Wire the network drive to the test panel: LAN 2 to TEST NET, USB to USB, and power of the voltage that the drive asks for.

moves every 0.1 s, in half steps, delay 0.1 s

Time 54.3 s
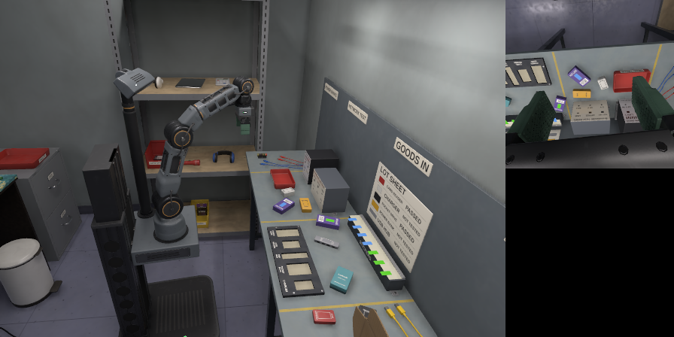C528 R493625581500600500479500598094e430616543

hold
B500500498
B500500491
B500500482
B500500472
R501500498 B500500464
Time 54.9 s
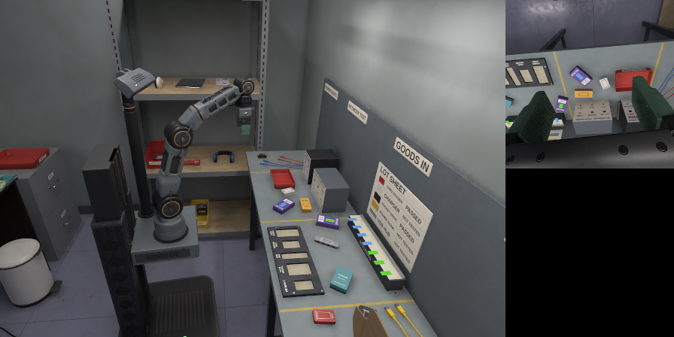C528 R494625579500600500481500598094e430616542

B500500456
B500500449
B500500441
B500500435
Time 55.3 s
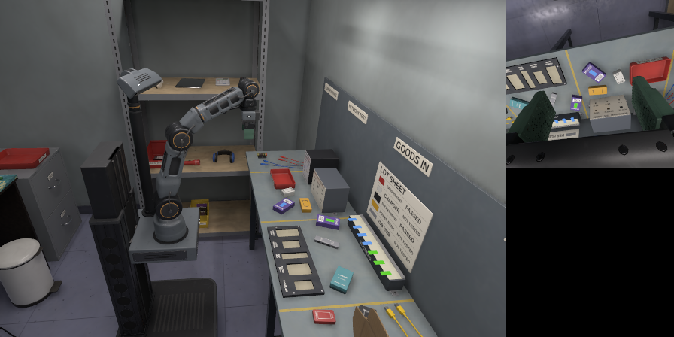C528 R500625566500600500493500600094e431616538

R501500498 B500500429
B500500425
B500500421
R498500499 B500500418
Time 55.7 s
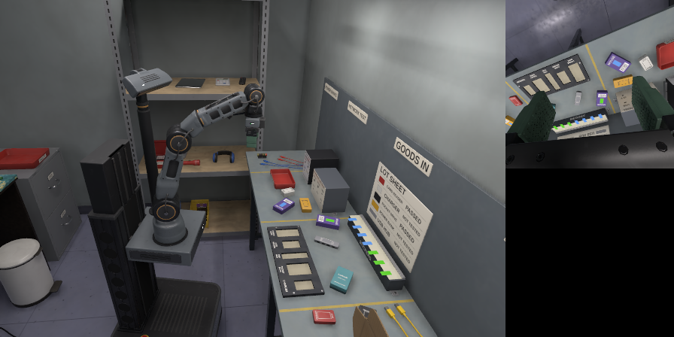C528 R505625545500600500513500599094e432616531

B500500416
B500500414
B500500415
B500500416
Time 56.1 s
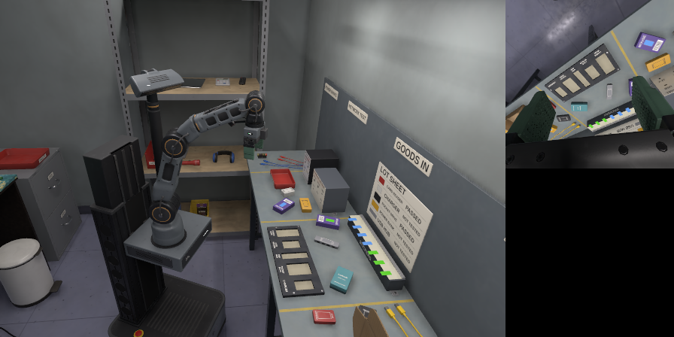C528 R505625519500600500537500593094e431616523

B500500417
B500500419
B500500424
B500500429
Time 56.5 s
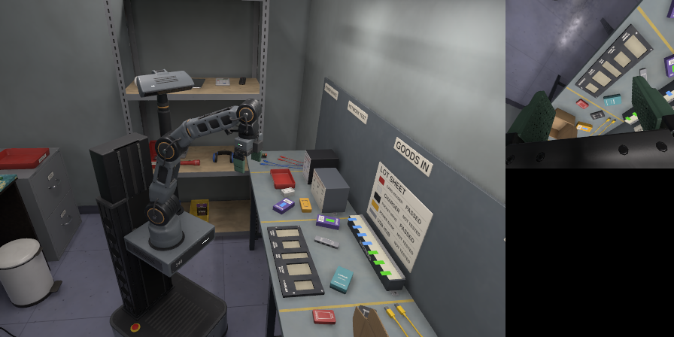C528 R499625493500600500558500581094e429616515

B500500435
B500500441
B500500447
B500500454
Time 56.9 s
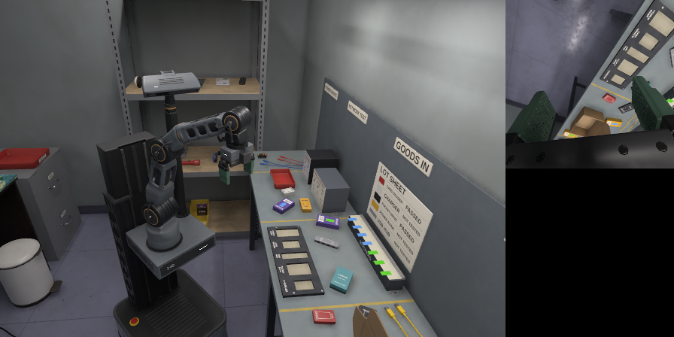C528 R490625474500600500573500568094e425616510

B500500462
R502500501 B500500472
B500500480
B500500489
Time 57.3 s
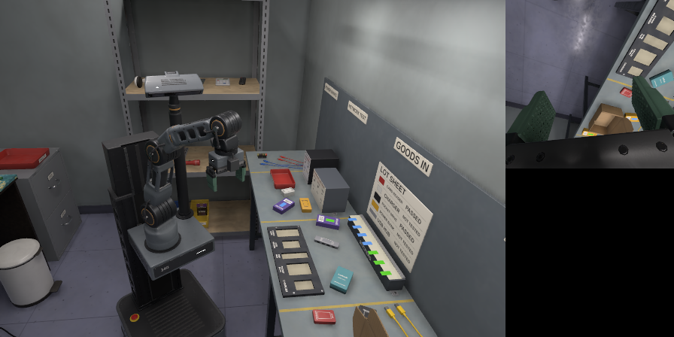C528 R483625464500600500581500559094e423616507

R502500501 B502500493
B510500487
B522499472
B534499455
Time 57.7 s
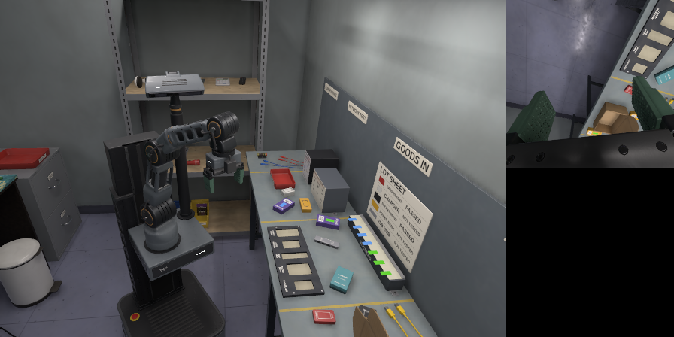C528 R482624461500600500582500557094e423616505

R499500494 B544498443
B551497435
B555496428
B557496427
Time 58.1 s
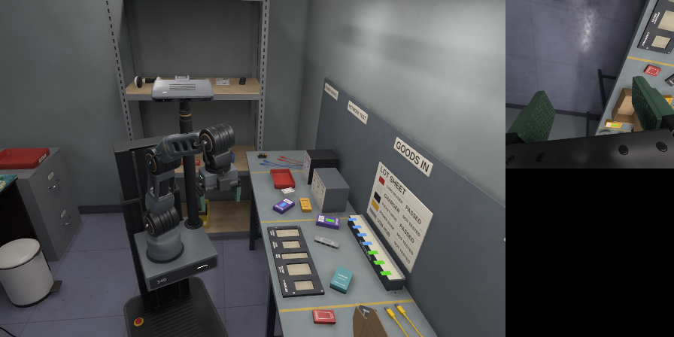C528 R479624433500600500590500543094e428616486

R498500499 B554496431
B550497438
B542498448
B532499461
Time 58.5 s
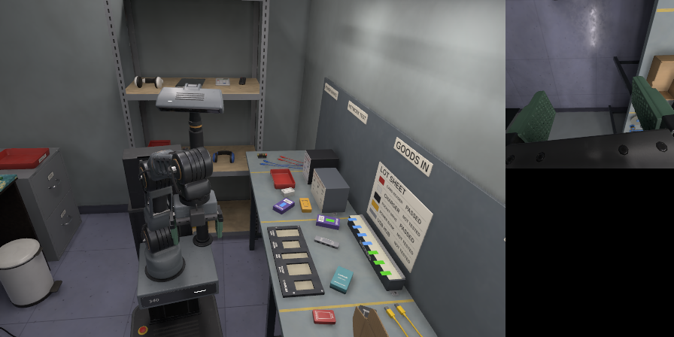C528 R468625398500600500597500523094e429616461

B520499474
hold
R502500504 B502500503
B502500511
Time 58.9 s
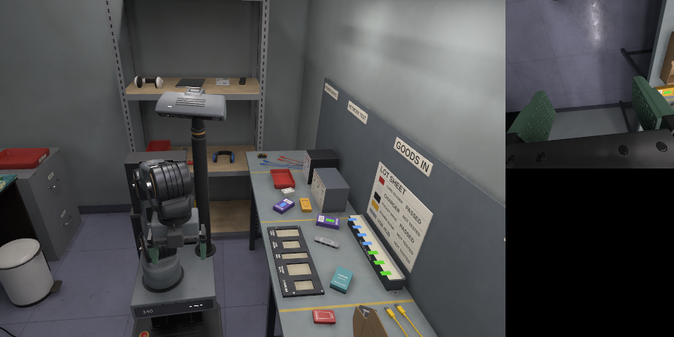C528 R462625384500600500599500515094e428616451

B505500518
B507500524
R502500501 B509500532
B510500538
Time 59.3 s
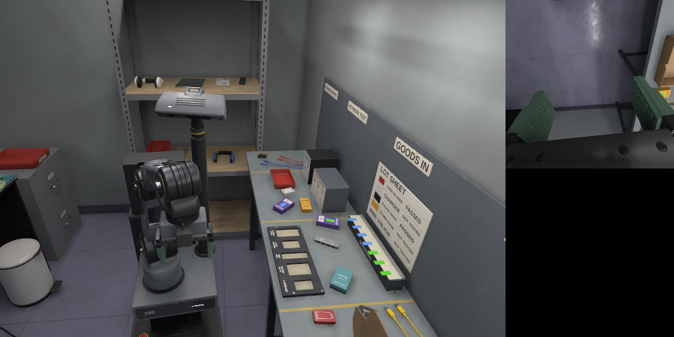C528 R466625385500600500598500519094e430616450

B512500545
B514500551
B516500556
B517501561
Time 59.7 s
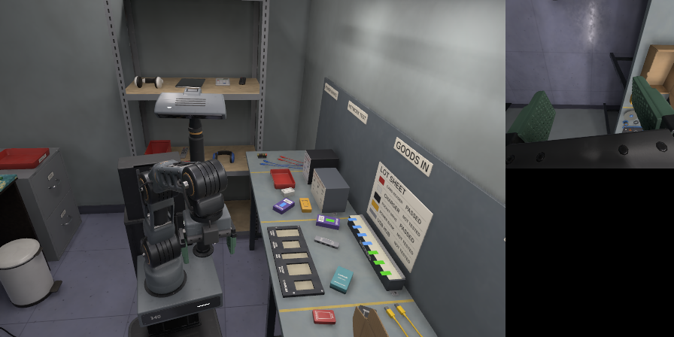C528 R480625388500600500595500532094e435616447

B519501567
R502498501 B520501573
B521501576
B522501581
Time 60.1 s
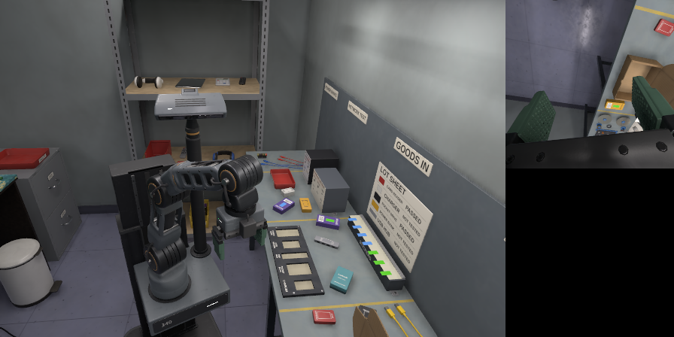C528 R499625394500600500587500549094e444616443

B523502584
B524502587
B525502588
B525502588
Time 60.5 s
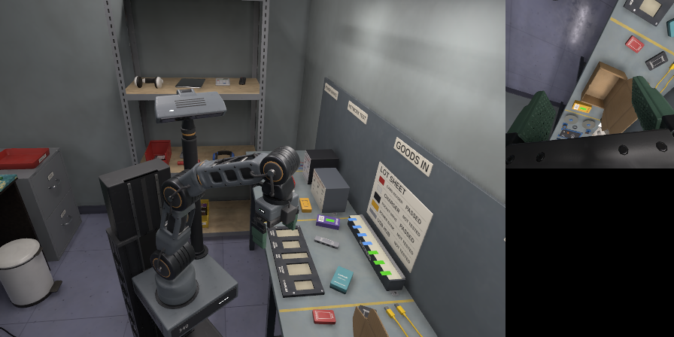C528 R520624406500600500573500568094e455616441

B525502591
B525502590
B525502589
B525502589
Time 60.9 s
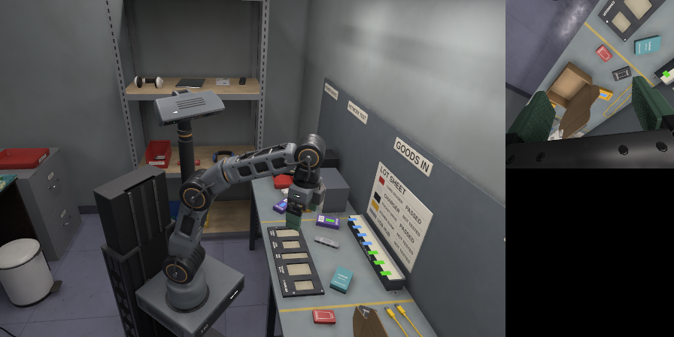C528 R539624425500600500554500584094e467616442

B524502588
B523502584
B523502580
B523502578
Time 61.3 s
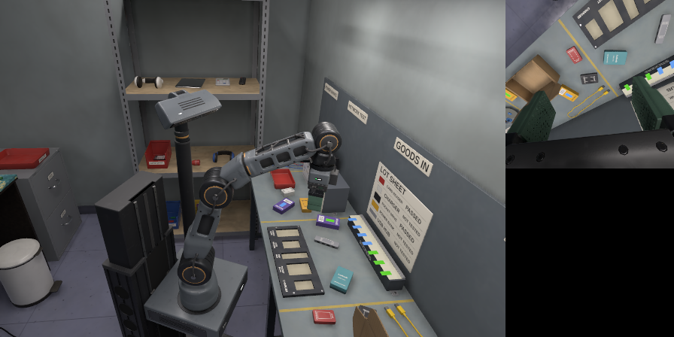C528 R553624447500600500531500595094e479616446

B521502575
B519502569
B519502564
B517502558
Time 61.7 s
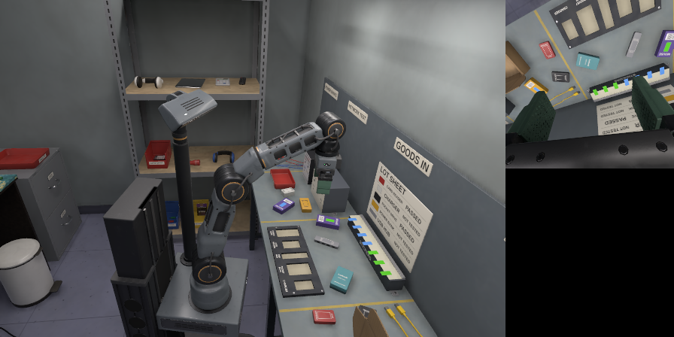C528 R559624469500600500509500600094e488616452

B516502554
B514501547
B512501541
R501502498 B510501535
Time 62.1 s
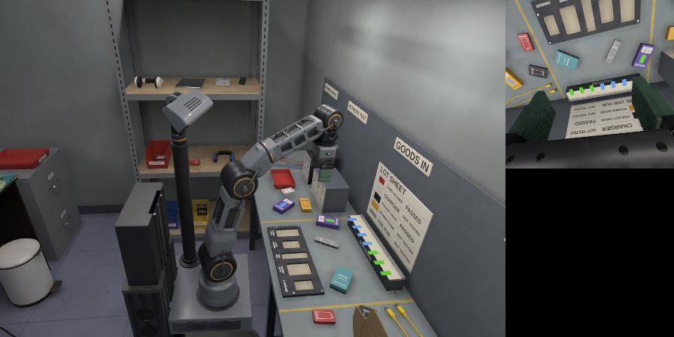C528 R562624486500600500493500600094e494616457

B508501529
B506501523
B504501515
R500498497 B503501509
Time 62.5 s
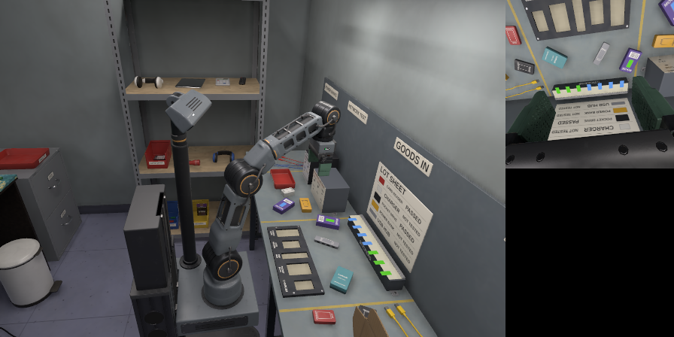C528 R562625495500600500484500599094e496616460

hold
hold
hold
hold
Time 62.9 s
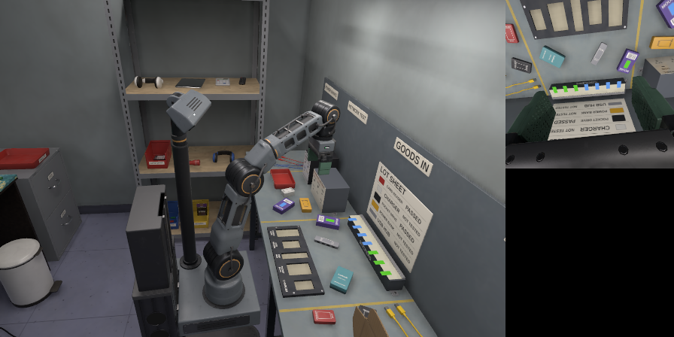C528 R562624496500600500483500598094e497616461

hold
R512514487506512505460 B500500500
R529532472513526510460
R549554452517538518460
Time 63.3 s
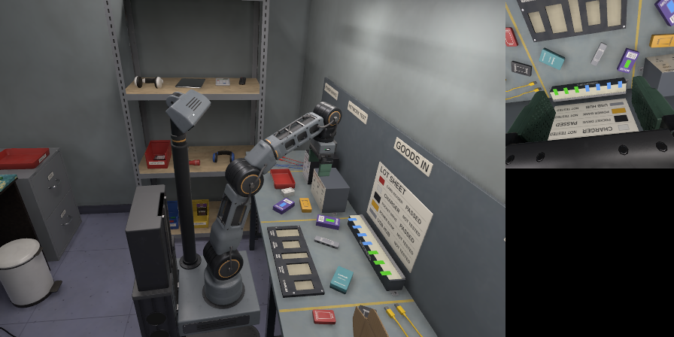C528 R563626495498600503488496599094e497616460

R560570440518548523500
R568580433519552524460
R566580432519552524462
R566580432519550524500
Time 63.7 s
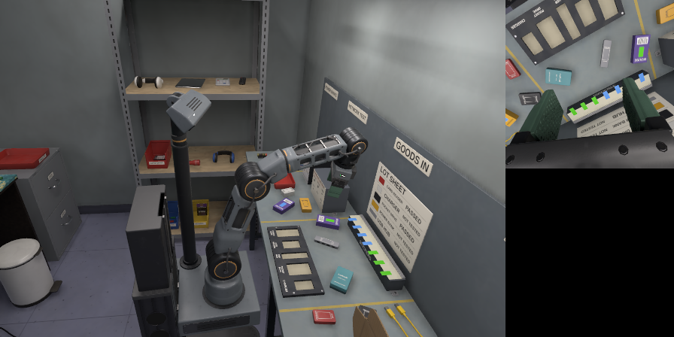C528 R576641482485597520524484596069e503617457

R569582432519550524500
R567578431519548522500
R567578431520548520500
R567576431520548520500
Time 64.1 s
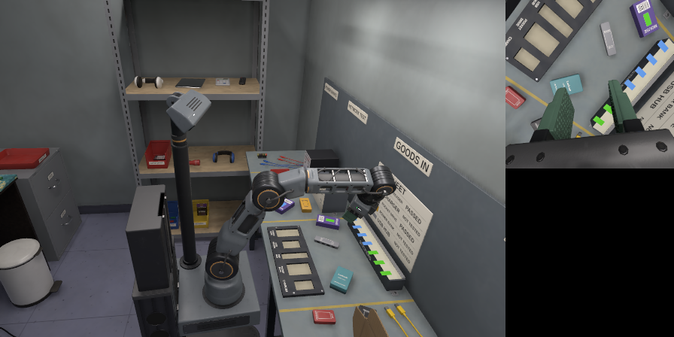C528 R591658468479589540560479578045e515622451

R567578431520548520500
R569578429521548518500
R570578427521546516500
R568578426521546516500
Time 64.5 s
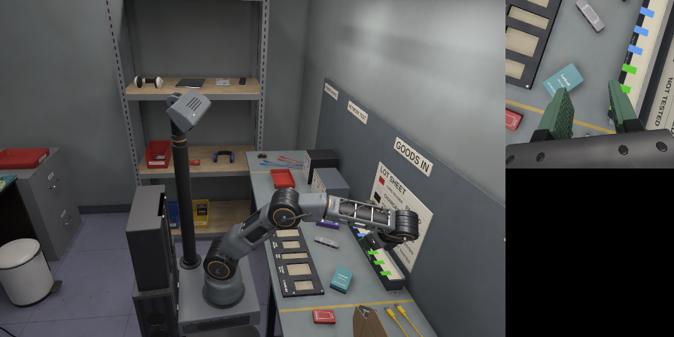C528 R605674453484579560585480549045e528631442

R568578426522546514500
R565578427525546514500
R565578427525546514500
R565580427526546515500
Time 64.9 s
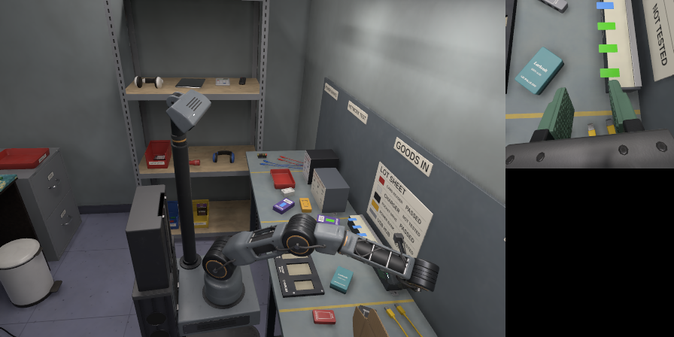C528 R619691437499566575598486514045e540646430

R562578431529544514500
R546564449528538513500
R526542472522528511500
R512518491512514507500
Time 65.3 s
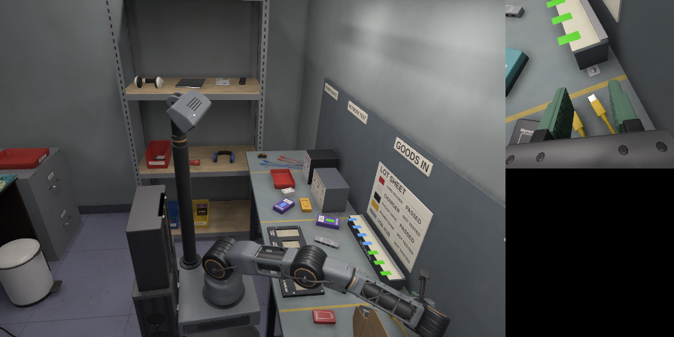C528 R630706424516551585599497484045e546667419

R504508498
hold
hold
hold
hold
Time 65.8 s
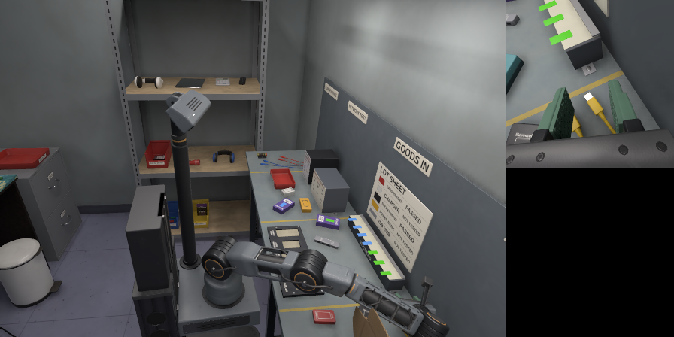C528 R631707424518548586598500480045e547670418

R500514503492498501486
R502530504485496504500
R504538505481494506500
R504538505482494504500
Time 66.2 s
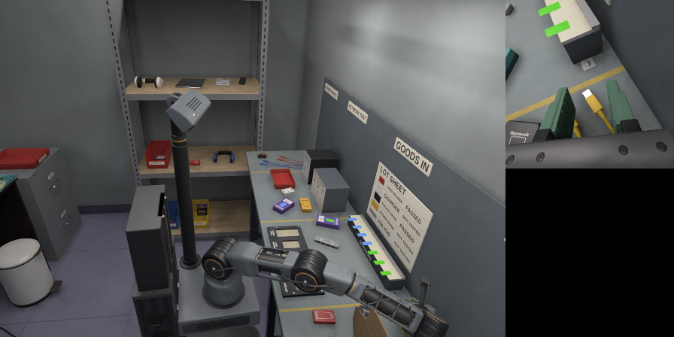C528 R631711424515554582598500482037e547671418

R502534504489496502500
R502530501
R500522500
R500512500
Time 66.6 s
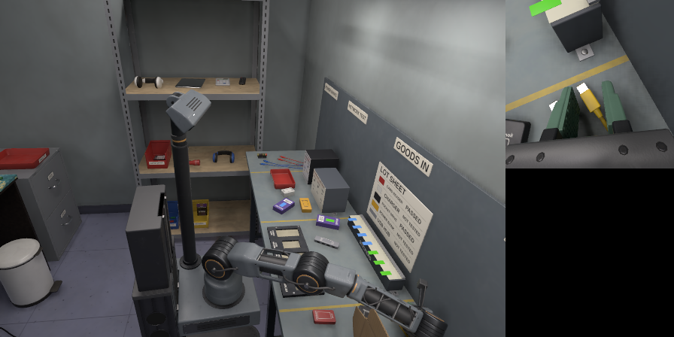C528 R632718425513560579599500484031e549674419

hold
hold
R500504500500500500470
hold
hold
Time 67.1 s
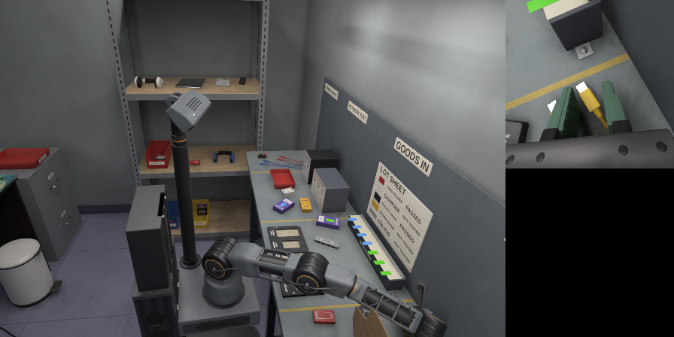C528 R632719425513560579599500484030e549675419

hold
R500502500
hold
hold
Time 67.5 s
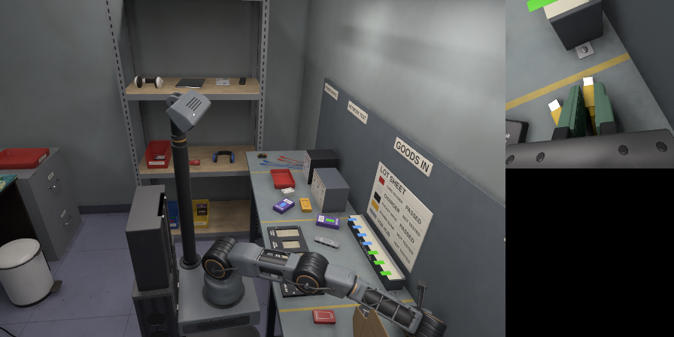C528 R632719425512560579599500484014e549675419

hold
R502476501500508500500
R500446503500514497500
R498406509500524493500
R498386513500532490500
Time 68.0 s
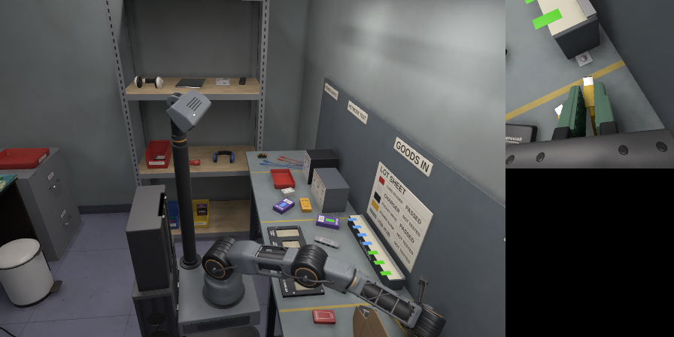C528 R632712425519560578597499478014e547668420

R495374524501538488500
R492378534501538486500
R489384544502540484500
R486388552503542482500
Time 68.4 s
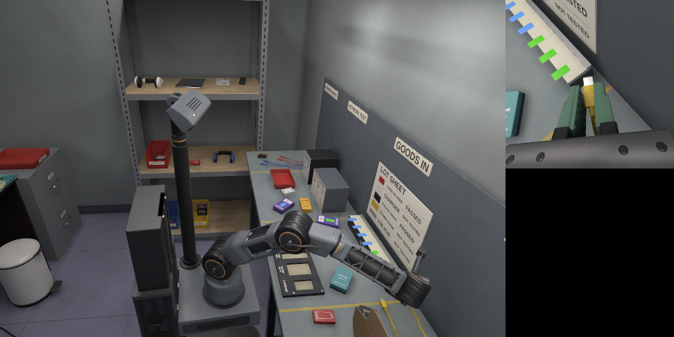C528 R631686431545556570587490452014e534641427

R482394564503544482500
R479402574503544482500
R475412584506542482500
R473420590509540482500
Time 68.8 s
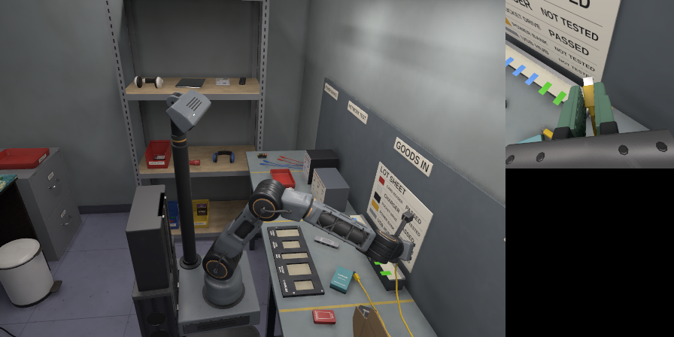C528 R627665445571547552566482427014e515623440

R469432597511536486500
R466444602511532488500
R463456605513530490500
R463466605513528492500
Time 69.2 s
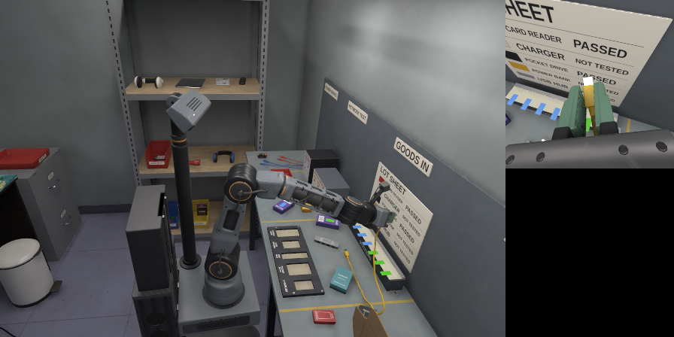C528 R620651466587535535542483411014e495615450

R470478590511522496500
R475486574508518499500
R478490566507514500500
R473494580508514503500
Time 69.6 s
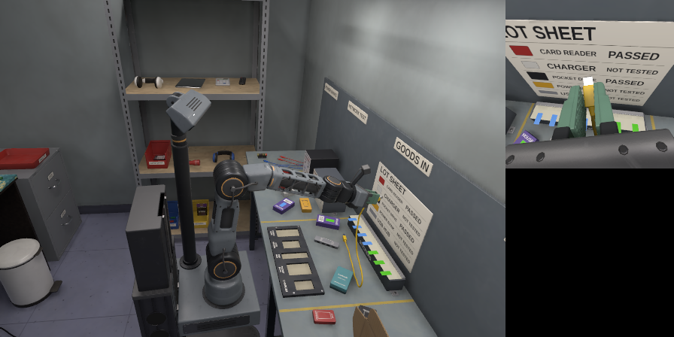C528 R613647484592531523527489404014e486614453

R465500599508516506500
R460506613508518509500
R459512617509516512500
R459520617509512514500
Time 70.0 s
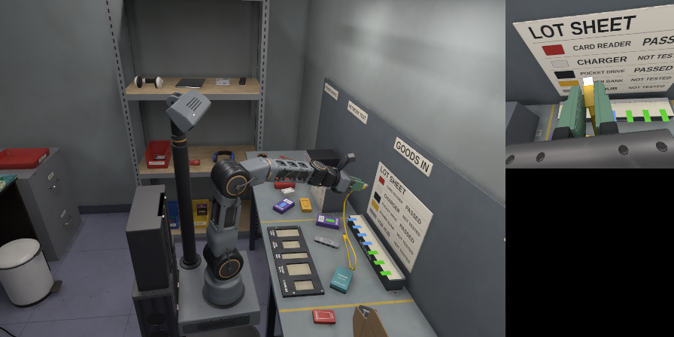C528 R605647505593534514516496401014e486614455

R459526614506510515500
R459530612504510515500
R459534612502510517500
R459540614502510517500
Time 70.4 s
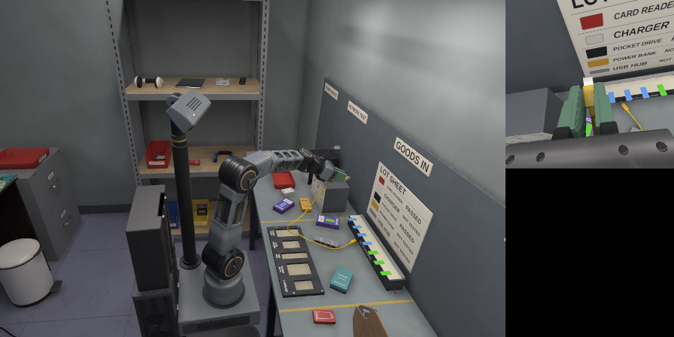C528 R596653529589544507508501400014e492616464

R460544610500508517500
R460548610498508516500
R459550607498508516500
R459554607499506514500
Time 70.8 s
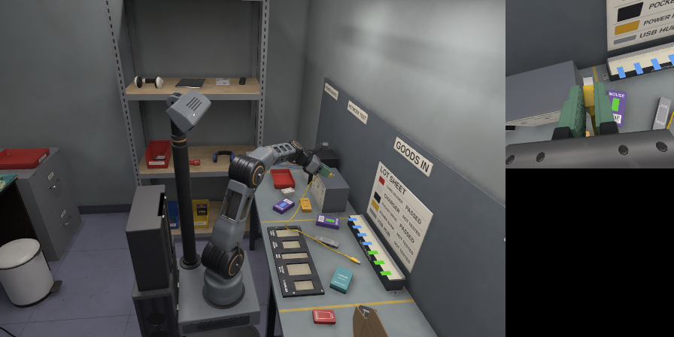C528 R587662553584555501501501400014e499621479

R459558604499504512500
R460562603500498507500
R460564603499490504500
R461566601499486502500
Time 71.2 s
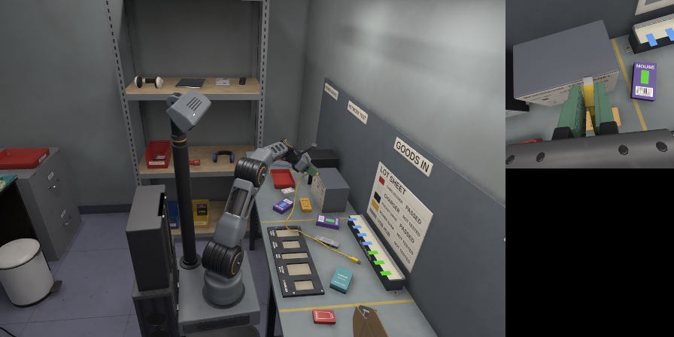C528 R578675575579561499500500400014e502632497

R464570601500486500500
R473570590501488498500
R483568575503490500500
R506556549
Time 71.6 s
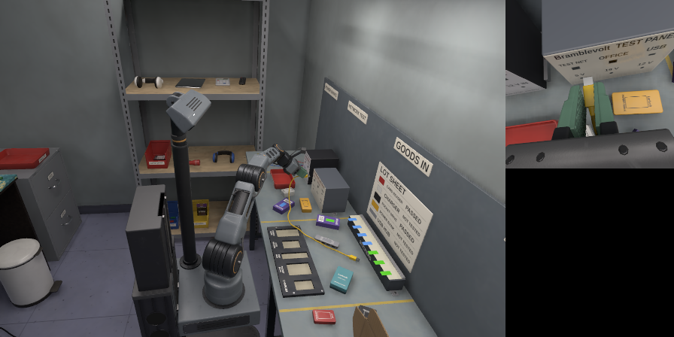C528 R571689594579561506508499400014e503646511

R526544525
R535524506
R527510500
R516502499
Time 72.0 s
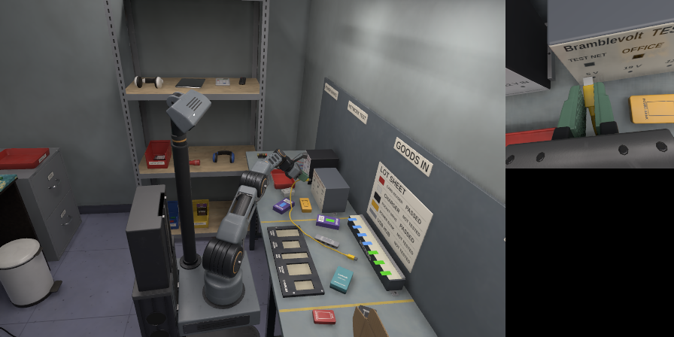C528 R576697600579561508510500401014e506657517

hold
hold
hold
hold
R502500501
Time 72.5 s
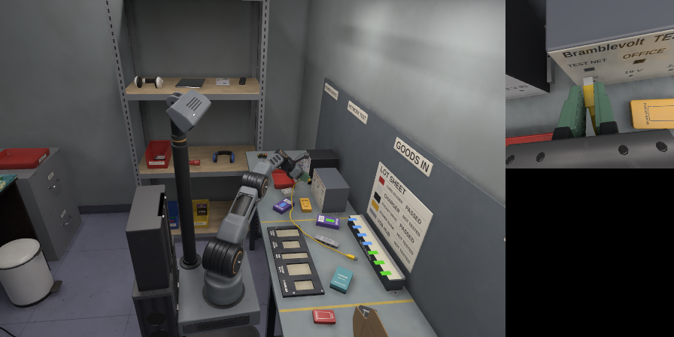C528 R577698600579561508510500401014e507658517

R506502499
R512504497
R514502498
R513500500
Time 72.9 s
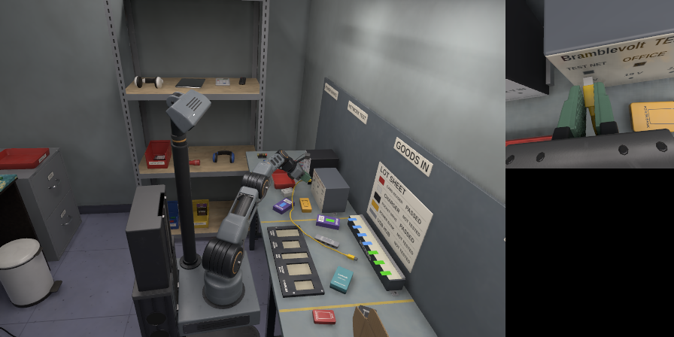C528 R579698599579561508510500401014e507658517

R510500500501502498500
R510500500
R514500501500500500500
R519500502
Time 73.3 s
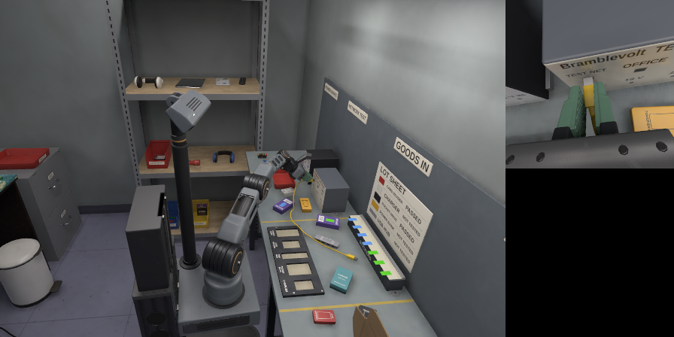C528 R580698599579561507509500400014e508660518

R523502500
R524502498
R530502497
R530504497
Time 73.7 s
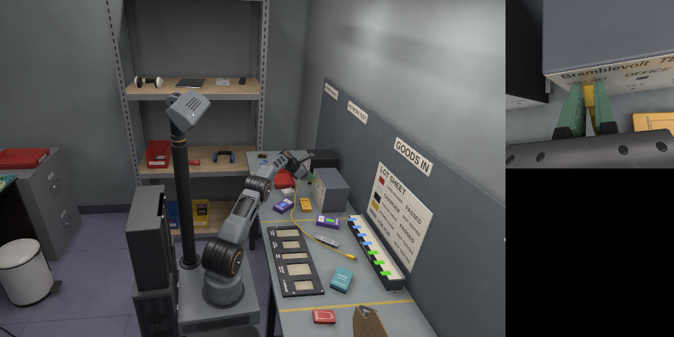C528 R583698600578562508510500400014e510663518

R529502494
hold
R517502498
R507502498
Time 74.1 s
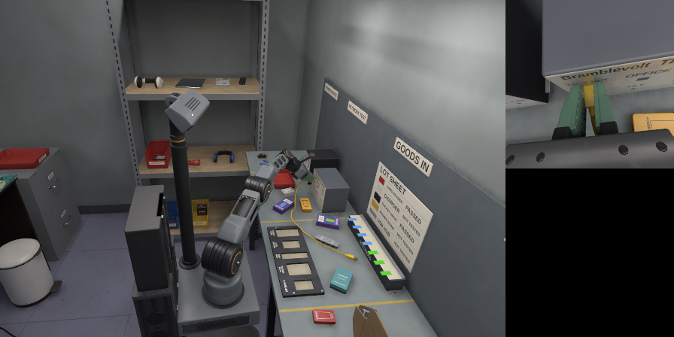C528 R583698600578563508510500401014e510664518

R501502498
R501500498
R501500498
R501500498
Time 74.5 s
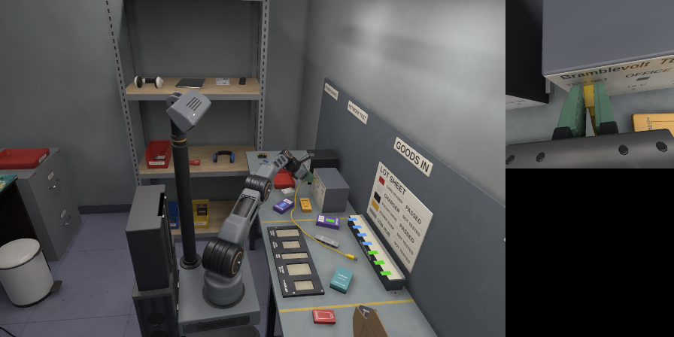C528 R583698600578561508510501401014e510662518

hold
R498500499
R498500499500500500512
R500500500
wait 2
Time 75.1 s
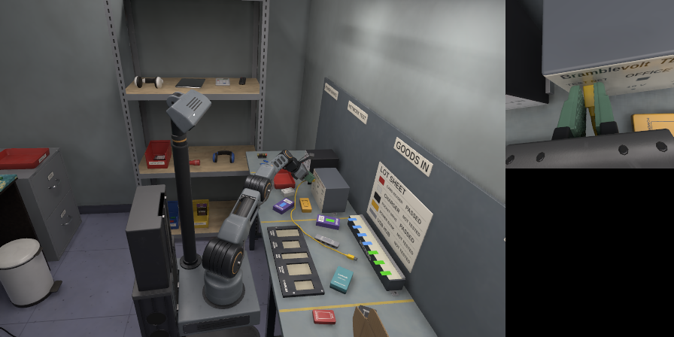C528 R583698600579561508510501401014e510662518

R498498499
R485484496
R470470493500502500518
R462460477496504502500
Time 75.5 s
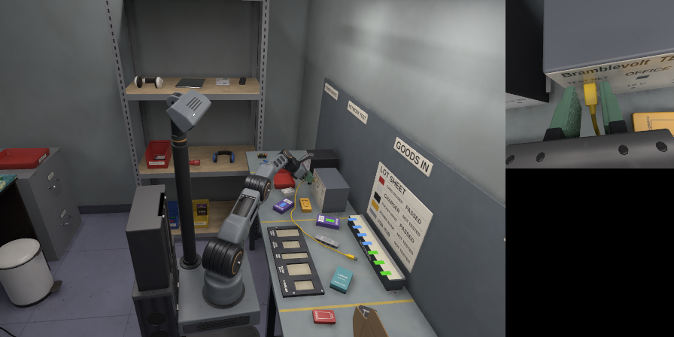C528 R582697600579561508510500401026e509661518

R462462457489506504500
R457468425484510508500
R449474399479512512500
R448480383475514514500
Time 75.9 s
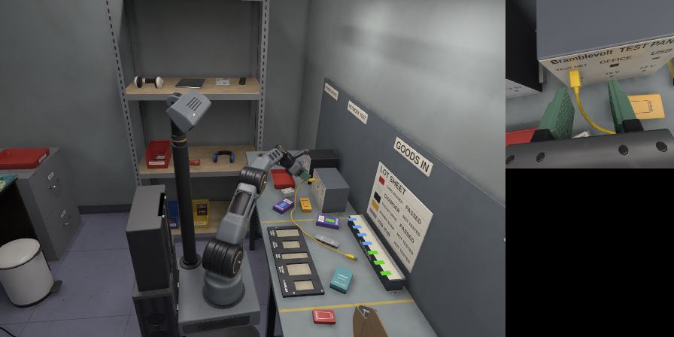C528 R573690591577564501506494400044e504648512

R449486382476514512500
R447490380479512512500
R447490385482510511500
R456494409486508509500
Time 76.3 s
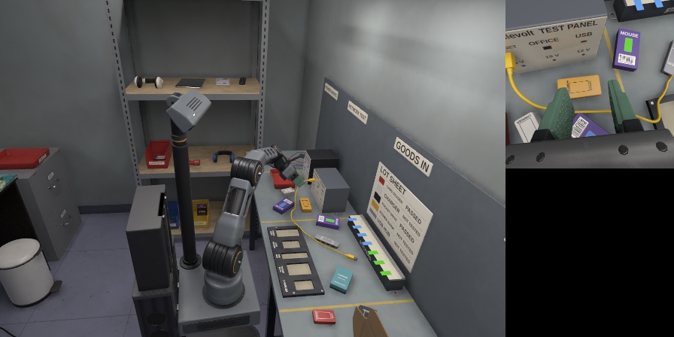C528 R562686566571568484499478402044e498631497

R468498436490506507500
R484500468
R496500489
hold
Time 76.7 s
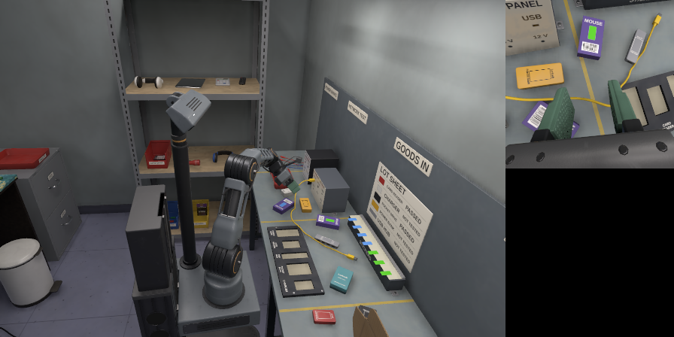C528 R556685552567570476496471404044e494624488

hold
hold
B498500504
B494500512
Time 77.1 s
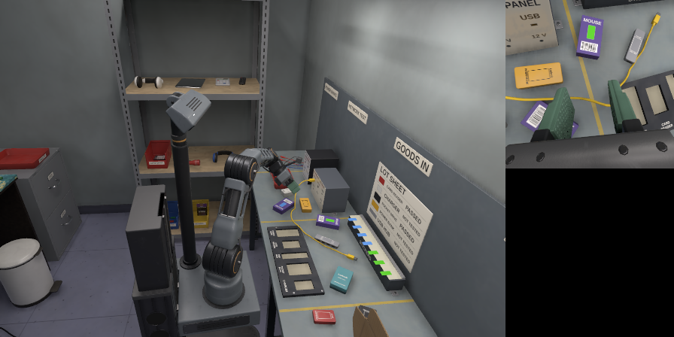C528 R556685552567570476496471404044e494624488

B489500523
R497498500 B485500532
B482499541
R497500500 B478499548
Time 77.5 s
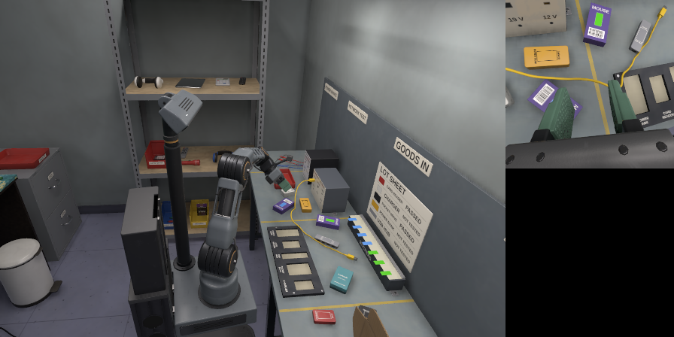C528 R543685557568570481502471404044e488624489

B474499555
B470498561
B467498569
R497498500 B465498572
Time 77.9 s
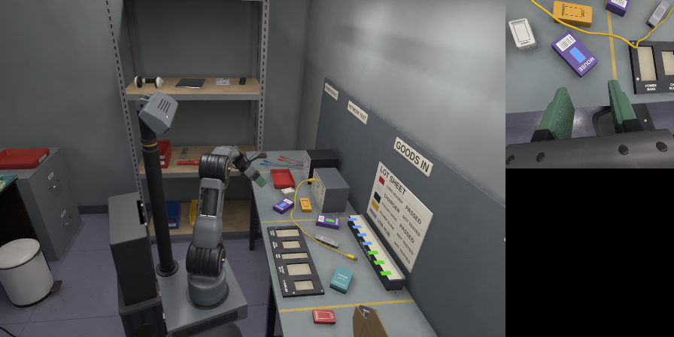C528 R513685566571570492519471406044e471624489

R500498500500498500500 B463497575
B461497581
B461497582
B460497583
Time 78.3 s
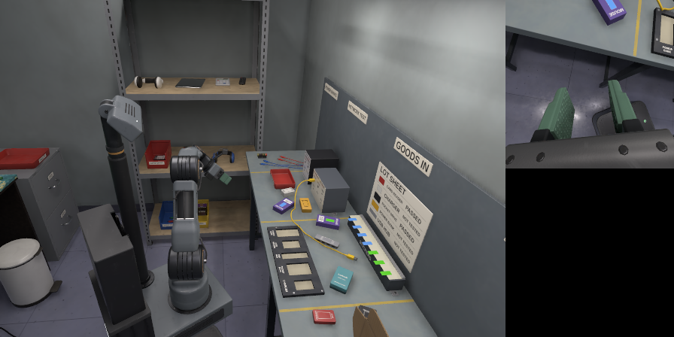C528 R470685569571570509540471413044e447624485

R498500499 B459496585
R498500499 B459496585
B460496582
B461497577
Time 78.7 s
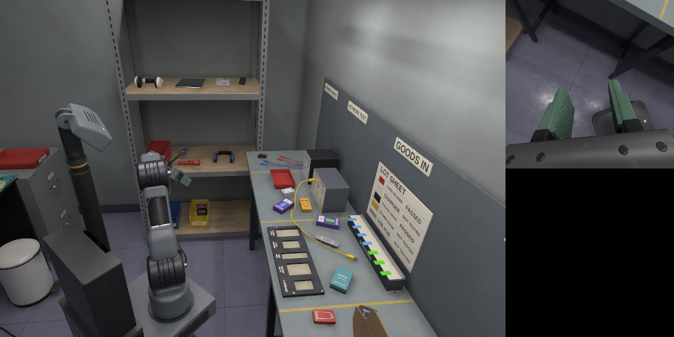C528 R423685561566570527561471426044e422624474

B463497573
B466497570
B468497567
B471498559
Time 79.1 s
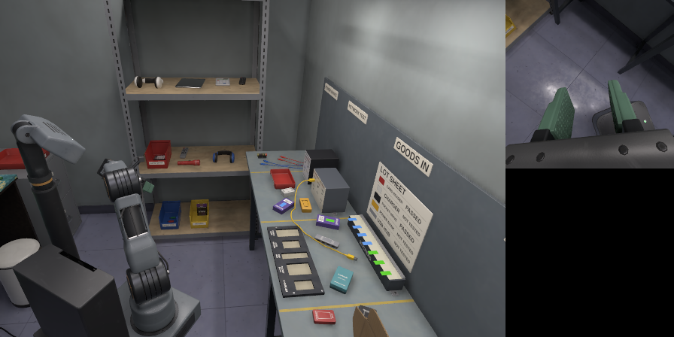C528 R385685545559570540575471441044e402624460

B474498552
R502500501 B478498545
R503500502 B481499538
B485499529
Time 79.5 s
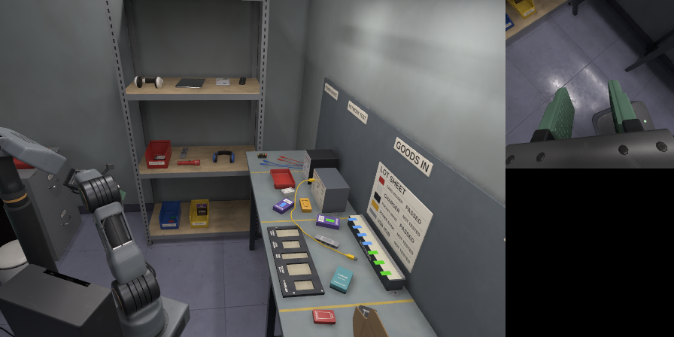C528 R361685529552570549583471453044e390624446

B490499521
B495499514
R503500502500502500500
B504499503
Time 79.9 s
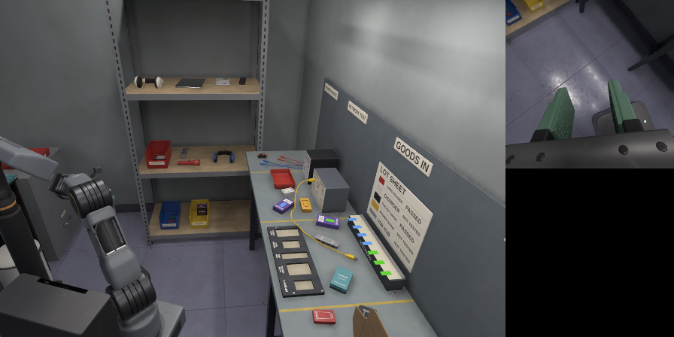C528 R354685523549570551586471457044e386624440

B511499502
B518499503
R502502501 B524499505
B529500507
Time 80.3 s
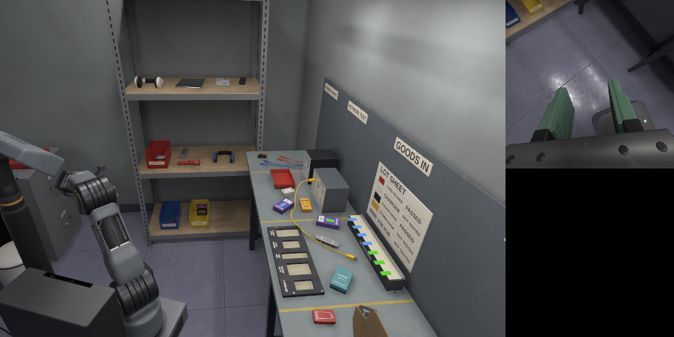C528 R356685529550570551585471456044e388624445

B535500508
B541500507
B546500506
B551500507
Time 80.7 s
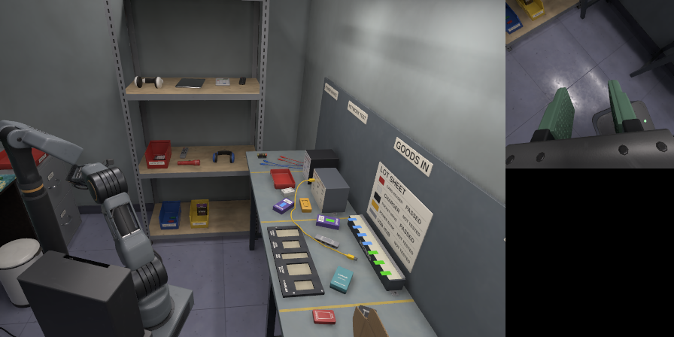C528 R360685543550570551585471456044e391624458

B556501507
B560501507
B564501506
R500500500 B567501505
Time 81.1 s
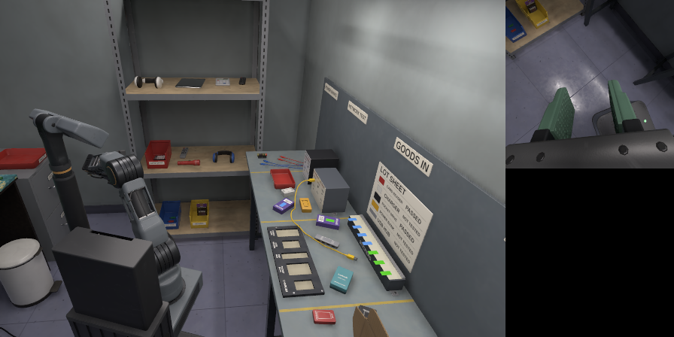C528 R365685566550570551585471457044e397624481

B570501505
B572501504
B574501503
B575501502
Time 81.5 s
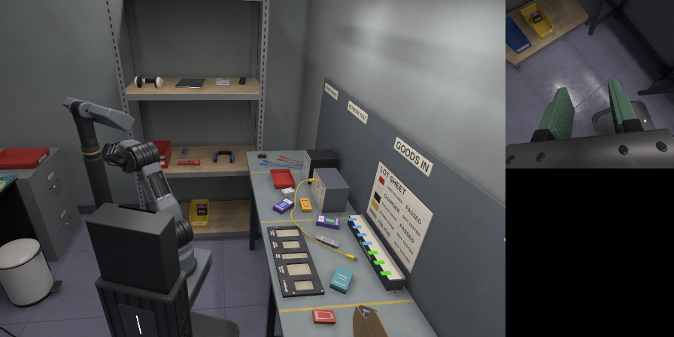C528 R371685595549570552586471458044e403624509

B575501502
B576501501
B576501501
B575501500
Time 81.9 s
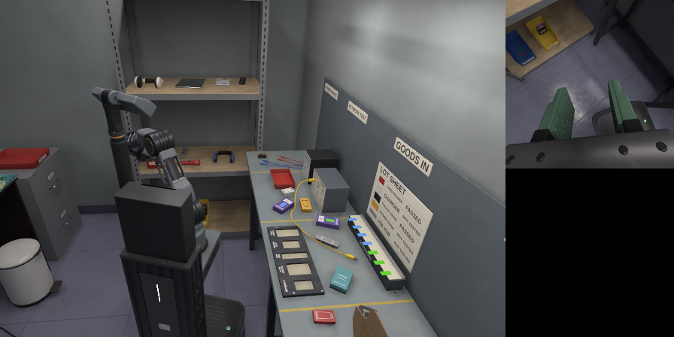C528 R377685625549570552586471458044e410624539

B572501500
B571501500
B568501500
B565501499
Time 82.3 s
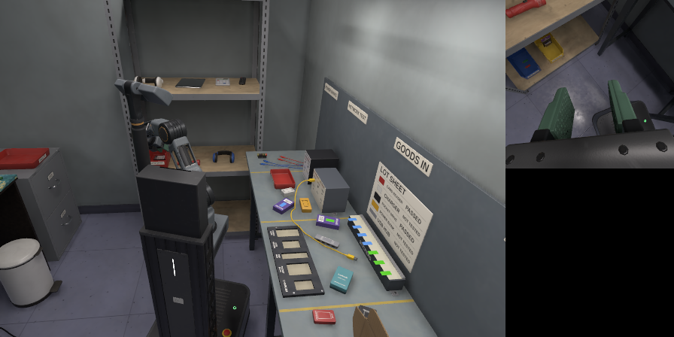C528 R384685655549570552586471459044e417624570

B561501499
B558500499
B554500499
B548500500
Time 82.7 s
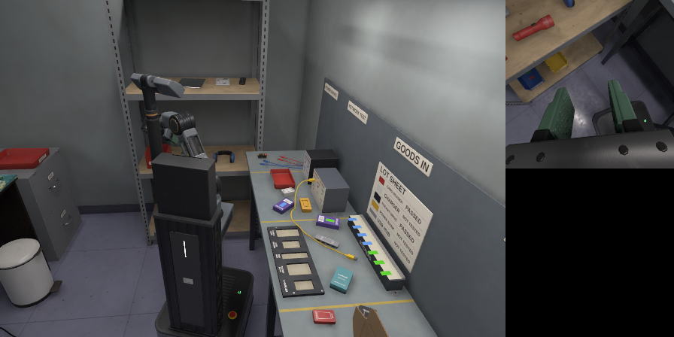C528 R389685680548570552586471459044e423624595

B543501501
B538500501
B532500499
B526500499
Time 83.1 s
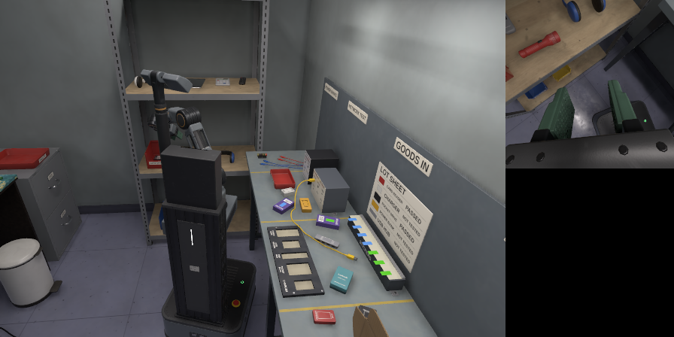C528 R393685697548570552587471459044e427624614

B520500501
B514500501
B507500501
hold
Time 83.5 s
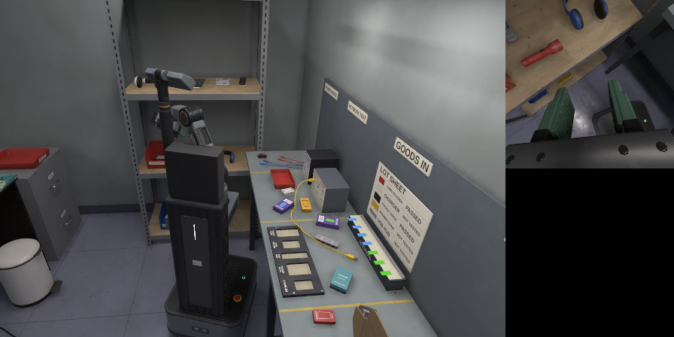C528 R395685705548570552586471459044e429624622

hold
hold
hold
hold
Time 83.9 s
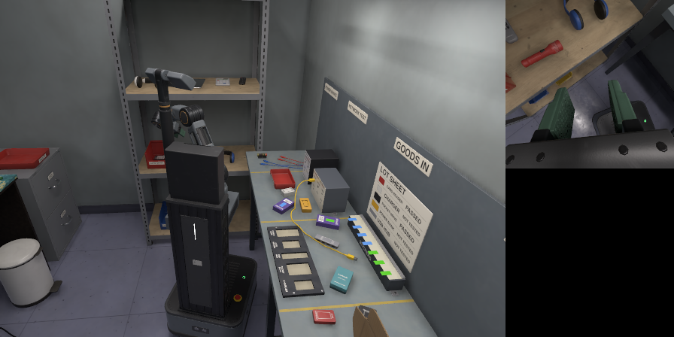C528 R395685705548570552586471459044e429624623

R520482500504500498500 B500500500
R544462498507502498500
R579448495510506497500
R606446492510510497500
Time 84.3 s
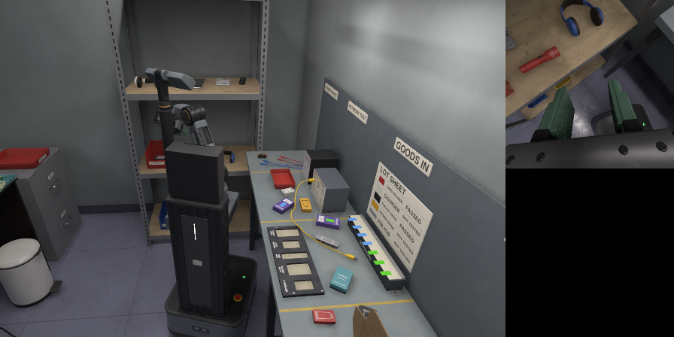C528 R401680704550568554586471457044e432622621

R621448489511514498500
R626452482511516498500
R625456477510518497500
R626460472510520497500
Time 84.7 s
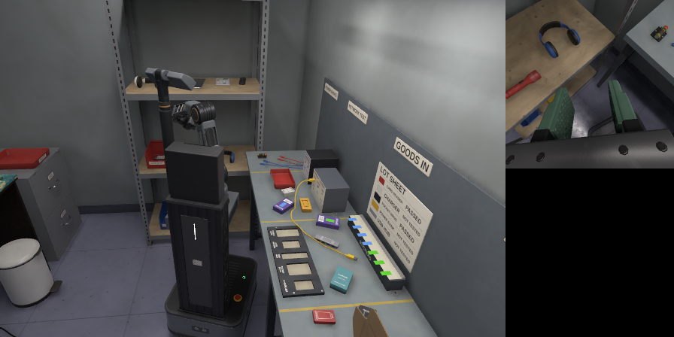C528 R426670702556563554581474447044e446616611

R627462468510520497500
R626466465511522498500
R624468461512524497500
R624470455512526497500
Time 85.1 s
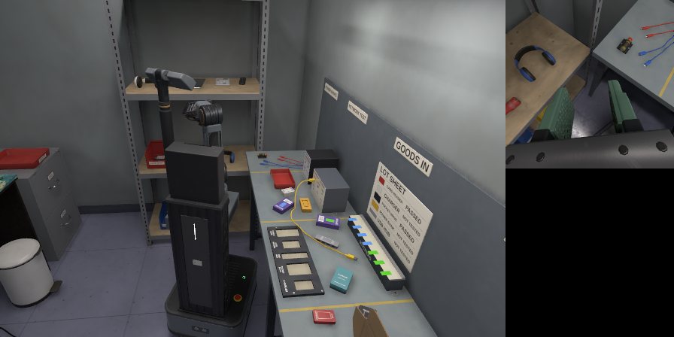C528 R453662695564558550572478434044e456614598

R623472450512526497500
R623476447511528498500
R623478443511530496500
R619480439509532494500
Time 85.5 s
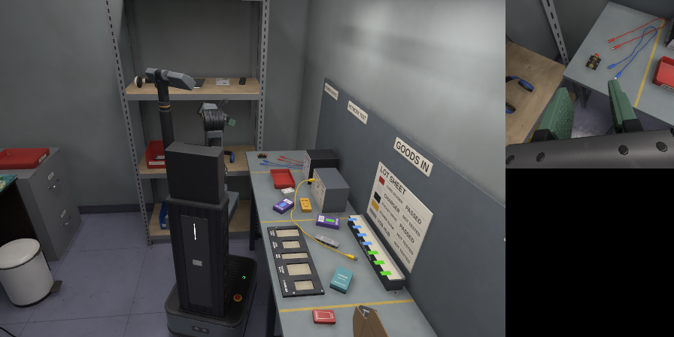C528 R479657685573553542557484420044e460615584

R618484433509534494500
R616486429509534494500
R615488424508536493500
R612490421505538494500
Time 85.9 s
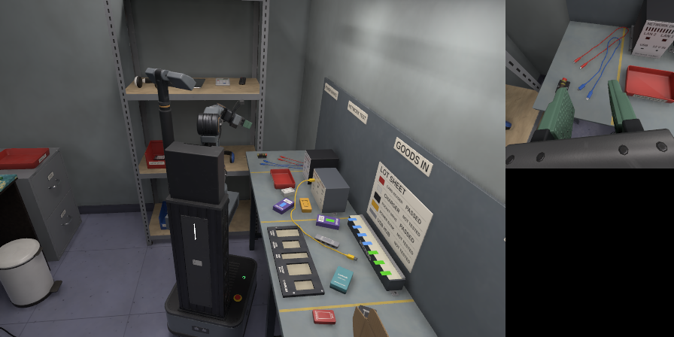C528 R504653671584548527536488408044e456617575

R609494419503538492500
R608496413500540493500
R603500410499540494500
R601502409499540494500
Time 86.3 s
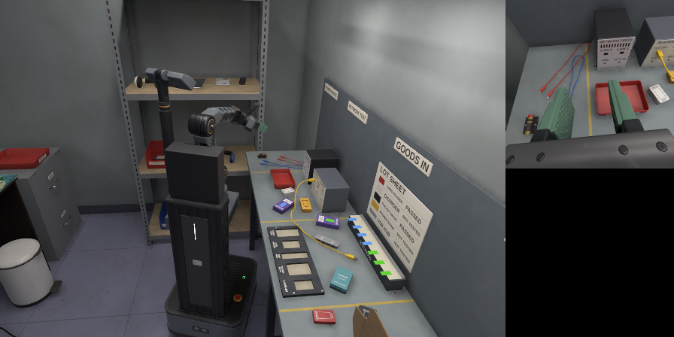C528 R526652654590544503509489401044e449617574

R597504405498538496500
R593506403497536498500
R590510400497536498500
R588512396497536498500
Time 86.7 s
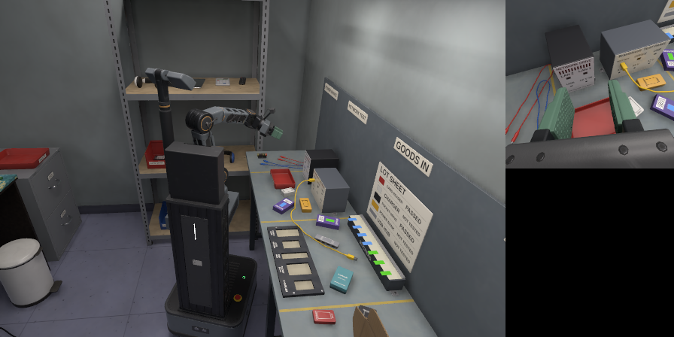C528 R547653634588542479483488402044e445616582

R583516393496534499500
R580518390496532502500
R576520389496530502500
R573522390497528500500
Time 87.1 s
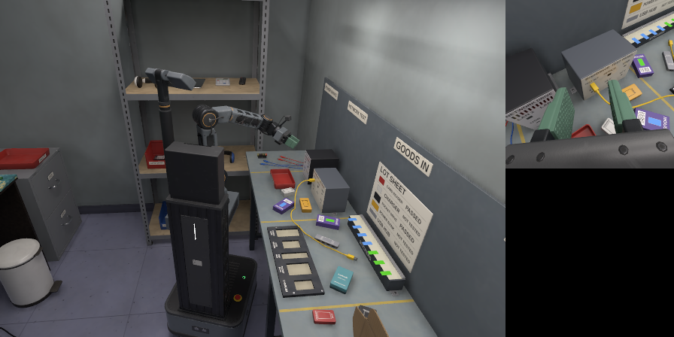C528 R564657611581541458460486409044e451614592

R568524386499526502500
R565526384499524502500
R561528383500522500500
R558532383500520500500
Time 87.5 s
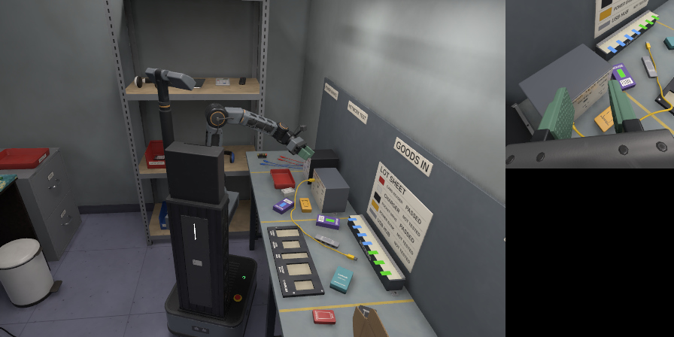C528 R578662587571542444445484418044e462614597

R555534381502520501500
R550536380502518501500
R545538381503516500500
R543540380503514500500
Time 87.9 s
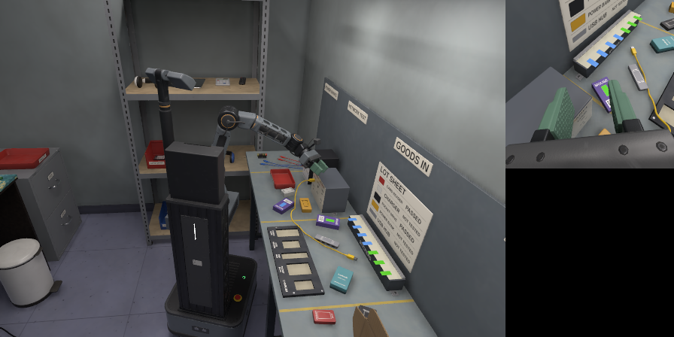C528 R589669563563543435434485426044e477616596

R540544377503514500500
R536546379503512500500
R531546378504512498500
R529548379504510495500
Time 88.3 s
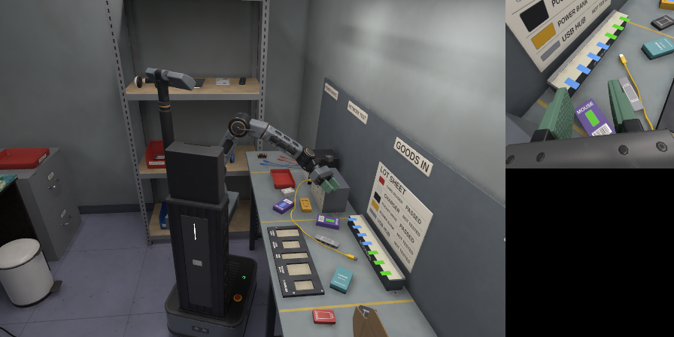C528 R597678537557545431428487432044e491621589

R526552379504508495500
R523556380505506496500
R519558382505506496500
R515558391505504494500
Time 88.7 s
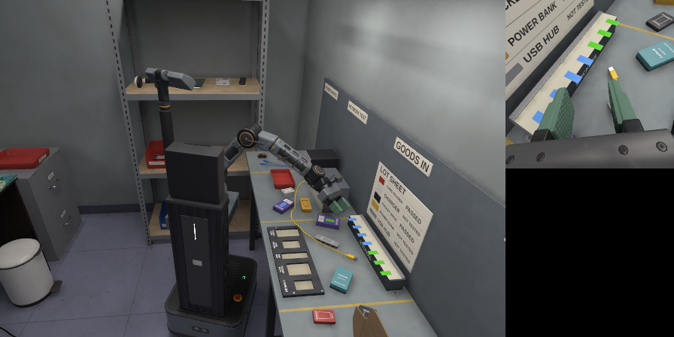C528 R602688512554546429423491436044e502630578

R507538430
hold
R501502498500500500500
hold
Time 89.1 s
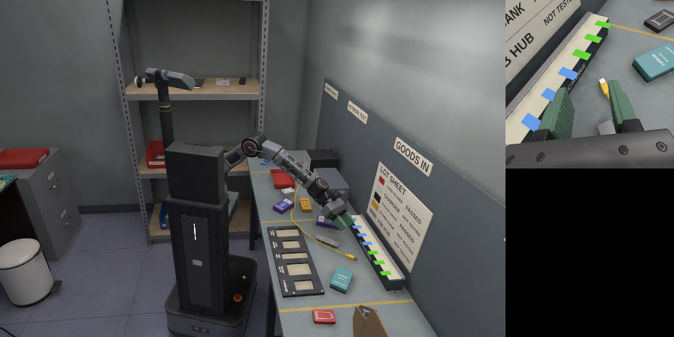C528 R604695500554545429422494437044e507637570

hold
R504530458504500498500
R506560419506498495500
R503572420508496496500
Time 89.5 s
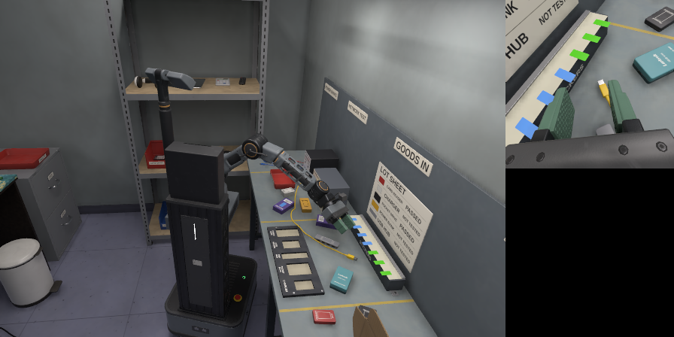C528 R604699495554546430422496437044e508639568

R500554453508494499500
R499526482
R500512493
hold
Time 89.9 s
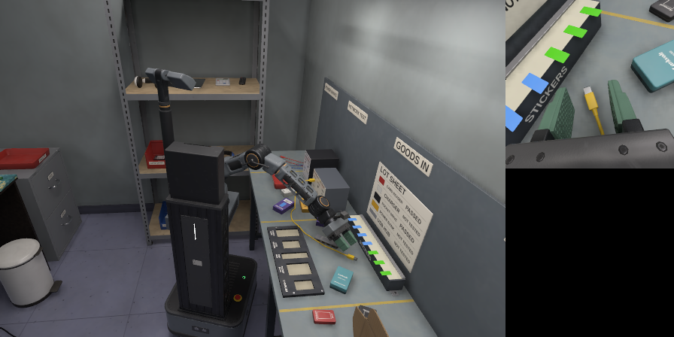C528 R605708486557549434424500435044e511648560

hold
R505518496506502505490
R513536492514504511500
R518546493517504510500
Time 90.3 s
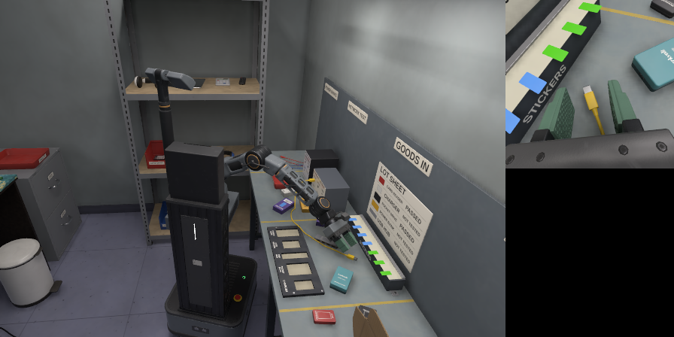C528 R605711485555552435424500436043e512649560

R511540498511502506500
R502532501
R500520500
R500512500
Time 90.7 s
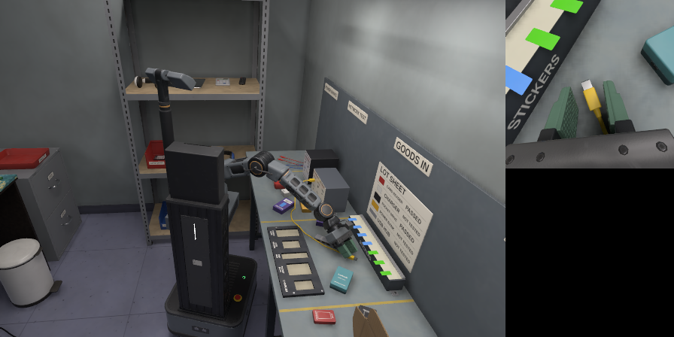C528 R607719485552558438423501437034e515655558

hold
hold
hold
R500502500502500501466
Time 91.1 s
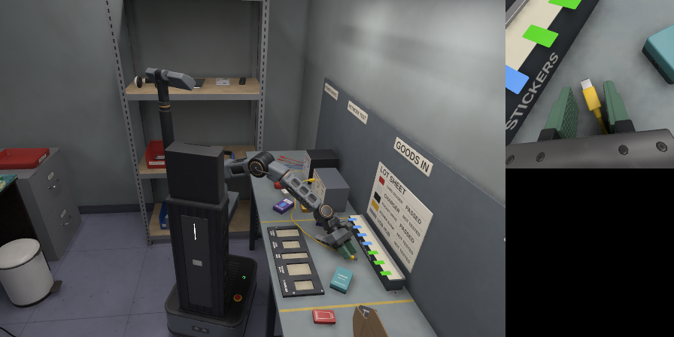C528 R607719485552558437423501437034e516656558

hold
hold
hold
hold
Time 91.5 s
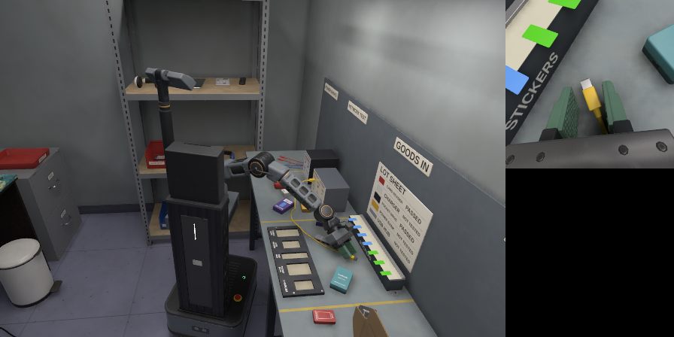C528 R607719485552559438423501437027e516656558

hold
hold
hold
hold
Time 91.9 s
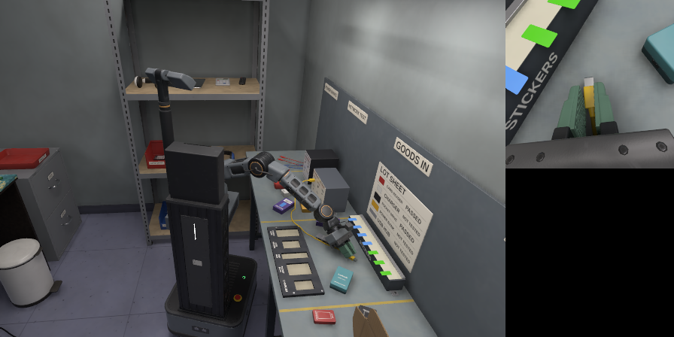C528 R607719485552559438423501437014e516656557

hold
hold
hold
R499474502498502496500
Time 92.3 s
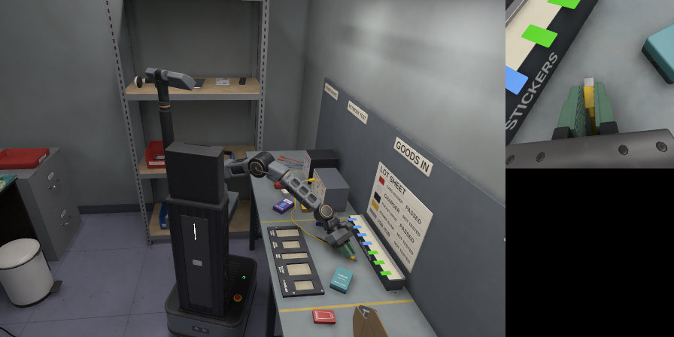C528 R607719485552559438423501437014e516656557

R498442503496502492500
R497402510494502488500
R494380518496504485500
R493368530496504482500
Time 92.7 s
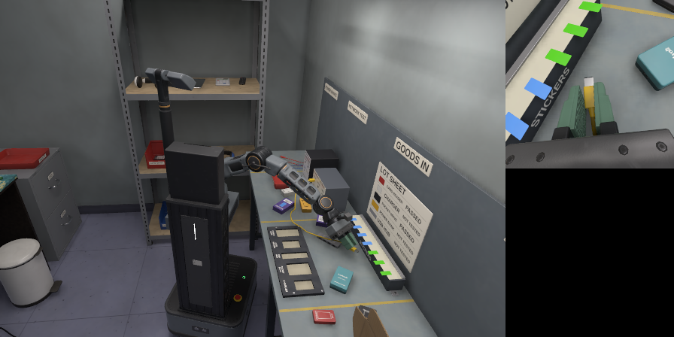C528 R607705486554554435422504438014e513650560

R490372540496502482500
R489378552496500482500
R486386565498500483500
R485396579499496484500
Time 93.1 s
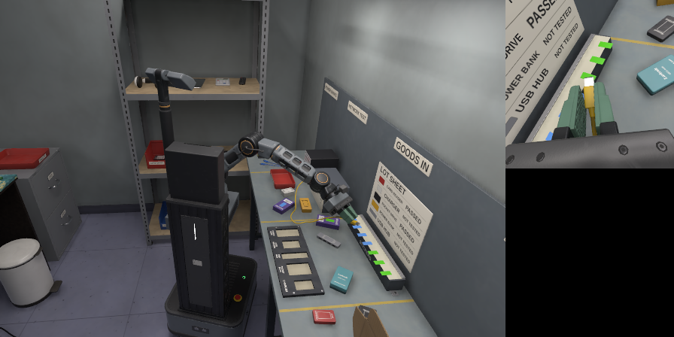C528 R605679495560544434422513439014e504636568

R481406591500494487500
R479422602500492490500
R477434613500490490500
R477448620500486493500
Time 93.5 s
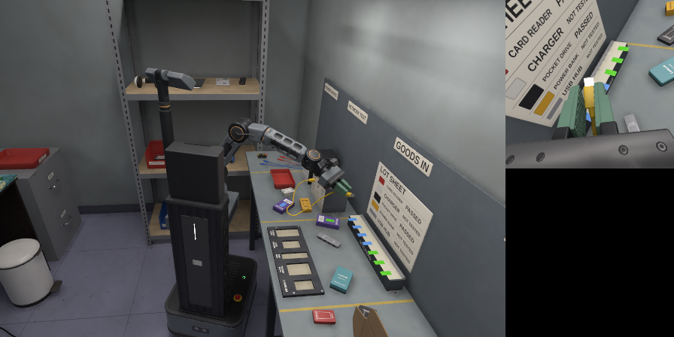C528 R600660515567538436427520435014e492624579

R475462624499484494500
R474474628500480497500
R474484631498478499500
R473496630499476502500
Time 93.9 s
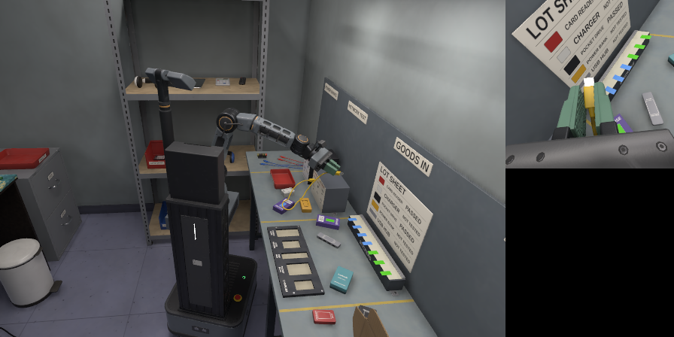C528 R594652542576535445436522426014e478617590

R470506633498474503500
R470514633496472505500
R470520633495470506500
R469528632494468508500
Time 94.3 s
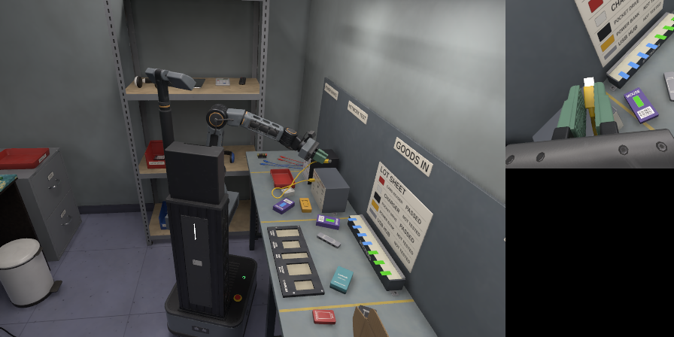C528 R589652566583535457448520417014e465614595

R467534628494468508500
R467540628494468511500
R465546626494468511500
R462552624496468512500
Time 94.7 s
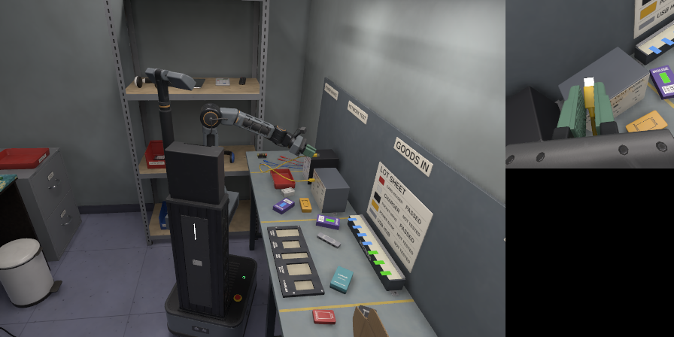C528 R580659596589539477470513406014e456614596

R460558623498468513500
R461564618496468515500
R461570616495468516500
R460576610493470520500
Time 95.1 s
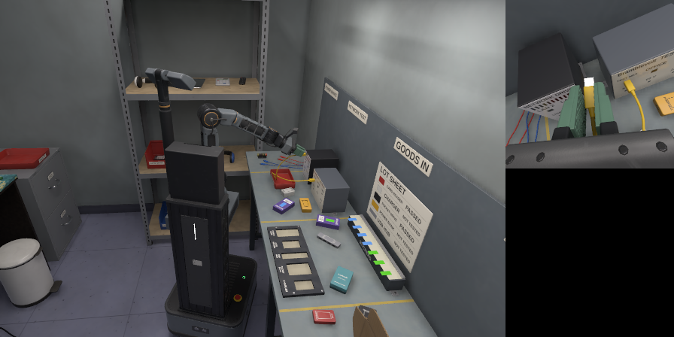C528 R571671621589546495490508401014e455614595

R462584604490472520500
R472586587490476520500
R486582565491482518500
R507564538
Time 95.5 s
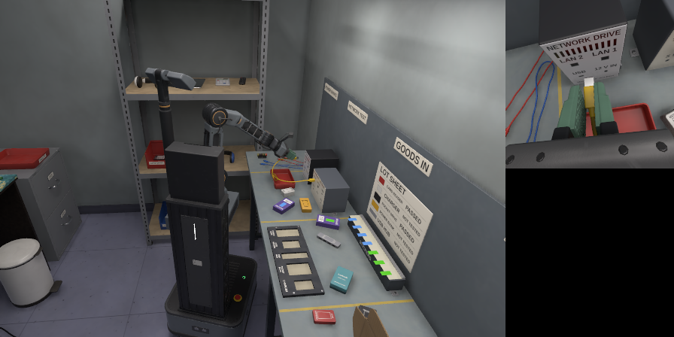C528 R564688640581558507508502400014e461614598

R521542516499496504500
R522522504
R517508500
hold
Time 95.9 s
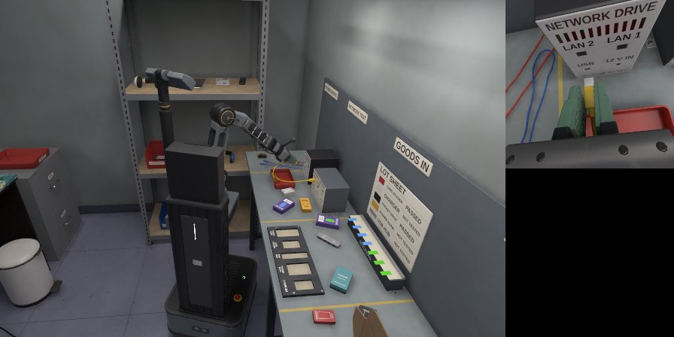C528 R568696644579561509511501401014e470615603

hold
hold
R521500508499498502500
R542500517499496502500
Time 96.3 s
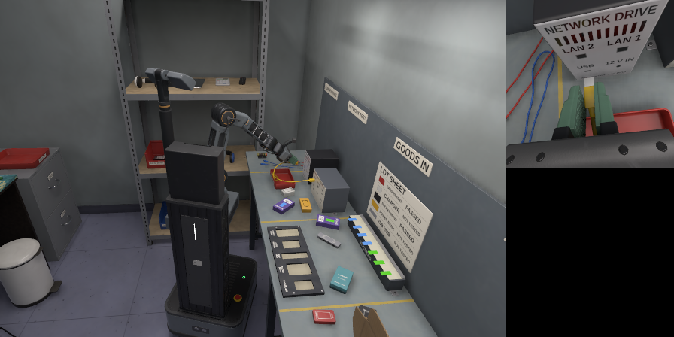C528 R569696644579561509511501401014e470615604

R541502516
R521500506
R510498500
R510498500
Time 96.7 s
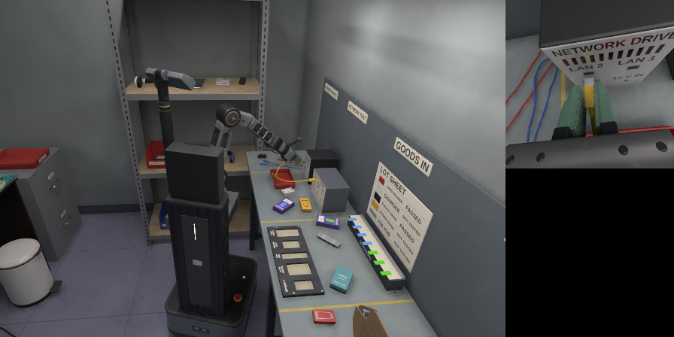C528 R575696646578561510512500401014e476617606

R509498502
R509500502
R512500501
R516502502
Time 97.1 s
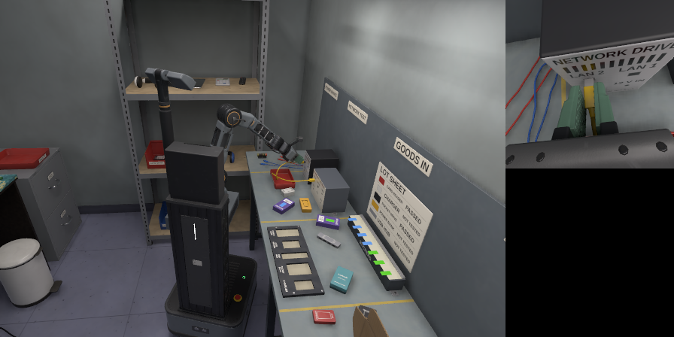C528 R577696646579561510512500401014e477617607

R520502500
R522502501
R526500502
R529500502
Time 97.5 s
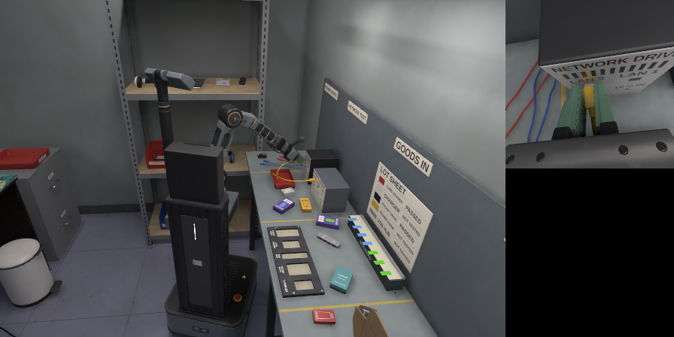C528 R579696646578562510513500401014e479618607

R523500502
R520500500
R514500498
R507500498
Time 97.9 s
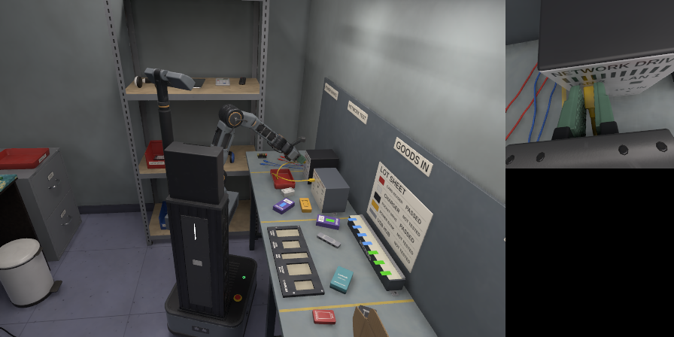C528 R580696647578562510513501401014e480618608

R501500498
R497500498
hold
R497500498
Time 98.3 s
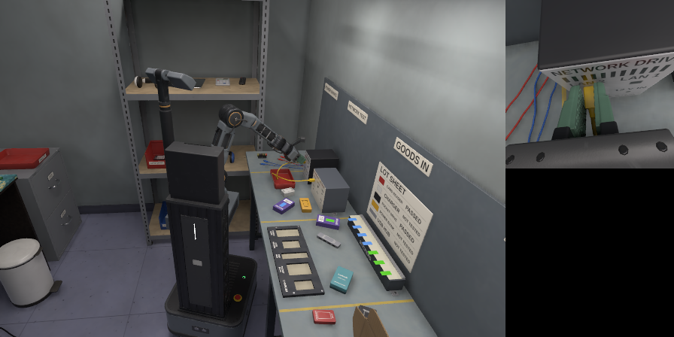C528 R580696647578561511513501401014e479618608

hold
hold
R500500497500500500512
hold
hold
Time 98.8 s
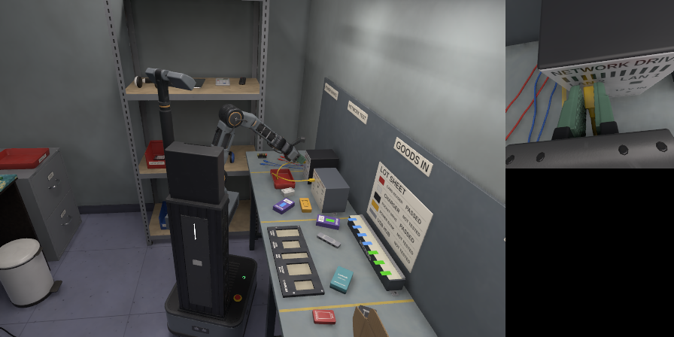C528 R580696647578561511513501401015e479618607

R498496499
R486484499
R470470500500498500518
R458462509504484498500
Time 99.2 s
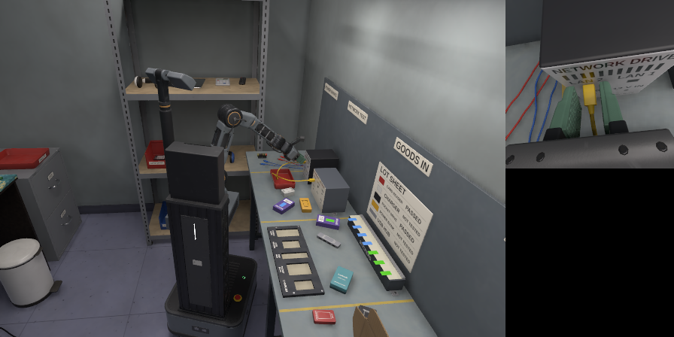C528 R578694646578561511513501401030e478617607

R456464519507468498500
R450474537507450500500
R441486558506438502500
R439498567505432504500
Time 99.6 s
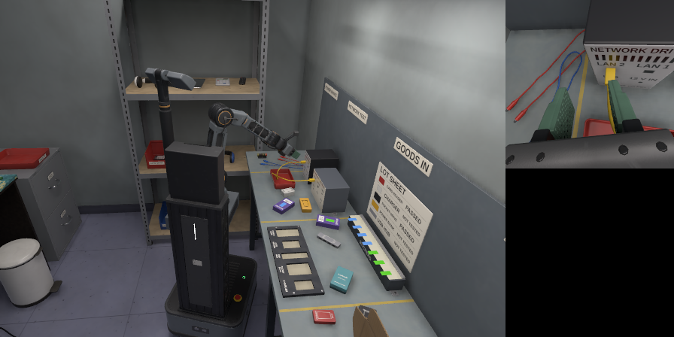C528 R568687652573560534539505408044e468615601

R441506568501428506500
R442512567498428506500
R445516563495428506500
R448520559496428505500
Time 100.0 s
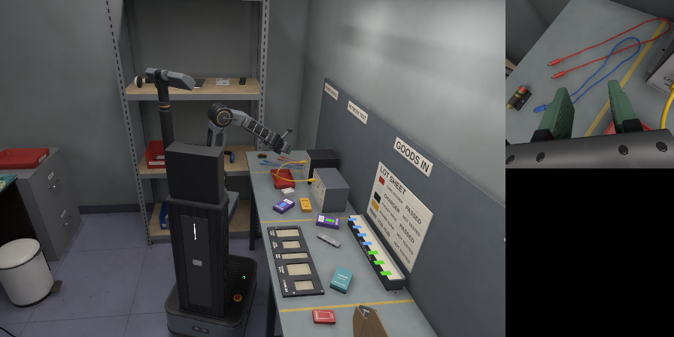C528 R555688666545562565579507439044e467614600

R450520553496428505500
R454520548498430503500
R455522544498428503500
R457524538499428502500
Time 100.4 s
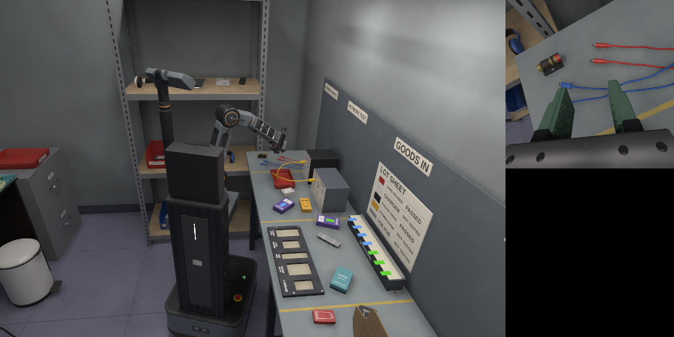C528 R545692677506564576599508485044e475616605

R456522532499428502500
R459520524502430501500
R463522520504430501500
R466522515508430503500
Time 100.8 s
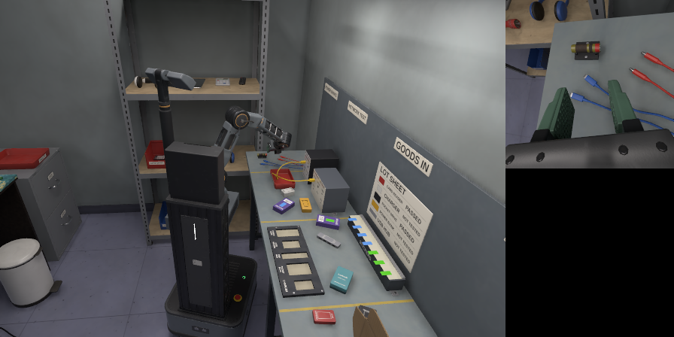C528 R536697683467564569593508537044e487621612

R469522512509430504500
R472522507509430504500
R473524502511430506500
R478528499513432510500
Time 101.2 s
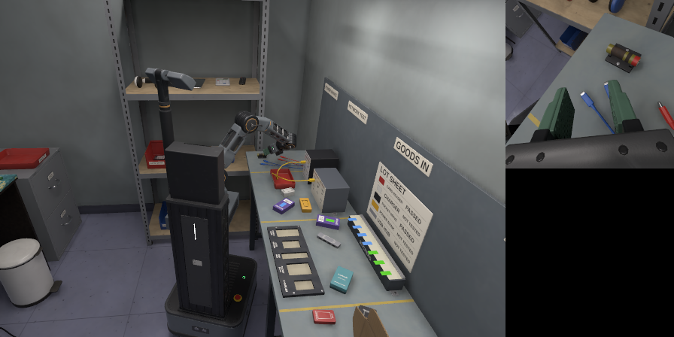C528 R529702685435559547562506578044e498630620

R484528495514436511500
R491526496512450511500
R495520496508466509500
R498512496505482506500
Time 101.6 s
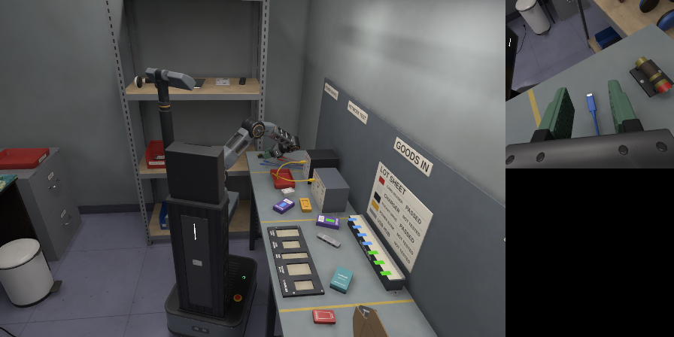C528 R526707684416550521525501597044e506641629

hold
R500500500
hold
R500506500500500500482
R490528497500496503500
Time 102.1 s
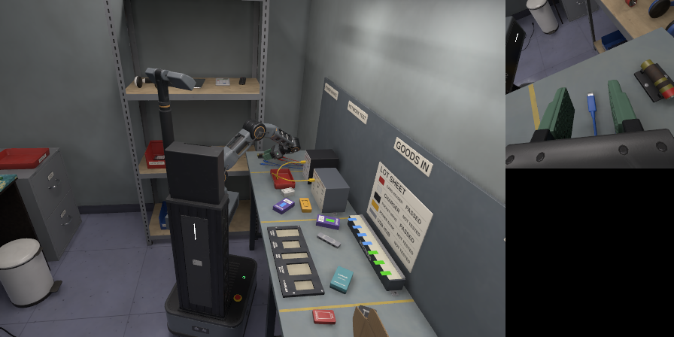C528 R526708684414548517520500598044e508644631

R481550496502494507500
R484550498501496506500
R494538498
R500522500
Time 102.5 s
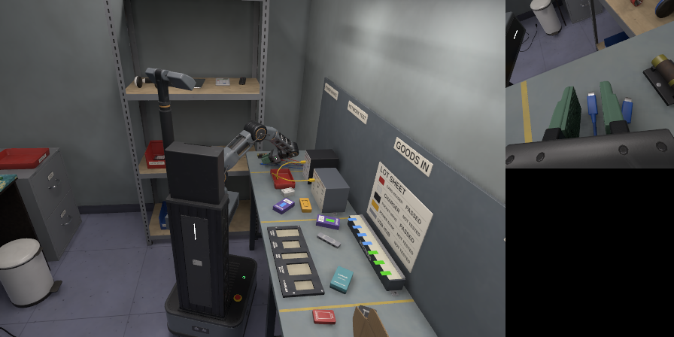C528 R523716683412545515517500599026e510647633

R500512500500500500500
hold
hold
R500506500500500500474
hold
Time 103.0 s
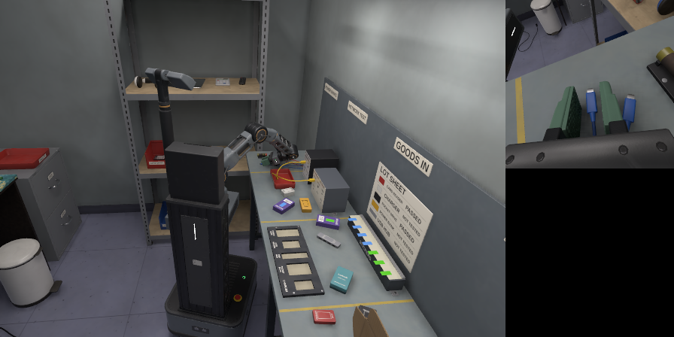C528 R523719683412545515517500599026e511649634

hold
hold
hold
hold
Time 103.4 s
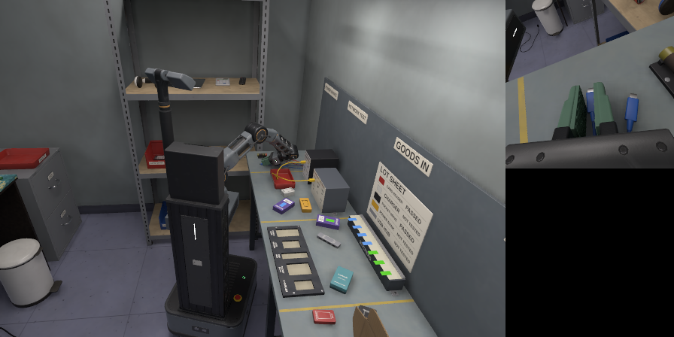C528 R523719683412544515517501599012e511649634

hold
hold
R499494504506490489500
R498482503511476478500
R499468502517460468500
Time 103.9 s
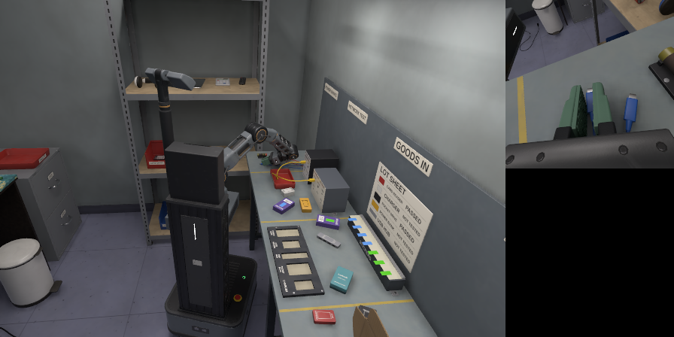C528 R523719683412547513514499599011e510649634

R504462501519448462500
R510466503516442459500
R513472502513440460500
R518474503512436461500
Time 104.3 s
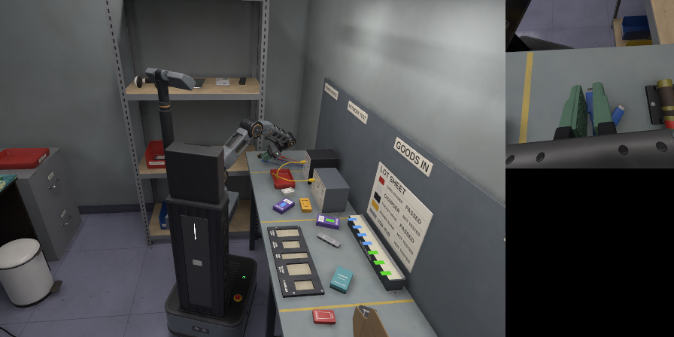C528 R524712683427568492477487597011e503643636

R520478503509434462500
R526480499503434462500
R530480497499434464500
R534480495495434466500
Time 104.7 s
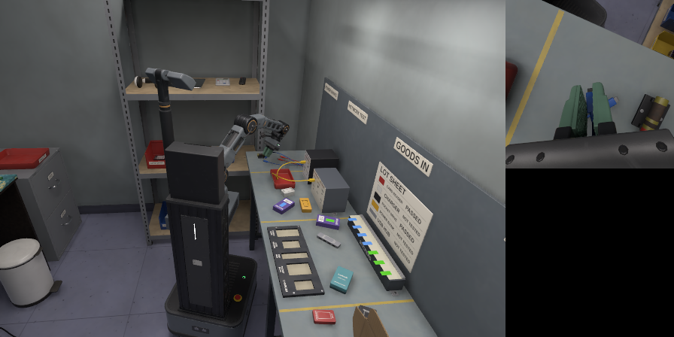C528 R528707684458585469433494574011e496639638

R535478494492434467500
R537478488488432469500
R538476486483432470500
R539476482479434472500
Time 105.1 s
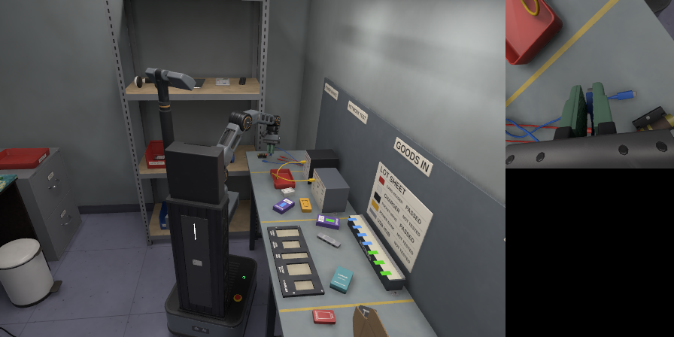C528 R536702682499589454407516534011e489635639

R540474480475434474500
R541474476472434477500
R542474474471436478500
R541472468468434479500
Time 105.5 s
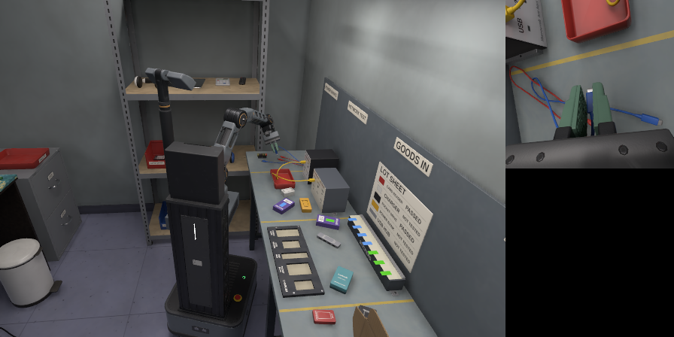C528 R544697678539577449408535483011e483630636

R541470466467434480500
R542472461466436482500
R544472458465438484500
R545472454464436485500
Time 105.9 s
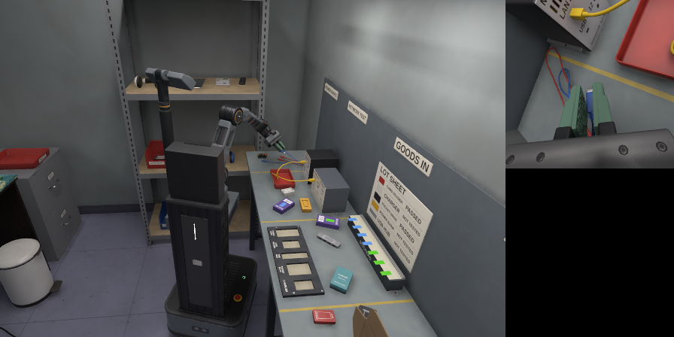C528 R553691671571558460433537435011e478623627

R543474450464436488500
R543480447464436491500
R540490447465436496500
R532508461466442502500
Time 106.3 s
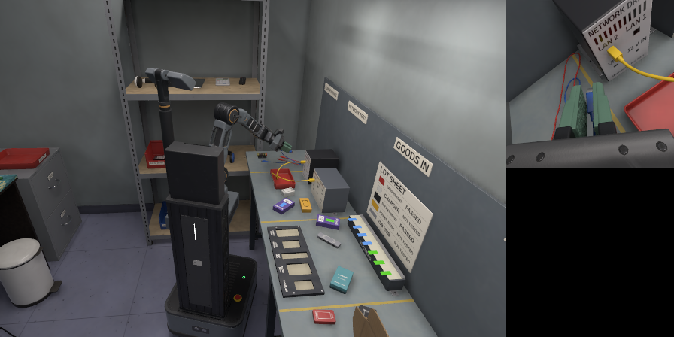C528 R563686661589543486475520405011e473617614

R524526475471452506500
R517554490482472504500
R515574496
R514580501
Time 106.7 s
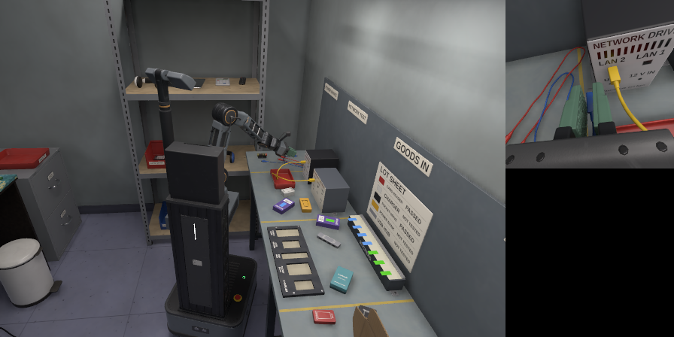C528 R568691655589545508508500400011e473616609

R515570496
R516548482
R516530469
R518512463
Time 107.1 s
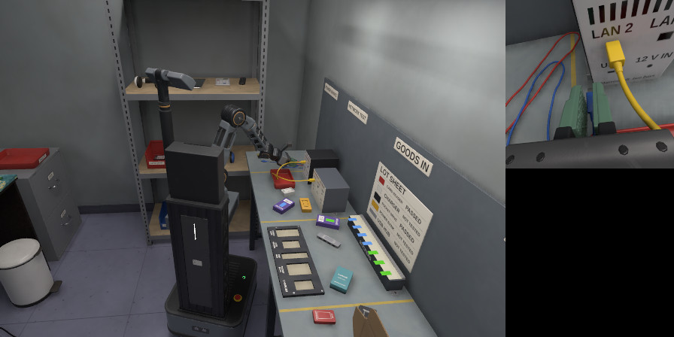C528 R572706654589544508509499400011e482620615

R519504464
R521500478
R519500492
R513500500
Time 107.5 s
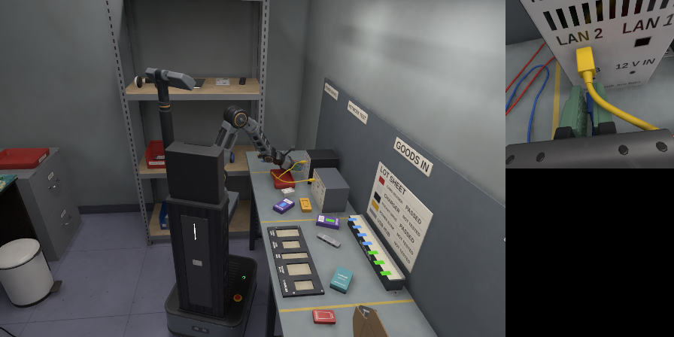C528 R576708647589545508509500400011e485621613

hold
R503498500
hold
R503500500
R507502500502498501500
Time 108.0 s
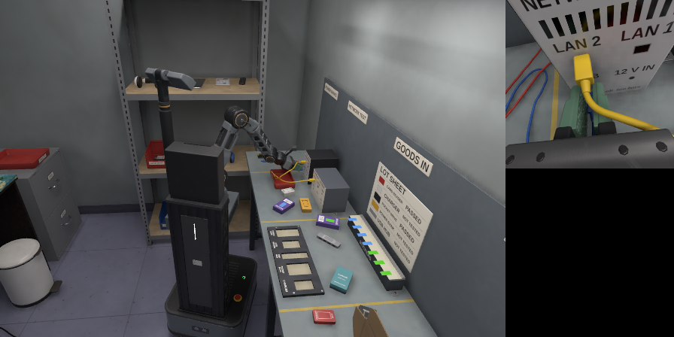C528 R577707647589544508509500400011e486621613

R512502501503498502500
R510502500
hold
hold
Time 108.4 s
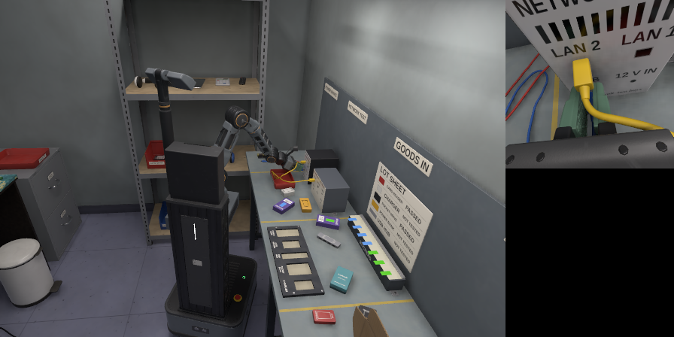C528 R578708647589545509509501400011e486621613

R503502502500500503500
hold
R506502502
hold
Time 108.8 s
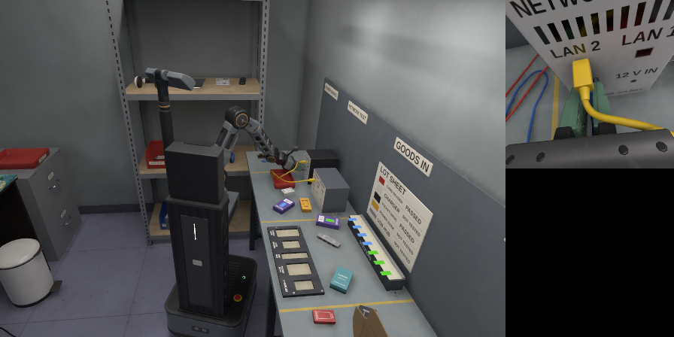C528 R579708647589545509509502400011e487621613

R509502502
R513502502
R519502502
R523500502
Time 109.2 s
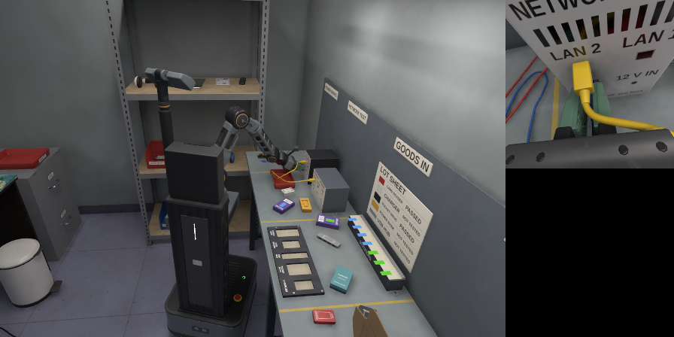C528 R579708647589546509509502400011e487622613

R528500503
R530500503
R528498503
R526498502
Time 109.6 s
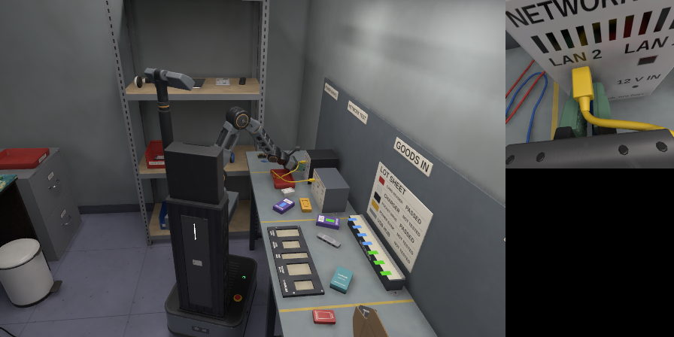C528 R581708647588547509509501400011e488622613

R519500502500500497500
R513500502
R509500502
R506500502
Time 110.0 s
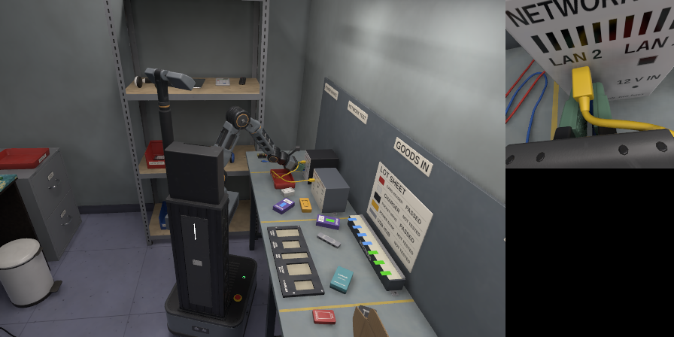C528 R581708647588546509510501400011e488622613

R506500502
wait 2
R504500501500500500510
R504500501500500500507
hold
R500500500
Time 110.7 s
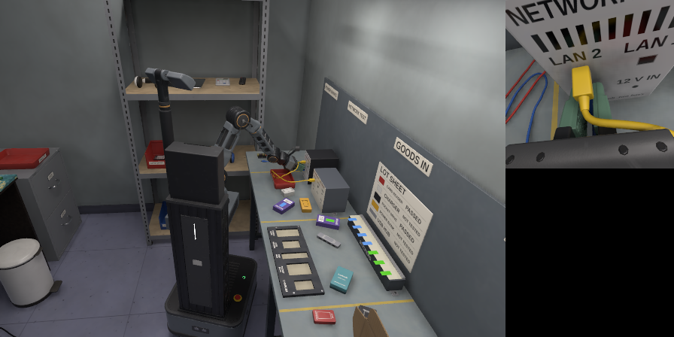C528 R581708647588546509509502400011e488622613

R484496498
R465490496
R449482502
R444476508500498500526
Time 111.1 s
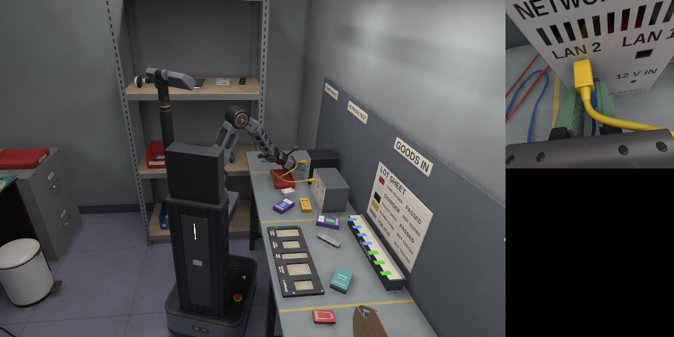C528 R577707647589546509509501400018e485621613

R452460521502494497500
R460444533506490492500
R455430554508484489500
R444424571510478487500
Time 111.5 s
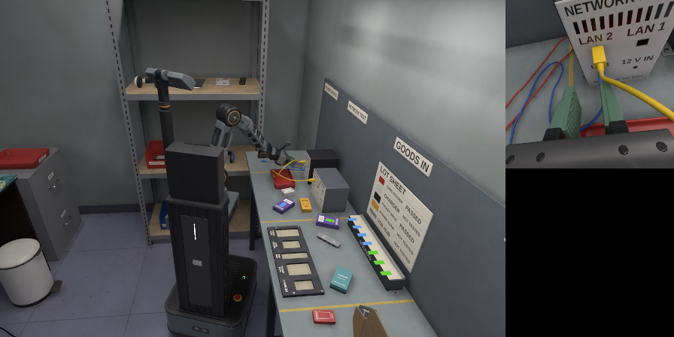C528 R567699651589543513513503401031e475617609

R443442572500470493500
R452466567487462500500
R468486549470454507500
R483496532459448512500
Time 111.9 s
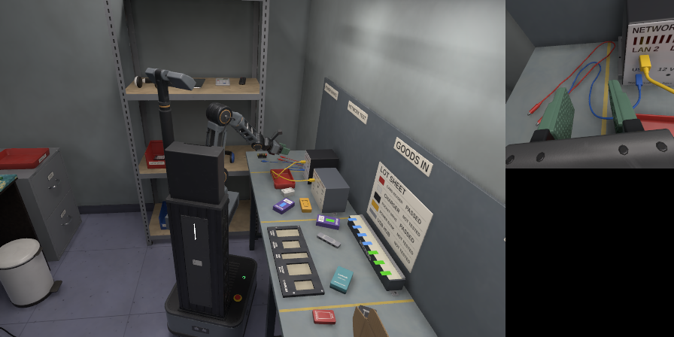C528 R556687665586539532533502406044e465614603

R489502522456442512500
R488502519459442512500
R489502514468448509500
R490500513478454506500
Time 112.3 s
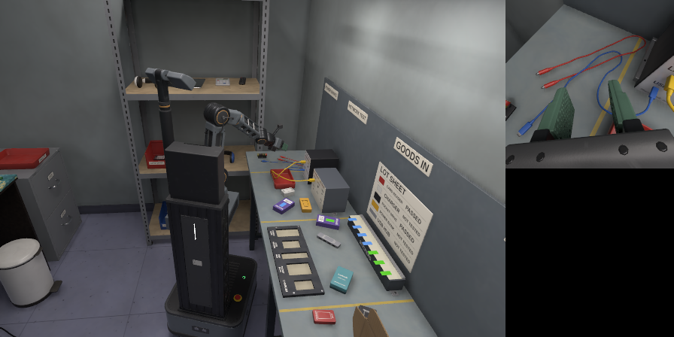C528 R552687671566557548568480430044e463614600

R490502513481456506500
R488502513481448506500
R485504514480438507500
R483502512484430505500
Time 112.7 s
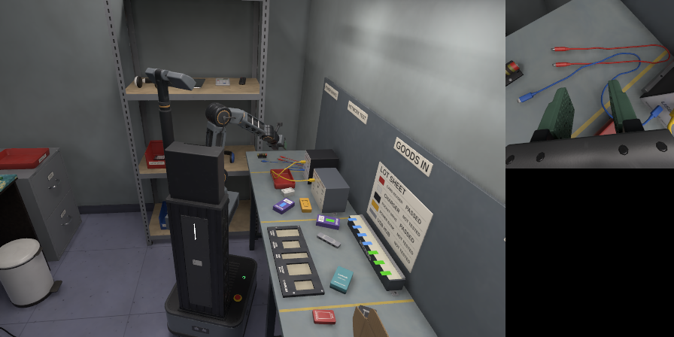C528 R550687673545568558588475461044e465614601

R484504511486430505500
R483502510492428507500
R483502510496428509500
R483502510502428511500
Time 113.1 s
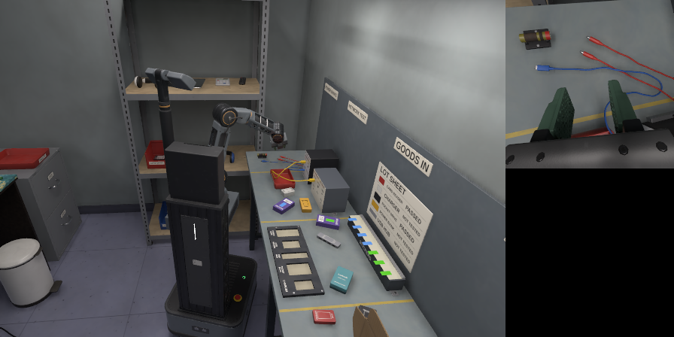C528 R547687676510575565596477512044e474616605

R481502508506428512500
R481502508511428516500
R481502508513430520500
R482504511512432524500
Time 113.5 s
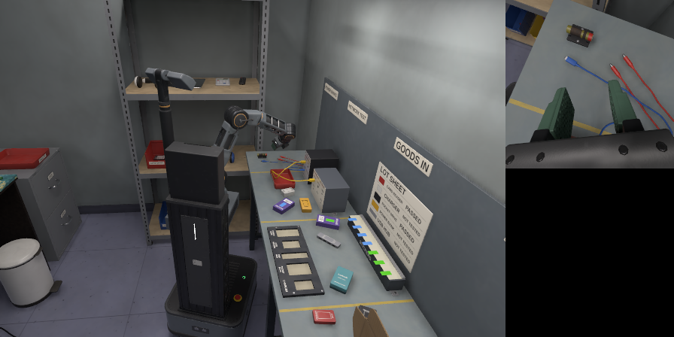C528 R543687677470572562579483559044e487621610

R481504516511434528500
R470516530508440529500
R457530548502450527500
R445554559496462522500
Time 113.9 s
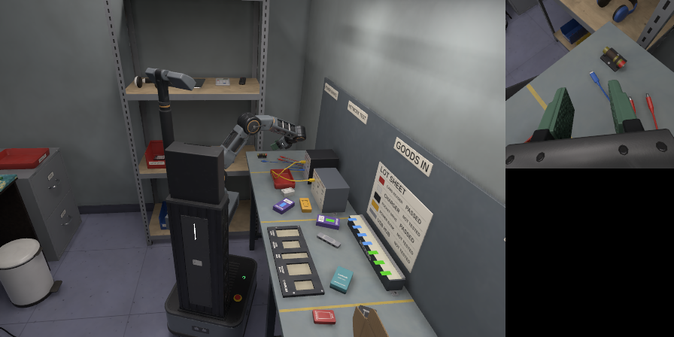C528 R539689681431558544546488588044e502633620

R446574562492474517500
R460576547490484513500
R477562528493492510500
R491536508496498505500
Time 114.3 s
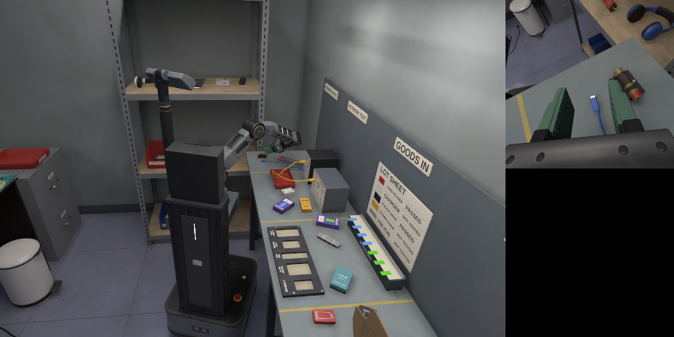C528 R528703693417549524527498596044e508645633

hold
hold
hold
R494530498500496500484
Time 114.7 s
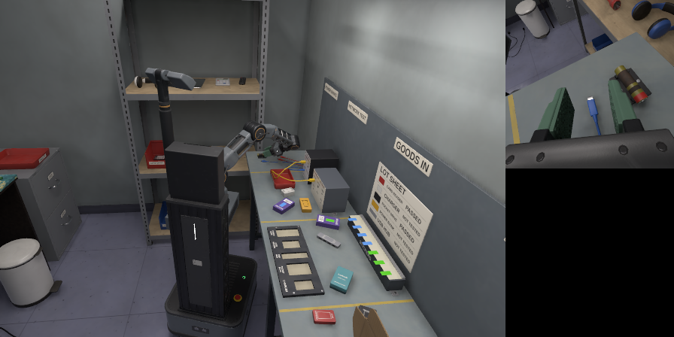C528 R527707694415548523526500597044e509647635

R489558494500494500500
R491560496
R497538498
R498522499
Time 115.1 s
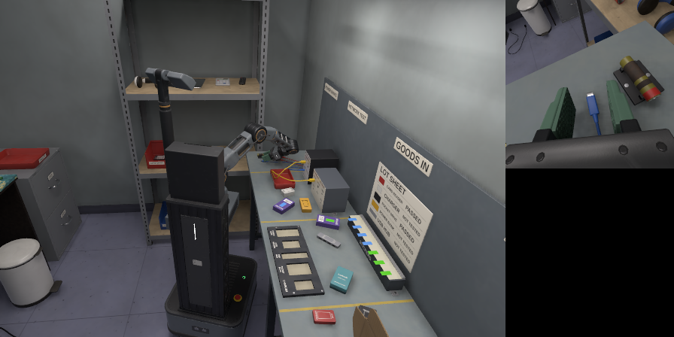C528 R525716693415548521523500597036e510651636

R500512500
hold
hold
R500504500498500499472
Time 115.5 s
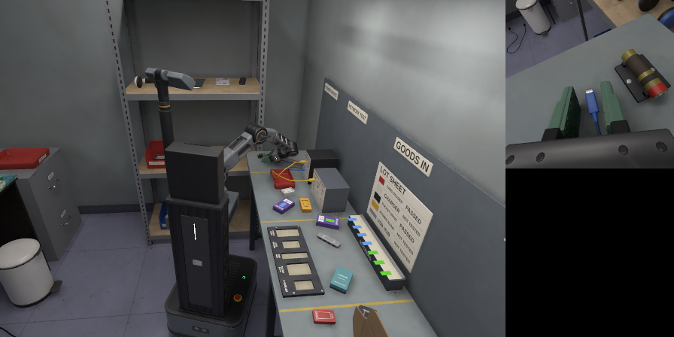C528 R525719693415548521523500597028e511652637

hold
hold
hold
hold
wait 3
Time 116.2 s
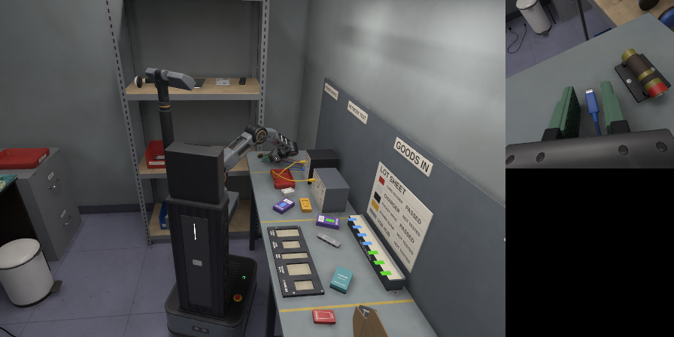C528 R525719693415548520523501597028e511652637

R500504503501500498500
hold
hold
hold
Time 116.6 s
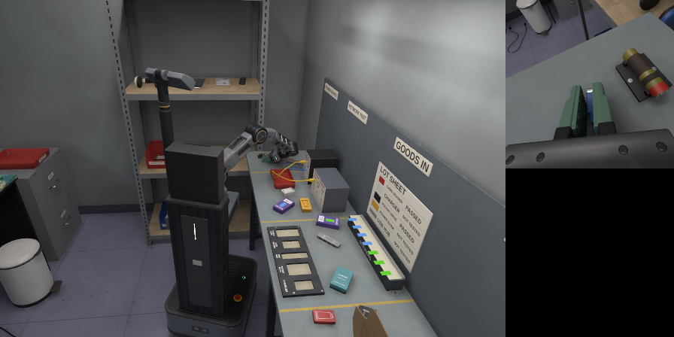C528 R525719693415548520523501597011e511652637

R505478504505504494500
R509450504510510487500
R523412502518528476500
R540392500526546469500
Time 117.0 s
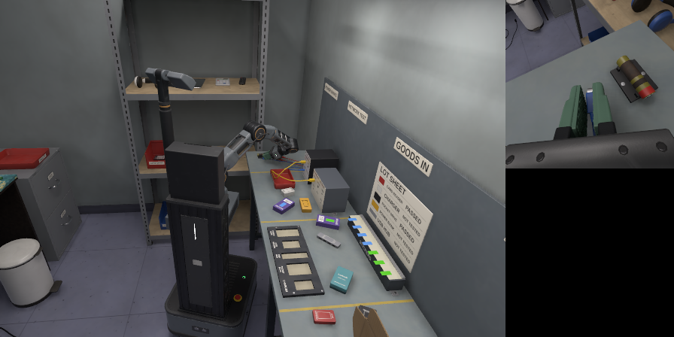C528 R526712693419552527528494596011e509647635

R555382494528556466500
R561388489527560468500
R567396478524564471500
R569402465524566475500
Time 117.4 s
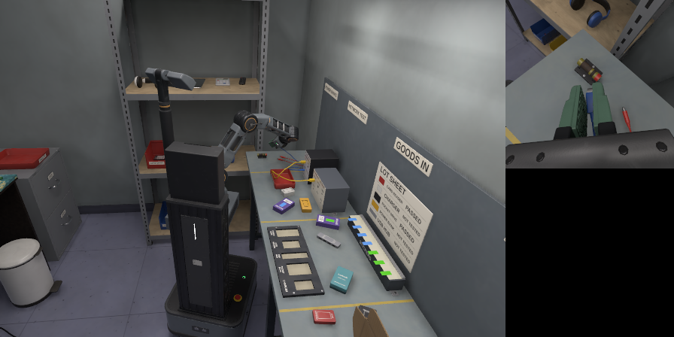C528 R538688692452559565559467573011e497629620

R568414449521566478500
R569424435520568483500
R567438415518570489500
R565452401516572495500
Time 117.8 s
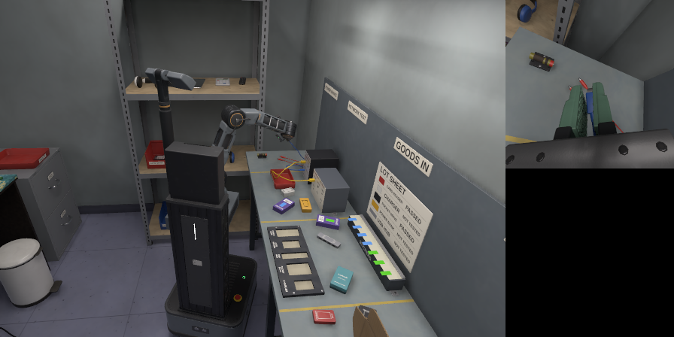C528 R553671680499550586580448531011e482618607

R557468388516572499500
R551482378513570502500
R543496372512566507500
R537506370513562510500
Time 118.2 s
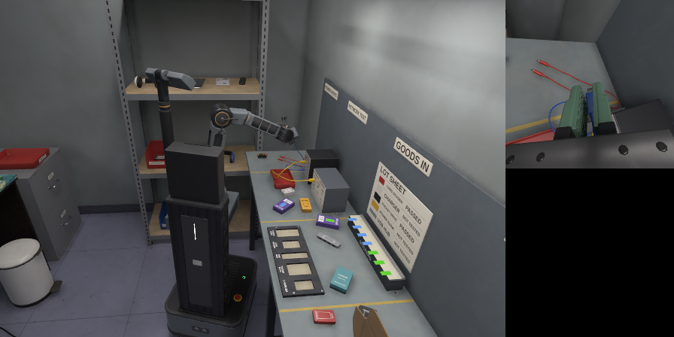C528 R565664656543541581583448483011e468614598

R530518370513558512500
R526524372513556512500
R522532371513554512500
R519536372514552515500
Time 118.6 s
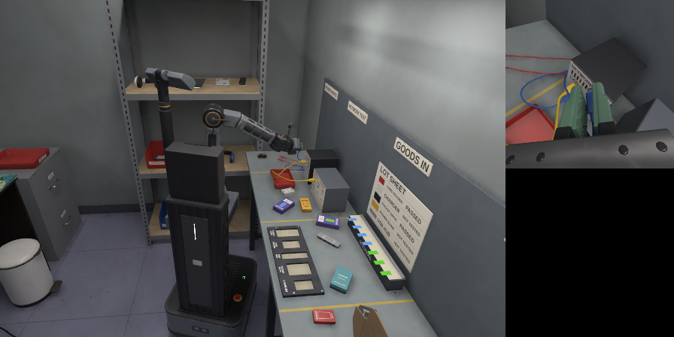C528 R571668628570539560572458444011e460614596

R515540374514550515500
R513544372516548515500
R511550373516548515500
R508554376518546516500
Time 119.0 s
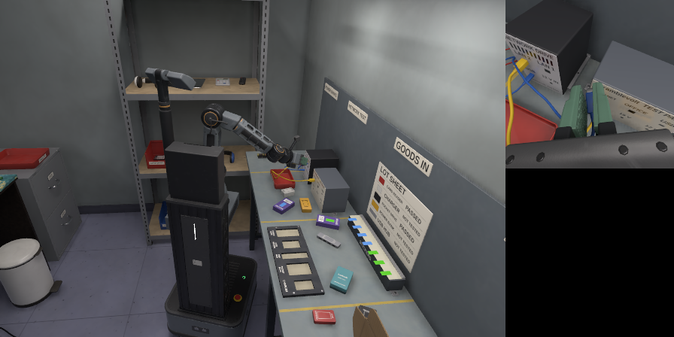C528 R574676601583542537550473418011e460614595

R506556379519546514500
R507558380522544514500
R509558394523542512500
R514554415523536510500
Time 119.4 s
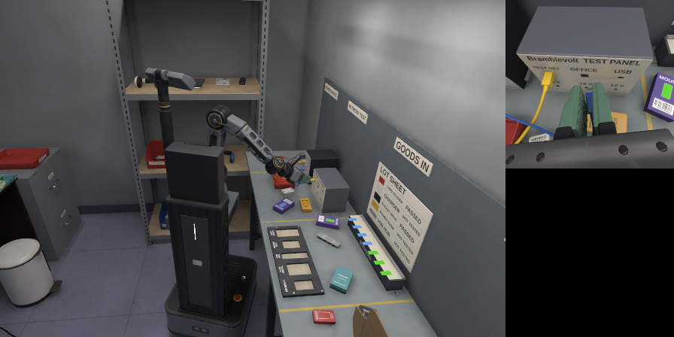C528 R576688576587547516523491403011e467614592

R525546454516522505500
R537536488
R535520504
R525508504
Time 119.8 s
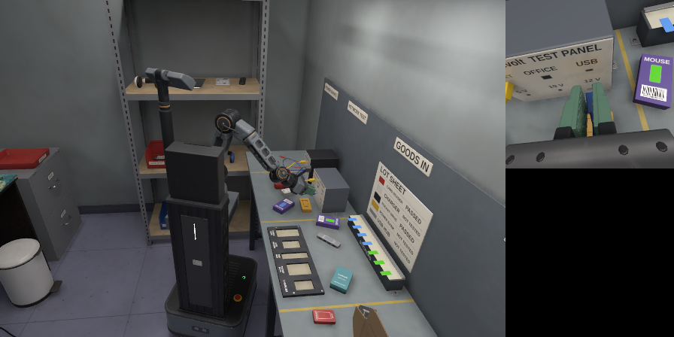C528 R581697567587549508509500400011e477617587

hold
hold
hold
R509498502
R517496500
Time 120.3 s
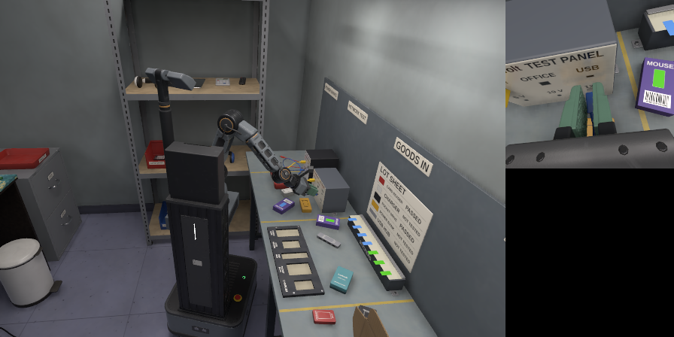C528 R583697567587549508510500400011e480617587

R518498499502498501500
R513500500
R510498500
R510500503
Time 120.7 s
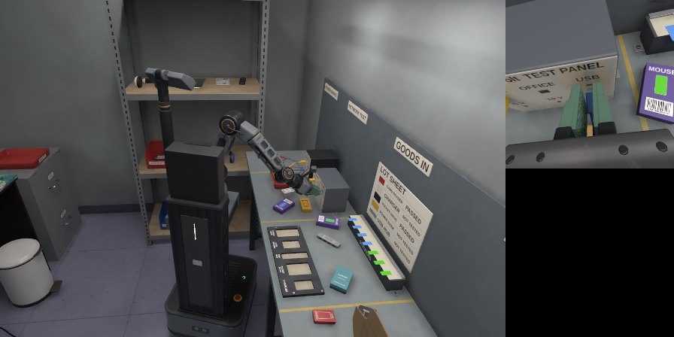C528 R587697567587549510510501401011e482618586

R510500500
R512500501
R516500502
R522500504
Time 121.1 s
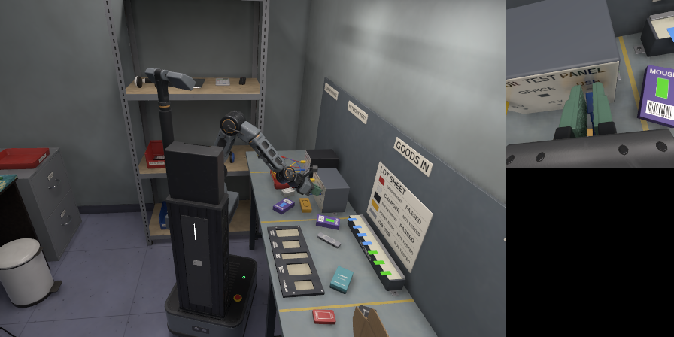C528 R588697568586550510510501401011e483619586

R528498503500500497500
R531498506
hold
hold
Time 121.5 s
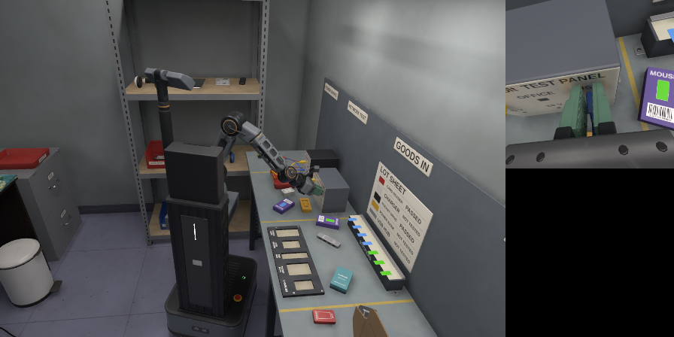C528 R589697568586550509510501400011e484619586

R516498502
R509498502
R504498501
R500500500
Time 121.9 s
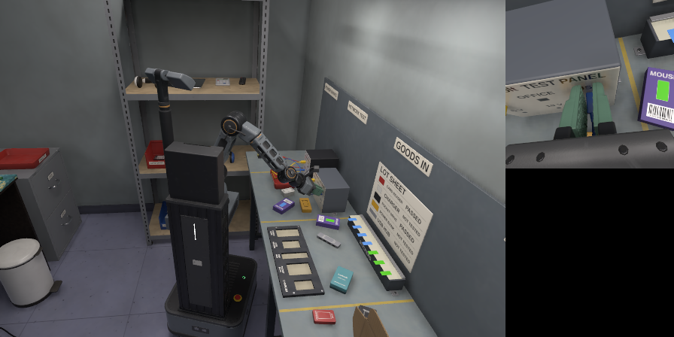C528 R589697568586550509510501400011e484619586

hold
hold
R499498502500500500512
hold
hold
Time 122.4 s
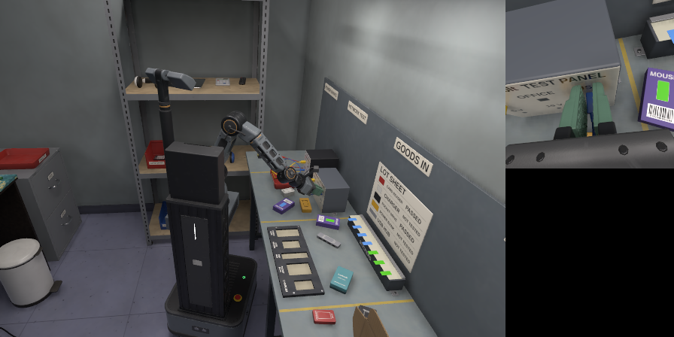C528 R589697568587549509510501400011e484619586

hold
hold
R500502500
hold
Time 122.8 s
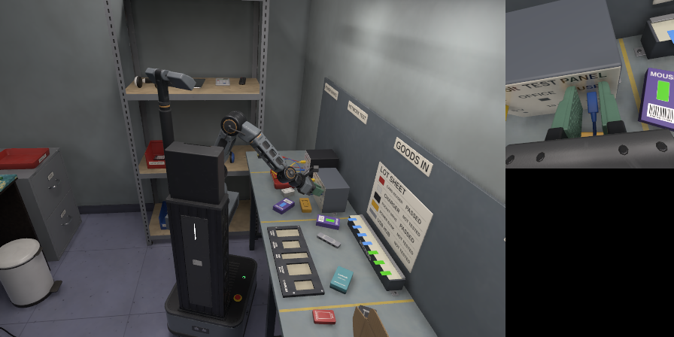C528 R589697568587549509510501401023e484619586

hold
R498496499
R486484499
R471470498502502501517
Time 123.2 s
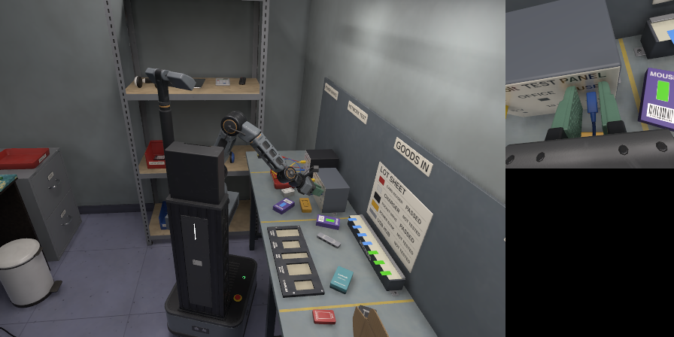C528 R589696568587549509510501401023e484619586

R466464499508516503500
R469464502512532507500
R463464512522548511500
R453462522529560512500
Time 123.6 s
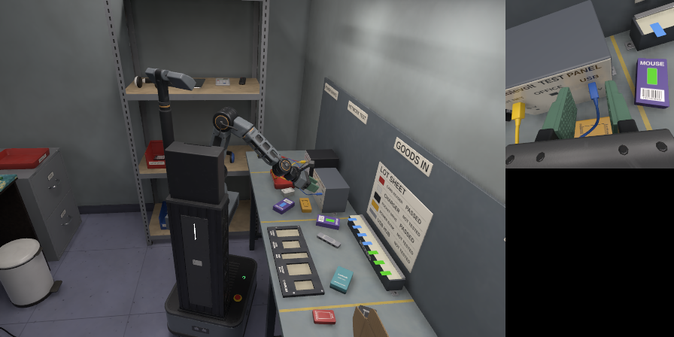C528 R582689568586552499494507400040e474616590

R449464532533562512500
R447472540536560512500
R447476547537560510500
R446480555538560509500
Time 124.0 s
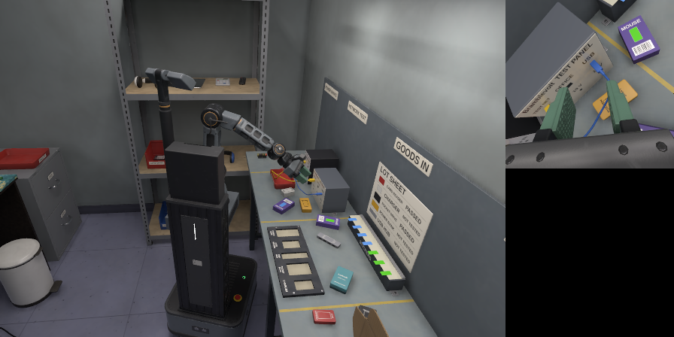C528 R571682575575562477451528417040e459614595

R447486560541560508500
R447490563544558508500
R449494567543558510500
R451498571542558511500
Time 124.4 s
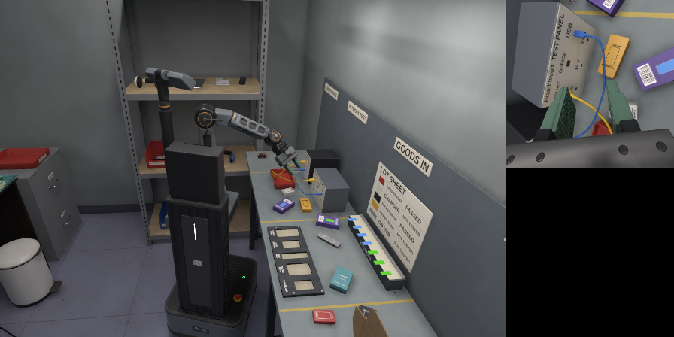C528 R559679588558575469421544457040e450614595

R453502575540558513500
R454504578539558514500
R455508584536560519500
R458512586533562522500
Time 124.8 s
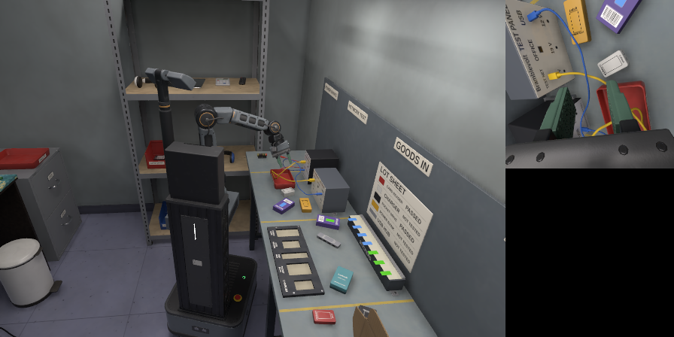C528 R548679603537588471409540507040e451614594

R462514587530562523500
R464518588526564525500
R466522592520564527500
R470524590517564528500
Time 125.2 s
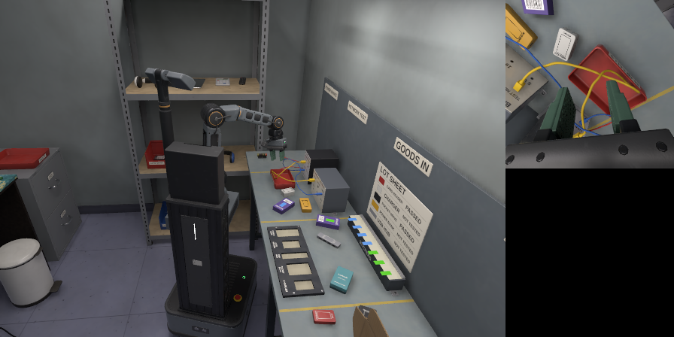C528 R539682622509597479418519554040e459614596

R475530589513566530500
R479534587508566529500
R485542586504566531500
R490548580500566530500
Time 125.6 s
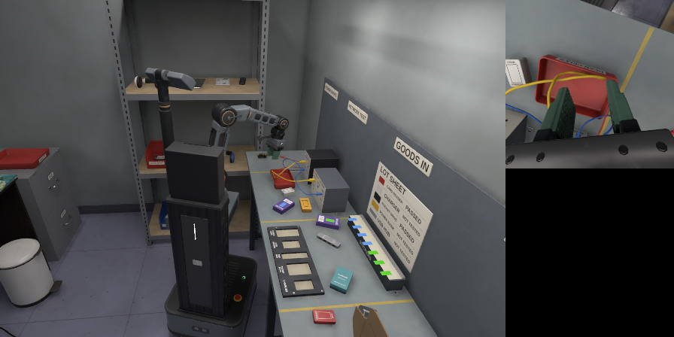C528 R533688640480597489451500587040e471615604

R497558573496564529500
R502564564494558528500
R503564542493536522500
R504556521494514515500
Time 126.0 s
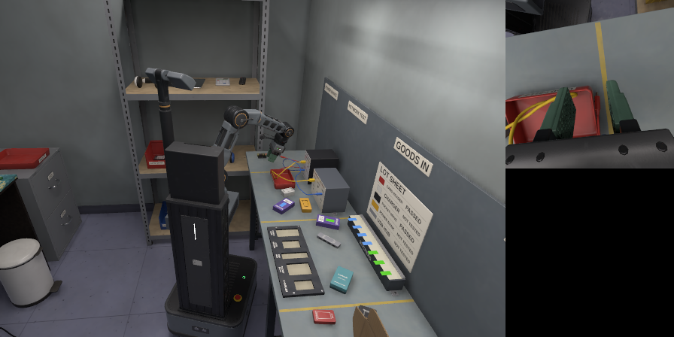C528 R532699655457590499492498600040e485621613

R504536508
R503514502
hold
hold
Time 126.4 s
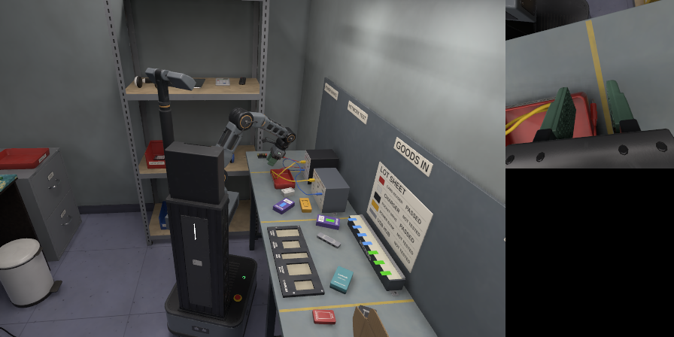C528 R532706656453588498495500600040e491624617

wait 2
R507506508500498497480
R514512515
R511518518498500496500
R509520514499500494500
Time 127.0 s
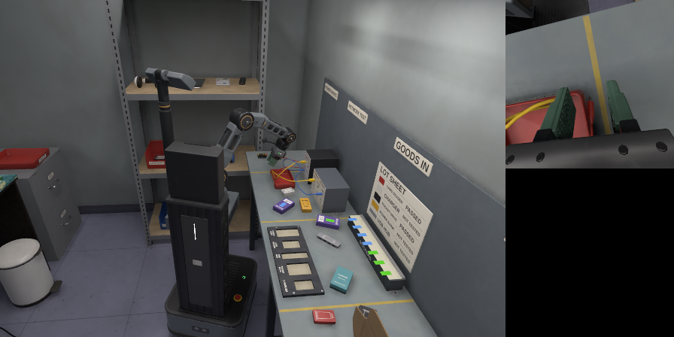C528 R534707658454589497494500600040e492625618

R507522510
R509526504501500496500
R507528500
R505526496
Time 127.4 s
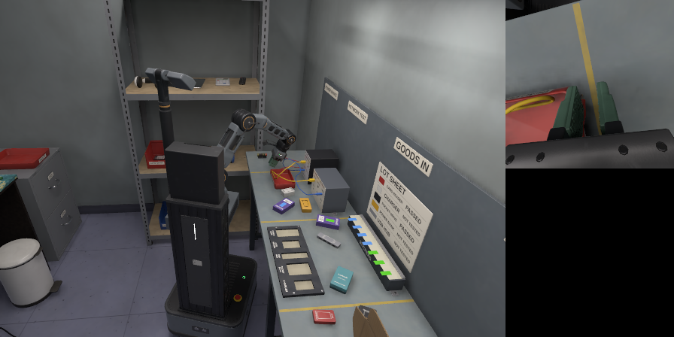C528 R536712660457590497494500600020e494627620

R504518491
R503510482
R502504481
R502502481
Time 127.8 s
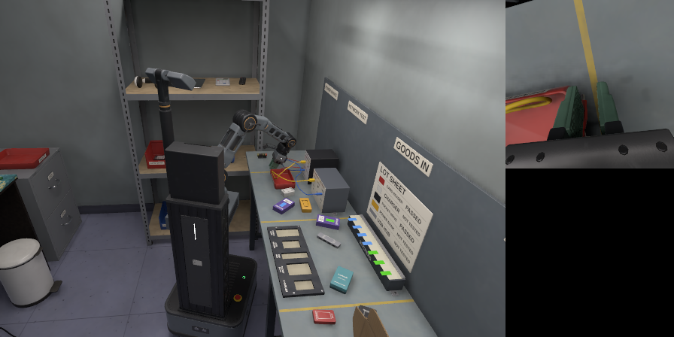C528 R536716658458591497494500600020e496628620

R501500486
R500500490
R501500496
R501500498
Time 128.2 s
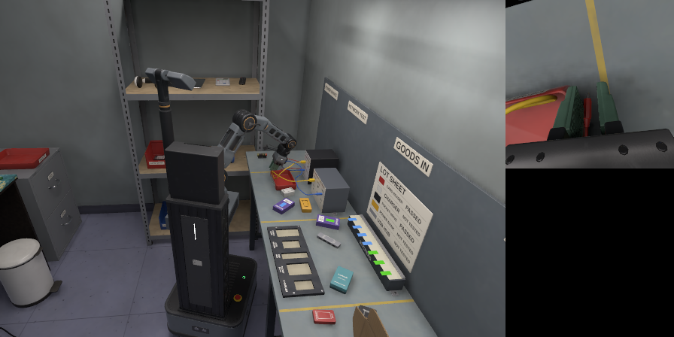C528 R537716655458591497494500600020e495627618

hold
hold
hold
hold
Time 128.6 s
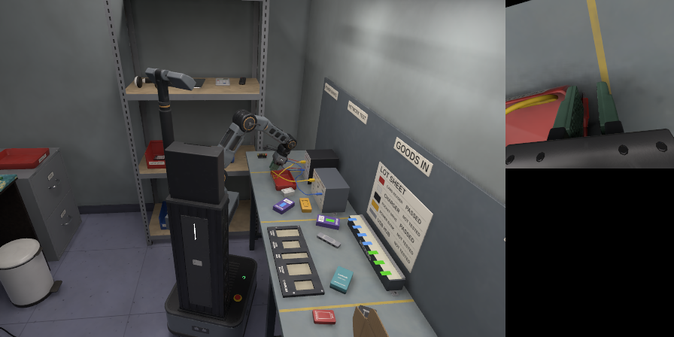C528 R537716655458591497494500600020e496627618

hold
hold
R504488501502500484506
R512476501501498468500
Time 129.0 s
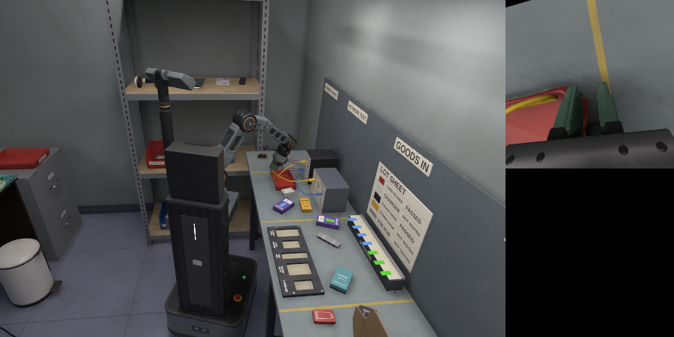C528 R537716655458591497494500600020e496627618

R521468498502498461500
R535474494502498461500
R543486490502496464500
R543498490501494468500
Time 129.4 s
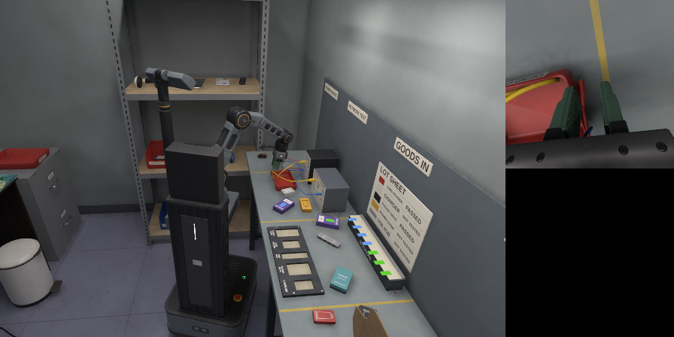C528 R541711654482598498493500600026e487622615

R538508493502494477500
R528516496502496487500
R517518500500498493500
R506516505
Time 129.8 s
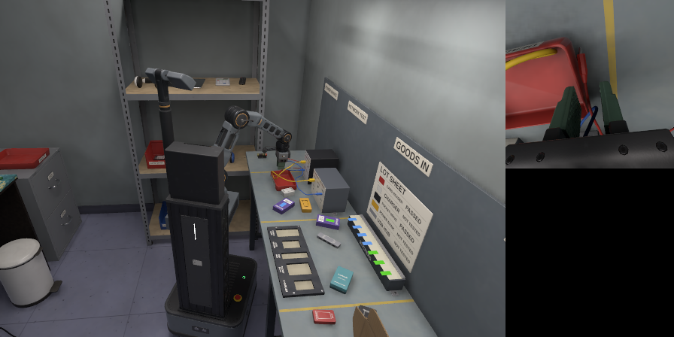C528 R549712653499600500489500599026e486621613

R500508513
R498502519
R498500523
R496502522
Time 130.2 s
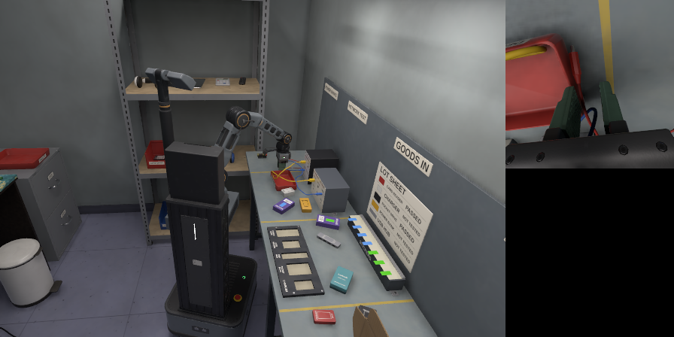C528 R550714655500600499489501599026e488622615

R495506516501500506500
R496508509500500510500
R498506503500500510500
hold
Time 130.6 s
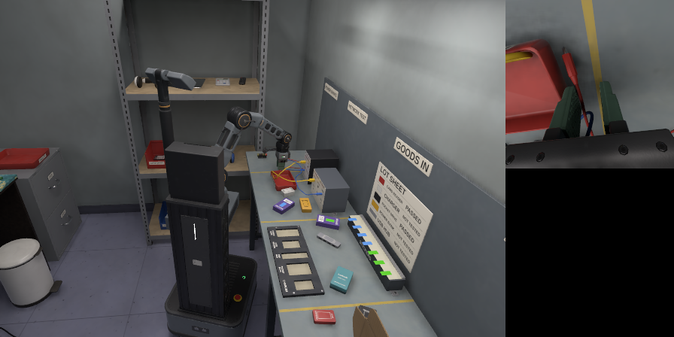C528 R549715659497600499489500599026e489624617

hold
hold
hold
R496504499498496513500
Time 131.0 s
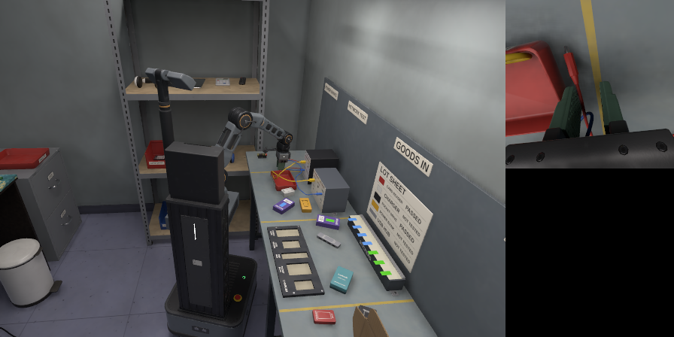C528 R549715659495600499489500599026e490624617

R491506498497492528500
R485508496495490536500
R478506493495490536500
R473506492494492535500
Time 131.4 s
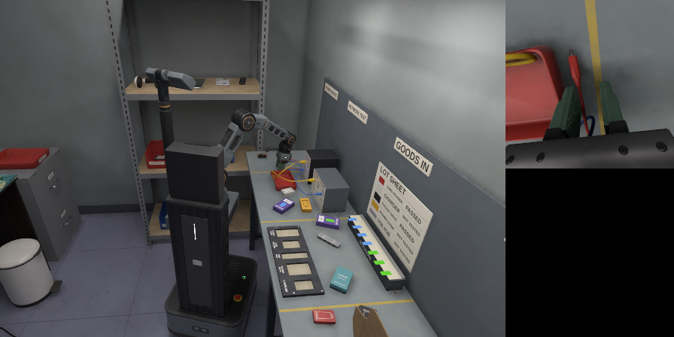C528 R547716658479598496484500599026e495627619

R474506491492492534500
R478506489493490530500
R481508488495490524500
R486506489498494513500
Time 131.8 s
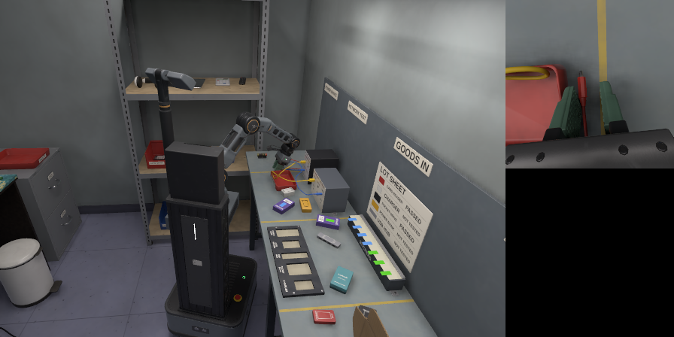C528 R542717656457590489477501597026e500632622

R490506493
R495502496
hold
hold
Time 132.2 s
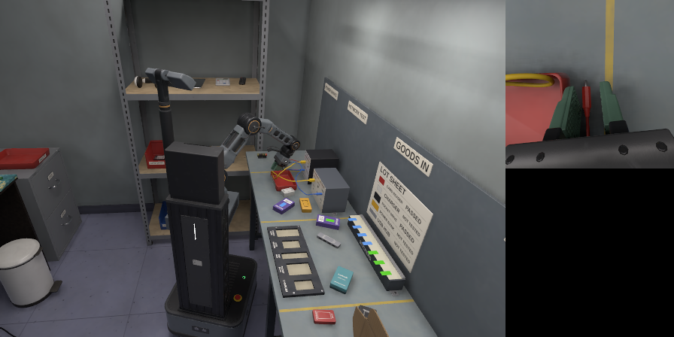C528 R540718655452587487475500597026e501633622

R500502500496504515494
R502504501494508525500
R504506498495508524500
R501504496498506513500
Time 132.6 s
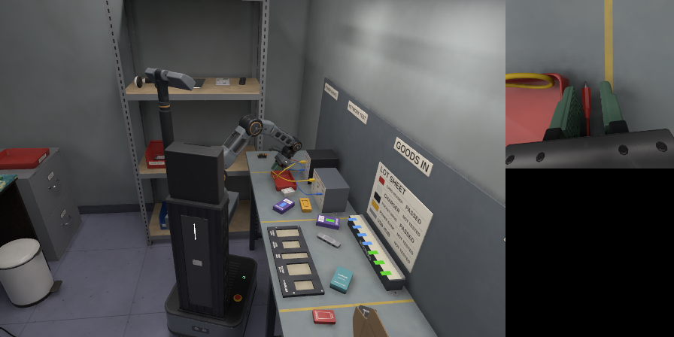C528 R540719655444582487477501597026e505636623

hold
R500500500
R500500500500500500480
hold
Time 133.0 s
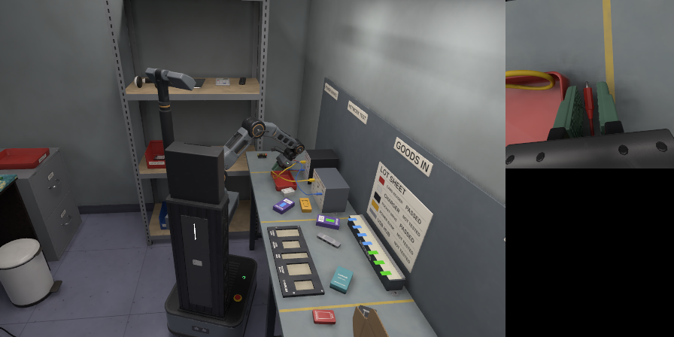C528 R540719654439578487480500598020e507638624

R500500500
hold
hold
hold
R497478500
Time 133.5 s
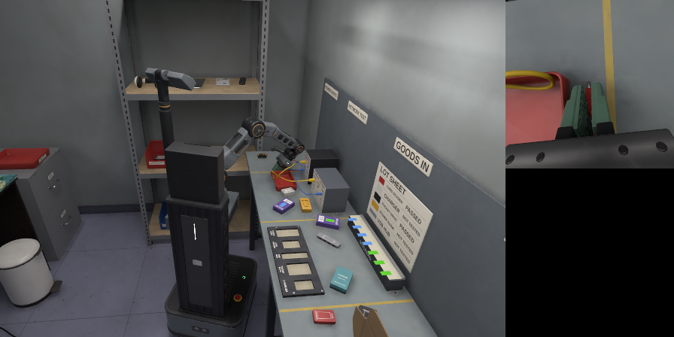C528 R540719654439578487480501598009e507638624

R496454499500494500500
R495430494500476503500
R494420488498456506500
R497422480496438509500
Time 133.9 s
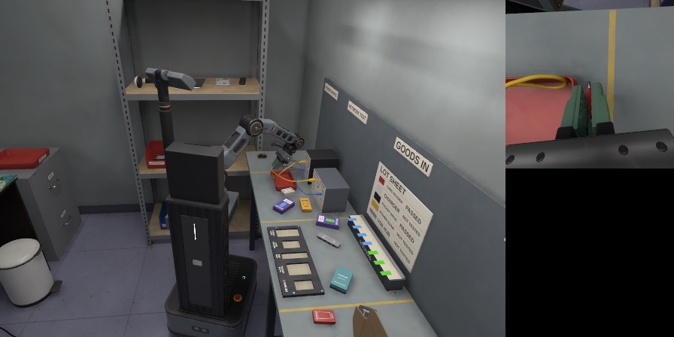C528 R539708653440578480469500595009e504635623

R502428474493424510500
R508442469490414510500
R515454464488410509500
R522468461488410509500
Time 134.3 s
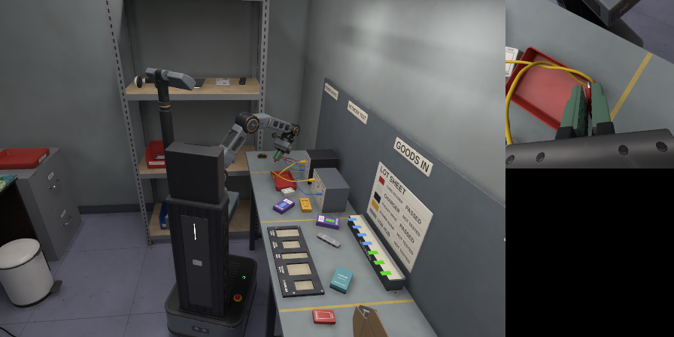C528 R540695648456573447423501564009e499632625

R530478460488408506500
R533488462488408503500
R538492463489408502500
R542496467490408500500
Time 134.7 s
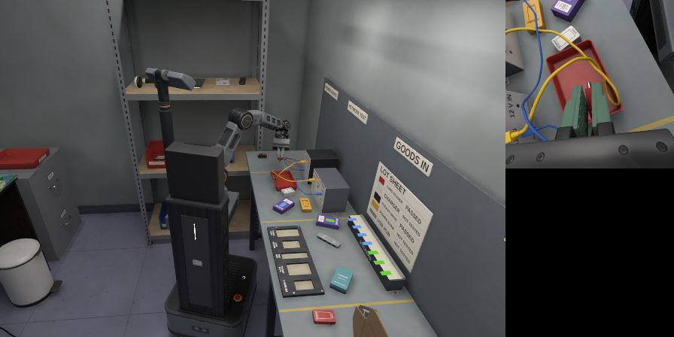C528 R546690640497566425400500503009e491627625

R546498469492408497500
R546502475497410498500
R548504479498412499500
R552504484498412499500
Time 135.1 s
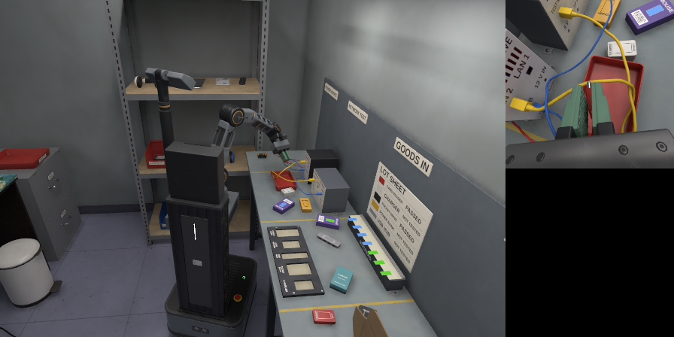C528 R556690634545562436418500442009e480620616

R551504488500412500500
R550506493500414500500
R550510497500418500500
R548520503502426501500
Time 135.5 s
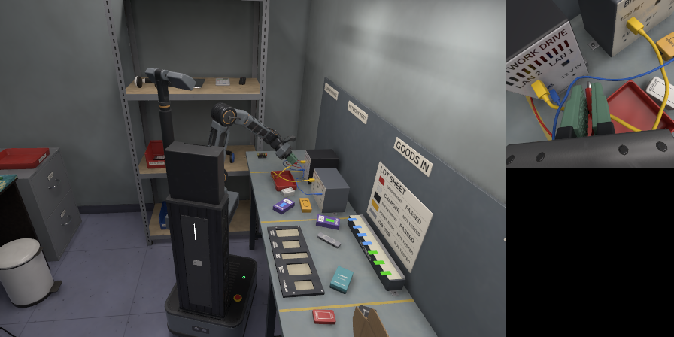C528 R567691631574561474467499405009e471615605

R542530507502438501500
R534548505502456501500
R525562504502472501500
R515566504
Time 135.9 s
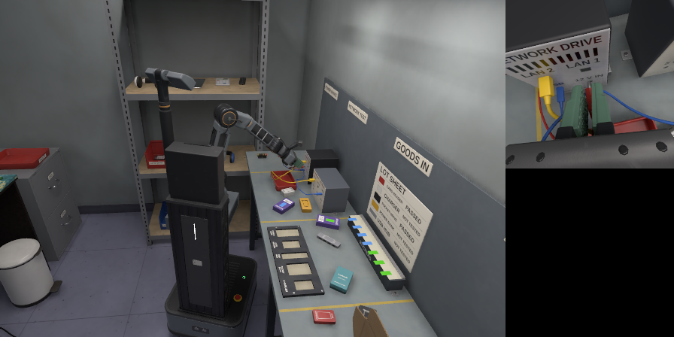C528 R576698633579562504506499400009e473616603

R509558502
R504538501500498500500
R503522500
hold
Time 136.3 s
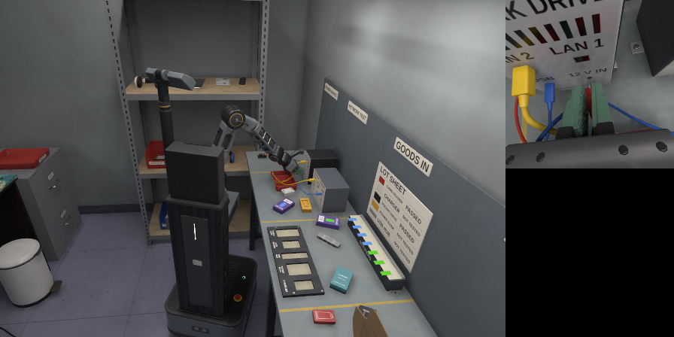C528 R578708633578562508510500400009e482618606

hold
hold
R506502499500502503500
R508504499
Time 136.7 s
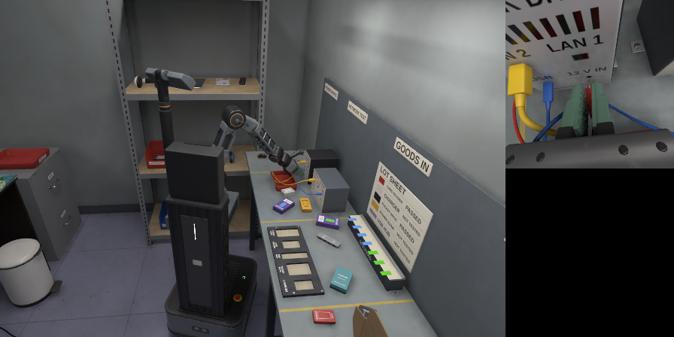C528 R578709633578562508510500400009e482618606

R510504500
R509500502
R510498503
R512500501
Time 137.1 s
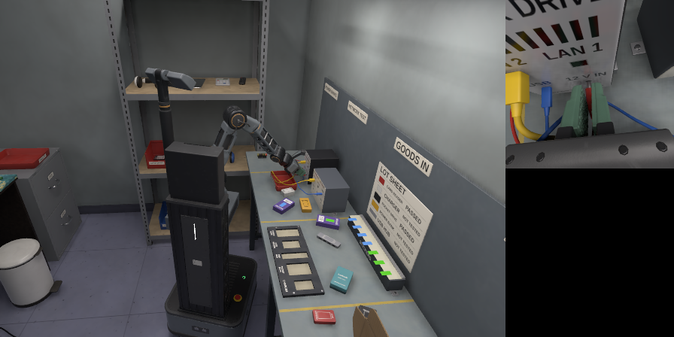C528 R579709633577563507509500400009e484619606

R510500500501500496500
R507500500501502488500
R506498499502502484500
R506498499500500483500
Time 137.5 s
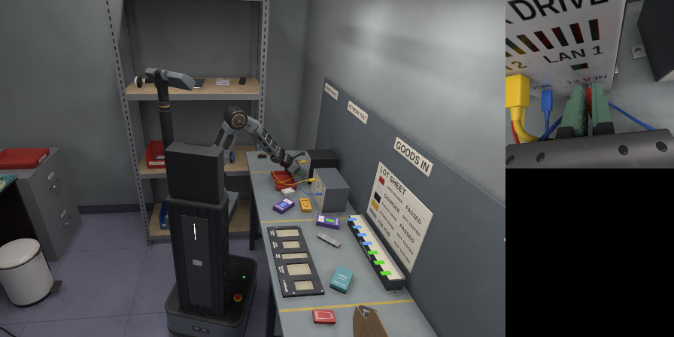C528 R580709633580560507509501400009e485619606

R512496501
R520496503501500498500
R526496502
R529496502
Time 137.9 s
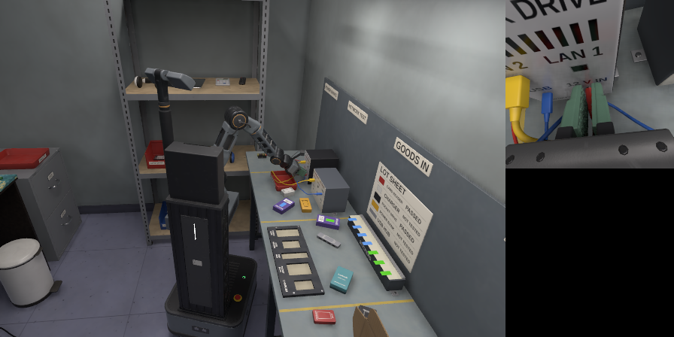C528 R581709633582557508509501400009e486620607

hold
R523496502499502494500
R513498502
R506498502
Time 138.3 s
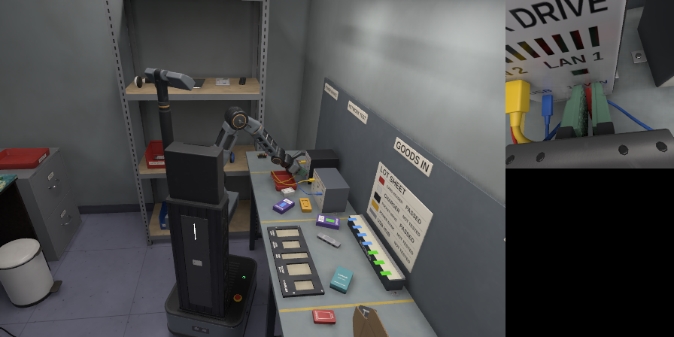C528 R582709633581558508509501400009e486620607

R500500503
R497500500
hold
R497500500
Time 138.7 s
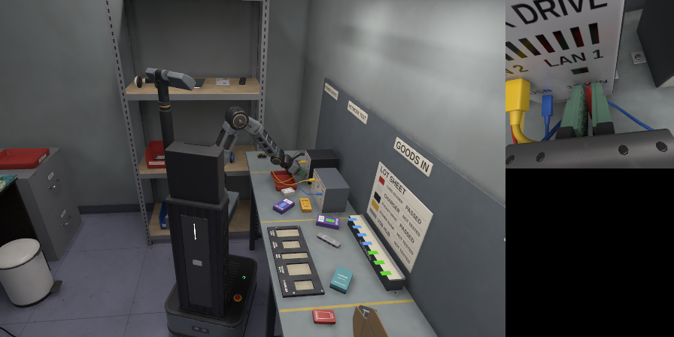C528 R582709633583556508509501400009e486620607

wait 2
R499500502500500500513
R502500501
hold
R499496502
R486484499
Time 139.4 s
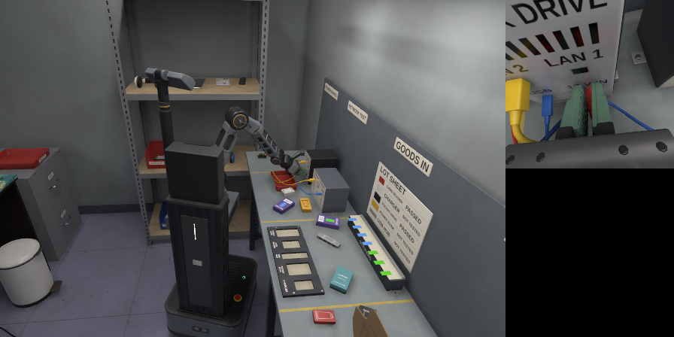C528 R582709633583556508509501400013e486620607

R471468498500500500522
R462452497502498497500
R460436497503496492500
R457412498506492492500
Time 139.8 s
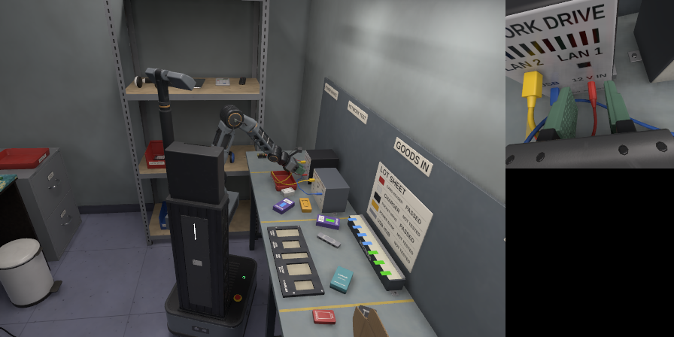C528 R577703633583555509510501400040e478617604

R459392502508486493500
R473382510508476496500
R493386522507468500500
R512406541502460507500
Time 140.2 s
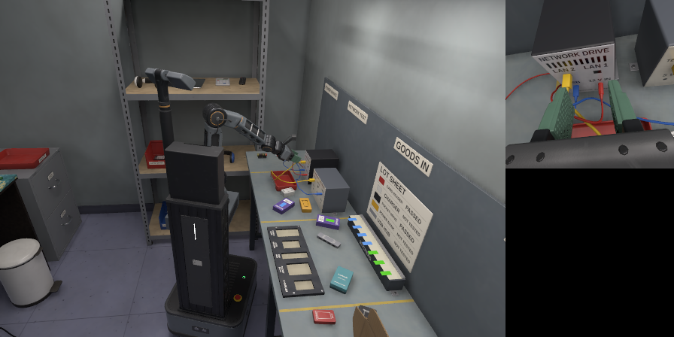C528 R569682633584550520520506402044e459614596

R523432555496452512500
R527460573492442514500
R525482586491436516500
R519504597491432516500
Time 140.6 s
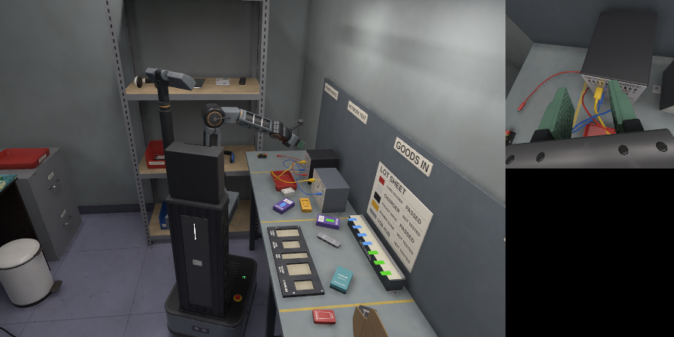C528 R572666644569556546551507414044e460614597

R511524601492430514500
R499538604494428511500
R491546606497426510500
R482556607501426508500
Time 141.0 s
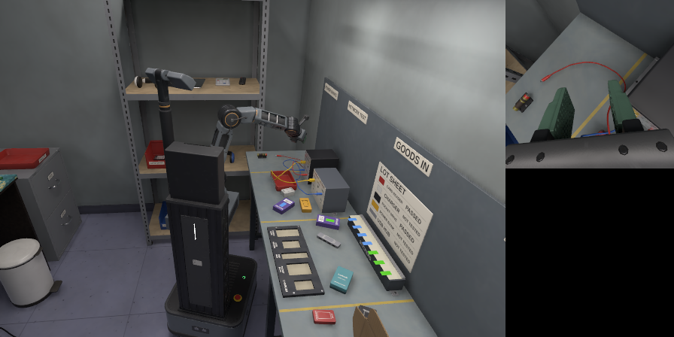C528 R574670665534565568586509449044e480617603

R473564605502426507500
R466570605506426505500
R463572600510426503500
R457576598513428502500
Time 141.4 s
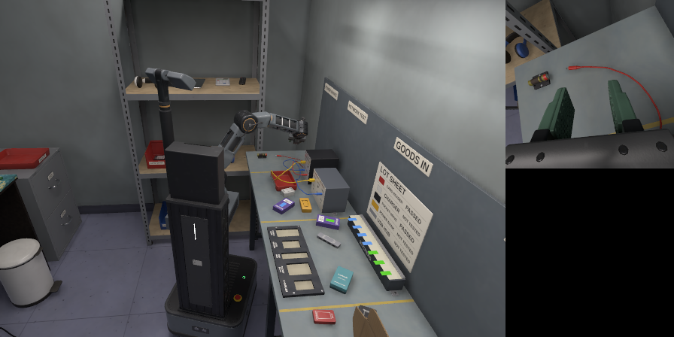C528 R569682686491565576599514500044e499628614

R453580592517428500500
R451580581523430500500
R454578568527436498500
R465564546524450498500
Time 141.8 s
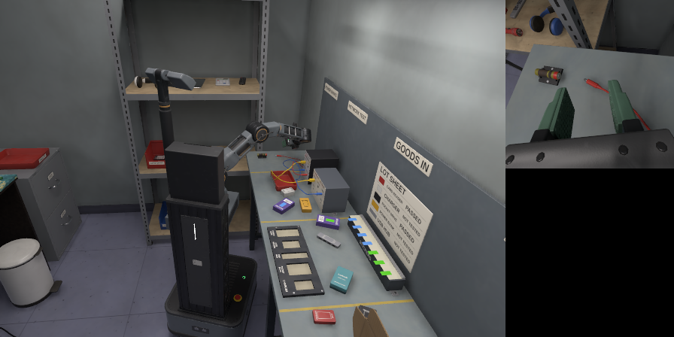C528 R560698705452556568585510552044e513648629

R480544523517466498500
R494520505511482498500
hold
R500500500
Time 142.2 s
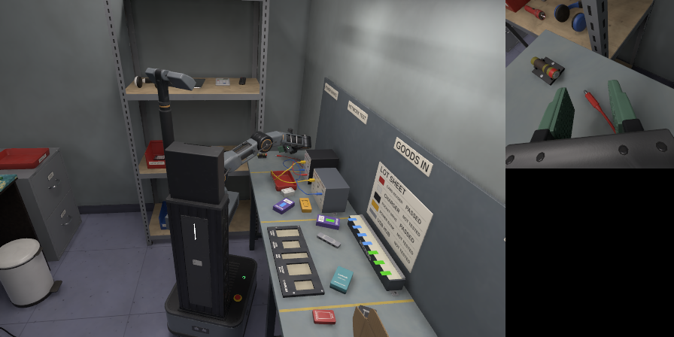C528 R554708712435548559567501574044e519664636

hold
hold
hold
R485526506500488503490
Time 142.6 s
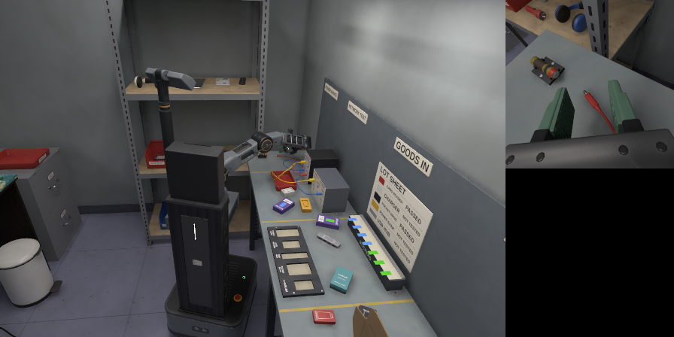C528 R554708712435548559567500574044e519664636

R472552514504478505500
R478554513504484505500
R490536503503494502500
R500520497
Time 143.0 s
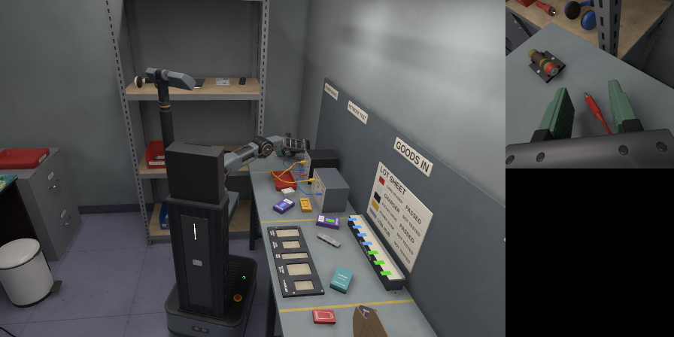C528 R551716714428545553560501580041e520672639

R500514500
hold
R500500500
R500500500498500499466
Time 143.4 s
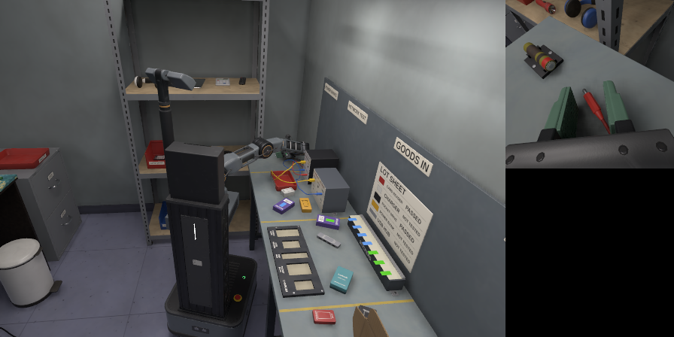C528 R550719713428545553559500581034e520674639

hold
R500500500500500500500
hold
hold
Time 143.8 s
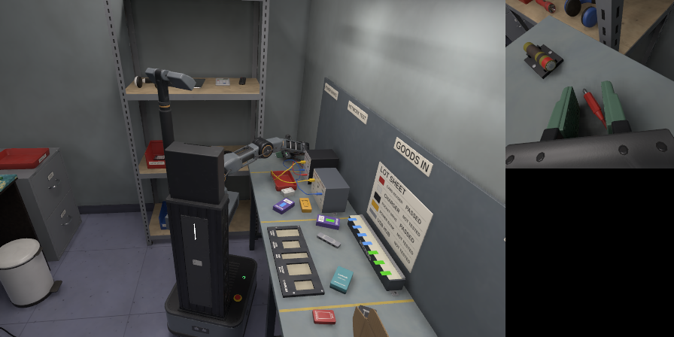C528 R550719713428545553559500581025e520673639

hold
hold
hold
hold
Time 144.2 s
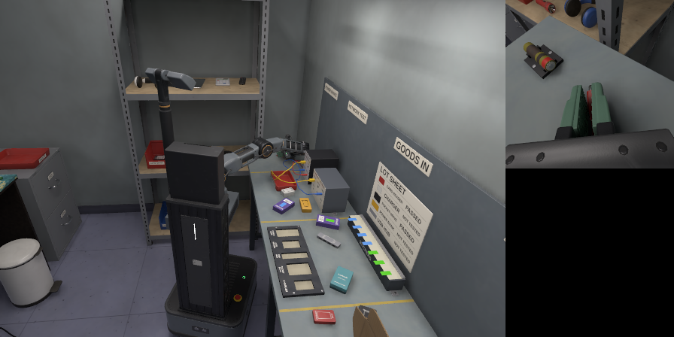C528 R550719713428545553559500581009e520674639

hold
R501474498503504500500
R502442497503512500500
R504406491507522498500
R506384485510530497500
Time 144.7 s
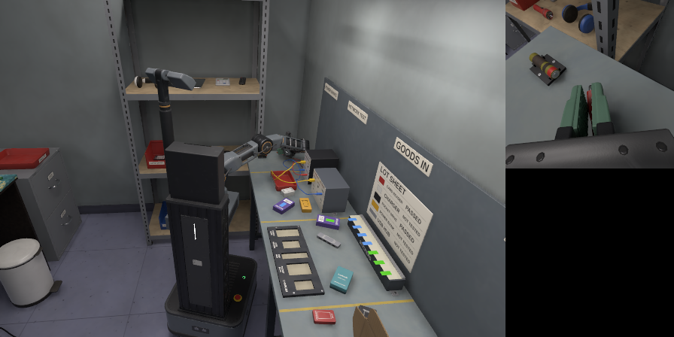C528 R551711713431544557564499577009e519668638

R509372474511536498500
R512378464510542500500
R516382449510548503500
R518390436510552503500
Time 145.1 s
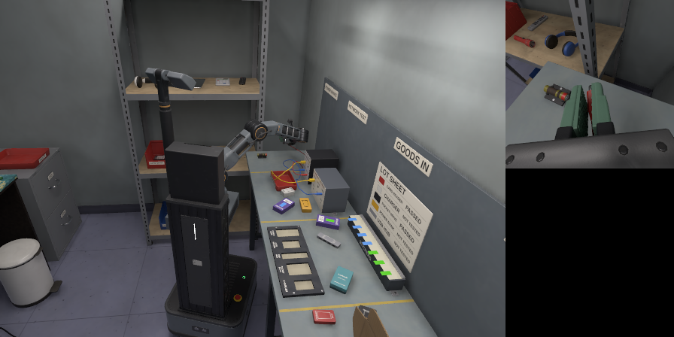C528 R553685707451539578583493555009e510643628

R519398424509556504500
R521408413508560509500
R522422401510560510500
R523434392510562513500
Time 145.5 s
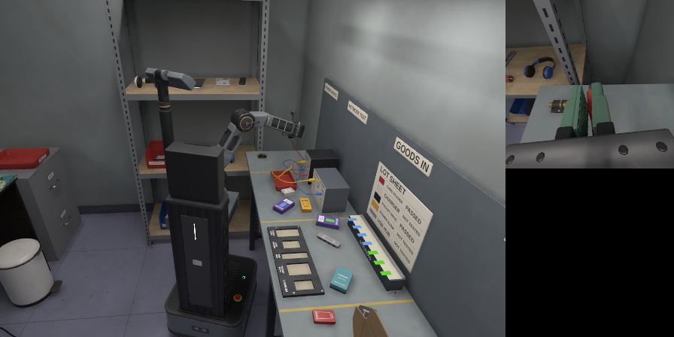C528 R558664690486532594599495516009e493624612

R524446385510562513500
R521458378510560513500
R522470374511558516500
R521480373512556517500
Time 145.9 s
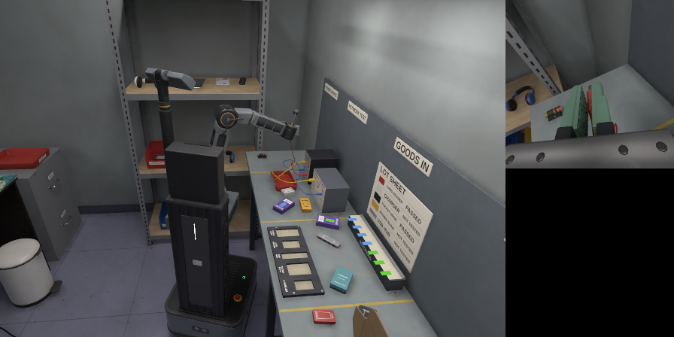C528 R563653665526525593596505472009e473615600

R520488370512556514500
R520496367512554514500
R519506369510550513500
R517514368509546512500
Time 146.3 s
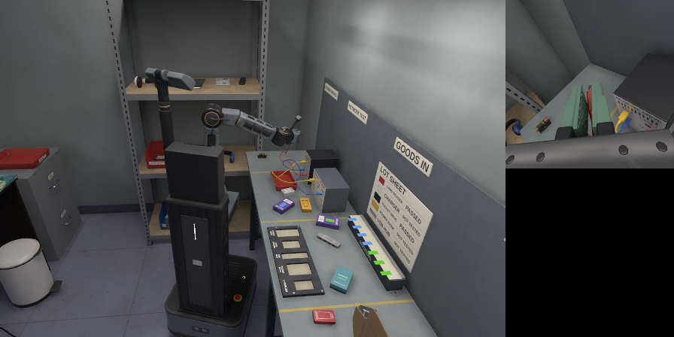C528 R567651637558521579576519438009e459614596

R515520366506542509500
R516526369501538508500
R516532372501534508500
R513538372503532510500
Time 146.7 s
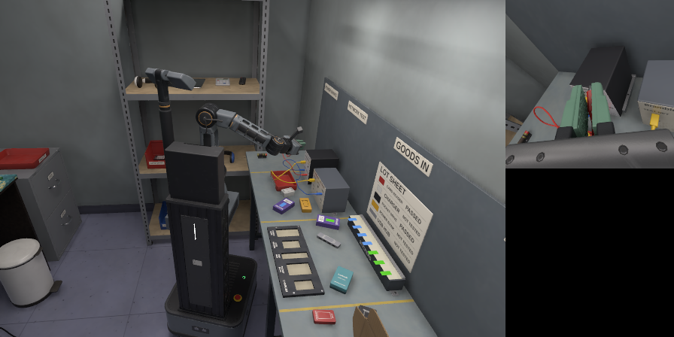C528 R570656609577524559553526419009e454614596

R515546374503530512500
R515552376503528512500
R516558379505528514500
R515564384506526515500
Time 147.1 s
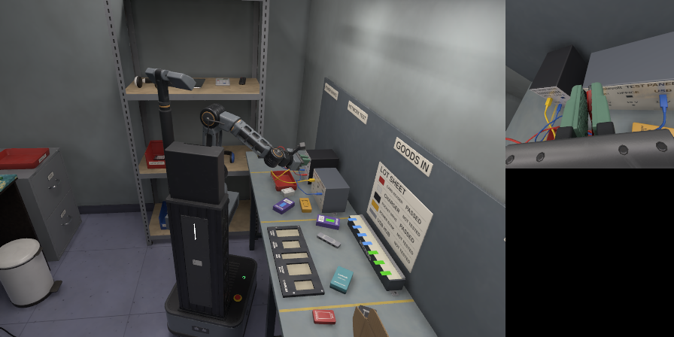C528 R573666583586529542532532411009e459614595

R514574388508524516500
R516584399511520516500
R517588425511514516500
R518590449511508516500
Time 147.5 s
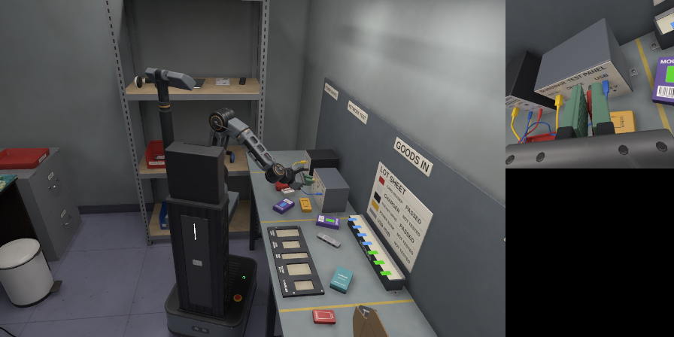C528 R575681560588536530513541410009e471615587

R518590476
R515588494502500504500
R512582504
R511572508
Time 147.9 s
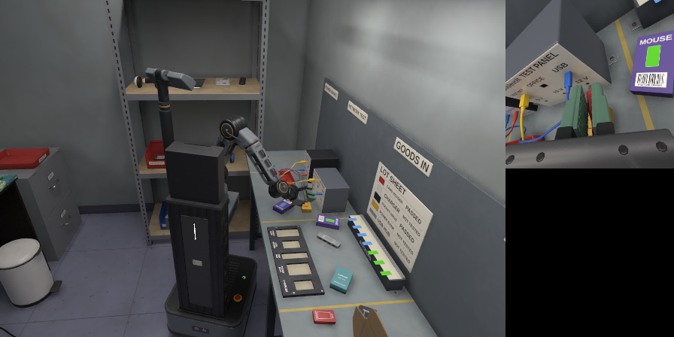C528 R579700556587540529509545411009e484621577

R512550521
R514530535
R514512541
R512504537
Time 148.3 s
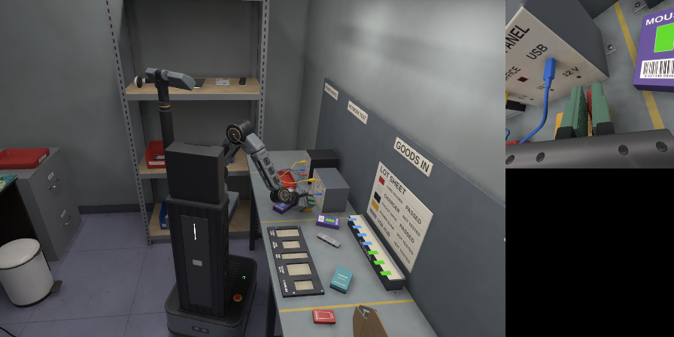C528 R582710561587541529509545411009e491624574

R515500524
R517498510
R513500502
R506500502
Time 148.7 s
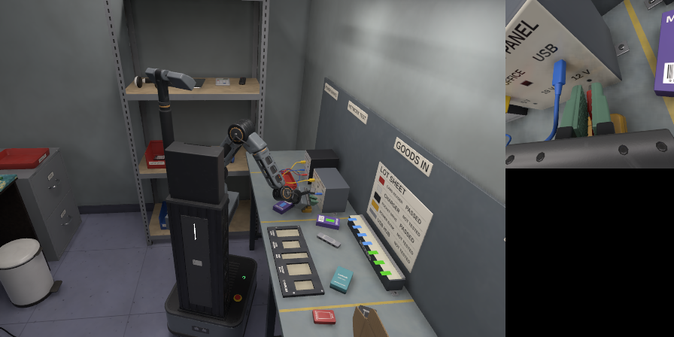C528 R585710565587541529509545411009e492625576

hold
hold
R503502502
R508504503503500500500
hold
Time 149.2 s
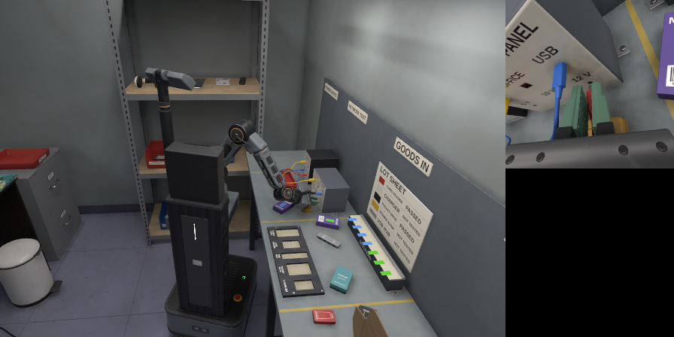C528 R586710566587541529509545411009e493625577

R503500500502500501500
hold
R500500500
hold
hold
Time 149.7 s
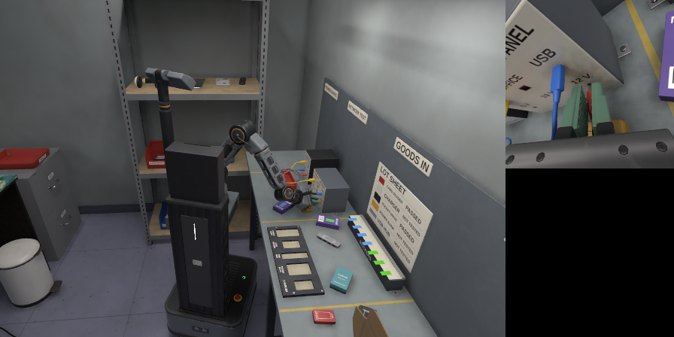C528 R586710566586541530509546412009e494625576

R502500501
R503500502
R504500501
R507500500
R510500500
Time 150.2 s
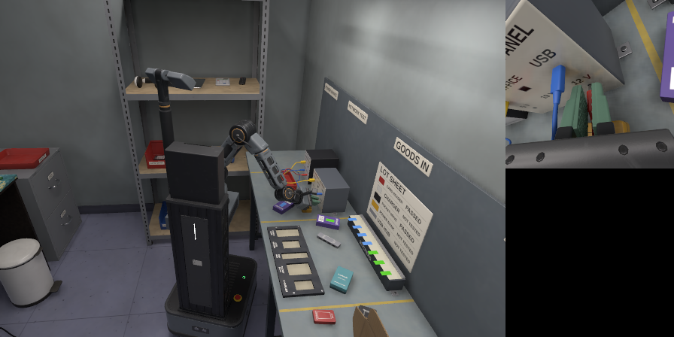C528 R587710566586541530509546412009e494626576

R514500501
R520498503
R525498504
R526498505
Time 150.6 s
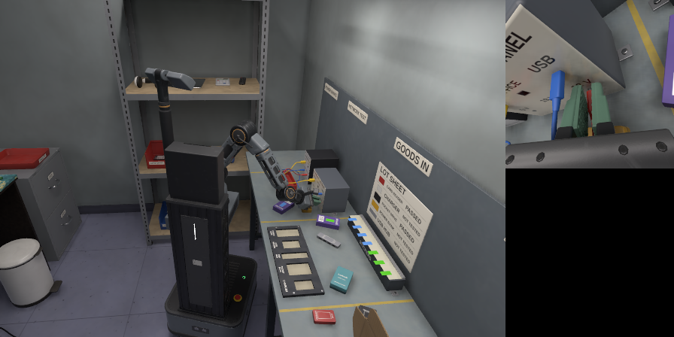C528 R588710566586541530509546412009e495626576

R525498504
R522498504
R516498502
R509500502
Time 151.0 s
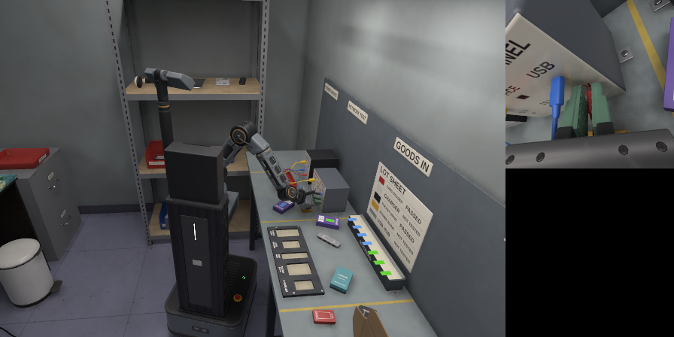C528 R589710566585543530508546412009e496626576

R506500502
R502500501
hold
hold
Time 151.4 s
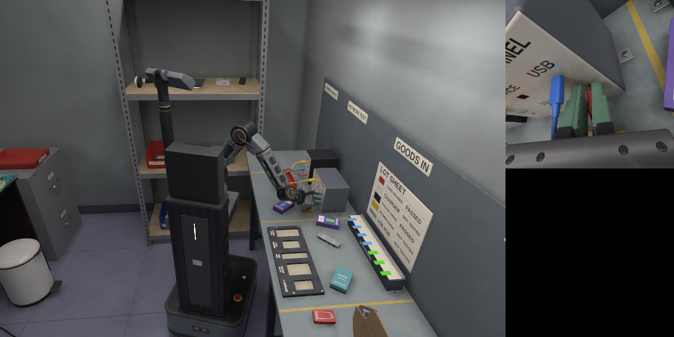C528 R589710566586541530508546412009e495626576

R499500502
R496500502
hold
hold
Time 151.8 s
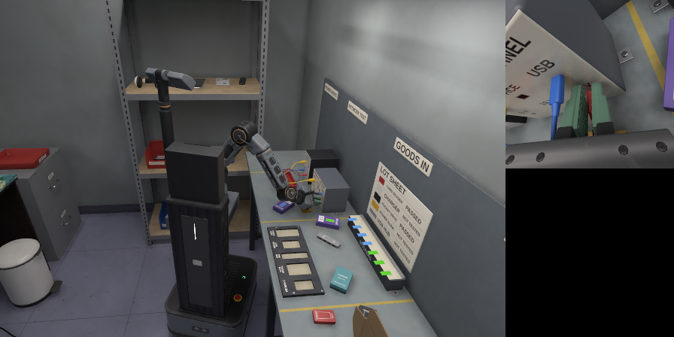C528 R589710566587541529508546412009e495626576

hold
R499500502500500500510
R499500502500500500507
hold
R497498500
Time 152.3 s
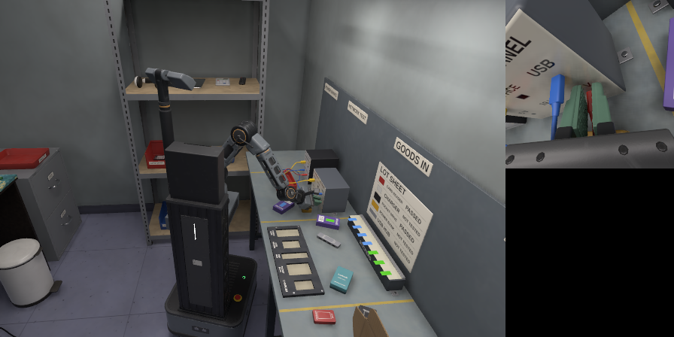C528 R589710566587541529508546412015e495626576

R483494500
R464490498
R450484490
R446476482500500500514
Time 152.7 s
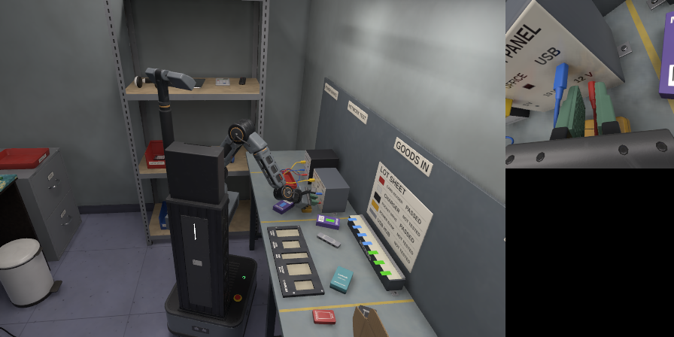C528 R584709566587541529508546412016e493625577

R453464472
R462450467500498500539
R459430474
R451418486502500501540
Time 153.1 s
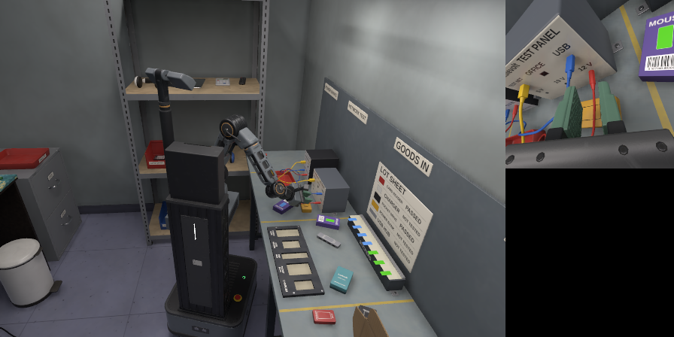C528 R574700560586540530509546412028e483620578

R454422495500500500540
R462436497500500500539
R476454499
R486470499
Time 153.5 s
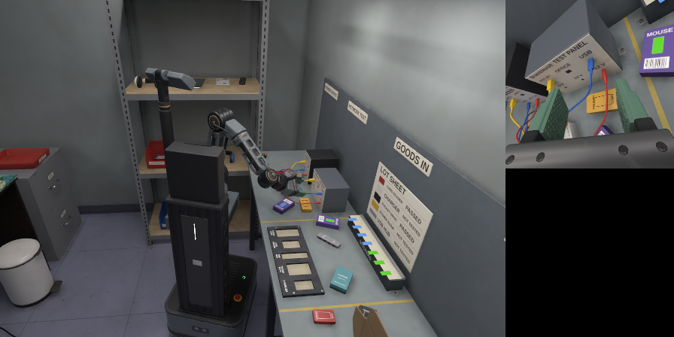C528 R565685558586540530509546412064e469615586

R493486500
hold
hold
hold
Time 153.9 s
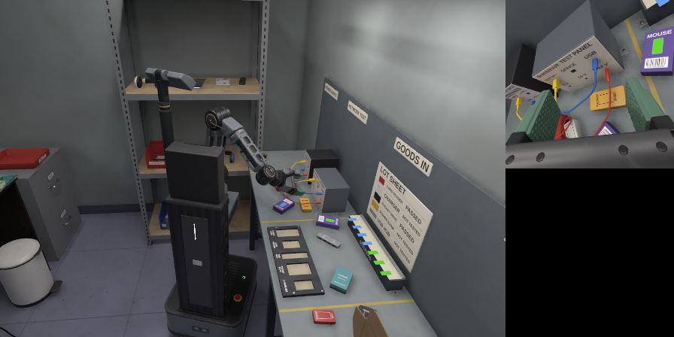C528 R564682558586540530509547412080e466615588

hold
hold
hold
hold
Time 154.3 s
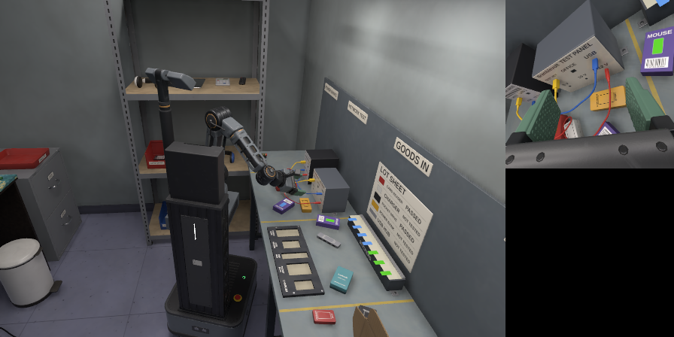C528 R564682558586540530509547412080e466615588

hold
hold
hold
hold
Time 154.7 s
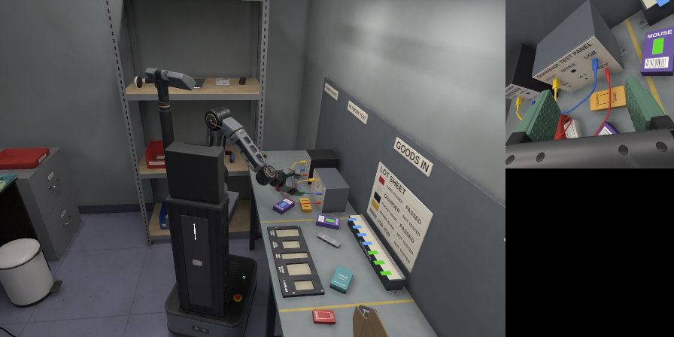C528 R564682558586540530509547412080e466615588

done
